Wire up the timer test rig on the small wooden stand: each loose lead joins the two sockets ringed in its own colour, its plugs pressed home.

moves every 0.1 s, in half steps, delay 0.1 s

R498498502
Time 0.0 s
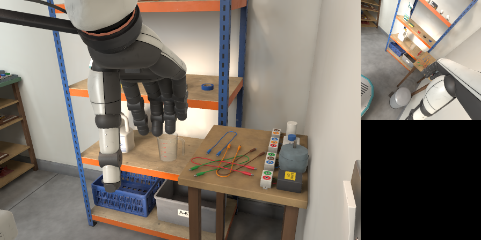C522 R477553352500600500521500598136t521485675i530648677m506649678r482650673l460647646e383484363

B502501498
B506504493
B511508485
B517511477
B524514471
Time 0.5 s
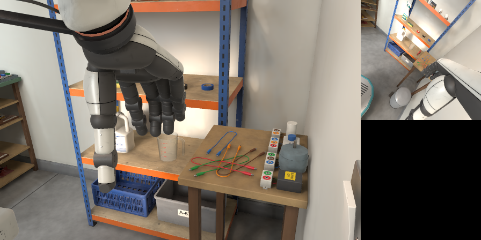C522 R475553352500600500524500597136t521485675i530648677m506649678r482650673l460647646e382484366

B529518464
R499500504 B534521457
B539524450
B545526444
B548528441
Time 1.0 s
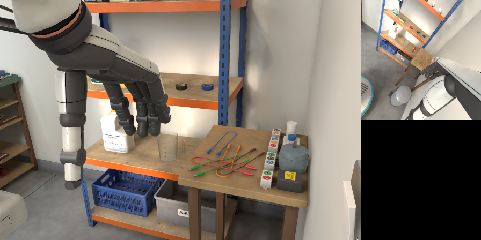C522 R467553354500600500539500592136t521484675i530648677m506649678r482650673l460647646e377484381

B552530435
B554531432
B558533428
B560534427
B561535424
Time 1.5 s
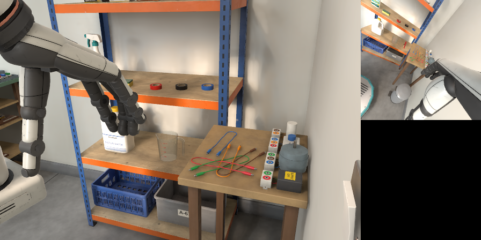C522 R454553360500600500562500579136t521484675i530648677m506649678r482650673l460647646e374484408

B563535421
B562534423
B563535421
B562535423
B560534427
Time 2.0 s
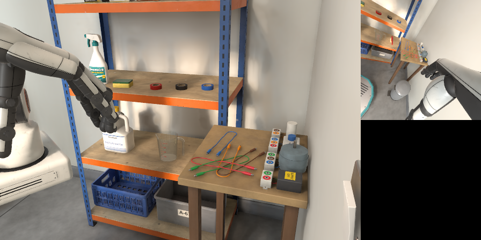C522 R441553371500600500582500557136t521484675i530649677m506649678r482650673l460647646e379484440

B558533428
B555532431
B551530435
B547527441
B544526444
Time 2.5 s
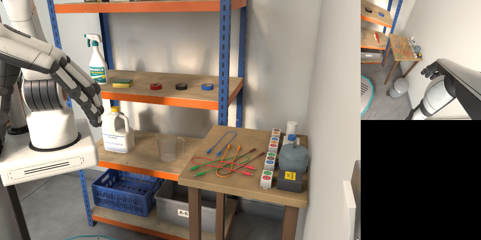C522 R433553383500600500594500534136t521484675i530649677m506649678r482650673l460647646e391484467

B540524450
B535521456
B529518464
B523515470
B518511477
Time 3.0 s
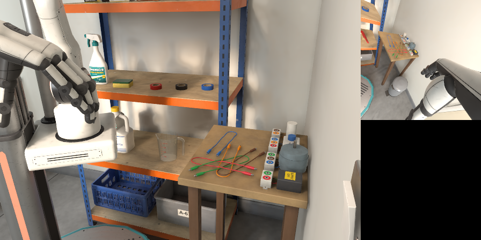C522 R430553392500600500598500517136t521484675i530649677m506649678r482650673l460647646e404484482

B512507484
B507504491
hold
hold
hold
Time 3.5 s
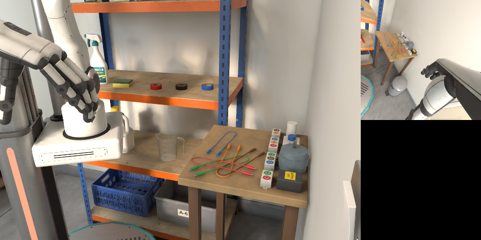C522 R429553394500600500599500513136t521484675i530649677m506649678r482650673l460647646e408484486

Rm500498500
Ri497500500m500479499r500489502l500498501
Ri494500500m501435478r500447494l502472509
Ri493500499m502424450r502412457l508428497
Ri495500499m503443434r504427428l510413459
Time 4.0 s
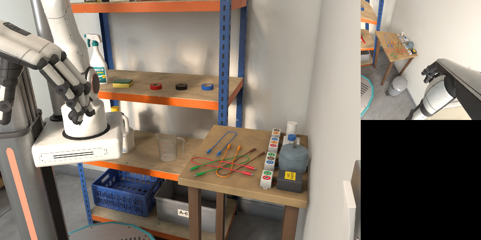C522 R429553394500600500599500513118t521484675i525648677m506600666r482612672l461628653e408484486

Rm502477452r502466437l506444434
Rr501494469l502482448
Rm500499493r501499494l500501476
Rm500500498r501500497l501500497
Rr500500497l501500497
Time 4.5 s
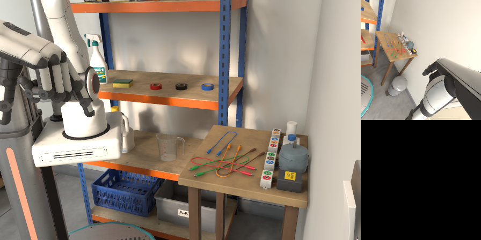C522 R429553394500600500599500513099t521484675i522648676m508562606r486556600l469555588e408484486

Rr500501494
hold
Rl500501498
Rl500501499
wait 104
R511504507500506498500t500503501i500497501
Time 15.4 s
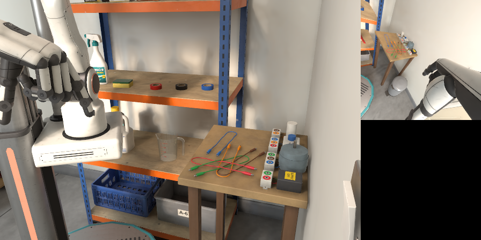C522 R429553394500600500599500513100t521484675i522648676m508562606r486557594l470555585e408484486

R524512513497512494500i499495502
R542520522497520490500t500504501
R555524529498526488500t500505501i500494501
R561530532500528488500t500506500
R563530531500528486500t499506501i500495501m500500499r500500499l500500499
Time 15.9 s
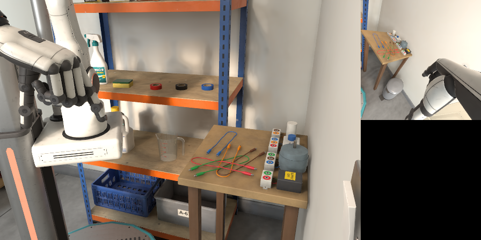C522 R438557397506600499600494499092t522489677i521642678m509562606r486557594l470555585e409483494

R561530530500528486500t500520503i500480503m500500496r500501496l500500497
R561530530502526486500t500503500i500496500m501500500r499500500l501500500
R561530530504526487500t500499499m500500501r500500501
R561530530504526487500t500496498i500507498l500500502
R561532530504526487500i500499499
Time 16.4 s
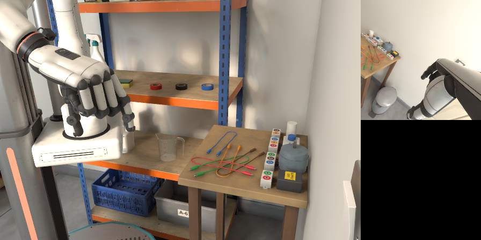C522 R455566404517599499595483474076t521500678i521632679m509562605r486557593l470555584e410482507

R561532530506526487500t500505500
R561530530508524489500t500504500i500496500
R561532532510524488500t500506500i500495500
R559532532510524488500t500503500i500495500
R559532532510526488500t500505500i500496500
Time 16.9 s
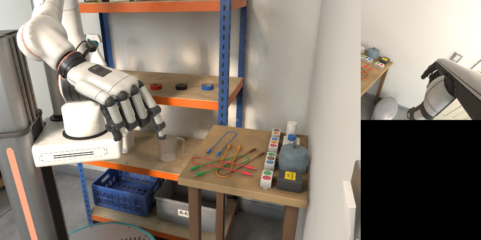C522 R473575412528596503584477451070t522504677i522629678m509562605r486557594l469555585e409482515

R559532532511526490500i500495500
R557532532513524492500t500506500i500495500
R557532534513524492500t500508500i500495500
R557534534513524492500t500505500i500495500
R558532536515526494500i500495500
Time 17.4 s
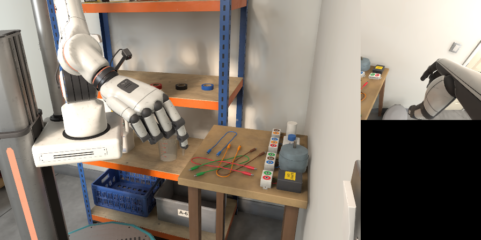C522 R489584420536593507568479430059t522512677i522621678m509562605r486557594l469555585e406482518

R558534538516526496500t500505500i500495500
R556532538516524496500t500508497i500495500
R554534539516526498500t500509493i500495498
R554532539516526500500t500506493i500495495
R552532541514526500500t500503494i500495491
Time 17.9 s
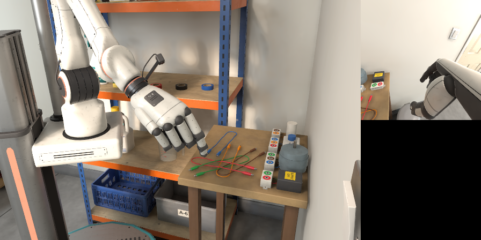C522 R505593430542590512549489413044t522522674i522613678m509562605r486557594l469555585e406482514

R552532541512526500500t500504491i500496491
R551532543512526502500i500496491
R551532543513526504500t501506488i501496491
R551532543513526504500t501506491i501496491
R549532546511526507500i501496493
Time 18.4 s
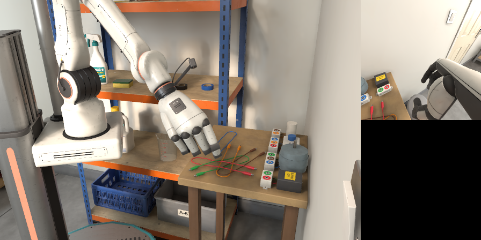C522 R520603441544589514525502403033t522529661i522604663m509562605r486557594l469555585e413482507

R549532546509526507500i501496496
R549536548507526507500i501496499
R549538546507526507500t501504500i501495500
R549536544505526507500t501508500i500495500
R547536544503526510500t501510500i500495500
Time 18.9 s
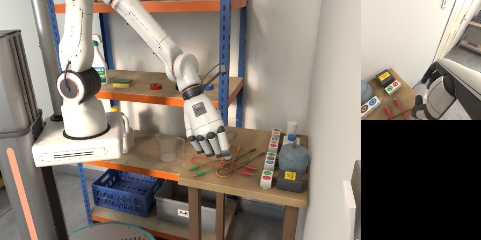C522 R534613453542590510499512401024t523534654i524598656m509562605r486557594l469555585e429484503

R545540544503526510500t501508500i501495500
R544544542503526510500t501503500i501495500
R540552537501526510500t500504500i500495500
R533556532501526510500t500499500i500495500
R519554520501526510500t499500500i500495500
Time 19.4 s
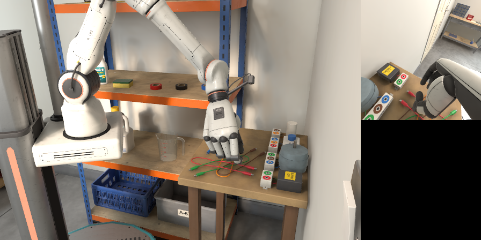C522 R546625464535594502472513405010t525545655i525590657m509562605r486557594l469555585e453492504

R507544507499524508500t500502500m500500501
R500530502499518506500t500501499i500497498m500500501l501500499
R498518500501510504500t501507497i502492496m500500497r500500497l501501497
R500506500500504500500t500499500i500499500m500501500r499500500l501500500
R498502500t500504499i500496499m500500498r500500498l500500499
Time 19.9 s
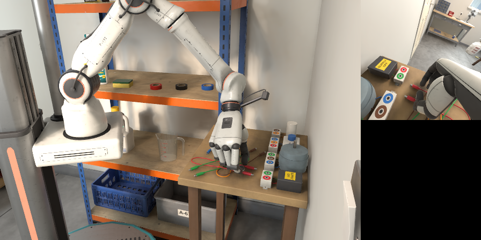C522 R548636467528596496453510412004t525547653i526584655m509561604r486557593l470556584e467502505

Rt500499502i499503502m500500502r500500502l500499502
Rt500500501m500500502l500500501
hold
hold
R498496498
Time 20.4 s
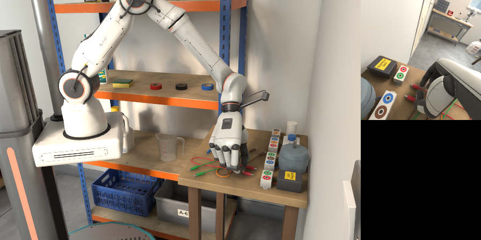C522 R548636467528596496453510413004t525548654i525585657m509562605r486557594l470556585e467502505

hold
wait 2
R500500498
R501500494
R503502490500498500500
R505502489
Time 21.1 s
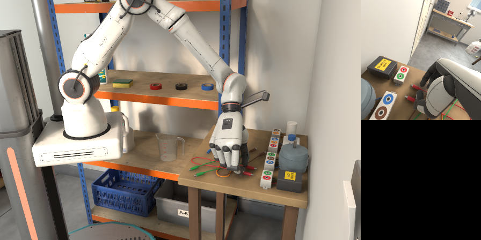C522 R549636466528596496453510413004t525548654i525585657m509562605r486557594l470556585e467502505

R505502489502498500500
R505500491
R503502492500498500500
R499504494
R498506498
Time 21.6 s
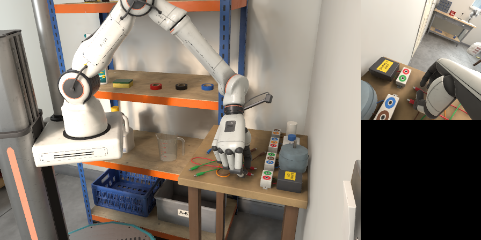C522 R550637463528596497454511412004t525548654i525585657m509562605r486557594l470556585e468503504

R498508500
R498508500
R498508500
R498508500
R498506500
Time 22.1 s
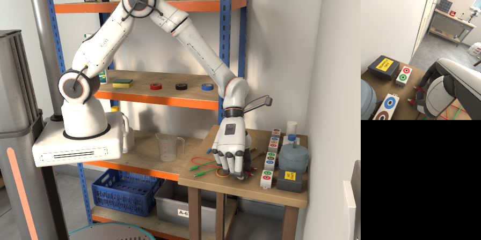C522 R550640463528596497455510412004t525548654i525585657m509562605r486557594l470556585e470504503

R498498500i500501501
hold
hold
hold
hold
Ri499501500
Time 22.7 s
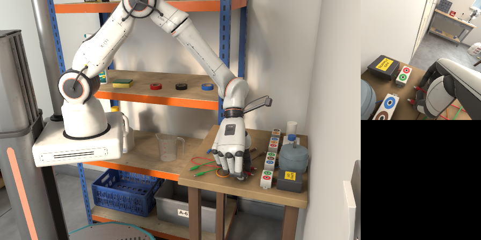C522 R550640463528596497455510412004t525548654i526585656m509562605r486557594l470556585e470504503

hold
R500500500
Rt500505500i500496500
R498500500
Ri501496500
Rt500503500i501496500
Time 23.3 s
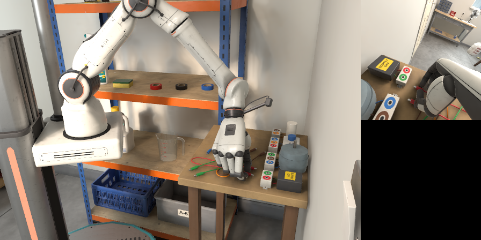C522 R550640463528596497455510412000t525552654i526583656m509562605r486557594l470556585e470505503

Rt500503500i501496500
Ri500496500
Rt500499500i499500500
Rt500502498i500498498m500500498r500500498l501500498
Rm500500495r500500496l501500496
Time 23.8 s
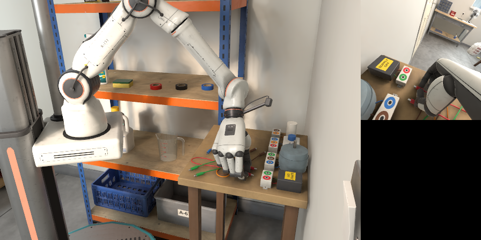C522 R550640463528596497455510412000t524553655i526580656m509562605r486557594l470556585e470505503

Rt500504498i500497499r500500496
Rm500500495r500500496l500500496
Rm500500496r500501496l500501497
Rm500500496
R498498500m500500498
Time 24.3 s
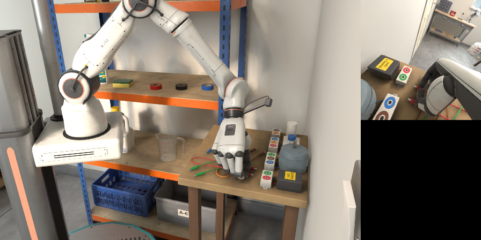C522 R550640463528596497455510412000t524555654i526579656m509562598r486557587l470556579e470505503

R498492500m500500501
R498484500501502494500r499501500
R494474499503506481500i501496499
R490472497507514467500t501504498i501496498m500500499r500501499
R490472497515522451500i501495498m500501496r500501497l500501498
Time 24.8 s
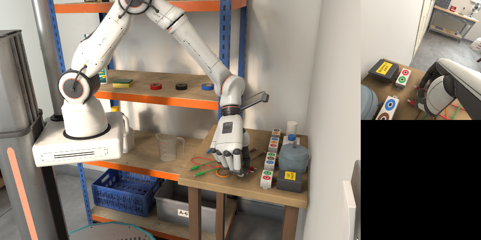C522 R550636463537593497453516413000t524555654i526579656m509562598r486558587l470557578e466502503

R490474497522528444500t501505498m500500496r500501496l501501497
R489474495528530443500t501506498i501494497m500500496r500501496l501501497
R491474495535532447500t501507497m500500496r500501496l500501497
R495476495540530452500t501508497i501493497m500501497
R499478490544532455500i501492496r499501498
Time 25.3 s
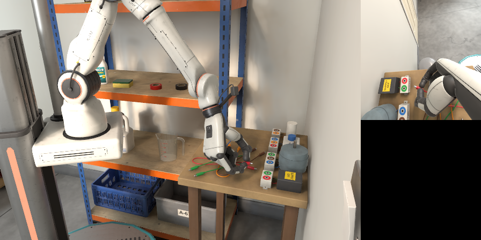C522 R551628462578563501451561437000t525555654i526578656m509562592r486560581l469558574e451492501

R502480488547532461500t501509496
R506482487546528465500t501510496i502490495r500501500
R506488487540522472500t501510495
R507492491535518479500t501511495i502489494
R507494491538518482500
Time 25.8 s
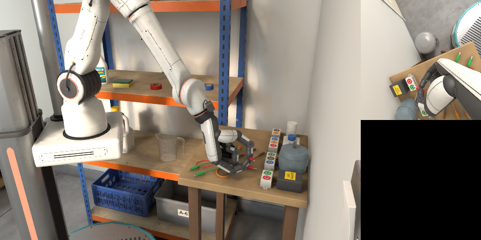C522 R553622459594534497466592480000t525555655i526578657m509563591r486561581l469559573e444489496

R510490486548520483500t501512494i502488493m500501499r499500499l501501499
R514488482556524482500
R516486482562524481500
R520486481563522485500
R521484479565518489500
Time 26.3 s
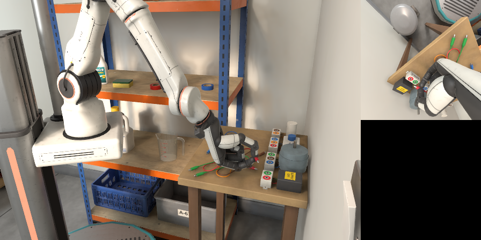C522 R557618455597521489484593534000t524555655i526578657m509564590r485560580l469560573e445491489

R521486479566516493500
R523490479566514499500
R527494478569510502500
R529500480570504506500
R528508482568502512500
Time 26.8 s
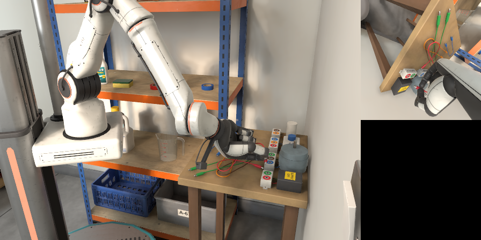C522 R563616450596527490493554584000t524555655i526578657m509564590r485560580l469560573e451498476

R520512485567500519500
R512512488560496522500
R507508491543496516500
R503504495525498508500
R502502500510500503500
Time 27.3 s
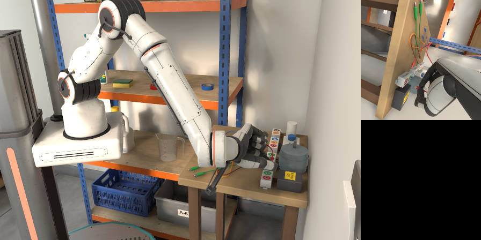C522 R566620448589544510487502599000t524555655i526578657m509564590r485560580l469560573e460514461

R500500500502500500500t501510495i502490495m500500499r500501499l500500499
Rt501506497i501493497
Rt501505497i501494497
hold
hold
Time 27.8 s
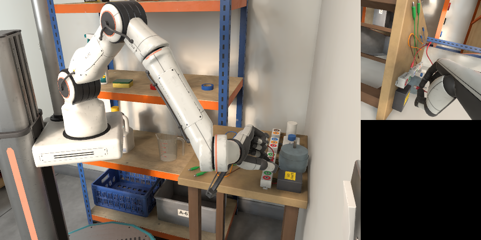C522 R566620448589544512487499599000t525555655i526578657m509564589r486561579l468560572e461517459

R500496502
hold
hold
R498498502
hold
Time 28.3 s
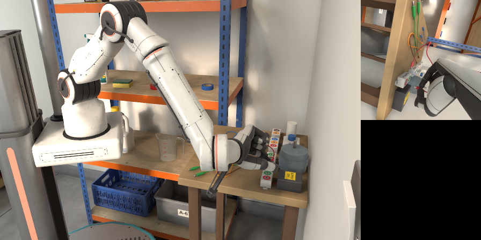C522 R566620448589544512487500599000t525555655i526578657m509564589r486561579l468560572e461517460

hold
hold
hold
hold
hold
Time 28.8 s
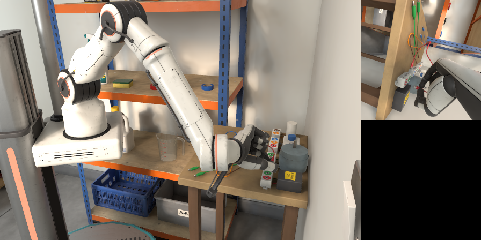C522 R566620448589544512487500599000t525555655i526578657m509564589r486561579l468560572e461517460

hold
hold
hold
hold
hold
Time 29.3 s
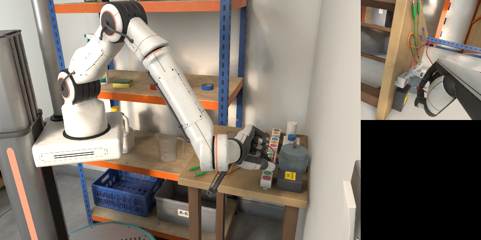C522 R566620448589544512487500599000t525555655i526578657m509564589r486561579l468560572e461517460

R495510505501500496500
R491522507501500492500
R491528507499500490500t500507497
R493524505499500490500t500506497
R495520505
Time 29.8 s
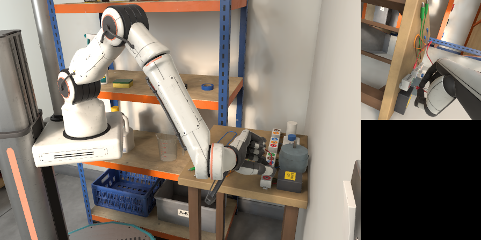C522 R565625449592538512487501599000t524555655i526578657m509564589r486561579l468560572e463520457

R498512502
R498506502
hold
R494500499
R492500497t501507497i501493497
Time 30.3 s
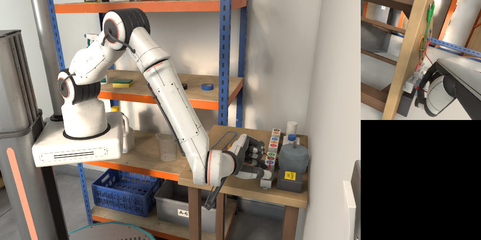C522 R565627449592537512487501599000t524555655i526578657m509564589r486561579l468560572e463521457

R492500497t502508496i502492496
R493500497t502510496i502491495
R498502500t502511495i502490494
R501504504t502512494i502489493
R501504504t502512494i502488493
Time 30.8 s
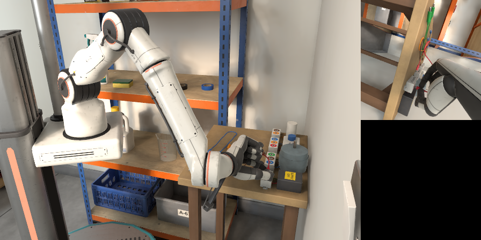C522 R564627448592537512487501599000t524555655i526578657m509564589r486561579l468560572e463521456

hold
hold
R496504503t503519490i504482489m500500501r500500501l501500501
R494506503t505526485i506476484
R494510503t505526484i506475483
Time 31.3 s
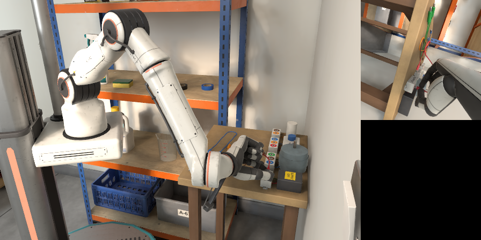C522 R564628448592537512487501599000t524555655i526578657m509564589r486561580l469560572e463521456

R494516503r500500499
R495520505t505527484m500500499
R495522505
R495526505
R497524505
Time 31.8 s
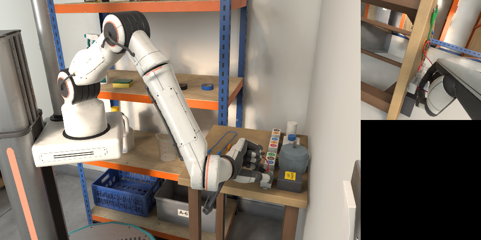C522 R564630448592537512487501599000t522556654i526579657m509564589r486561580l469559573e463523455

R497524505
hold
R497520507
hold
R497516507
R497506505
R498494502t508525485
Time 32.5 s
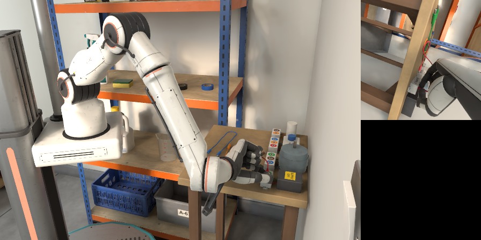C522 R563630448592537511487500599000t520557654i526579658m509564589r486561580l469559573e464524455

R498492502t507518490i504481488m500499504r500499502l501499502
Rt504503497i501495495m500497510r500497509l501498503
Rt503493500i499506499m500496511r500498507l501497510
Rt503491500i499507499m499500511r500498510
Rt502491501i499508500m499501507r500499507
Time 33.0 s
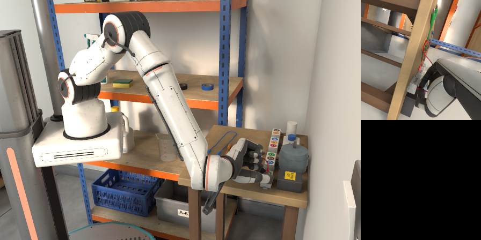C522 R564630448592537512487501599000t524553654i526581656m509560599r486558587l469556579e463523455

Rt500496501i499503501m499502505r500498504l500500503
Rr500500502
Rt500501500i500499500l501499502
R492498499t500501500
R484494498
R473490498
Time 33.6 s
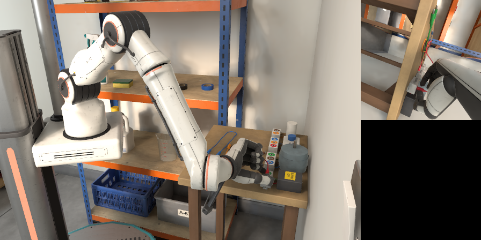C522 R563630448592537512487501599006t525547655i525587657m509562605r486557594l470555585e463522455

R465486499498498500500
R462480501492490501500
R466476503482480503500
R475474510470466504500
R487476520460456506500
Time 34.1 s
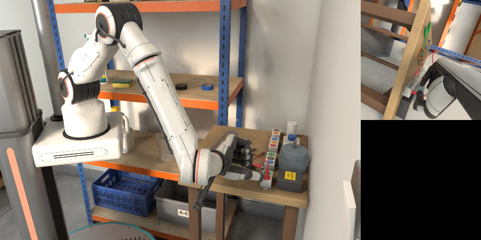C522 R554626448591539516480507598005t525548655i525586657m508562605r486557594l470555585e458517457

R498480529456452506500
R507484535455450508500
R513488536455450508500
R516490538455452508500
R518490538454450506500
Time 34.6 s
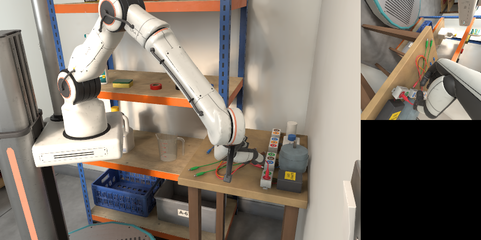C522 R553622456577554534441539571005t525548655i525586657m508562605r486557594l470555585e461510467

R520492540454450506500
R520494540454452506500
R520494542452452507500
R518496542454452506500
R520498544454452506500
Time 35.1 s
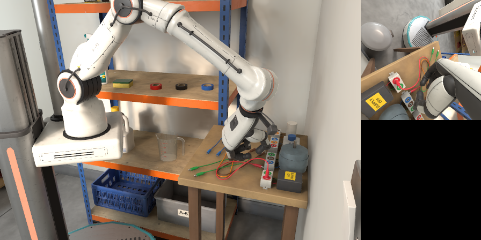C522 R557622467555575537417554516005t525548655i525586657m508562605r486557594l470555585e466507482

R518504544452452507500
R516508542452450507500
R513516535454452506500
R510526529454452506500
R507534523454452506500
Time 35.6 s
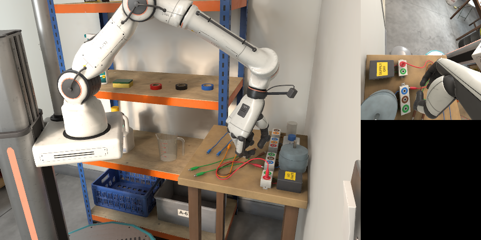C522 R561625476535591522421542456005t525548655i525586657m508562605r486557594l470555585e471507498

R504536516454452506500
R501532510454454505500
R499528508456454504500
R497518508466466503500
R497512505478478501500
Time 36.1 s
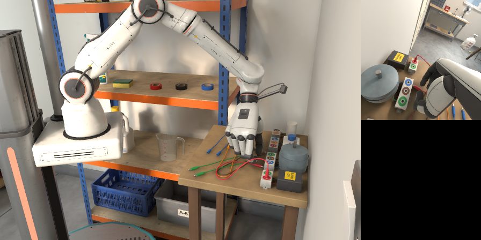C522 R562634478525597496450509414005t525548655i525586657m508562605r486557594l470555585e475510510

R498506502490490501500i501499500
hold
hold
Ri499499500
hold
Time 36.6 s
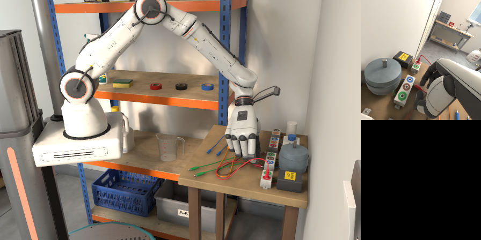C522 R562636479524596489458500409005t525548655i526586657m508562606r486557594l470555585e476511513

hold
R498500498
R495500497
hold
hold
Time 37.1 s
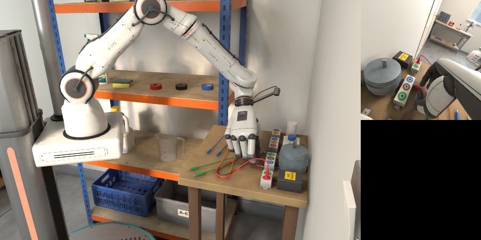C522 R562636478524596489458500409005t525548655i525586657m508562606r486557594l470555585e476511513

Ri501500500
hold
R500500498500498500500
R499502494500496500500
R499504490500494500500i499500500
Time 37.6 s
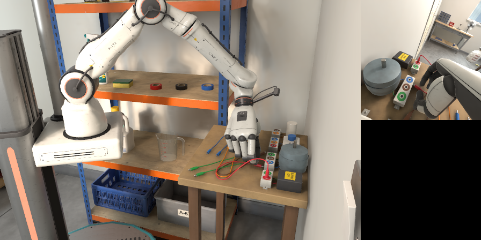C522 R562636478524596489459500409005t525548655i526586657m508562606r486557594l470555585e476510513

R498504488500492498500
R498504488500492498500
R497504492
R498506498
R498508500
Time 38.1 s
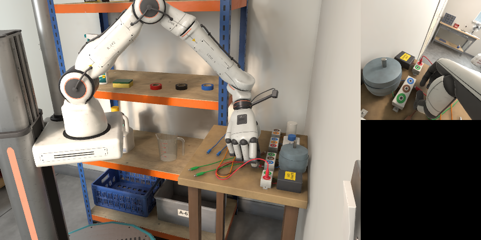C522 R562638476525596490464500407005t525548655i525586657m508562606r486557594l470555585e475510511

R498508500
R498508500
R500506500
R500506498
R498508498
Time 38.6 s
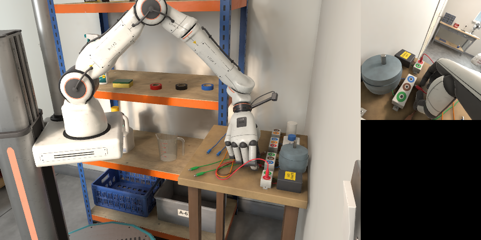C522 R562640476525596490464500407005t525548655i525586657m508562606r486557594l470555585e476511512

R498498500
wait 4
Ri500499499
hold
R498500498
Rt500502500i500498500
Rt500505500i500496500
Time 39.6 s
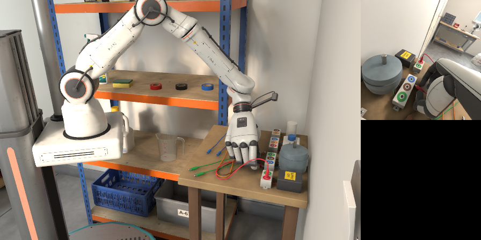C522 R562640476525596490464500407005t525548655i526585656m508562606r486557594l470555585e476511512

Ri500496500
R498500500t500504500i501495500
Ri500495500
Rt499503500i500495500
Rt500499500i500499500
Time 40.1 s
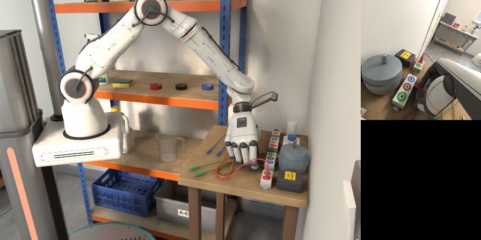C522 R562640476525596490464500407000t525553655i526580657m508562605r486557594l470555585e476511512

Rt500501498i500498498m500500498r500500498l500501498
Rt501504498i501495497m500500495r500500496l501500496
Rt501505498i501495497r500500496l501500496
Rt501506498i501495498m500500495r500500496l501501496
Rt500504499i500496499m500500496r500500496l501501496
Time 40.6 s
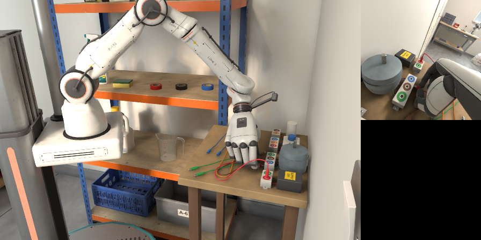C522 R562640476525596490464500407000t525554654i526578656m509562601r486557590l470556581e476511512

Rt500503499i500497499m500500496r500500496
Rm500500496r500501496l500500497
Rm500500496l500501497
Rm500501497r499501498
R498492498m500501499r499502499l500501500
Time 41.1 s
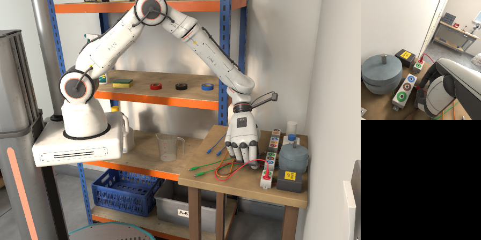C522 R562640476525596490464500407000t525554654i526578656m509562594r486558584l470557576e476511512

R498484498502498498500m500500501r499501500l500500501
R498470498506490499500t501504499i501496499m500500502r500501501
R499458496513480504500i501496498
R501452494520462509500t501505498i501495498m500500499r500501499l501500499
R503454492526446510500t501506497i501494497m500500498r500501498
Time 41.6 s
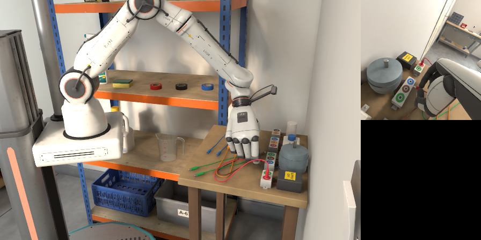C522 R562634476524597500475506403000t525554654i526578656m509563595r486559585l469557577e472506510

R501456492523440507500t501507497l500501498
R503454495518436501500i501493497
R504452501510434497500t501508496i501493496
R505452503503432493500t501509496i502492496
R506454511497432490500i502491496
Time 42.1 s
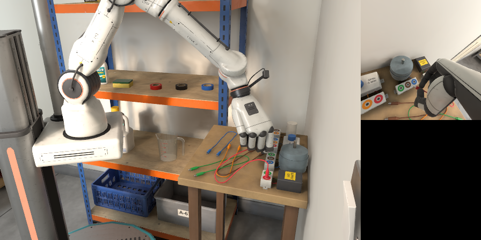C522 R563622476512596525533520408000t525554654i526578657m509563593r486560583l469558575e457495502

R508458517492434485500t501510495i502491495m500501499r499501499
R512462525488436484500
R514466528481438482500t501511495i501489494m500501498r499501498l501500499
R515470532475440481500
R513474536473442480500
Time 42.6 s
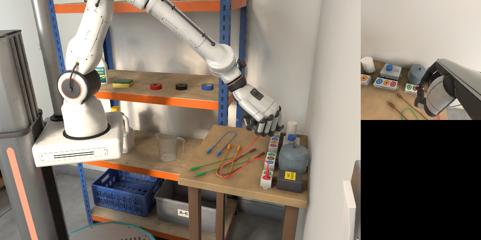C522 R566612482510598517582502443000t525555654i526578657m509564591r485560581l469559574e448490501

R510484529480460485500t501512494m500500498r500501498l500501499
R505494520489478492500
R502498516493486493500
R502498514493486495500
R502496514493486495500t502510495i502490494l501500499
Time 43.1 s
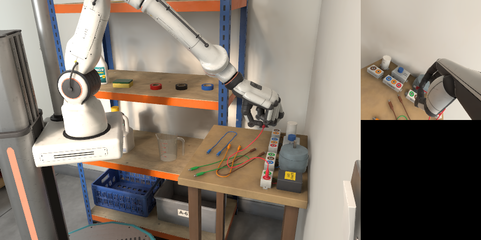C522 R569608487516599504595485472000t525555655i526578657m509564589r485561580l469560573e444489503

R504496512493488495500t501507496i501493496
R503496510491488495500t501506497i501494497
R502496512489486493500t501505497i501495497
R505494520482480490500t501506497i501494497
R510492529472470486500t501508496i501493496
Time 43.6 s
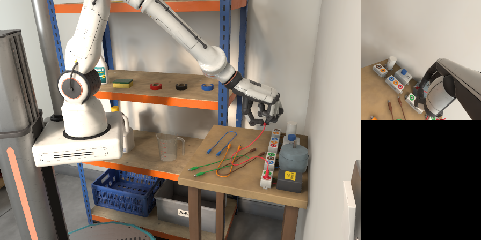C522 R570607489521598498597479485000t525554655i526578657m509564589r486561579l469560572e444488503

R513492536463464481500t501507497i501494497
R516496538455462480500t501508496i502493496
R520502540449460481500t501509496i502492496
R523512535445464482500t501510495i502490495
R524524527443466484500t501511494i501489494
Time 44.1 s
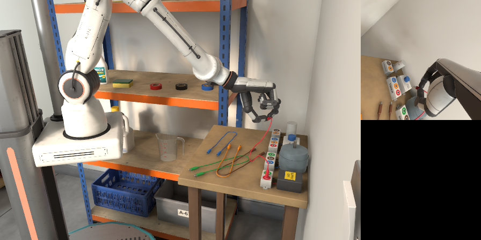C522 R577606498541586470590468530000t525554654i527578657m509564589r486561579l469560572e446489506

R520534515441472486500t501512494
R519540505438476489500
R516546500434478491500t502512494
R514542496441482494500
R508536497459490498500
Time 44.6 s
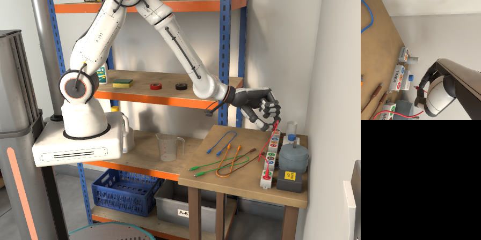C522 R584615499559554439576489564000t525554654i526578657m509564589r486561579l469560572e459496510

R504526497478494499500t501511495
R500516500t501508496i502493496
R498506500t501505497i501495497
R498500500500500500500
hold
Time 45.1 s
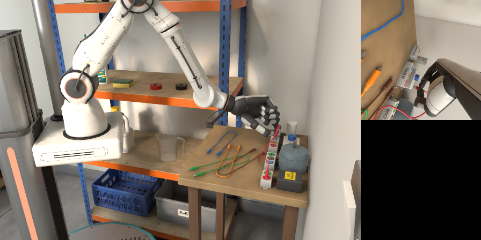C522 R585620498561544434573499568000t525554654i526578657m509564589r486561579l469560572e466502512

hold
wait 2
R500510500496500499500
R502524502492500497500
R501528504491500495500t501506497
R499522504493500495500
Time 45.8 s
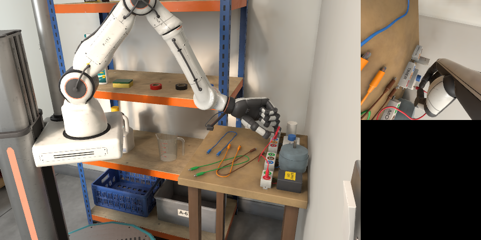C522 R586623499562541433574501568000t525554654i526577657m509564589r486561579l469560572e469504513

R498516500
R500512498
R500506498
R496502501
R492500501t501506498
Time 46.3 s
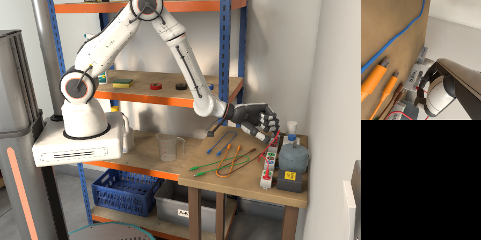C522 R586627499562538432574501568000t525554654i526578657m509564589r486561579l469560572e473508514

R490502501t501507497i501494497
R490502501t501508496i501493496
R492502501t501509496i502491496
R498502500t501505497i501495497
R500504498
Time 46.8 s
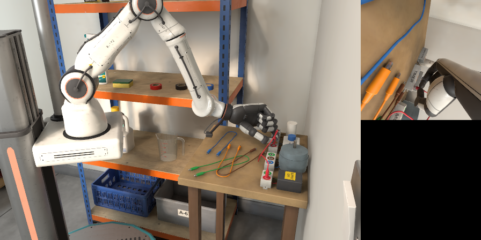C522 R585627499562538432574501568000t525554655i526578657m509564589r486561579l469560572e473507515

R500502498t501507497i501494497
Rt501508496i501493496
Rt502509496i502491496
Rt502510495i502490495
Rt503514493i503487492m500500501l500500501
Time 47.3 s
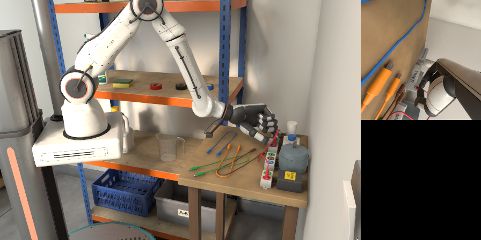C522 R585628499562538432574501568000t524554654i526578657m509564589r486561579l469560572e473508515

R496502501t503522488i504479487r500500501
R496506501t504526485i505476484
R494510501t504526484i505475483
R494510503t505526484m500500499r500500499
R496516503
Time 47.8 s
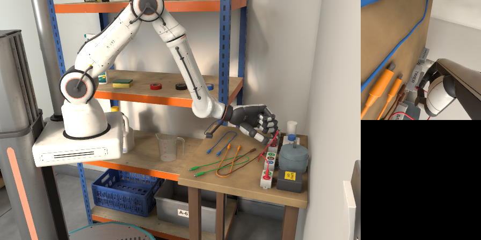C522 R585628499562538432574501568000t524555654i526578657m509564590r486561580l468560573e473508515

R496520501l501500499
R496522501
R496526501
hold
R496522501
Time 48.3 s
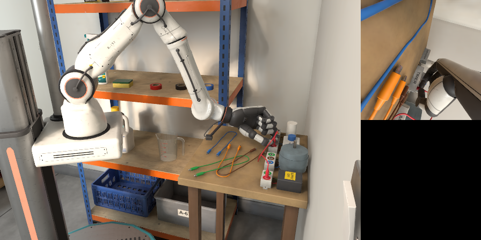C522 R585630500563537432574500568000t521555654i526578657m509564589r486561579l469560572e475510515

hold
hold
R498508500
R500496500t505520489i504480487
R500494500t502507497i502493496
Rt500499500i500501500
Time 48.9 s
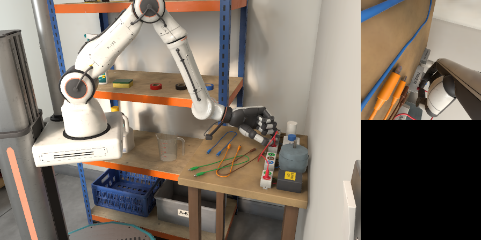C522 R585630500562538432574501568000t521555654i526578657m509564589r486561579l469560572e474509515

Rt499498500
Rt499498500i499502500
Rt499498500i499503500
Rt500494500i499507500m500499503r500499502l500499502
Rt502493500m500499508r500496505
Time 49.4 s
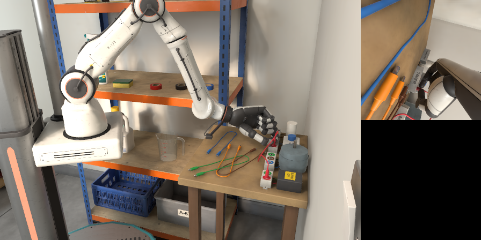C522 R585630500562538432574501568000t521552654i526581657m509564589r486561579l469560572e474509515

Rt503495500i500503499m500497510r500497509l501497507
Rt502499500m500499510r500499506l501498504
Rt501501500m500500503r500500504l501498507
R492496503m500500503r500500503l501499506
R487494510m500500503l501499506
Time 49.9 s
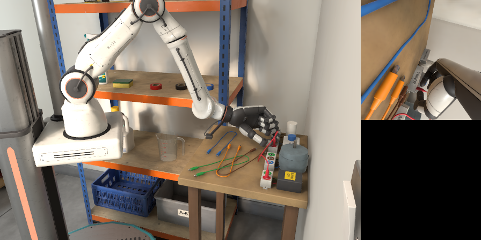C522 R585630500562538432574501568005t524547654i525585657m509562600r486557588l469556580e474509515

R480490517r500500503l501500503
R477488521500502500500t501500500m500501503r500500503
R475484522506510499500r500500503
R475480520516518498500
R474472514528532496500m500500501
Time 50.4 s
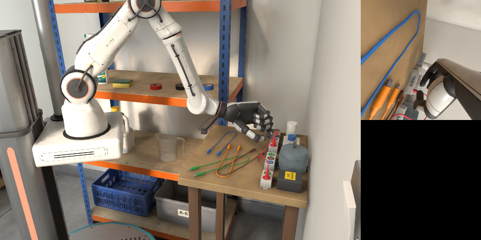C522 R579627505559540430577498564005t524548654i525585657m509562605r486557593l470556585e471506518

R475472506538542497500
R472478500544548496500
R469486492544548496500
R468494486544548496500
R469498482542548496500
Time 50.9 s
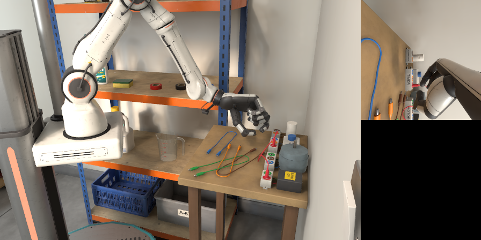C522 R570623506534565432594477525005t525548654i525585657m509561605r486557594l470556585e463500522

R471502480542550496500
R471506478542550496500
R473512478542548496500
R477518481542548496500
R486526484542548496500
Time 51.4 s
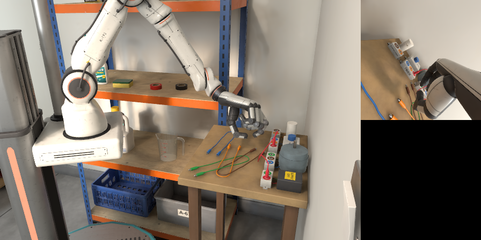C522 R562627502511588455592473471005t525548654i525585657m509561605r486557594l470556585e459497521

R492532485542548496500
R496530488544548496500
R499522490542544496500
R499512492532534497500
R499506494518520499500
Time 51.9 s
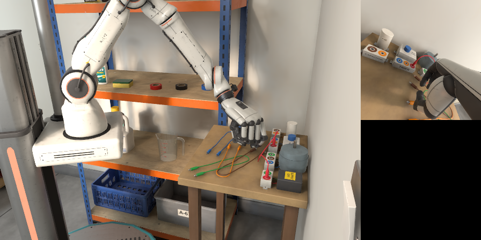C522 R560635501504599491569491428005t525548654i525585657m509561605r486557594l470556585e462498517

R497502496508510499500
R498500498
hold
hold
R514506502498496502500
R525512505498494502500
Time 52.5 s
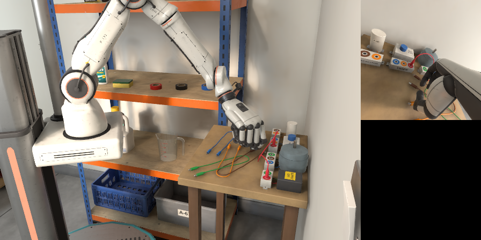C522 R560636501504600496564495423005t525548654i525585657m509561605r486557594l470556585e462499516

R519520503
R504524499
R498516498
hold
Rt500505500i500495500
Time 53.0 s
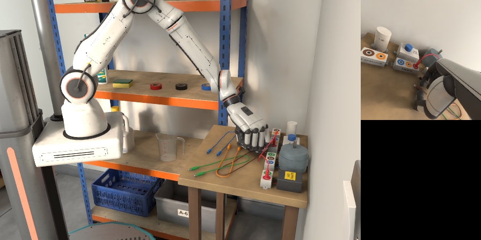C522 R564640502502600496566495425005t524548654i525585656m509561605r486557594l470556585e467502516

hold
Rt500504501
Rt500503501i501495500
Rt500502500i501495500
Rt500503500
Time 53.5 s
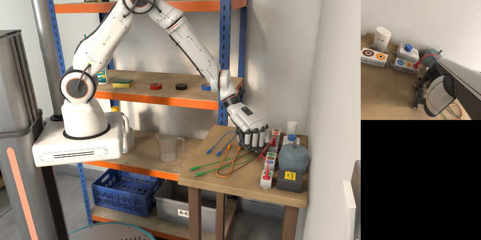C522 R564640501503600496566495425000t525553654i526580656m509561605r486557594l470556585e467502516

Rt500500499i500500499
Rt500503498i500497498m500500498r500500498l500500498
Rt501505497i501495497m500499495r500500496l500500496
Rt501506497r500500496l501500496
Ri501494497m500500495r500500496l501501496
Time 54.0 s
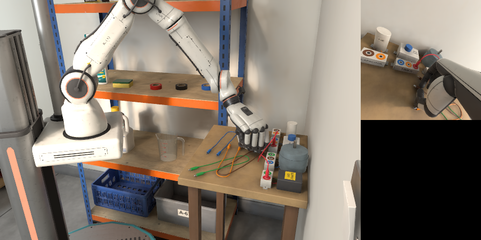C522 R564640502503600496566495425000t525554654i526579656m509561603r486557592l470556583e467502516

Rm500500495r500500496l501501496
Rr500500496
Rm500500496r500501496l500501497
Rt500507497m500500496r500501496l500501497
hold
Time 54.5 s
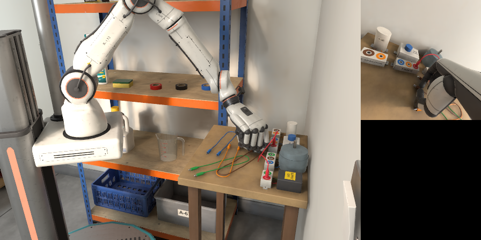C522 R564640502503600495566494425000t525553654i526578656m509561596r486557585l470557577e467502516

Rm500501496r499501497l500501497
hold
Rm500502498r499502498l500501498
Rm500502498r500502498l500501499
hold
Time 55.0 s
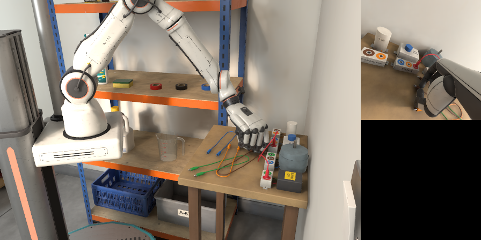C522 R564640502503600495566494425000t525553655i526578656m509563590r486560580l469559573e467502517

hold
hold
hold
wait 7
R496490499502500500500t500508496i501493497r499501500
R496474499500498498500t501512494i502490495m500500501
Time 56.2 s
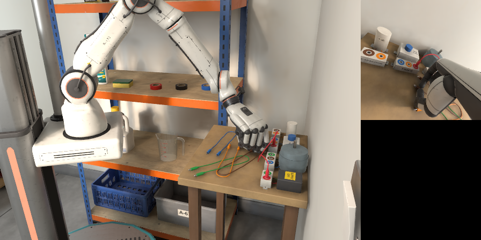C522 R564640502503600495566494425000t525553655i526578656m509564589r486560580l469559572e467502516

R496448501495490497500
R497426505487480496500i502489494r500501499
R501418510477466495500m500500499
R508424517467454499500
R518434530462450499500
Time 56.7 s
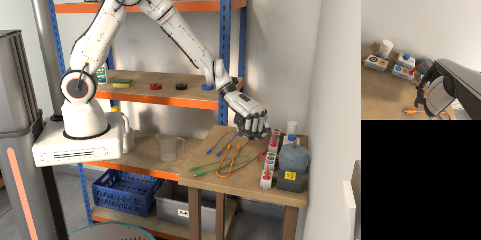C522 R564625502508599486576485437000t524554654i526579656m509564589r486561580l469560572e457495516

R526442543462450499500
R532456552462450499500
R539464559461450497500
R541476563461452497500
R544482564462452499500
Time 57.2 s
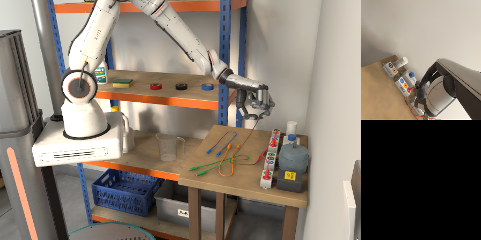C522 R573610513521588457595471487000t524554654i526579656m509564589r486561579l469560572e452493520

R545486562459452498500
R545492560459454496500
R549500558457456496500
R550512551457456498500
R549534531453458499500
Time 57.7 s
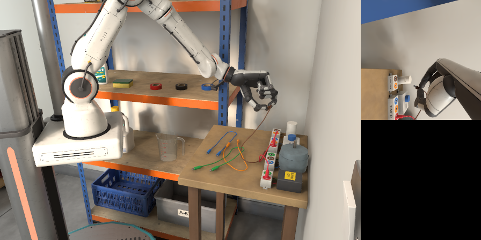C522 R587606528544566439589476538000t524554654i526579656m509564589r486561579l469560572e458498526

R544552508456464500500
R532558495466472503500
R521548491480482503500
R509534493490492501500
R501522496498498502500
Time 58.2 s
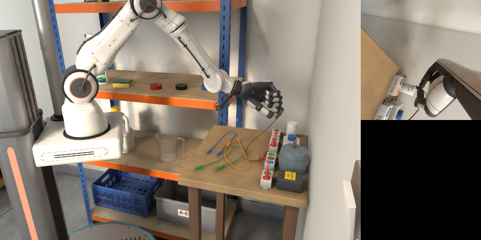C522 R598617532561544434574498567000t524554654i526579656m509564589r486561579l469560572e470508528

hold
R499502496
hold
hold
hold
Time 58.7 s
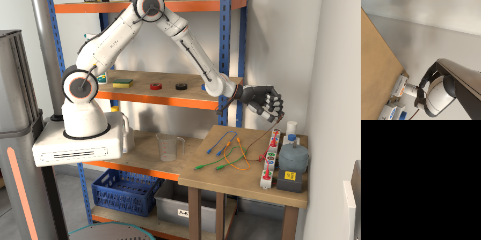C522 R599620531561544434574499568000t524554654i526579656m509564589r486561579l469560572e472510528

hold
R500510500495498497500
R504522501489498495500
R506528501490500497500
R504522499492500497500
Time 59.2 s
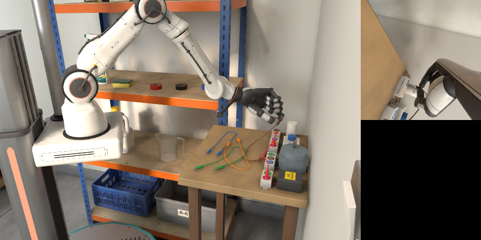C522 R600622531562541433573501568000t524554654i526579656m509564589r486561579l469560572e474512529

R500516500
R498510500
R498504498
hold
R494500499
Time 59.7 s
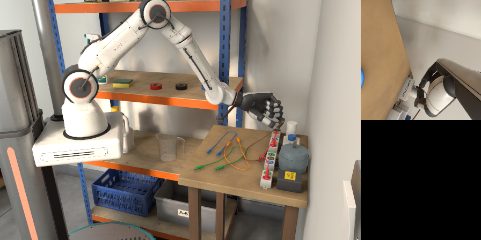C522 R600627532562537431573503568000t524554654i526579656m509564589r486561579l469560572e477516531

R492500501
R490500501
R492500501
R498502498
R501502496
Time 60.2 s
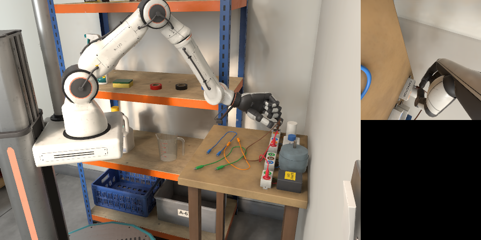C522 R599627532563538432573503568000t524555654i526578656m509564589r486561579l469560572e476516531

R501502496
hold
hold
R494504501t504518491i504483490m500500501r500500501
R488506502t505525486i505477485
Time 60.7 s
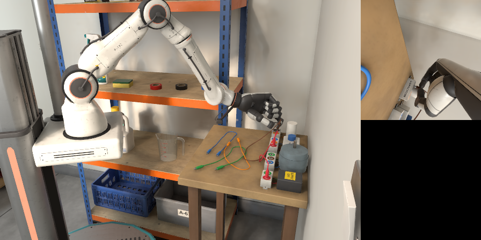C522 R599627532562538432573503568000t524555654i526578656m509564589r486561579l469560572e477516531

R488510502i506476484
R490514501t505525485i506475483r500500499
R494518501
R494522501
R494524501
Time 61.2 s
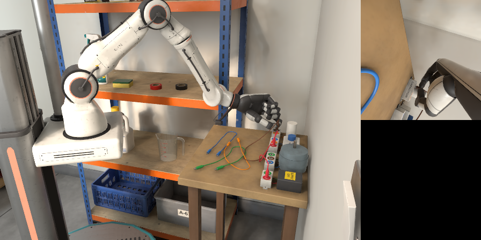C522 R598629532563537431573502568000t524556654i526578657m509564589r486561580l469559572e477517532

R494526499
R496526499
R496524499
hold
hold
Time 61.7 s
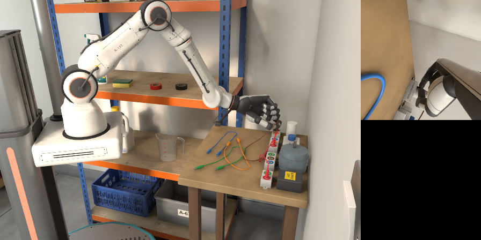C522 R598630533563537432573502568000t522556654i526578657m509564589r486561580l469559572e478518532

R498508498
R498496498t505519490i504481488
R500494498t501507497i501493497
Rt500499500i500501500
Rt499498500
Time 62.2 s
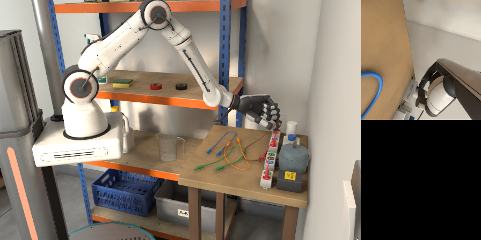C522 R598629533562538432573503568000t522555654i526578657m509564589r486561580l469559572e477517532

Ri500502500
Rt500497500i500503500
Rt500494500i499507500m500499502r500499502l500499502
Rt502493500i499505500m500499508r500498506
R498498498t502497501m500497510r500498505l501497507
Rm499499510r500498509l501499504
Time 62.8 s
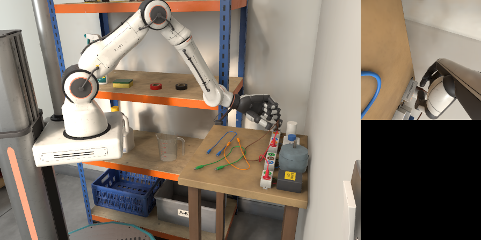C522 R598629533562537431573503568004t522548654i525585657m509563592r486560582l468559574e477517532

Rm499500507l501498507
R493496505t501500500m500500503r500499507l501499506
R485494510500498500500m500500503r500500503
R476486518498496500500r500500502
R471478520498494500500m500501502l500500501
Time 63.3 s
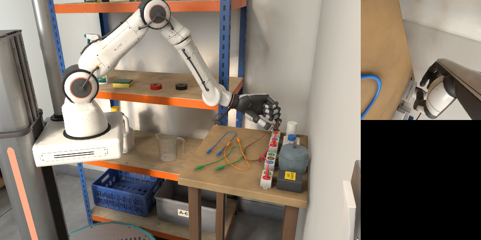C522 R597629534563538432573503569004t524548655i525586657m509561603r486557593l470556583e476516532

R469468512500496500500
R473464498502500502500m500501501
R475466483507510503500
R474474471511520507500t500497500i500502500
R473480465518528512500t500492500i499508499
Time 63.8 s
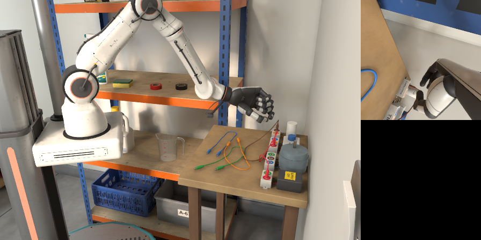C522 R589621536563539433572502569005t524548655i525586657m509562605r486557593l469556584e469508532

R473482464524536515500t499486502i498513499
R473484464528538514500t498484506i497516506
R475488463528534514500t495485514i497516517
R474488461528532512500t498487518i499510519
R474490459528532512500t502491514
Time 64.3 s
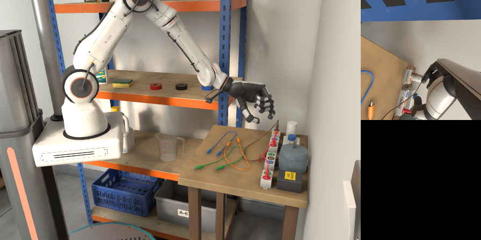C522 R581618526536561430589499545033t522529662i522605665m509562605r486557593l469556584e462501528

R472490460530532510500t501496507i500503505
R474490459532532510500
R472492460532530510500t499500501
R473494455531530508500t500499500
R473494453531530506500t500499500
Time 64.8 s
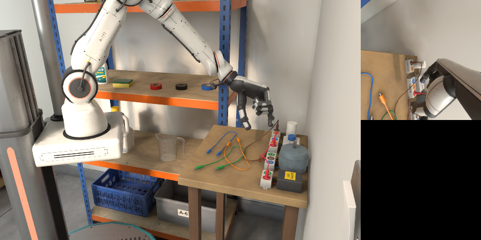C522 R572617516511582444598498517045t521521677i521613678m509562605r486557593l469556584e457496521

R473496453531530506500
R473496453531530504500
R473500453531530504500
R479502450533530501500
R487510451532532499500
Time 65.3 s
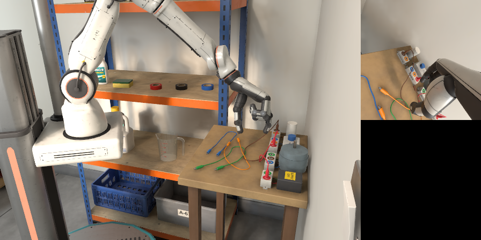C522 R564618505496595470599501489046t521520677i521613678m509562605r486557593l469556584e452492513

R505518461532532499500
R520528473532528499500
R522536483522520499500
R512540488514514502500
R505536495507508503500
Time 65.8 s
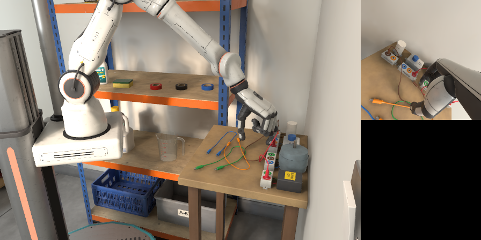C522 R566624498493600501593507465046t521520677i521613678m509562605r486557593l469556584e457495507

R502528498
R500518500500500502500
R498512500
R498508500
R496508501
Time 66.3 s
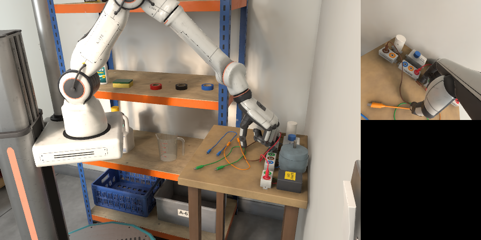C522 R567632497490599504592511462046t521520677i521613678m509562605r486557593l469556584e462498506

R490504501
R484500504
R475500508
R467500511
R463498509
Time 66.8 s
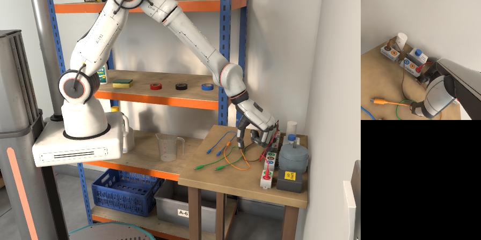C522 R565633498491599504592510462046t521520677i521613678m509562605r486557593l469556584e461497506

R465498509
R467498511
R467500511
R473498508
R477498507
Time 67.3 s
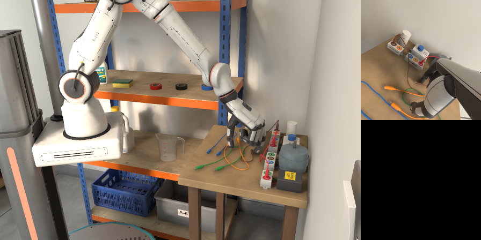C522 R556633501491599504592510462046t521520677i521613678m509562605r486557593l469556584e455494508

R486496504500500500500
R494492501t500501499i500497495
R498484498499496496500t501505492i501492485
R500480498499494494500t501510483i502489480
R501480494501490492500t501508483i502490485
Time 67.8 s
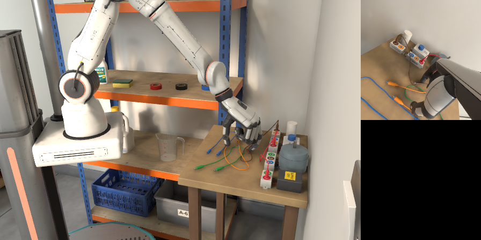C522 R553631502492600504593509463041t522522675i522608672m509562605r486557593l469556584e452492508

R505484489501486490500t500502492i502490493
R508488485501486490500t501504493i501491498
R510492482501486490500t501510496i501489500
R510496482503484490500t501511496i500495500
R510498482505482489500t501508499i501495500
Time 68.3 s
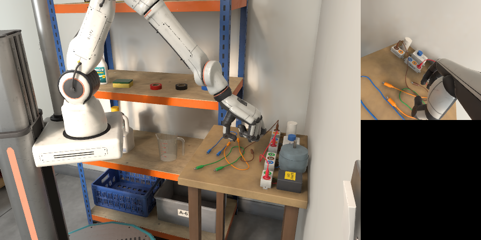C522 R555627499500600503597501475021t523534656i524591657m509562605r486557593l469556584e449491506

R510498482505482491500t501506499i501497500
R511500480503482492500t500501500i500499500
R511502480505482491500t500503498i501493497m500500498r500500499l501500499
R510504482505482493500t500499500i500499500m500500501r500500501l501500500
R506510487505482495500t500504500m500500501
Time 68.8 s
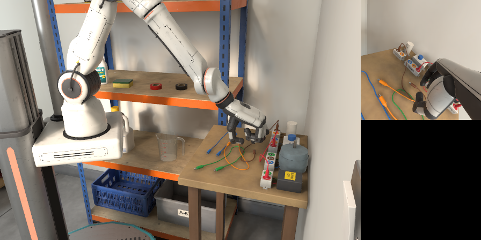C522 R559628495507600507599493492009t524543654i525586656m509562605r486557593l470556584e451492501

R505516491508482497500t500505499i500497499m500500501r499500500
R503516493508482497500t501513495i502488494m500500496r500500496l500501497
R499512496508482497500t500501500i500499500m499500500r500499500l500500501
R498506498506486497500t500498502i499505502m500500501r500500501
R498504500504492499500l500499502
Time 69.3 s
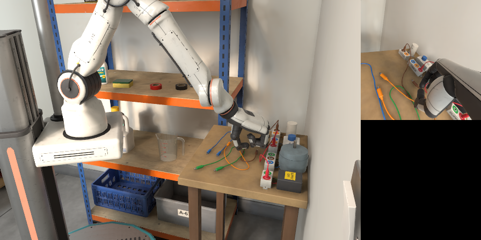C522 R560632493509599513599490510000t525553651i527577653m509562603r486557592l470556583e456496495

Ri499504501m500500501
hold
hold
hold
hold
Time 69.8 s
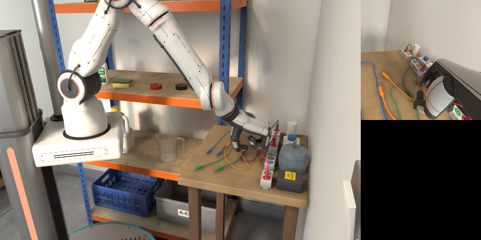C522 R560633493508598515599490513004t524548655i525585656m509562606r486557594l470555585e458497494

hold
hold
hold
hold
hold
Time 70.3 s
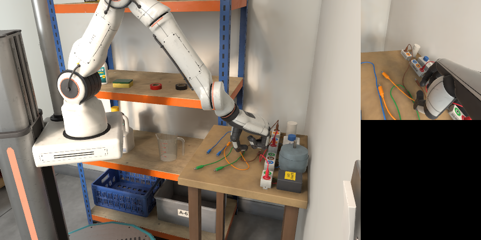C522 R560633493508598515599490513004t524548655i525585656m509562606r486557594l470555585e458497494

hold
hold
hold
hold
R502498500497502505500
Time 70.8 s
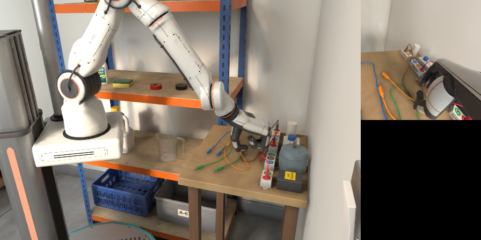C522 R560633493508598515599490513004t524548655i525585656m509562606r486557594l470555585e458497494

R506496501495508507500
R512492502491514509500
R514490502487520510500
R516490502487522506500
R516492502486522502500
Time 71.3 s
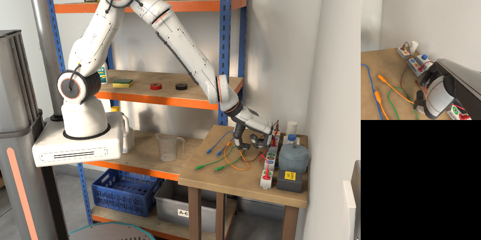C522 R562632493502600510600497504004t524548655i525585656m509562606r486557594l470555585e458496497

R514496502488520498500
R508498503492514497500
R498504500494510499500
R496506499494510499500
R496506501495510497500
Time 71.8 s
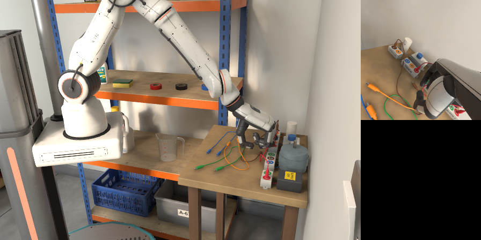C522 R565632492503600501599497487004t524548655i525585656m509562606r486557594l470555585e458496501

R498506502495512495500
R498508502496514488500
R496508503498514486500
R498504502500514486500
R496504503501510490500
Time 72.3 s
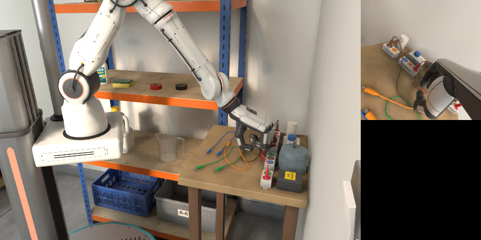C522 R565634492509600496597491476004t524548655i525585656m509562606r486557594l470555585e459496504

hold
hold
hold
hold
R513504504500496498500
R525512507500494498500
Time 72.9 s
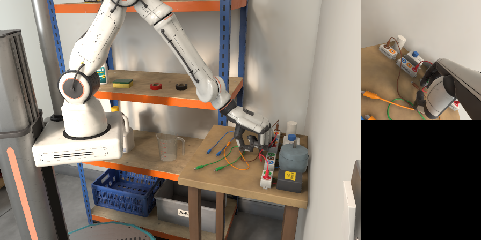C522 R565635493513599496595487472005t524548655i525585656m509562606r486557594l470555585e459496505

R519522505
R505524503
R496516503
hold
hold
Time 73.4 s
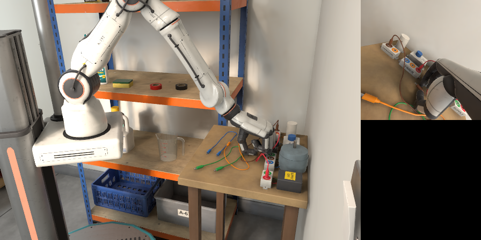C522 R569640494514599496596486474004t524548654i525585656m509562606r486557594l470555585e464500504

hold
Rt500505501i500496501
hold
Ri500495500
Rt500503500i501494499
Ri501494499
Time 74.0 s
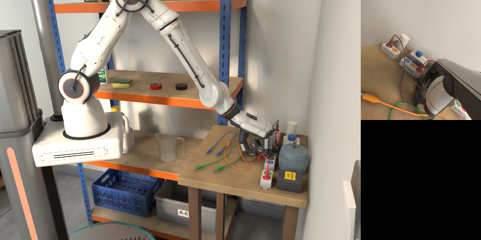C522 R569640494514599496596486474000t524553654i525582657m509562605r486557594l470555585e464500505

Rt500499500i500498499
Rt501503498i501496497m500500497r500500498l501501498
Rt501505498i501494497m500499495r500500496l501501496
R498500498t501506498r500500496
Ri501494498m500500495r500500496l501501496
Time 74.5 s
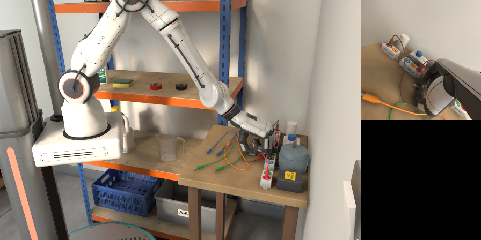C522 R569640494514599496596486474000t524554654i526578656m509562603r486557592l470556583e464500505

Rt501506497m500500495r500500496l501501497
Rt501507497i501494497r500501496l501501497
Rm500500496r500501496l500501497
Rm500500496r500501496l500501497
hold
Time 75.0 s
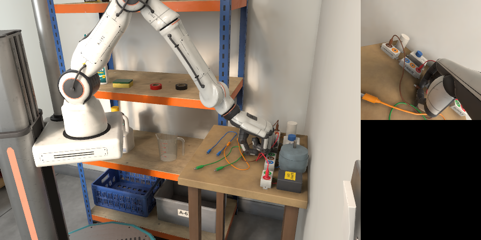C522 R569640494514599496596486474000t524554654i526578656m509561596r486558586l470558577e464500504

Rm500501496r500501496l500501497
hold
hold
Rm500502498r499502498l500501499
hold
hold
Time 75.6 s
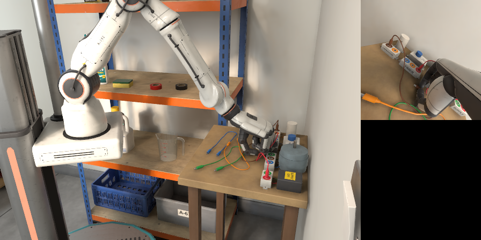C522 R569640494514599496596486474000t524554654i526578656m509564589r486560580l469560573e464500504

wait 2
R498490498t501508496i501493496r500501500
R498476498500498498500t502511495i502490495m500500501
R498458500492492497500t502512494i502489494
R498444500479484497500
R498440498465474495500m500500499
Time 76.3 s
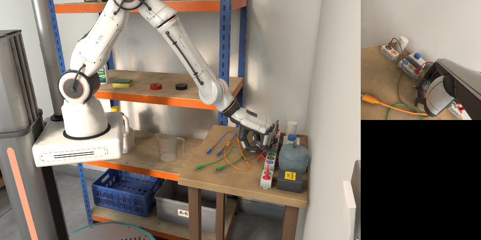C522 R569635494515599494596484477000t525554654i526578656m509564590r486561580l469560573e461498505

R497444492454464490500
R497452482450460491500
R500458470450460491500
R500466460448458489500
R502476457450460489500
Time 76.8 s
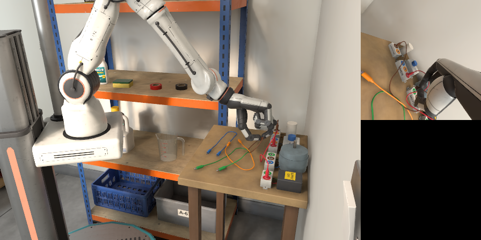C522 R570620488529587461595476518000t525554654i526578656m509564589r486561580l469560573e452492506

R510482454450460489500
R516494457450460491500
R518512471450460491500
R516526486452460491500
R507526495464470491500
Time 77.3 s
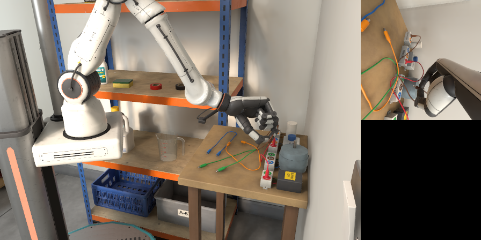C522 R574616476555558441578489561000t525554654i526578656m509564589r486561580l469560573e456494501

R500518498477482493500
hold
hold
R498498500500500500500
hold
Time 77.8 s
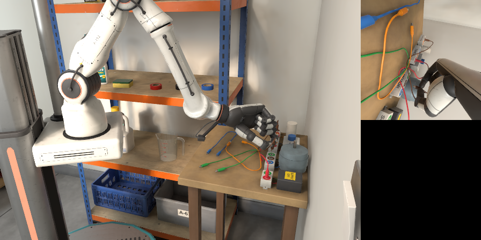C522 R576620475567544440567499574000t525554654i526578656m509564589r486561580l469560573e461498498

hold
hold
hold
hold
hold
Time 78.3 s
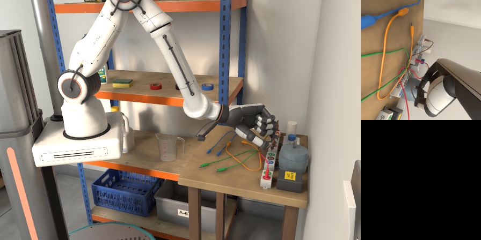C522 R576620476567544440567499574000t525554654i526578656m509564589r486561580l469560573e461498498

hold
hold
hold
hold
hold
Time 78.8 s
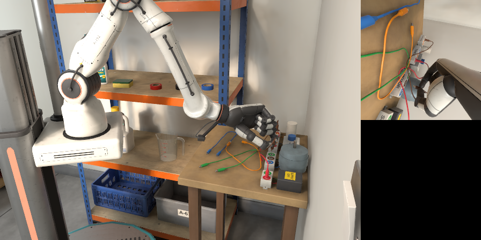C522 R576620476567544440567499574000t525554654i526578656m509564589r486561580l469560573e461498498

hold
hold
hold
R500510500496500499500
R500522500491500495500
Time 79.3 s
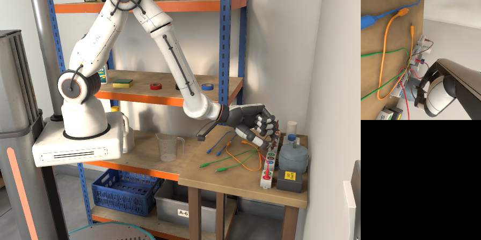C522 R576620476567544440567499574000t525554654i526578656m509564589r486561580l469560573e461498498

R500528500491500495500
R500524500493500495500
R498518500
R498512500
R498504500
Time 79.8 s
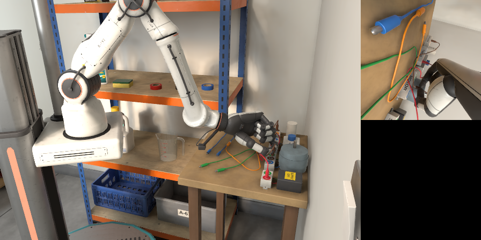C522 R577626475568538437567501574000t525554654i526578656m509564589r486561580l469560573e468504498

hold
R492500501
R490500501
R490502501
R492500501
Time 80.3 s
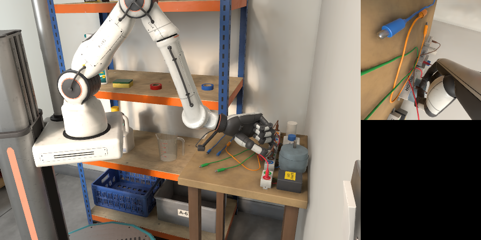C522 R576627476568538437567501574000t525554654i526578656m509564589r486561580l469560573e468504498

R496502501
R500504500
hold
hold
hold
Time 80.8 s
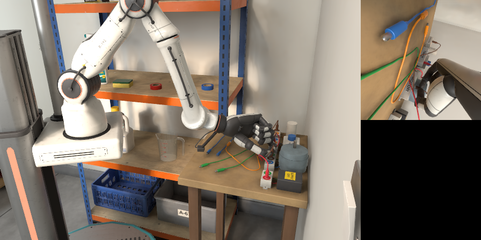C522 R576627476568538437567501574000t524555654i526578656m509564589r486561580l469560573e469504498

hold
R496502501t503518491i504483490m500500501l501499500
R494504503t504525486i505476485
R492510503t504526485i505476484
R492514503i505475483
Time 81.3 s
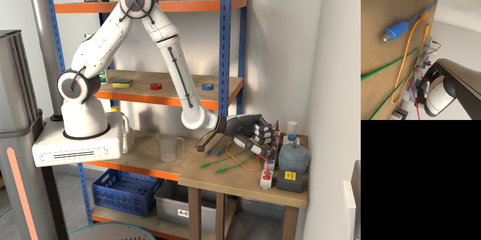C522 R576627476568537437567501574000t524555654i526578657m509564589r486561580l469559573e469505498

R494518501t505526484i506474483
R494522501
R494522501
R494526501
hold
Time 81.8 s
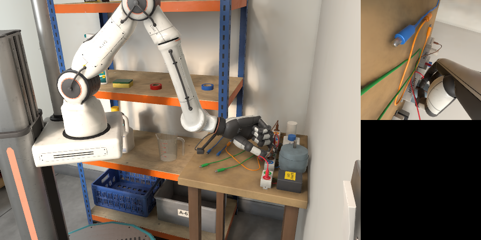C522 R575629476569537437567501574000t522556654i526578657m509564589r486561580l469559573e471506498

hold
hold
R496508499
R498496498t508526485
R498494498t506518489i504481487m500500503r500499502l501499502
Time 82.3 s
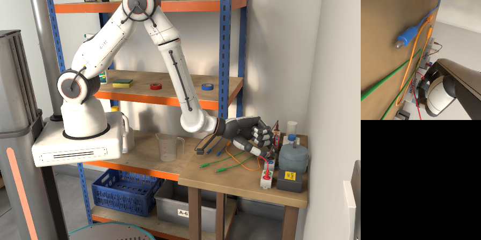C522 R575630476569537438567501574000t521556654i526578657m509564589r486561580l469559573e471506497

R498496500t504504496i501496495m500499505r500496505l502496504
Rt502493500i499506499m500498513r500497512l501497510
Rt502492501i498508500m500500508
Rt502491502i499508501m500500503r500500507l500500506
Rt501496501i500503500m500500503r500500503
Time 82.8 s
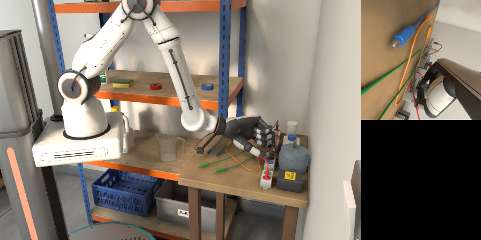C522 R575629476568538437567501574000t524551654i525583656m509562600r486557591l470556582e470506498

Rt500499500m499500503l500500502
Ri500499500
R492496503m500500503
R485492510
R475488520
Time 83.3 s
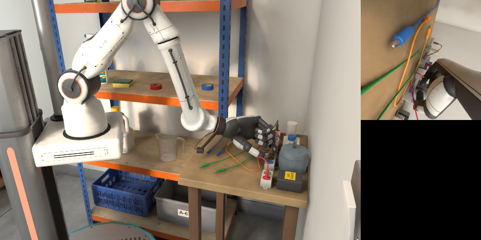C522 R575629477568538437567501574006t524547655i525586657m509562603r486557593l470556585e470505498

R467484525500498502500
R467476521501494510500
R468470515503490518500t500501500
R468474505505486523500
R467482497506482527500
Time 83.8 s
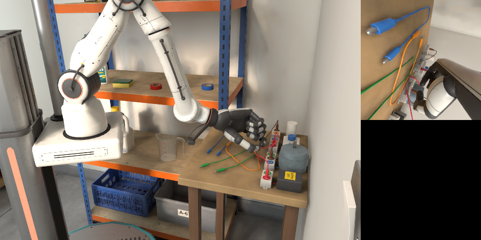C522 R567624482568543441564505577005t524547655i525586657m509562605r486557594l470556585e461498500

R468484490506484527500
R468488486506486525500
R465490483506488525500
R463492481505488523500
R463494481505488521500
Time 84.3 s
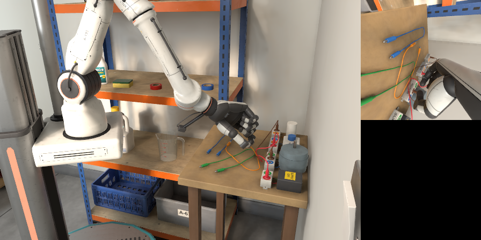C522 R558622481564561453549515586005t524548655i525586657m509562605r486557594l470556585e446490498

R463496479505488521500
R464496477503490522500
R464498477503488524500
R463500479506486527500
R465500479506484529500
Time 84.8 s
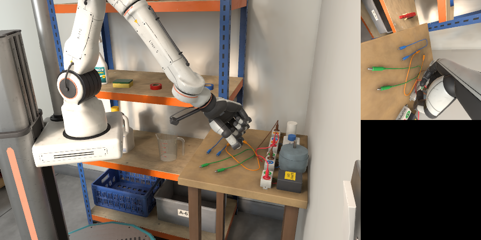C522 R547621476556574463535520592005t524548655i525586657m509562605r486557594l470556585e440488496

R466502477505482536500
R468506476506478544500
R472514476507474551500
R475524477508470555500
R485532482508470555500
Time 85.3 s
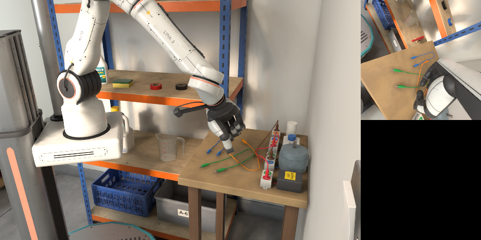C522 R538624472534591477508521597005t524548655i525586657m509562605r486557594l470556585e447492490

R496538488508470553500
R503536493507470551500
R507532495507472549500
R508526497505476546500
R504520497503482534500
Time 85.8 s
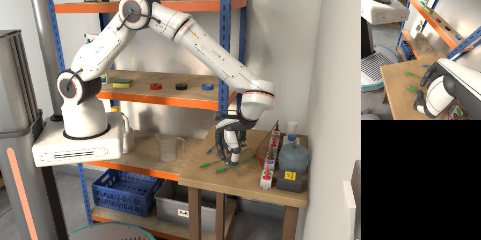C522 R535633470492599490472508596005t524548655i525586657m509562605r486557594l470556585e473514481

R502514498501488520500
R500506498499494508500
hold
R498498500500500500500
hold
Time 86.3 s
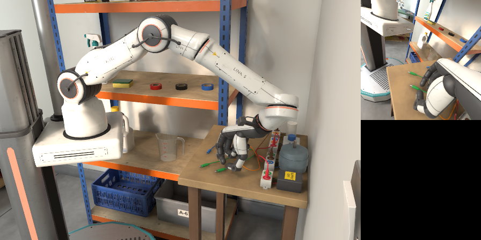C522 R535636469476596490462500593005t524548655i525586657m509562605r486557594l470556585e483527480

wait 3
R498498502
R499498504
hold
hold
R486506498500498500500
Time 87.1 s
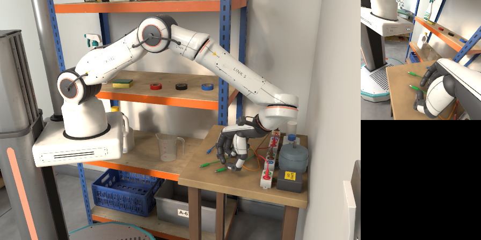C522 R535636470475596490462500593005t524548655i525586657m509562605r486557594l470556585e483527480

R475514497500494500500
R480520499
R492522501
R498516500
hold
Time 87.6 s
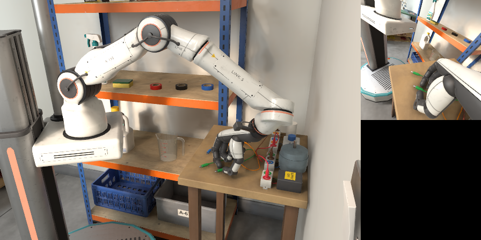C522 R531640470476596489460500592005t524548655i525586657m509562605r486557594l470556585e483527480

hold
Rt500501500i500497500
Rt500504500i501495500
hold
Ri500495500
Rt499503500i500495500
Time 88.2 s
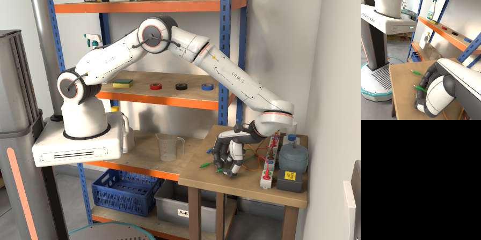C522 R532641469476596489460500592000t525552654i526582657m509562605r486557594l470556585e483528480

Ri500495500
Rt500499500i500499499
Rt501501499i501498498m500500498r500500498l501500498
Ri501497498m500500496r500500496l501500496
Rt500503499m500500495r500500496
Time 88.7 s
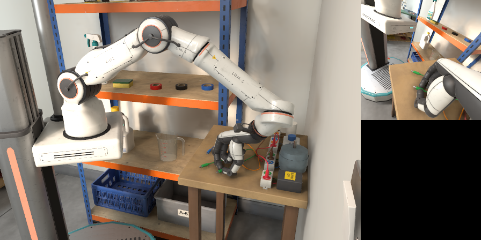C522 R531641469476596489460500592000t525552654i526579656m509562605r486557593l470556584e483528480

Rm500500495r500500496l500500496
Rm500500496r500501497l500501497
Rt500503499m500500497r499501497
R498498502i500497499r499501498
R498488502r500501499
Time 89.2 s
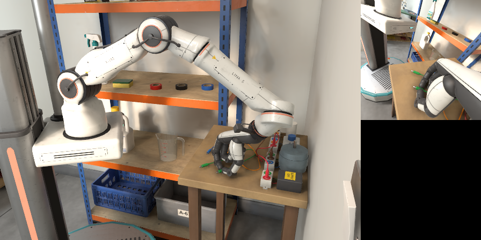C522 R531641469476596489460500592000t525553654i527578656m509562597r486558587l470557579e483528480

R498474500m500500501r500501500
R498454500499506490500t500504499
R501440504497514478500i501496498m500500499r500500499l501500499
R510438511497522464500t501505498m500501496r500501497l500501497
R520448515497528454500t501506498i501494498m500500496r500501496
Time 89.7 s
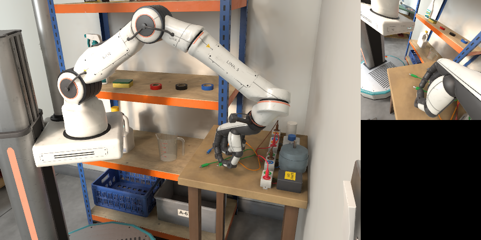C522 R532632470483598489465505593000t525554654i526578656m509562597r486558586l470557578e477518482

R531460520497532448500t501506497m500500497l500501497
R540468525496534444500t501507497i501493497r499501498
R544474526496534442500t501508496i501492496
R548478527496534442500t501509496l501500500
R544484526495530448500i502491496
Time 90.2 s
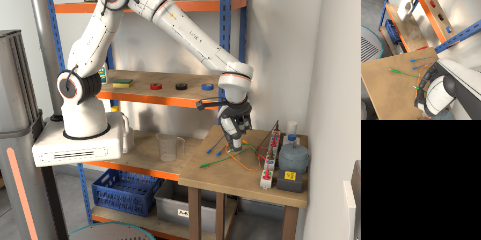C522 R544622475526595483500518598000t525554655i526577657m510563593r486560582l469558574e455496489

R540488525495526454500t501510495i502491495m500501499
R540490523496524458500
R543492520497520464500t501511494i501490494m500501499r500501499l500500499
R543492518497516468500
R547492520498514472500t501513494i502489494m500500498r500501498l500501499
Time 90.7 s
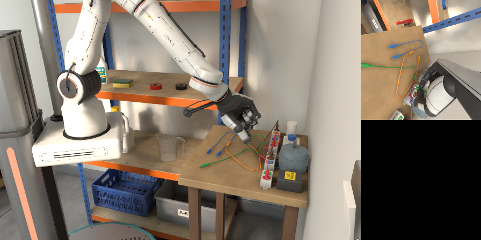C522 R558618480555577468532517593000t525554655i526577657m510564592r485560582l469558574e445490495

R547492520498514474500
R549494515498514474500
R548498509496512474500
R549502505496512474500
R540510500498514474500
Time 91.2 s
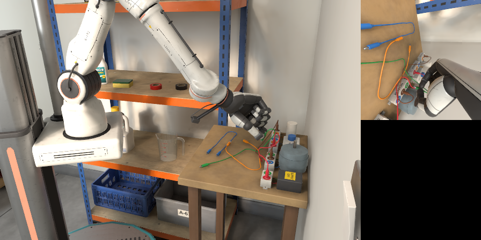C522 R571616483566562457547510588000t525554655i526577657m510564590r486561580l469559573e450492498

R530516496498514472500
R519518493496514474500
R510518497495512479500
R504512499495508482500
R500506500
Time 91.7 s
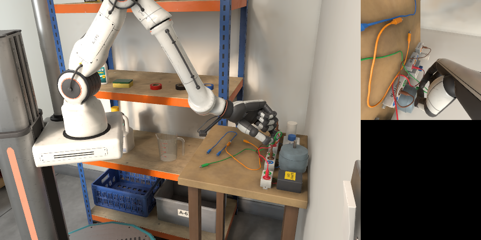C522 R579619482571547447559501581000t525554655i526577657m510564590r486561580l469559573e460498499

hold
R498498500t502510495i502491495m500501499r500501498l501500499
Rt501506496i501494497
Rt501506497i501495498
hold
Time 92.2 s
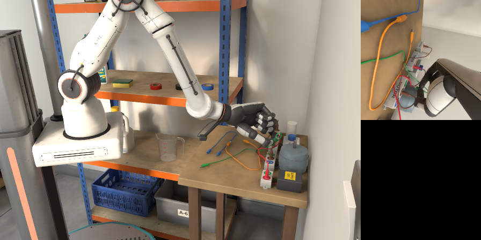C522 R579620482572544446560499580000t525554655i526577657m510564589r486561579l469559572e462499499

hold
Ri501495497
hold
R498500500
R500510502497500496500
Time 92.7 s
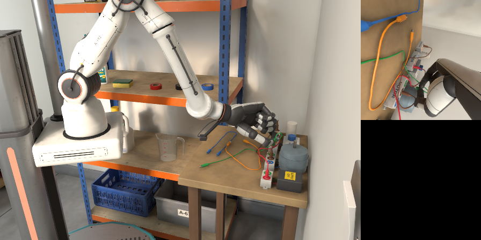C522 R579620482572544446560499580000t525554655i526577657m510565589r486561579l469559572e462499499

R502522502493500493500
R502528502493500493500
R500524502495500495500
R498518500495500497500
R498512500
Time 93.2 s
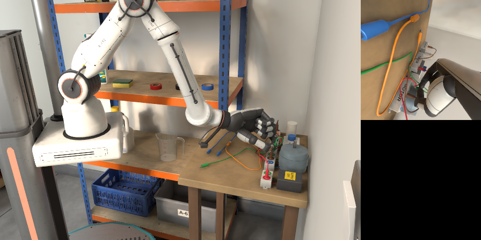C522 R580625483574538444560500580000t525554655i526577657m510565589r486561579l469559572e468504498

hold
R496500499
R494500499
R492500499
R490502499
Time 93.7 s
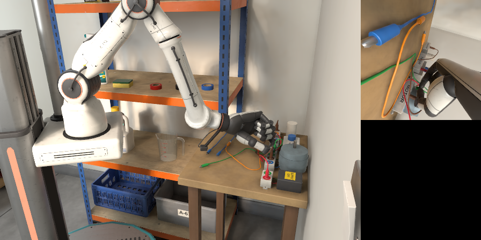C522 R579627483574537444560501580000t525554655i526577657m510565589r486561579l469559572e470505499

R490502499t501507496i501494497
R496504501t501509495i501492496
R502504500t502510495i502491495
Rt501508496
Rt501509496i502490495
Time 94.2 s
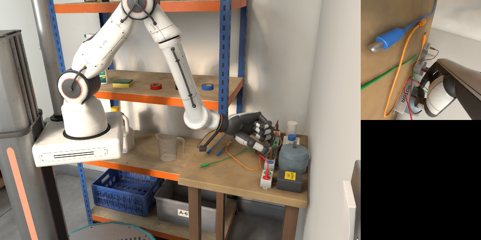C522 R579628483574537444560501580000t524554654i526577657m510565589r486561579l469559572e470505498

Rt501510495i502489494
Rt502511495i502488494
Rt502515492i503485491m500499500r500500501
R496504501t504523487i505478485m500499501l501500501
R492506501t504526485i505475483
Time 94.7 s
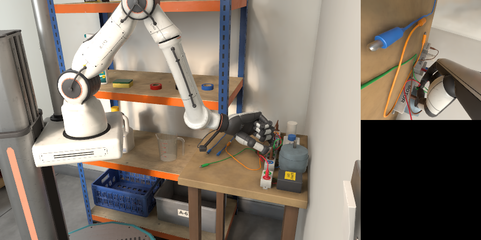C522 R579628483574537444560501580000t525554655i527577657m510564589r486561580l469559572e470505498

R492510501t504527484i505475482
R494514501m500500499r499500499
R494518501i506474482l500500499
R494522501
R494526501
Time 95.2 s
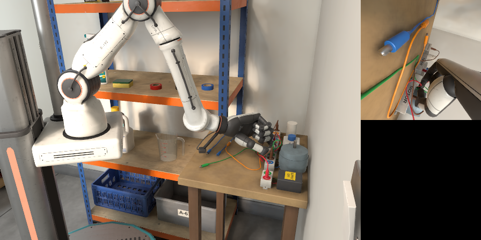C522 R578629483574537444560500580000t523555655i526577657m510564589r485561580l469559572e471506498

R494524501
hold
hold
R496520501
hold
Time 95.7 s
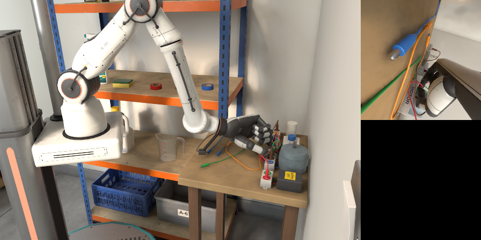C522 R578630483574536444560500580000t521555654i526577658m510563589r485561579l468559572e472508498

R496518501
R498506500
R498496500t507526485i506474482
R498494500t506519489i504481487m500500503r500499502l501499502
R498494500t504504497i501496495m499498511r500499506l501497507
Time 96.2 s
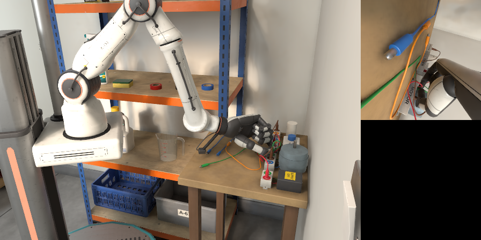C522 R578630483574537444560501580000t522555654i526577658m510563589r485561579l469559572e471507498

Rt503494500i499507499m499499509r501495510l501498508
Rt502493500i498509499m500498508r500497511l501498509
Rt501492501i498509500m500498506r500499507
Rt500496501i500504501m500499505r500500503
Rt500499500i500500501r500500502l501500502
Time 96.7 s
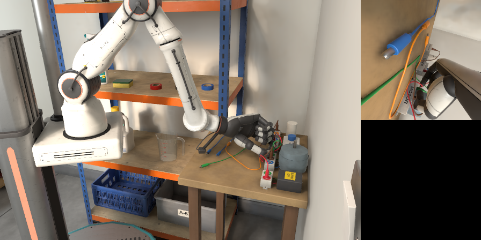C522 R578630483574537444560501580005t525547654i525587656m509560602r486557592l469556583e471507498

Rt500501500i500499500m500501502
R491494505m500501502
R480490513m500501502
R465484521i500499500
R455478527500500502500
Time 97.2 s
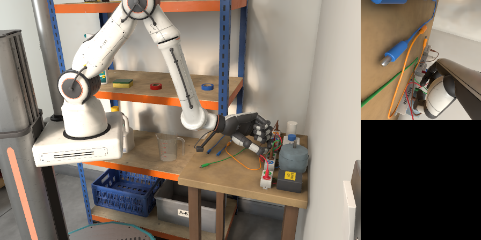C522 R575628485574537444560501580005t525548655i525586657m509561605r486557594l470556585e470505499

R450470519501494510500
R447470508503488520500
R451478495504484526500
R456486490504482528500
R456488486502484530500
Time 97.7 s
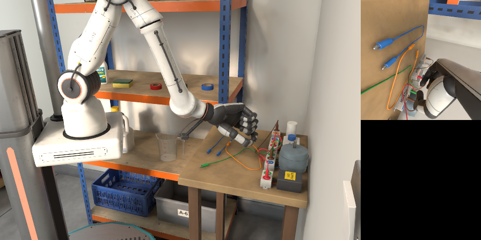C522 R562623489573549452551507585004t525548655i525586657m509561605r486557594l470556585e455494500

R453490484502486528500
R451492485502486526500
R453496482504486526500
R453496482504488526500
R453496482502488526500
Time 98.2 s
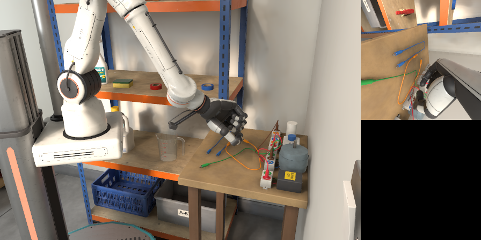C522 R549622486565566463536516592004t525548655i525586657m509561605r486557594l470556585e442488498

R453496484502486526500
R455498482502486528500
R455498482503484532500
R459500482503482536500
R459502482502478540500
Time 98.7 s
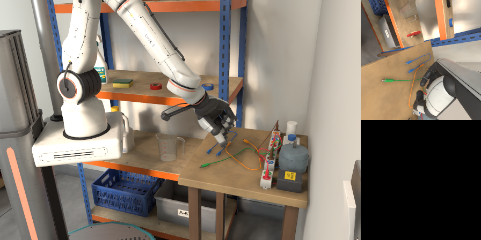C522 R536622483552581473517521596004t525548655i525586657m509561605r486557594l470556585e436486497

R457508480503472550500
R455516480502468558500
R467530480503468560500
R480542485503468560500
R492544489502468558500
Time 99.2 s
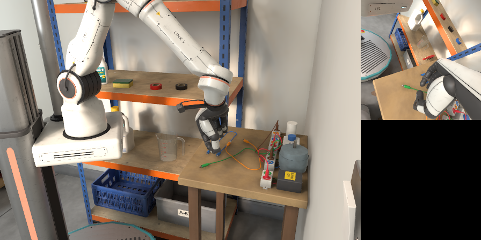C522 R524627479515598487480516597004t525548655i525586657m509561605r486557594l470556585e449493491

R503538493501470552500
R508532497500474544500
R506524499499482533500
R502514498499490518500
R498506498499496508500
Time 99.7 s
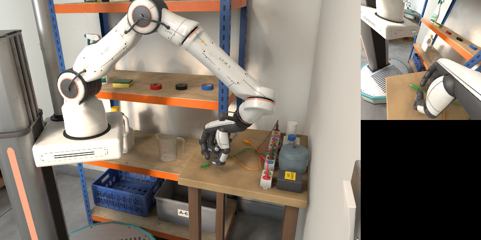C522 R522636478477597488454500589004t525548655i525586657m509561605r486557594l470556585e477516486

R498502500
hold
hold
R486502502500500498500
R476510503
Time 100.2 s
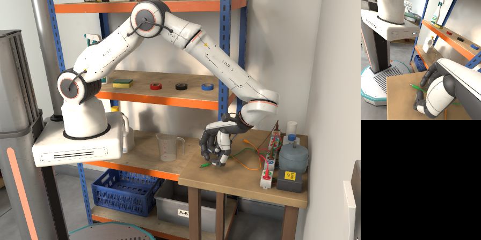C522 R522637478476596488454500589004t525548655i525586657m509561605r486557594l470556585e478517486

R482520501
R492524501
R498516500
hold
hold
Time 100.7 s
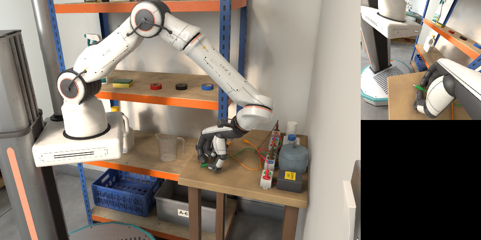C522 R519641479476596487454500589004t525548654i525586656m509561606r486557594l470556585e478517486

Rt499501500i500497500
Rt499504500i500495500
hold
Rt500503501i501495501
Rt500502501i501495501
Rt500502500
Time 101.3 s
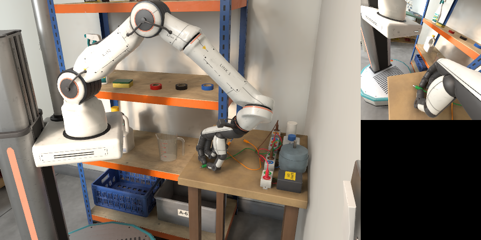C522 R519641478477596487454500589000t525552654i526580657m509561606r486557594l470556585e478517486

Rt500499500i500499499
Rt500502499i500498498m500500498r500501498l500500498
Rt500502499m500500496r500500496l500500496
Rt500503499i500497499m500499495r500500496
Rm500500495r500500496l501501496
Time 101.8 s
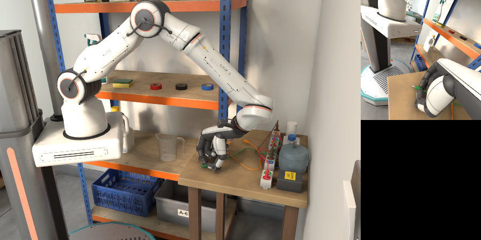C522 R519641478477596487454500589000t525553654i526578656m509562603r486557591l470556582e478517486

Rm500500496r500501496l501501497
Rm500501497l500501497
R498498500m500501498r500501498
R498490500
R498476500500500498500m499500500r500501500l501500501
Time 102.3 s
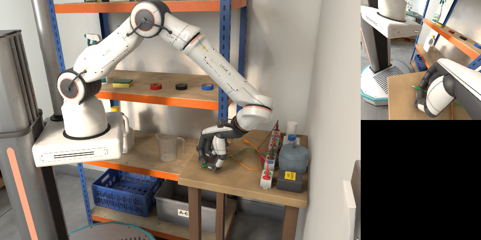C522 R519641478477596488454500589000t524553654i526578656m509562597r486558586l469557578e478517486

R498456500499506490500t501503499i501497498
R500442498495516480500t501504499i501496498m500500499r500501499l501500499
R509440491493528467500t501505498m500501496r499501497l500501497
R518446485492536455500i500495498m500500496r499501496
R527460480491538451500t500506498m500500496r500501496l500501497
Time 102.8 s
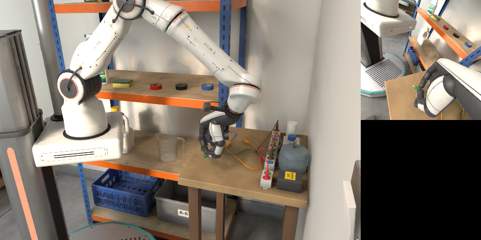C522 R522628477494599485469512594000t525553654i527577656m509563595r486559585l469558576e466504487

R535470479491538449500t500507497i501494497m500501496r500501497l500501497
R541476476493540449500i501493497r500501497
R543478476491540449500t501508496i502492496
R545482475490540447500t501509496r500501500l501500500
R543486478491536449500i501491496m500500501
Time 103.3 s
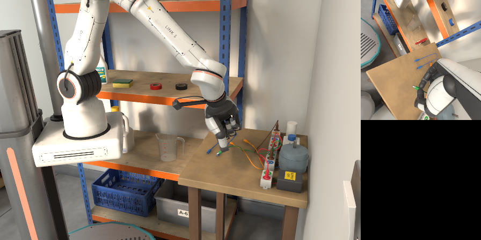C522 R535621470531590471516525596000t525553654i527577657m509564590r486560580l469559573e444490492

R539490476492530457500t501510495i501491495
R537490479493526467500t501511495
R537490479494522471500i502490494
R540492480494518473500
R543492478494518475500t502512494i502489494m500500499r499501499l500500499
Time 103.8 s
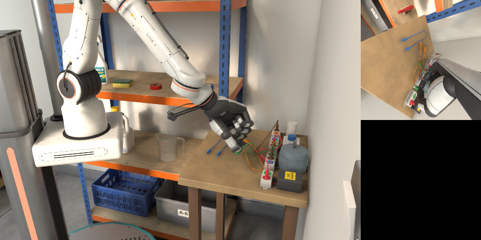C522 R546617462549574454548521585000t524554655i526577657m509564591r486560581l469559573e437487495

R547492477494516475500
R548492479495516477500
R548496479495516477500
R548498479495516477500
R544504484493516477500
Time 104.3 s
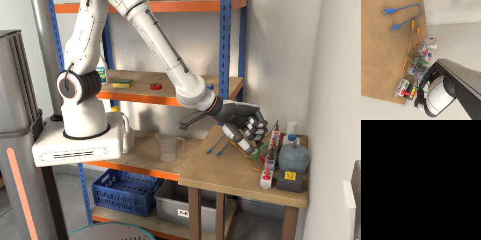C522 R559615455554561443565513575000t524553655i526577657m509564590r485561580l469559573e443489493

R535510489492516475500
R525516492494516473500
R516518496495516477500i502488493m500500499r500500499
R508518499493514481500
R504512501494510487500
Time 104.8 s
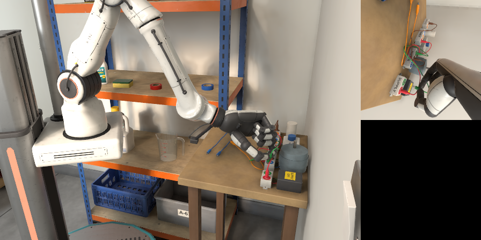C522 R566618452555548432577501564000t525553655i526577657m509564589r485561580l469559572e454495492

R500504500
hold
Rt501509496i502491496
Rt500506497i501494497r500501499
hold
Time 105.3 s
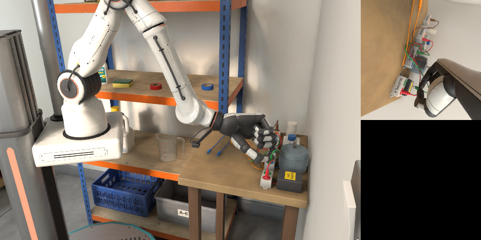C522 R567619452555544429579499561000t525553655i526576657m509564589r486561580l469559572e458497492

hold
hold
hold
hold
hold
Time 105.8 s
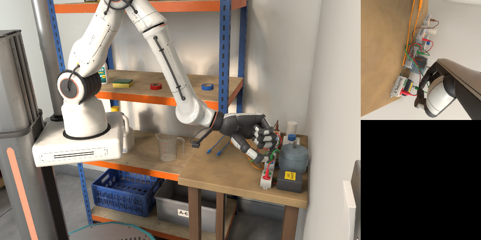C522 R567619452555544429579499561000t524553655i526576657m509564589r486562579l469559572e458497492

hold
hold
hold
hold
hold
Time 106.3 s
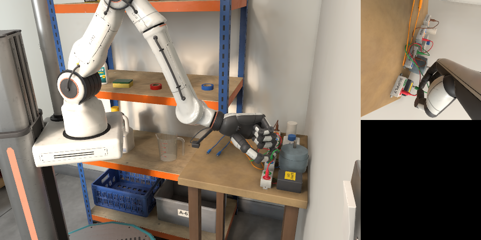C522 R567619452555544429579499561000t524553655i526576657m509564589r486562579l469559572e458497492

hold
R500512502495500497500
R503524504491500495500
R503528504489500495500t501507497
R501524504491500495500t501506497
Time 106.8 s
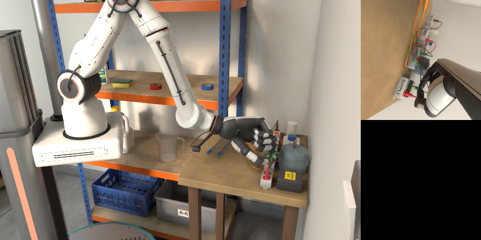C522 R567623452556540428579500561000t524553655i526576657m509564589r486562579l469559572e461500491

R498518502
R498512500t501507497
R498506500
hold
R494502503
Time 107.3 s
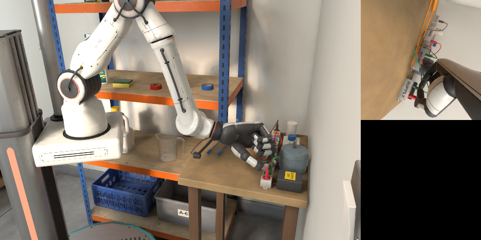C522 R568626452557537426579501561000t524553655i526577657m509564589r486562579l469559572e466504491

R490502503t501508496i502492496
R488502504t501509496
R490502503t501511495i502490494
R496504501t502512495i502489494
R500504500498500500500t502513494i502488493
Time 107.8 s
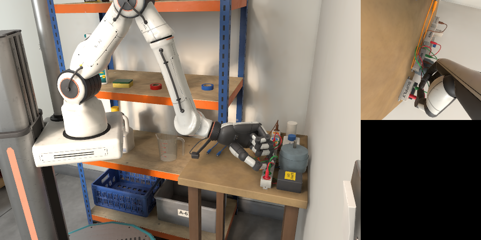C522 R566627453557537427579501561000t524553655i527577657m509564589r486562579l469559572e466503491

R502504500t502512495i502489494
Rt502513494i502487493
hold
hold
hold
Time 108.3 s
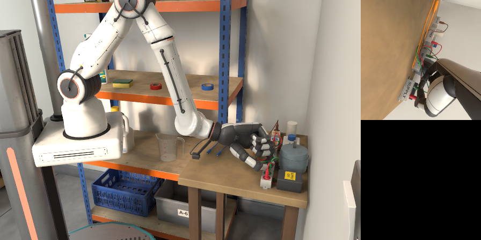C522 R567627453557537426579501561000t524554655i528576657m509564589r486562579l469559572e466504491

R494504501t502516492i502485491r500499500
R492506503t503524486i503477485m500500501r500499501l501500501
R492510503t504527484i505474482
R492514503t505528484r499500500l501500500
R494516501t505528483
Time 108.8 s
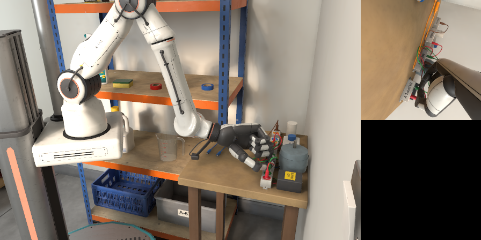C522 R566628453557536426579501561000t523554655i526576658m509564590r486561580l469559573e467504491

R494520501i506473481m500500499r500501499
R494522501
R496526501
hold
R496522501
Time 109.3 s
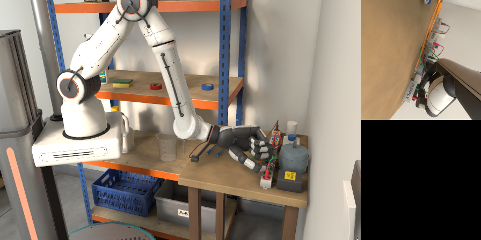C522 R566630453557536426579500561000t520555655i526577658m509564589r486561580l469559572e469506490

hold
hold
R498508500
R500496500t508527484i506473481
R500494500t507519489i505481486m500500503r500499502l501499502
Rt504505496i501496494m500498511r500497508l501498504
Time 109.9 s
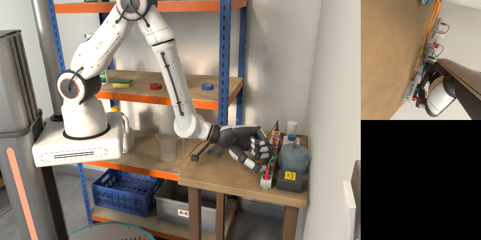C522 R566629453557537426579501561000t521555655i526577658m509564589r486561580l469559572e468505490

Rt503494499i499507498m500499509r500498508l501497509
Rt503493500i499509499m500499512r500499505l500498506
Rt502492501i499509501r500500503
Rt501496501i499507501m500499505r500500503l500500503
Rt500499500m500500502
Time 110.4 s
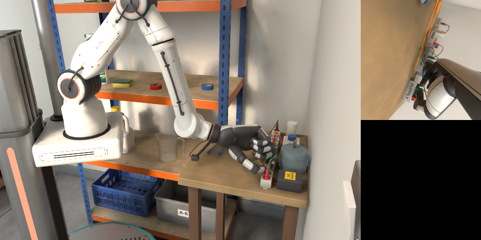C522 R566629453557537426579501561005t525547654i525586656m509561604r486559589l469556581e468505491

R496498503t500501500r500500503
R490494512500498500500r500499502l501500502
R481488521500496502500r500499502
R466478531i500499500
R455468539504496501500r500499501
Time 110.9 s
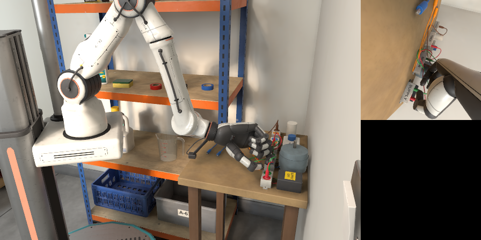C522 R564627457558537427578502563006t525548654i525588657m509561605r486558593l470556584e466503492

R461468552512492500500i500498500
R477476564524490499500i500498500
R490484570544490500500
R498486569559490504500
R501488566566490509500i500499500
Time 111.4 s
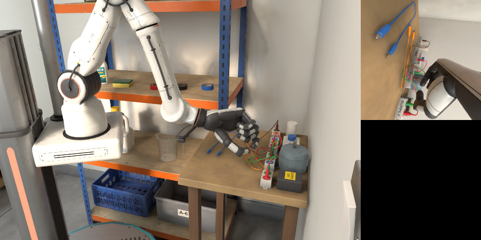C522 R557622474563553443573485567005t525548654i525586657m509561605r486557594l470556584e455495496

R504490568567490515500
R507492566564492521500
R509494563558492526500
R509496563553494531500
R508498559547496534500
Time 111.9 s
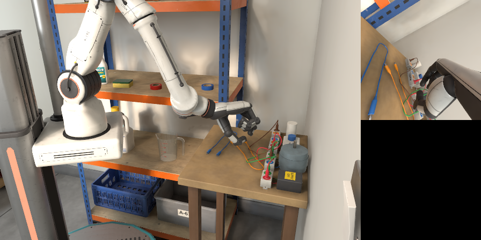C522 R559622495553584487573462556005t525548654i525586657m509561605r486557594l470556584e450492496

R510502559542500536500
R512506559534502540500
R512512557528504540500
R511522551522510541500
R508532545516514540500
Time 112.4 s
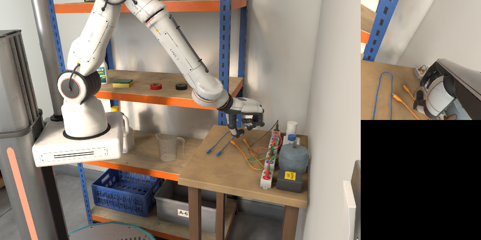C522 R560625512520596517586474543004t525548654i525586657m509561605r486557594l470556584e454494498

R506534527511520537500
R506536511507526537500
R504530501504524530500
R502522500501520520500
R500512498500514512500
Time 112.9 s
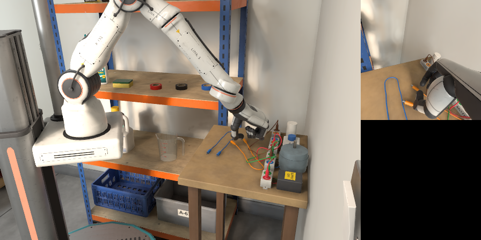C522 R561635518492597525597502524004t525548654i525586657m509561605r486557594l470556584e463500500

hold
hold
hold
R501504510500512498500
R503512518500522498500
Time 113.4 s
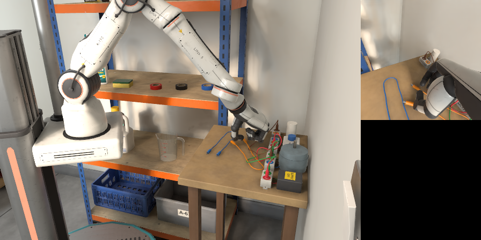C522 R561636518490596525598505518004t525548654i525586657m509561605r486557594l470556584e464500501

R500520514
R499524504500504500500
R498516500500502500500
hold
hold
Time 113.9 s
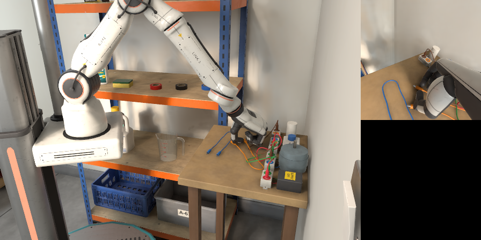C522 R562640520493596526599505509004t525548654i525585656m509561605r486557594l470556584e466501503

R498502498
Rt499502500i500498500
Rt499504500i500496500
Ri500496501
Rt500504500i501496501
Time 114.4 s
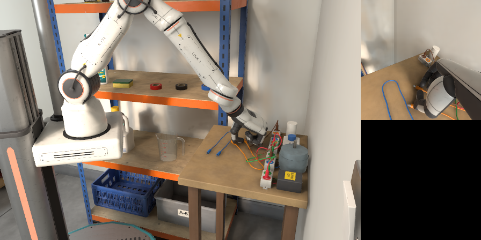C522 R562640520493596526600505509001t525550655i526583656m509561605r486557594l470556584e466501503

Rt500504500i501496500
Ri501495500
Rt499499500i499500500
Rt500502499i500497499m499500499r500500499l500500499
Rt500504498i500496498m500500496r500501496l500501497
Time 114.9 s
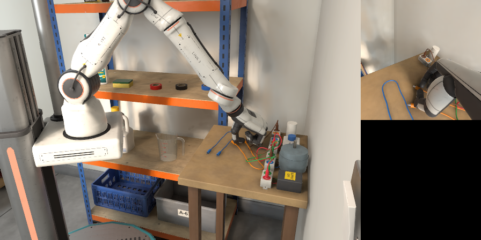C522 R562640520493596526600505509000t525552655i526579657m509561605r486557594l470556584e466501503

Rm500499495r500500496l501500496
Rm500500495r500500496l501501496
Rm500500496r500501496l500501497
hold
R498500500m500501498l500500498
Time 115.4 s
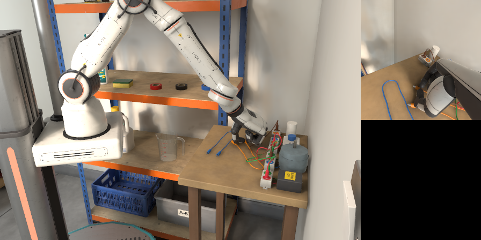C522 R562640520493596526599505509000t525553654i526578656m509561599r486558587l470557579e466501503

R498492500500500498500l501500500
R496480499499498496500
R496462499499494490500m500500501r499500501
R498448498497490482500t500504498i501496498m500500499r499500499l500500499
R500446498494484475500t500505498m500500497r500501497l500501497
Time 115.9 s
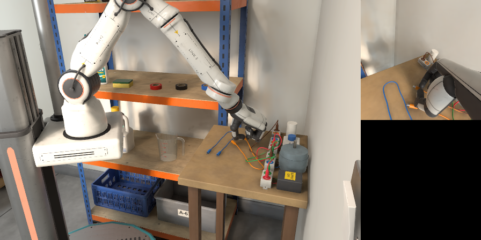C522 R562635520497597525599500512000t525553654i526578656m509562598r486558587l470557579e463499503

R501450496492480469500t500506498i501495498m500500496r500501496
R509456493487482465500i501494497m500500496r500501496l500501497
R516462488483484464500t500507497i501493497m500501497r499501497l500501498
R520468485479486463500
R524474482473488464500t501508496i502492496
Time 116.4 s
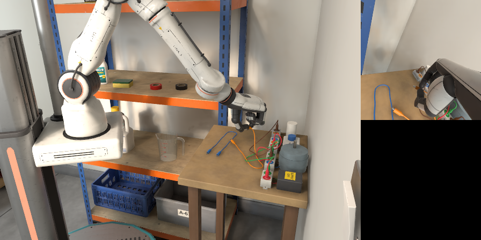C522 R566623517524596513592474529000t525554655i526577657m509563592r486560582l469559574e454494503

R526478482469492466500t501509496i502491495
R528480482465494469500t501510496
R526484482462496471500t501510495i501490494
R528488482456498474500
R530490484452500478500t501511494i502489494m500500499r500501499l501500499
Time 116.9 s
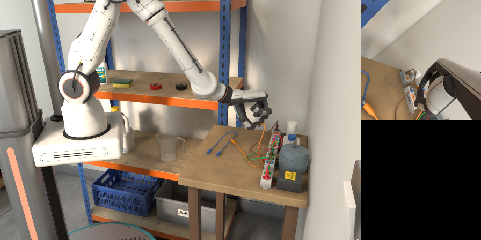C522 R575617511550586486580461546000t525554655i526577657m509563592r485560581l469559574e454493505

R534494485449502481500
R537500489447502483500
R539510490444504488500t501512494m500501498r500501499l500500499
R531518493441506494500
R522522499439506501500
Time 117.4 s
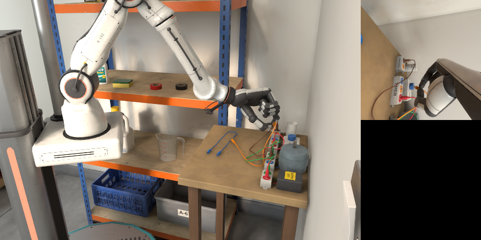C522 R586616505559561448577477560000t525554655i526577657m509564590r486561580l469559573e461497511

R510520503452504503500
R503514504468504505500
R500508502484502502500
hold
Rt501509496i502491495r500501499
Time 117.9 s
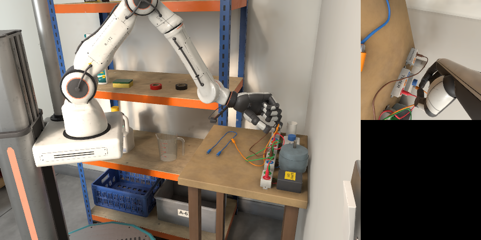C522 R588620505555544429579499561000t525554655i526577657m509564589r486561580l469559573e468504518

Rt501505497i501494497m500500499l501501499
hold
hold
Ri501495497
hold
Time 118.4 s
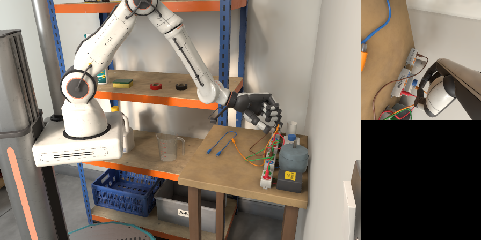C522 R588620505556544429579499561000t525554655i526577657m509564588r486562579l469560572e468504518

hold
hold
hold
hold
R498500498498500500500
R500510500496500499500
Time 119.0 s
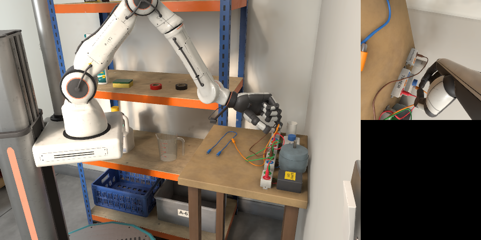C522 R588620505556544429579499561000t525554654i527577657m509564588r486562579l469560572e468504518

R500520502492500497500
R501526504490500497500t500506497i501494497m500500501l500499500
R500522502492500497500t500506498
R500516500
R498512498i500495497
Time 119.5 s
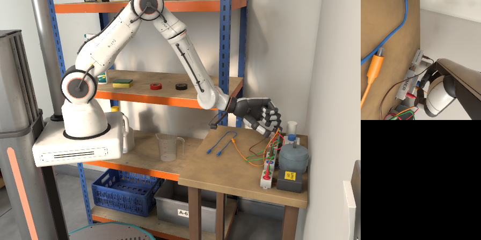C522 R589625505556538426579502561000t525554655i527577657m509564589r486562579l468559572e473508520

R498506498
hold
R494500501
R490500503
R490500503i501494497
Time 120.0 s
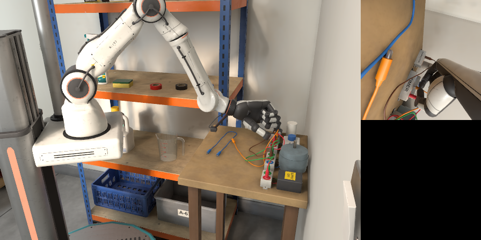C522 R588627506556538426579502561000t524554655i526578657m509564589r486562579l468559572e474509521

R492502501t501507496i502492496
R498502498t501506497i501494497
R502504498
Rt501507496i501492496
Rt502509496i502491496
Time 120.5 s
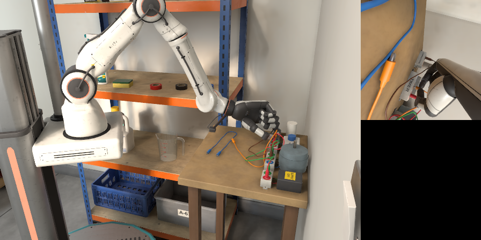C522 R588627506556538426579502561000t524554655i526578657m509564589r486562579l468559572e474510521

Rt502510496i502490495
Rt502511495i502489494
Rt502515492i503486491r500499500l501500501
R498502500t504523487i505478486m500499501r500499501
R496506501t504527484i505475483
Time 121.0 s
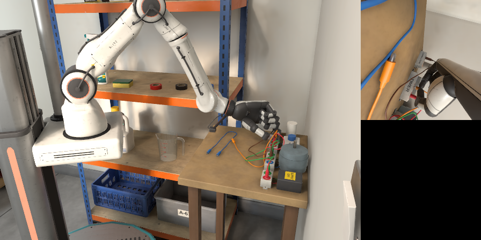C522 R588627506556538426579502561000t524554655i527577657m509564589r486562579l468559572e474510521

R492510501r499500500
R494512501i506474482m500501499
R496516501t505527484i506474482
R496520501
R496526501
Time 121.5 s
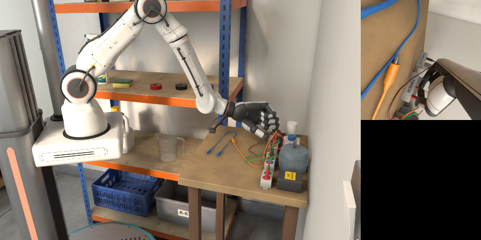C522 R587628506556537426579501561000t523555655i526577657m509564589r485561580l469559573e475511521

R496524501
R498524498
hold
R498520498
hold
R498518498
R498506498
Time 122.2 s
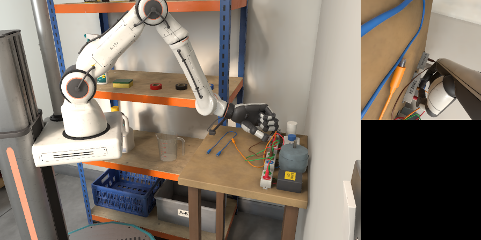C522 R587630506557537426579501561000t520555654i526577658m509564589r485561580l469559573e476512522

R498496498t508526485
R498494500t506519489i504481487m500500503r500499502l501499502
Rt504504496i501496494m499498509r500498506l502496504
R498496500t503494500i499507499m500495513r501497511l501497510
Rt503492500i499508499m500499508r500498506
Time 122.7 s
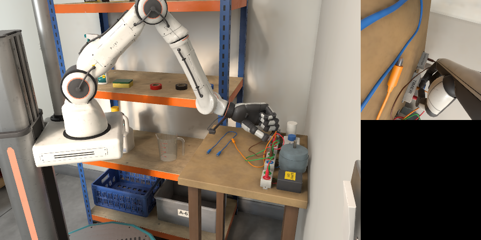C522 R587630506556538426579502561000t522555654i526578657m509564593r485560583l469557575e475511521

Rt502492502i499508501m500500503r500500503
Rt500496501i499504501m499500503r500500503l501500503
Rt500499500i500501500m499500503
Rt500501500i500499500m500500503r500500503
R493494507500498500500m500501503r500499502
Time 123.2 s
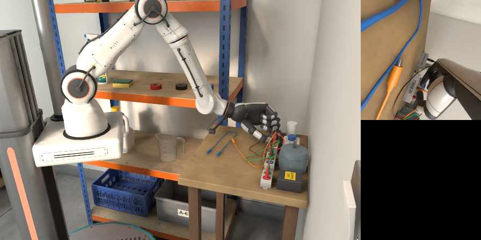C522 R587630506556538426579502561005t524547655i525587657m509561603r486558592l470555584e475511522

R484490516500496502500m500501502
R471484526500494502500
R462478530502494502500
R455472525512494500500
R450468515526494500500
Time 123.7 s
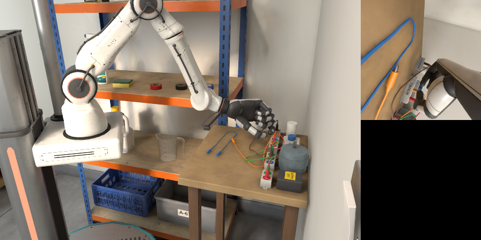C522 R582626512559539429576502564005t525548655i525586657m509562605r486557594l470555585e470507523

R445472508547496503500
R444480502562496507500
R445486498566500511500
R445490498565504515500
R447492499563506519500
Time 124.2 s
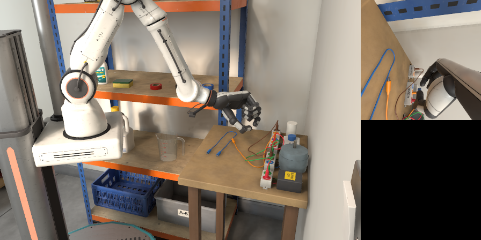C522 R568622516560566455574477563005t525548655i525586657m509562605r486557594l470555585e455494515

R451496499560508524500
R455502498556510526500
R458508500551514531500
R464514499545514534500
R473522498541516535500
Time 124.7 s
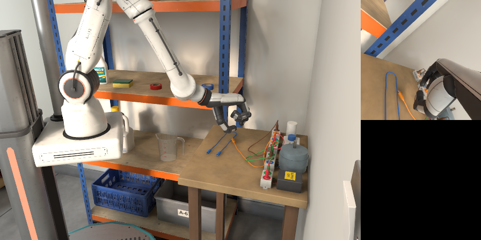C522 R554623519540591494585465539005t525548655i525586657m509562605r486557594l470555585e445489507

R485534496536518537500
R493538495529520536500
R499532494523522535500
R499526496519524532500
R502520498514520524500
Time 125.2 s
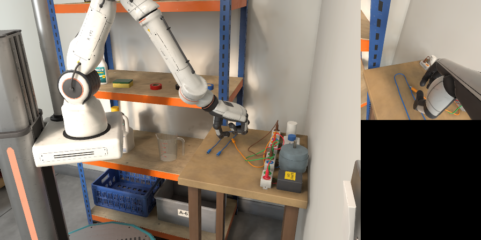C522 R548632520510597520598486515005t525548655i525586657m509562605r486557594l470555585e451491504

R502514500508514517500
R500506498503510510500
R498500500
hold
hold
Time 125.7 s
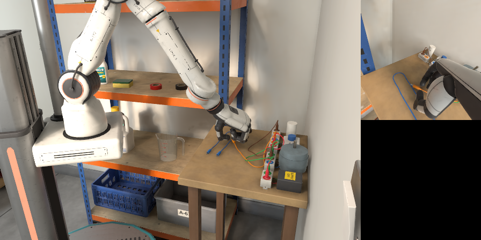C522 R548636520499596527600500502005t525548655i525586657m509562605r486557594l470555585e454493504

hold
hold
R505504507
R512512514
R510522511
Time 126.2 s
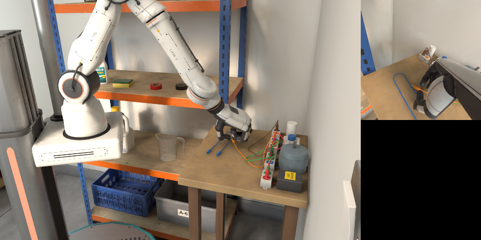C522 R549637521500596527600500502005t525548655i525586657m509562605r486557594l470555585e455494504

R502524502
R498514498
hold
hold
Rt499500501
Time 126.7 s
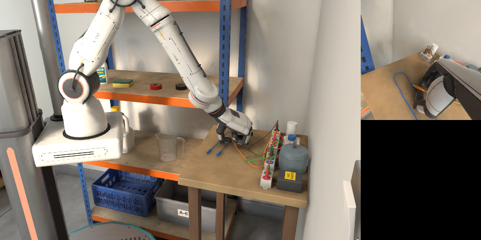C522 R550640522500596527600500502004t525548654i525586657m509562605r486557594l470555585e459496504

Rt499504501i500495500
hold
Rt499499500i500495500
Ri501494500
hold
Ri501494500
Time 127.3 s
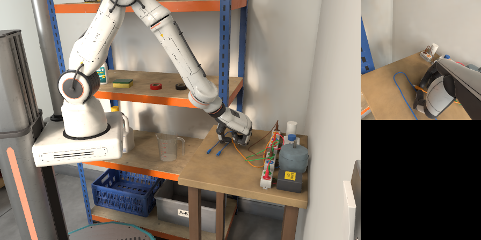C522 R550640522500596527600500502001t525548654i526579657m509562605r486557594l470555585e459496504

Ri500495500
Ri500495499
Rt499501500i500499499
Rt500505500i501496498m500500498r500501498l500500498
Ri501496498m500500496r500500496l500500496
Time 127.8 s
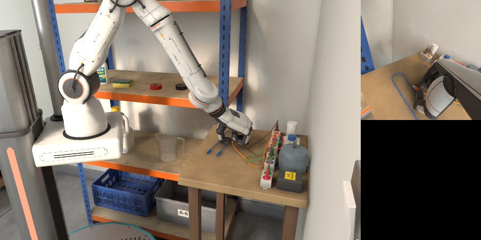C522 R551640522500596527600500502000t525548654i526575657m509562605r486557594l470555585e459496504

Rt500505499m500500495r500500496
Rm500500495r500500496l501501496
Rm500500496r500501497
Rm500500497r500501497l500501498
R498496500
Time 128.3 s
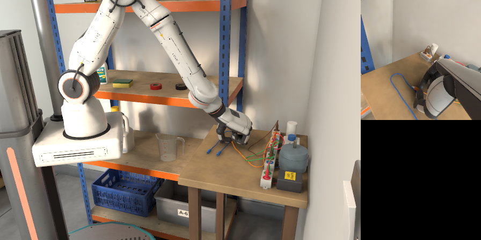C522 R550640522500596527600500502000t525550654i527573656m509562598r486557588l470556579e459496504

R498484500m500500501
R500464502497496496500t500505499i501496498m500500501
R503442504490488489500t500506498i501495497m500500499r499501499
R511434507483478480500i501494497m500501497r499501498l501501498
R524442513476468473500t500507498m500500496r500501497l501501497
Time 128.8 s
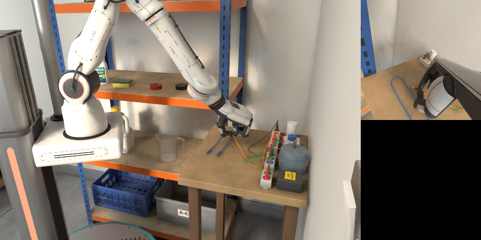C522 R551631522504598522600494508000t525550654i527574657m509562597r486558586l469557578e453493505

R539452517471460468500t500508497i501493496m500500496r500501496l501501497
R547464518469458464500i501492496m500501496l500501497
R551472517468458462500t500508496m500501498r499501498
R555478518468456462500t501509496i502491495
R555482518468456462500r500501500l501500500
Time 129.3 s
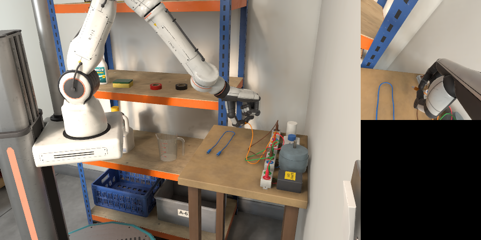C522 R565620525531595499583474549000t525551655i527574657m509563592r486559582l469559574e450491507

R557484516468456460500t501510496i502490494
R559484514468456460500t501511495r500501500
R558488512468456460500i501489493m500500499r500501499
R558492510468456460500
R561498503468456460500t501512494i500488492m500500498r500501498l500500499
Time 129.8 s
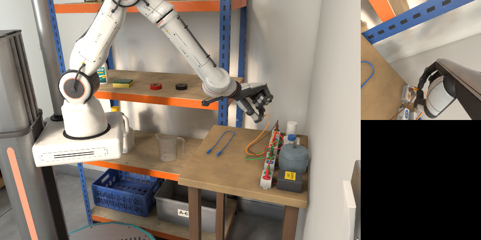C522 R583616529565576490544473586000t525551655i531573657m509563591r486560582l469559574e459496507

R558504494468456460500
R544516486468456462500
R528524484471458464500
R510524488478470475500t504513493i494491494m500501499r499500499l500501499
R501516494488482486500
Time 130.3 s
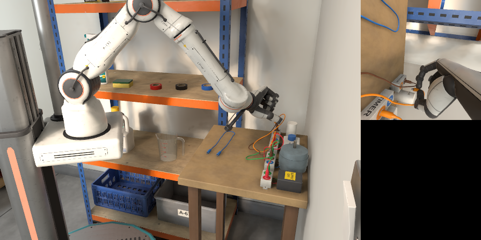C522 R597618528588548502501495600000t523551655i535571656m509563590r486561580l469559573e473507502

R498506498495492493500
Rt502514494i498488493
hold
hold
hold
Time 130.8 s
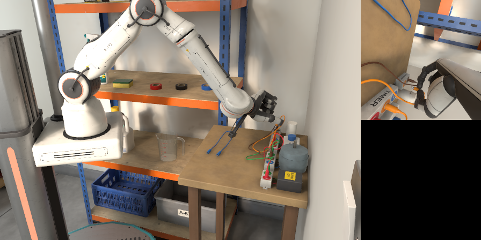C522 R597619528590543505495499600000t523551655i533572657m509564589r485561579l468560572e475510500

hold
hold
R500498498
hold
hold
R494508503501500496500
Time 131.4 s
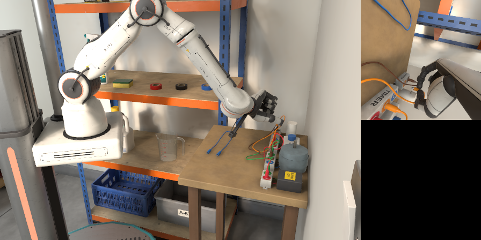C522 R597619527590544505495499600000t523551656i533572657m509564589r485561579l468560572e475510500

R493518505503500493500
R493522505503502493500
R496520503503502493500
R496516503
R498510500t502513494i495490494
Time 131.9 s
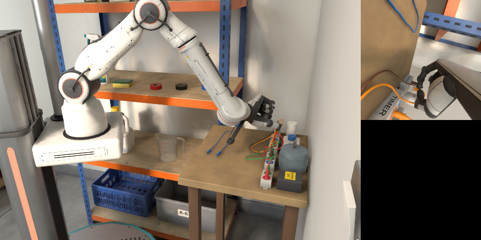C522 R596624528592539505496497600000t523551656i533572657m509564589r485561579l468560572e478513500

R498504500t502509496i495493496r500501499
R498500498t502507497i497493496
R493498497i502492495
R492500497
R493500495
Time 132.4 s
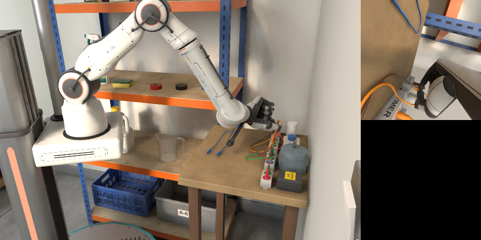C522 R596625528592539505496497600000t523551656i527573658m509564589r485561579l468560572e479514500

R493500495
R498500498
R500502502
R500502502
Rt502508497
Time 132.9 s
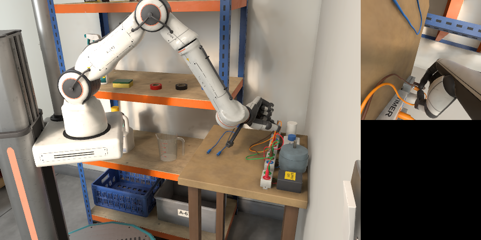C522 R595626528592539505496497600000t523551655i527573658m509564589r485561579l468560572e479515499

R498502500t502510496i501491494
Rt503511495i502490493
R498500500t503513494i502488492
R498494500t504514494i503487492
R498490500t504514493i503486491
R500486500t503512494i503488492
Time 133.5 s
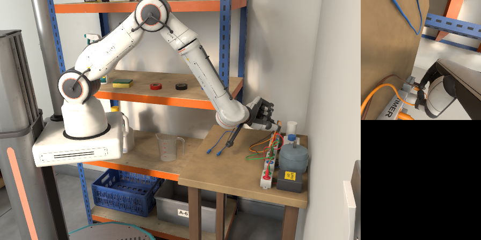C522 R595626528592539505496497600000t522551655i526574658m509564589r485561579l468560572e479514500

R498486500t502509496i502491494
Rt502507497i501492495
hold
hold
Rt502508497
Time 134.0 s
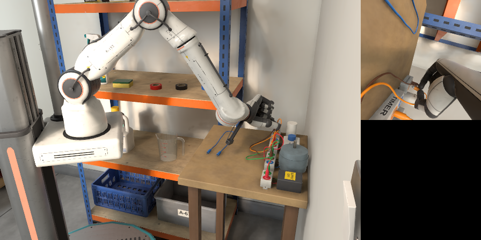C522 R595624528592539505496497600000t523551655i527574658m509564589r485561579l468560572e478513500

R502500500498498498500
R506504499491498495500
R508508501489498495500
R504510501
R500508500
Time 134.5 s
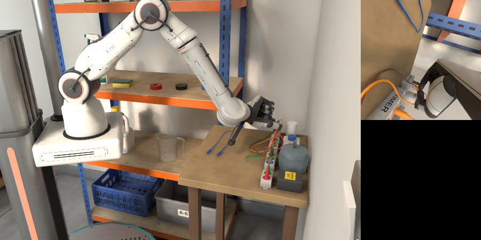C522 R597625528593537505494502600000t523551655i526574658m509564589r485561579l468560572e478514500

hold
R496500499
R493500497
R491500495t502510496i502490494
R491500495t502509496i502491495
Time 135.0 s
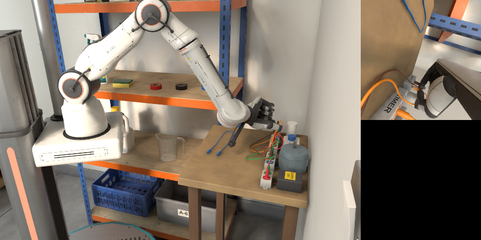C522 R597626528593537504494503600000t523551655i526574658m509564589r485561579l468560572e479515500

Rt502508497i502492496
R500502498i502492495
R500504500t502509496i501490494
Rt502510495i501489493
Rt503512495i503488493
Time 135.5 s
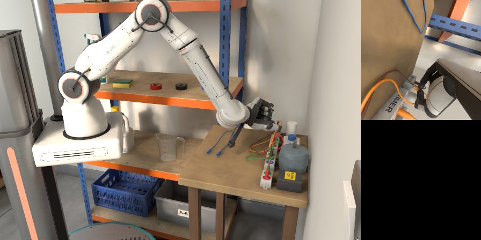C522 R596626528593537504494503600000t523551655i526574658m509564589r485561579l468560572e479515500

Rt503513494i503487492
Rt503514493i502486491
hold
R497504492
hold
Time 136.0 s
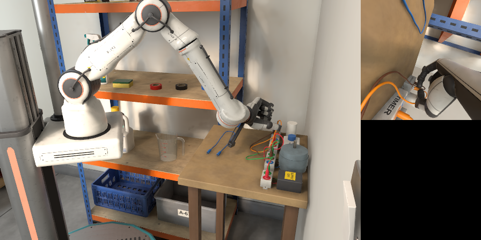C522 R596626528593537505494502600000t522553655i533575659m509564589r485561579l468560572e479515500

hold
R495504495t504514493i497483488
R495506493t504516492i497481487
R495506495i499481487
R495506497t506517491
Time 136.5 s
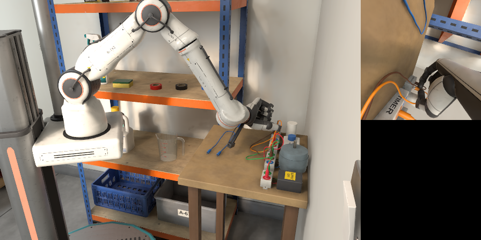C522 R596627528593537504494502600000t521553655i528575658m509564589r485561579l468560572e479515500

hold
hold
hold
R498498498t506516492i503482488
R498492498t506515492i503483489
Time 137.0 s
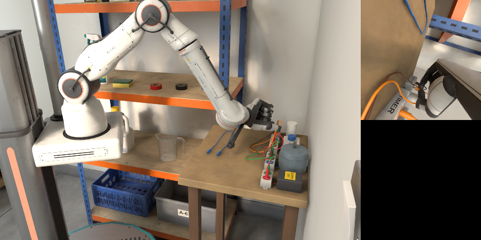C522 R596627528593537504494503600000t520553655i527575658m509564589r485561579l468560572e479515500

R498484498t506514493
R498480498t505512494i502485491
R500486498t504508496i501490494
Rt504507497i501491495
hold
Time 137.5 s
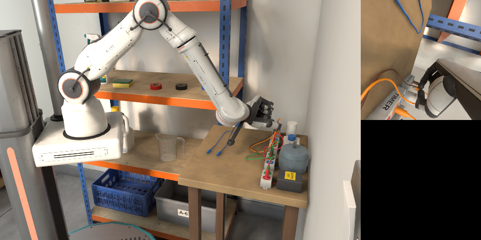C522 R596624527593537504494503600000t521552655i527574658m509564589r485561579l468560572e478513500

hold
R498496500
R498498500
R503502506502502500500
R510506511
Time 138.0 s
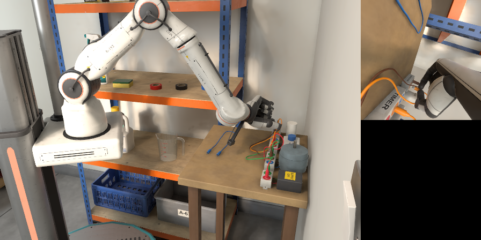C522 R596624527593537504494503600000t522551655i527574658m509564589r485561579l468560572e478513500

R507506509502502500500
R503506504
hold
R498502500
R496500499t503509496i502491494
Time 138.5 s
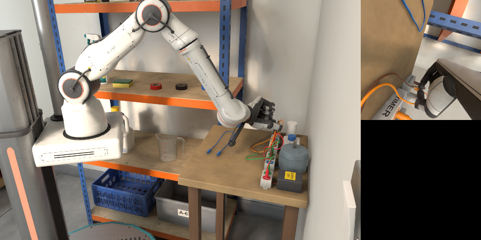C522 R597626529593537504496501600000t522551655i527574658m509564589r485561579l468560572e479515501

R491500495t503508497i502491495
R491500495i501492495
R493502495i501491495
R498502498i501492495
R500504502
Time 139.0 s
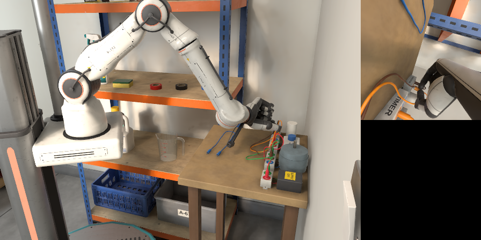C522 R596626528593537504496501600000t523551656i527574658m509564589r485561579l468560572e479515500

Rt503509496i502491495
Rt503510496i502490494
Rt503511495i502489493
Rt503512494i501488492
Rt503515492i502485490m500500501r500500501
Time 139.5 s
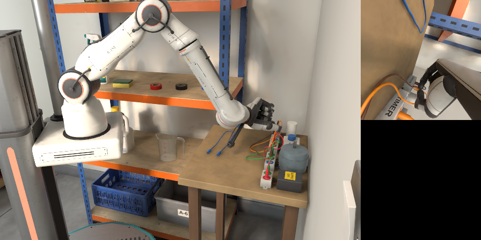C522 R597627528593537504496501600000t523551655i528574658m509564589r485561579l468560572e479515500

R496502499t505524487i505478484m500499502r500499501l501499501
R492504497t506529484i506474480m500500501
R491508495i506473480l501500500
R492512497r500501499
R494516499i506473479m500500499
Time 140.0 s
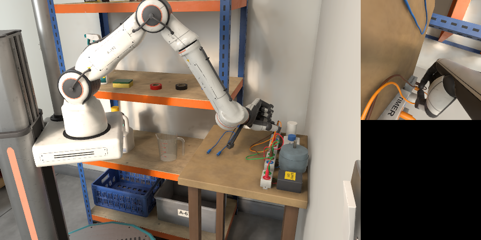C522 R596627528593537504496501600000t523552655i527574658m509564590r486560580l469559573e479515500

R494522499
R494526499
R494528499
hold
R496524499
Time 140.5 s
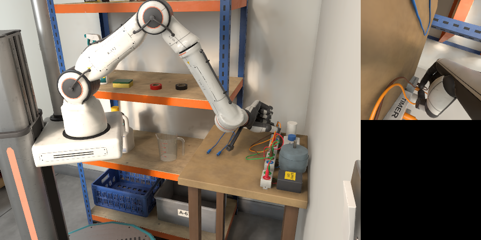C522 R596629528593536504495501600000t521553655i526574658m509564589r486561580l469559572e481517500

hold
hold
R496508499
R498496498
R498494498t506520489i504481485m500500503r500499502l501499502
R498494498t504507496i501498494m500499506r500499506l501498505
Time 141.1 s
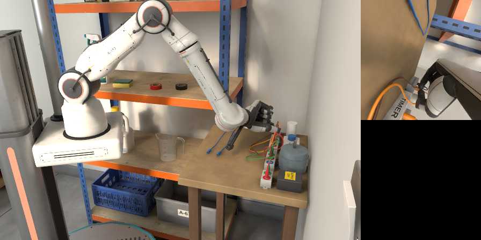C522 R596629528593537504496501600000t521552655i527574658m509564589r486561580l469559572e480516500

Rt503497499i499510498m500498513r500497510l502496508
Rt502495500i498511499m500499508r500498507l501497509
Rt502493501i498510500
Rt501496501i499504501m499500503r500500503l500500504
R498498500t500499500m499500503r500500503
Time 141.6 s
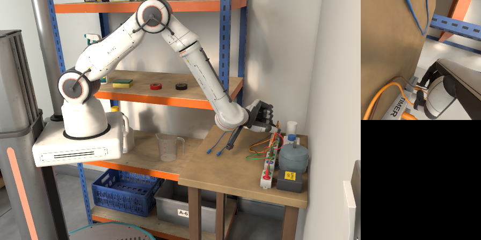C522 R596628528593537504496501600005t524548655i525586656m509562600r486558589l470555583e480516500

R496498501i500499500m500500503r500500503
R484494500m500500503r500499502
R469486496m500500503r500499502
R454466490
R443452484500498502500
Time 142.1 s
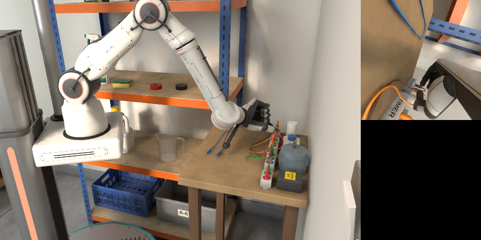C522 R591626527593537504496501600005t524547654i525587657m509561605r486557594l470555585e478513500

R434458473495494509500
R430474465490488518500
R432484461486482528500
R436490463483478535500
R444494464481476537500
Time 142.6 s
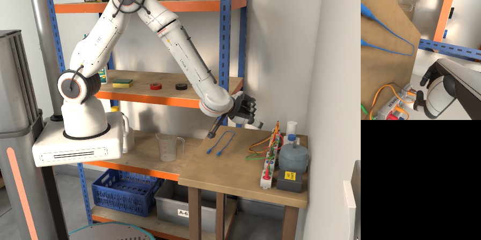C522 R572619520585551510484508598005t524547654i525586657m509561605r486557594l470555585e463500497

R449496465479476539500
R449496465478476544500
R444498462475472548500
R437502458469466555500
R436508459468466557500
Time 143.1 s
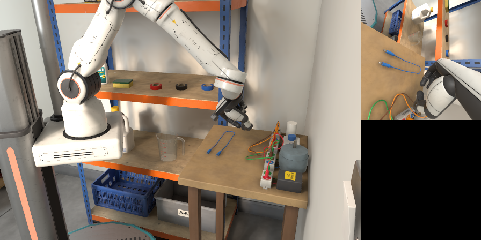C522 R556620511557581515456515588005t524547654i525586657m509561605r486557594l470555585e459497495

R435512457468466559500
R440526462468464559500
R451542469468464557500
R473548482467466553500
R495546495471470549500
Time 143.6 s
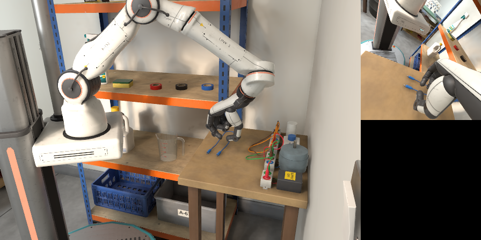C522 R537628501505600500424504565005t524547654i525586657m509561605r486557594l470555585e473509497

R504542501475474540500
R502532502482480529500
R500520502488488518500
R500508500
hold
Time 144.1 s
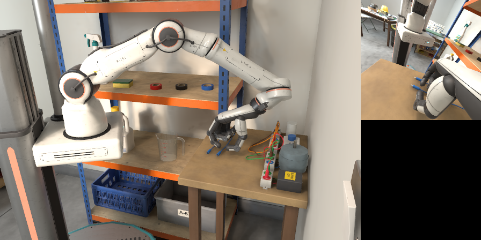C522 R537636501478596483414489551005t524547654i525586657m509561605r486557594l470555585e490531504

hold
hold
R486506498
R475512493
R481518495500500500500
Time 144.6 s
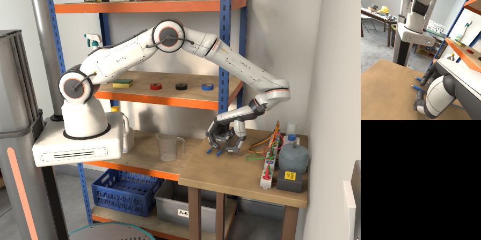C522 R535637500478596482414490551005t524547654i525586657m509561605r486557594l470555585e490531504

R494522499
R498518500
Rt500500501
Rt499502501i500495500
hold
Ri501495500
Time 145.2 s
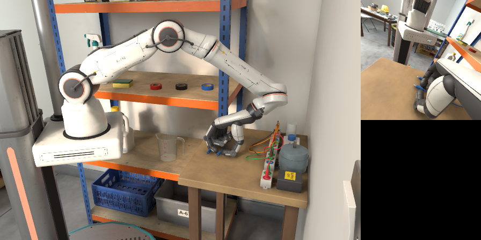C522 R534641500478596482414490551003t525549653i525586657m509561605r486557594l470555585e490531504

Rt500502502i501495500
Ri501495500
Rt499502501i500495500
Rt499503501i500494500
Rt499499500i500499499
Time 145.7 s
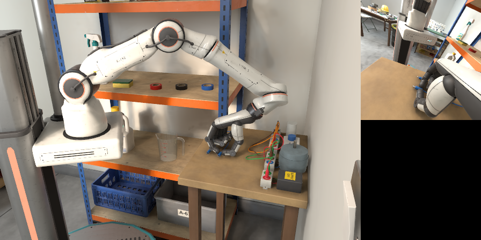C522 R534641500479596482414490551000t525552654i526578657m509562605r486557594l470555585e490531504

Rt500501500i501497498m500500499r500500499l500500499
Rt500502499i501497497m500500496r500500496l501501497
Ri501496498m500499495l501501496
Rm500500495r500500496l501501496
Rt499503499i500496498m500500495r500500496l500500496
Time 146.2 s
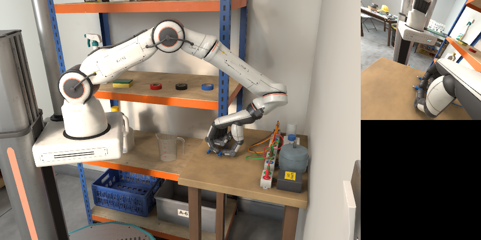C522 R534641500478596482414490551000t525552653i527577656m509561602r486557591l470556582e490531504

Rt500504499i500495498m500500496r500500496l500501497
Rt500505499m500500496r500501496l500501497
R496498501m500501496l500501497
R496486501t500507498i501494497r499502498l500501498
R498466500499506496500t500508497i501493497r499502498
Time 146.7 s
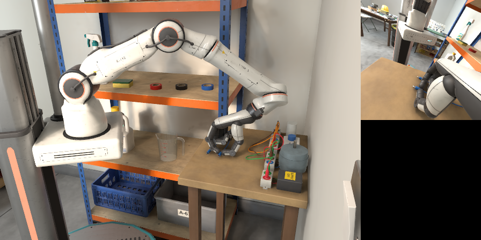C522 R534640500478596482414490551000t525552654i526576657m509562595r486558585l470557577e490531504

R502444500502514488500t501509496i502492496m500501499r499502498l500501499
R508436503506526473500t500507497i501493497m500501497r500501497l500501498
R521442509508538460500t500506497i501494497m500501497r500501497l500501497
R534452513511544452500m500501497r500501497
R543466516511546450500t501508496i501493496
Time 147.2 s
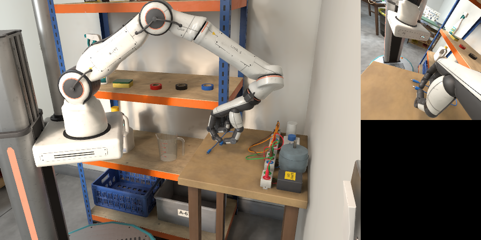C522 R537628501494599487425504566000t525553654i526576657m509564591r486560581l469559574e479515501

R547474518511548448500t501509496i501492496
R549478519510546446500t502510495i502491495
R551482521512546446500t502511495i502490495r500501499
R552484523512546446500t501512494i502489494
R549488521509542450500t501512494
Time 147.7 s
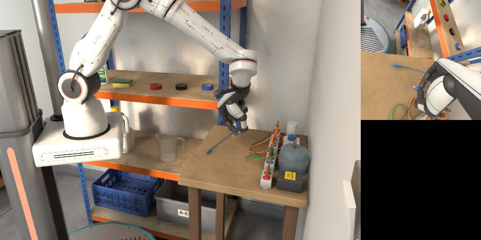C522 R553621506537592489468524592000t525553654i526576657m509564589r486561580l469559572e459497500

R543490518508536456500
R539492517509532462500
R538492515507528467500
R540492514504522473500
R545492516505520475500
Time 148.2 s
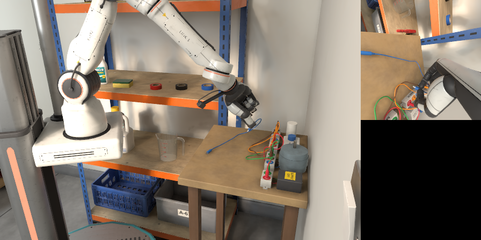C522 R567617510563574477510521597000t525553654i526576657m509564589r486561579l469559572e451492503

R547494516505518475500
R549494515505516477500
R550494513503516477500
R552496509503518477500
R549500505503518477500
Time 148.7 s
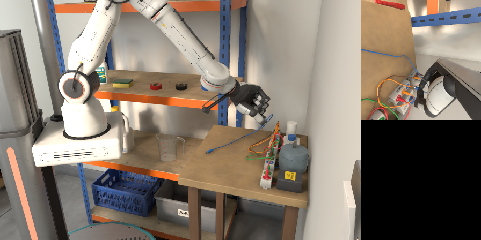C522 R581615513571562467531514594000t525553654i526576657m509564589r486561579l469559572e455494506

R542506500505516477500
R528514496503516477500
R521518495503518475500
R512516496503516479500
R504514499502512484500
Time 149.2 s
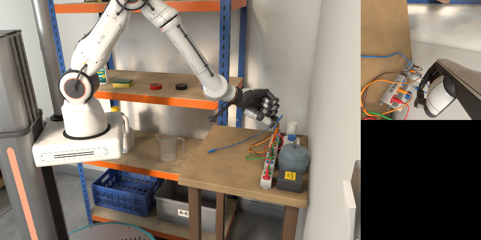C522 R591618512576548456549502587000t525553654i526576657m509564589r486561579l469559572e465501509

R500508500498508488500
hold
Ri502488493
Rt501509496i502491495m500500499
Rt500506498i501494497
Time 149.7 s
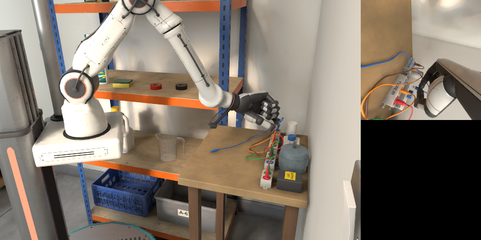C522 R591619511576544452554499584000t525553654i526576657m509564589r486561579l469559572e468502511

hold
hold
hold
hold
hold
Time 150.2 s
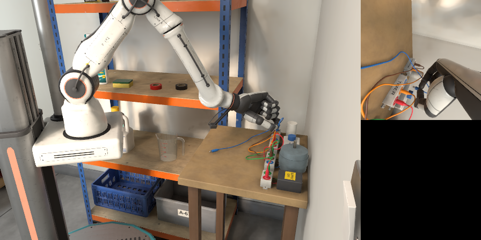C522 R591619512576543452553499585000t524553655i526576657m509564588r486561579l469559572e468503511

hold
hold
hold
hold
hold
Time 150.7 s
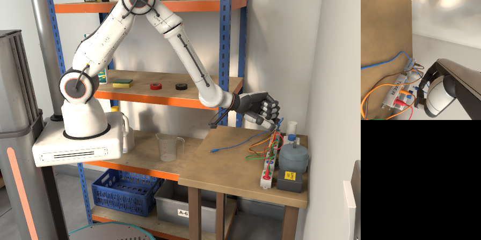C522 R591619512576543452553499585000t524553655i526576657m509564588r486561579l469559572e468503511

hold
hold
R498512502497500496500
R499524506493500495500
R499528506493500495500t501507497
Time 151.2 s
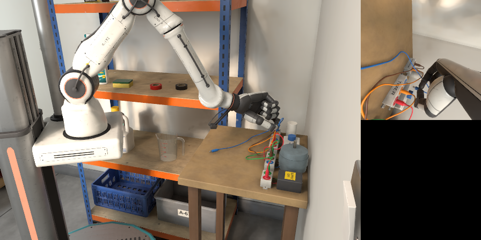C522 R592620512577542452553499585000t524553655i526576657m509564588r486561579l469559572e469503511

R499524504493500495500
R498518502
R500512500
R500506498
R498504498i502493497
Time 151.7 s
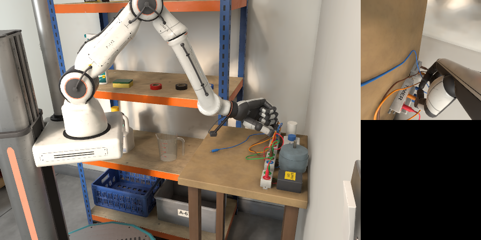C522 R592626513578538450553502585000t524553655i526576657m509564588r486561579l469559572e473508513

R494500499t501508497i502492496
R492502499t501509496i502491495
R490502499t501511495i501489494
Rt501512494i501488493
R496502499t501513494i502487493
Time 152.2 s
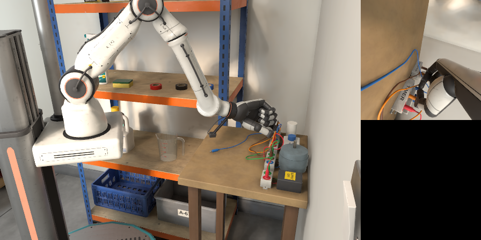C522 R591627513578538450553502585000t524553655i527576657m509564588r486561579l469559572e473508513

R500504498t501511495i502489494
R500504498t502512494i503488493
Rt502513493i503487492
hold
hold
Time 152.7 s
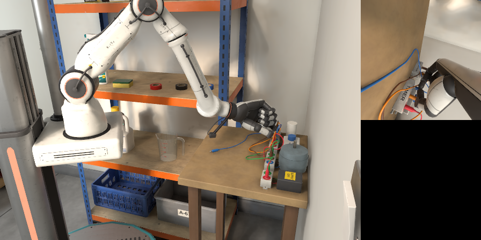C522 R591627513578538450553502585000t524553655i528576657m509564588r486561579l469559572e474508513

R494504499t502516492i501484491m500500501r499500500
R490506499t503524487i503477485m500499502r500500501l501500501
R488512500t504527484i503474482m500500501
R488516498t505527483i504473480l501500500
R492520499t505528483r499500499
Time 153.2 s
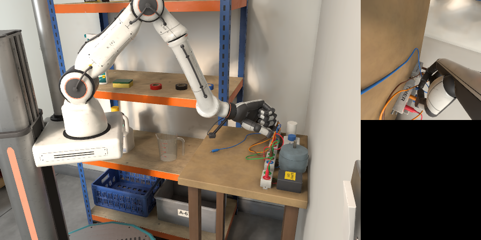C522 R591627513578537450553501585000t523554655i527576658m509564590r486561580l469559573e474509513

R492524499
R492528499
R494528499
hold
hold
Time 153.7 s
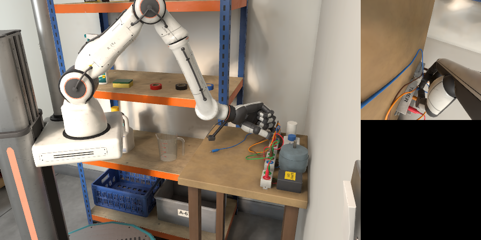C522 R590630513579537450553501585000t521554655i526576658m509564590r485561580l469559572e476510513

R494522499
hold
R494520499
R496508499
R498496500500500502500t508527484i506473480
R498494500t507519489i505480486m500499503r500499502l501499502
Rt504505496i501496494m500499505r501496505l501499505
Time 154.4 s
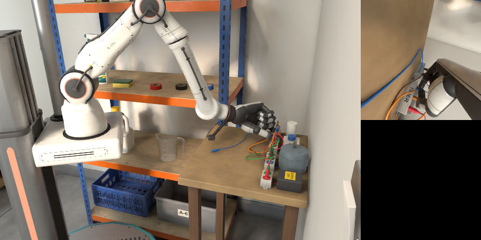C522 R590630513578538450553501585000t521555655i526576658m509564590r485561580l469559572e475510513

R498496500t503495499i499508498m500498513r500497512l501497509
Rt503493500i499510499r500498510l501498506
Rt502493501i499510501l500499503
Ri499504501m499500503r500500503l500500502
Rt500499500m499500503r500500502l500500502
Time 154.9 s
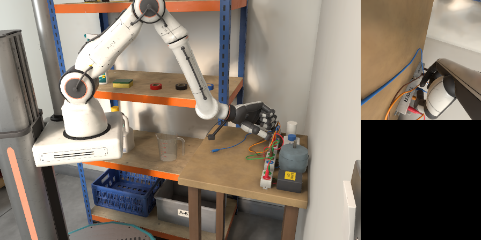C522 R590629513578538450553501585003t525548654i526584656m509562603r486557592l469556581e475509513

Rt500501500l501500502
R491494505i500503501l501500502
R479490511
R464482519i500501500l500499501
R455474523500500502500i500499500
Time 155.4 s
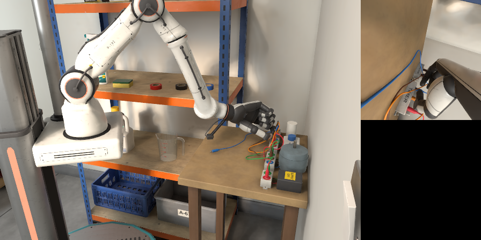C522 R588629515578538451553501585005t525548655i525587657m508562606r486557594l470556584e473508513

R450470515502494512500
R448470503503490522500
R452476491502488526500i500499500
R458486486502486528500
R459490484504486530500
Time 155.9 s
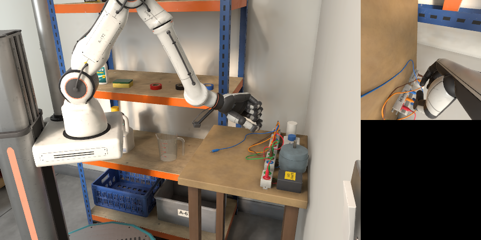C522 R575622518576548456547507588005t525548655i526586657m508562606r486557594l469555584e460497512

R455492480504488528500
R451494479504488526500
R451496479503490524500
R452496477501492522500
R454496476501490522500
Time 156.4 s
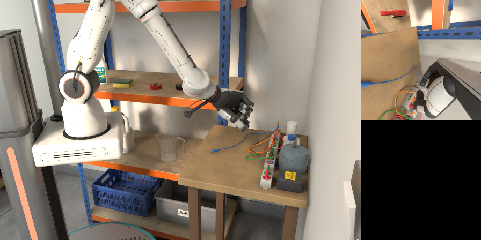C522 R562622514567566467533514593005t525548655i526586657m508562605r486557594l469555584e448490507

R454496476503490522500
R454498478503492524500
R457500480502490526500
R461502479502488528500
R460502477503486532500
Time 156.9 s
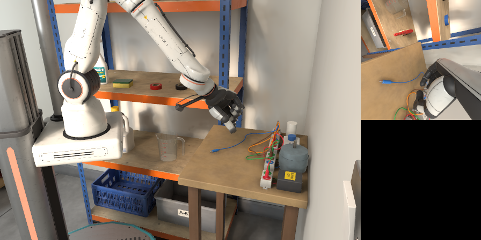C522 R549622510556579474520517596005t525548655i526586657m508562605r486557594l469555584e441487504

R462506477502482540500
R462510477503478548500
R469520478503476552500
R479534481502474556500
R488542484502474558500
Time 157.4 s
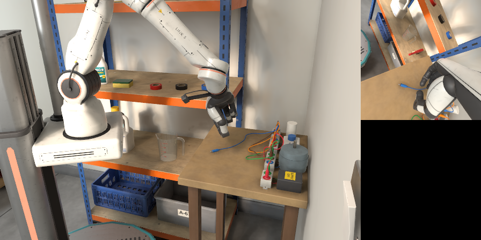C522 R538625506528595486495516599005t525548655i526586657m508562605r486557594l469555584e450491500

R498538488504476554500
R505532493503476550500
R508528497500478542500
R505524495501484532500
R501514496501492520500
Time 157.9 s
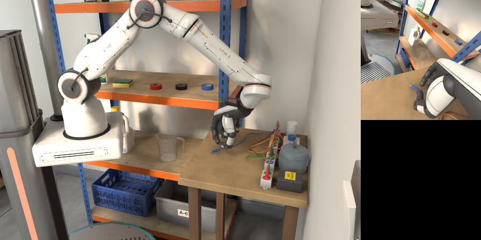C522 R535635504484598490466504594005t525548655i526586657m508562605r486557594l469555584e478514496

R500506498499496508500
hold
R498498500
hold
R490502501
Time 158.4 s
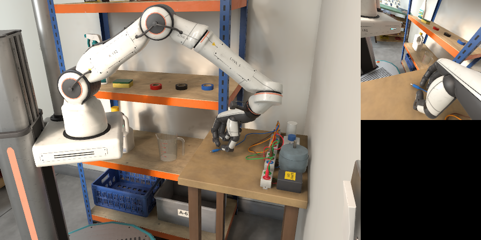C522 R535637504475596490462500593005t525548655i526586657m508562605r486557594l469555584e483520496

R479508505
R477514505
R486522504
R496520501
R498510500
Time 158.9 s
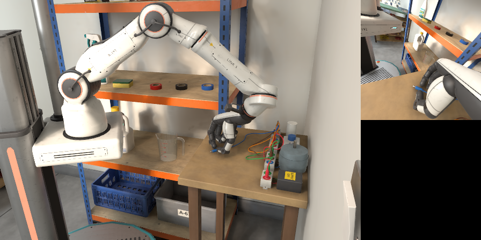C522 R531640505475596490462500593005t525548655i526586657m508562605r486557594l469555584e482519496

Rt499502500i500497500
Rt499504500i500495500
hold
Ri500496501
Rt499502501i500496501
Ri500495501
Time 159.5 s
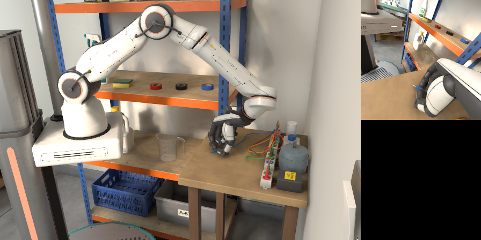C522 R532641505476596490462500593000t525552654i526581656m508561605r486557594l469555584e482520496

Rt500503500i501495500
Rt500500499i500499499l501500500
Rt500502499i500498498m500500497r500501497l501501498
Rt500502499m500500495r500500496l501501496
Rt500503499i500497499r500500496
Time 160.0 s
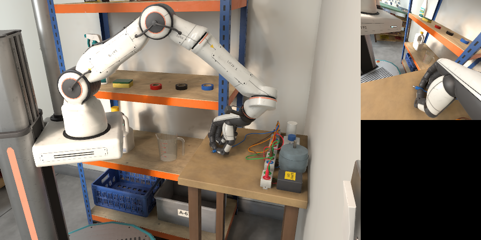C522 R531641505476596490462500593000t525553654i526579656m509562605r486557593l470556584e482520496

Rm500500496r500500496l500501497
Rm500500496r500501497l500501497
hold
Rm500501498r500501498
R498498498
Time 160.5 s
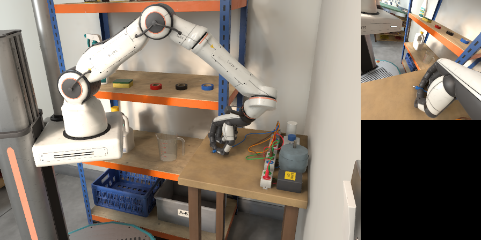C522 R531641505476596490462500593000t525553654i526578656m509562597r486558587l469557578e482520496

R498484498
R500462498502500498500m500500501r500500501l501499501
R508434489502504488500t501503499i501497499
R521418475503508475500t501504499i501496498m500500499r500501499l501500500
R538426456506514459500t501505499m500500498r499501497l500501498
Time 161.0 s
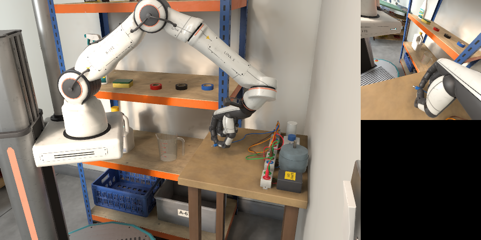C522 R533631503482598491464502593000t525553654i526578656m509562597r486558587l470557579e478515496

R553448444510518444500i500495498m500500496r500501496l500501497
R560464437511520438500t501506497i501494497m500500496r500501496l500501497
R561472435511520436500m500501496r500501496l500501497
R565478434509520436500t500508496i501493496r499501497
R566482436509520436500i501492496r499501498
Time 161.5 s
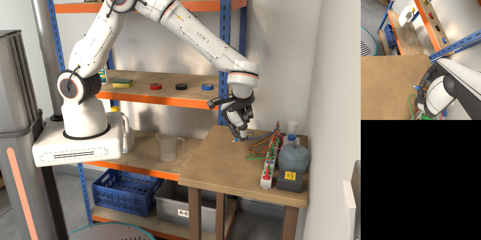C522 R551619487533594498484508598000t525554654i526577656m509563592r486559582l469559574e461500490

R570486438509520434500t501509496r500501500
R566494442509520436500i502491496
R557508458507520438500t502510495i502490495
R544520471508518442500
R530526484505516451500
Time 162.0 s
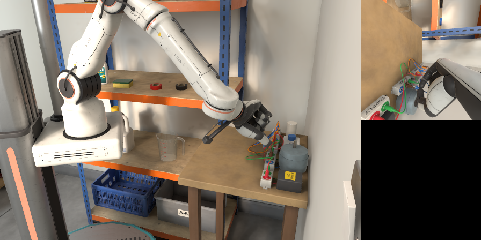C522 R571616472579562494506503600000t525554654i526577657m509563591r486560581l469559574e457500482

R513526492503512465500t501512494i502489494m500500499r499501499l501500499
R500518500501506480500
hold
R498500502
hold
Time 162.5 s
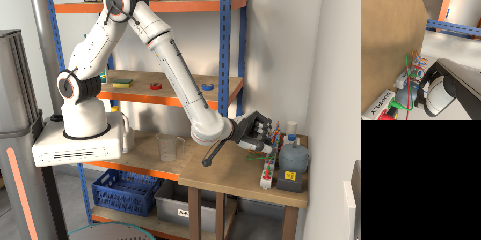C522 R574619470589543489513499599000t525554654i526577657m509563590r485561581l469559573e462505477

hold
Rm500501499r500501499l500501499
hold
R498500502
hold
R498498502
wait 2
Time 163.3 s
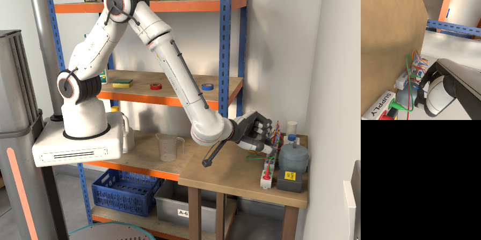C522 R574620470589544489512499599000t525554654i526577657m509564589r486562580l469560572e462506477

R498510500499500496500
R498522502497500492500
R498528502495500491500
R496524503495500491500
R496520503
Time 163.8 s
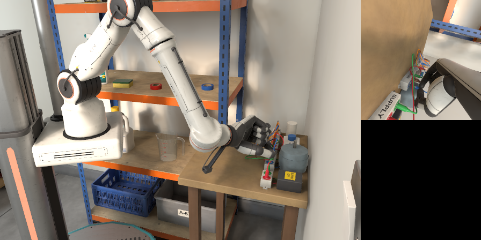C522 R575624470591539488512501599000t525554654i526577657m509564589r486562580l469560572e464508475

R498512502
R498506500
hold
R496502501
R494500499
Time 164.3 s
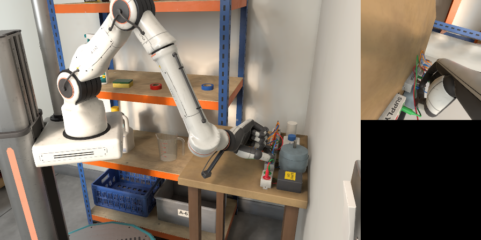C522 R574627471592537488512502599000t525554654i526577657m509564589r486562580l469560572e466510474

R493500497
R493500497
R496502501
R500504502
hold
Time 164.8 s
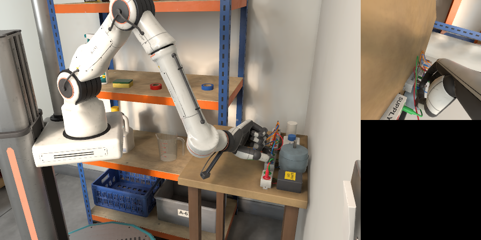C522 R573627470592537488512502599000t524554654i526577657m509564589r486562580l469560572e466510474

hold
hold
R496504501t503519490i504482489m500499501r500499500l501499501
R494506501t504526485i505476483
R492510503i506475483
R492516503m500501499r500501499
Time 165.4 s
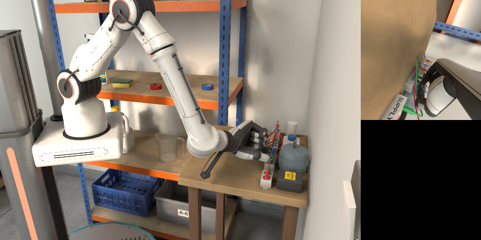C522 R573627470592537488512502599000t524555654i526577657m509563590r486561580l469559573e466511474

R494520503t505526484l500501500
R494522501i506474482
R494526501
R494524503
R494524503
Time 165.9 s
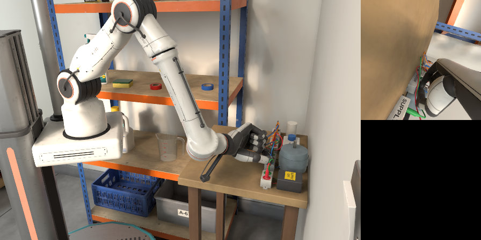C522 R573630470592536488512502599000t522555654i526578657m509564589r486562580l468560572e467512473

hold
R496520503
hold
R496516503
R496506503
R498496502t508525485i506474482
R498494500t507518490i504481487m500500503r500499502l501499502
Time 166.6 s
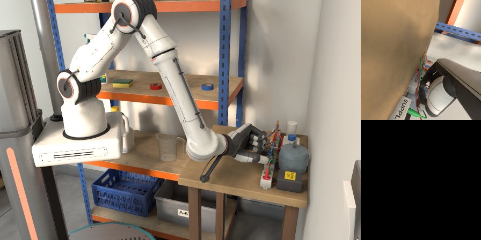C522 R573630470592537488513502599000t520555654i526578658m509564589r486562580l468560572e467512473

R498494500500500500500t504504497i501496495m500498509r500498504l502496505
Rt503494500i499507499m500496512r500496512l501498507
Rt503492500i499508499m500498511l500498505
Rt502492501i498508500m500500507l500499503
Rt501494501i499504501m500500503r500500503l500500502
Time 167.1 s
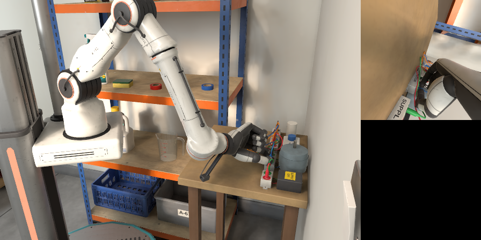C522 R573629470592538488513501599000t524551654i526583656m509561601r486557590l469557579e467512473

Rm500501502r500500502l501500502
R494498501i500501501l501500502
R479492505l501500502
R457482510l500500502
R436460529t500501500i500499499l500500502
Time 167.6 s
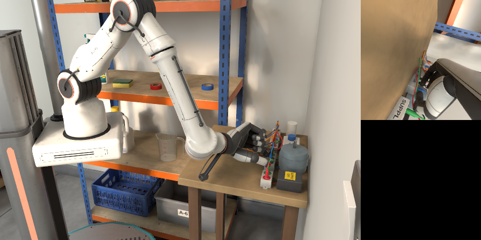C522 R571629471592538488513502599008t525545655i525587657m509562605r486557594l470556582e466511473

R422442549t499498500i499502500
R431440552t499493500i499508500
R448450544t499489500i499512500
R466464531t499491501
R481480521t499495500
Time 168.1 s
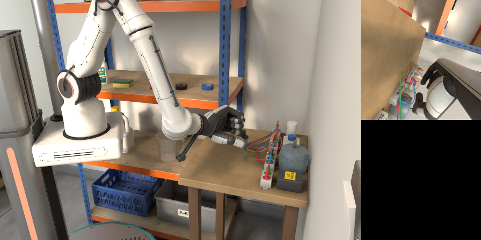C522 R554616481592538487513502599018t524539655i524594657m509562605r486557594l469556584e452496482

R491492509
R496496503
hold
hold
Rt501500500
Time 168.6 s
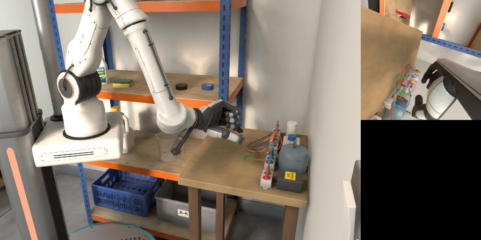C522 R551614484592538488513502599025t523534655i524599657m509562605r486557594l469556584e448494485

hold
hold
hold
hold
hold
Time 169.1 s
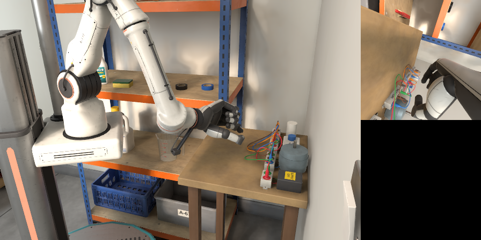C522 R551614484592538488513501599025t524534655i524599657m509562605r486557594l469556584e449494485

done
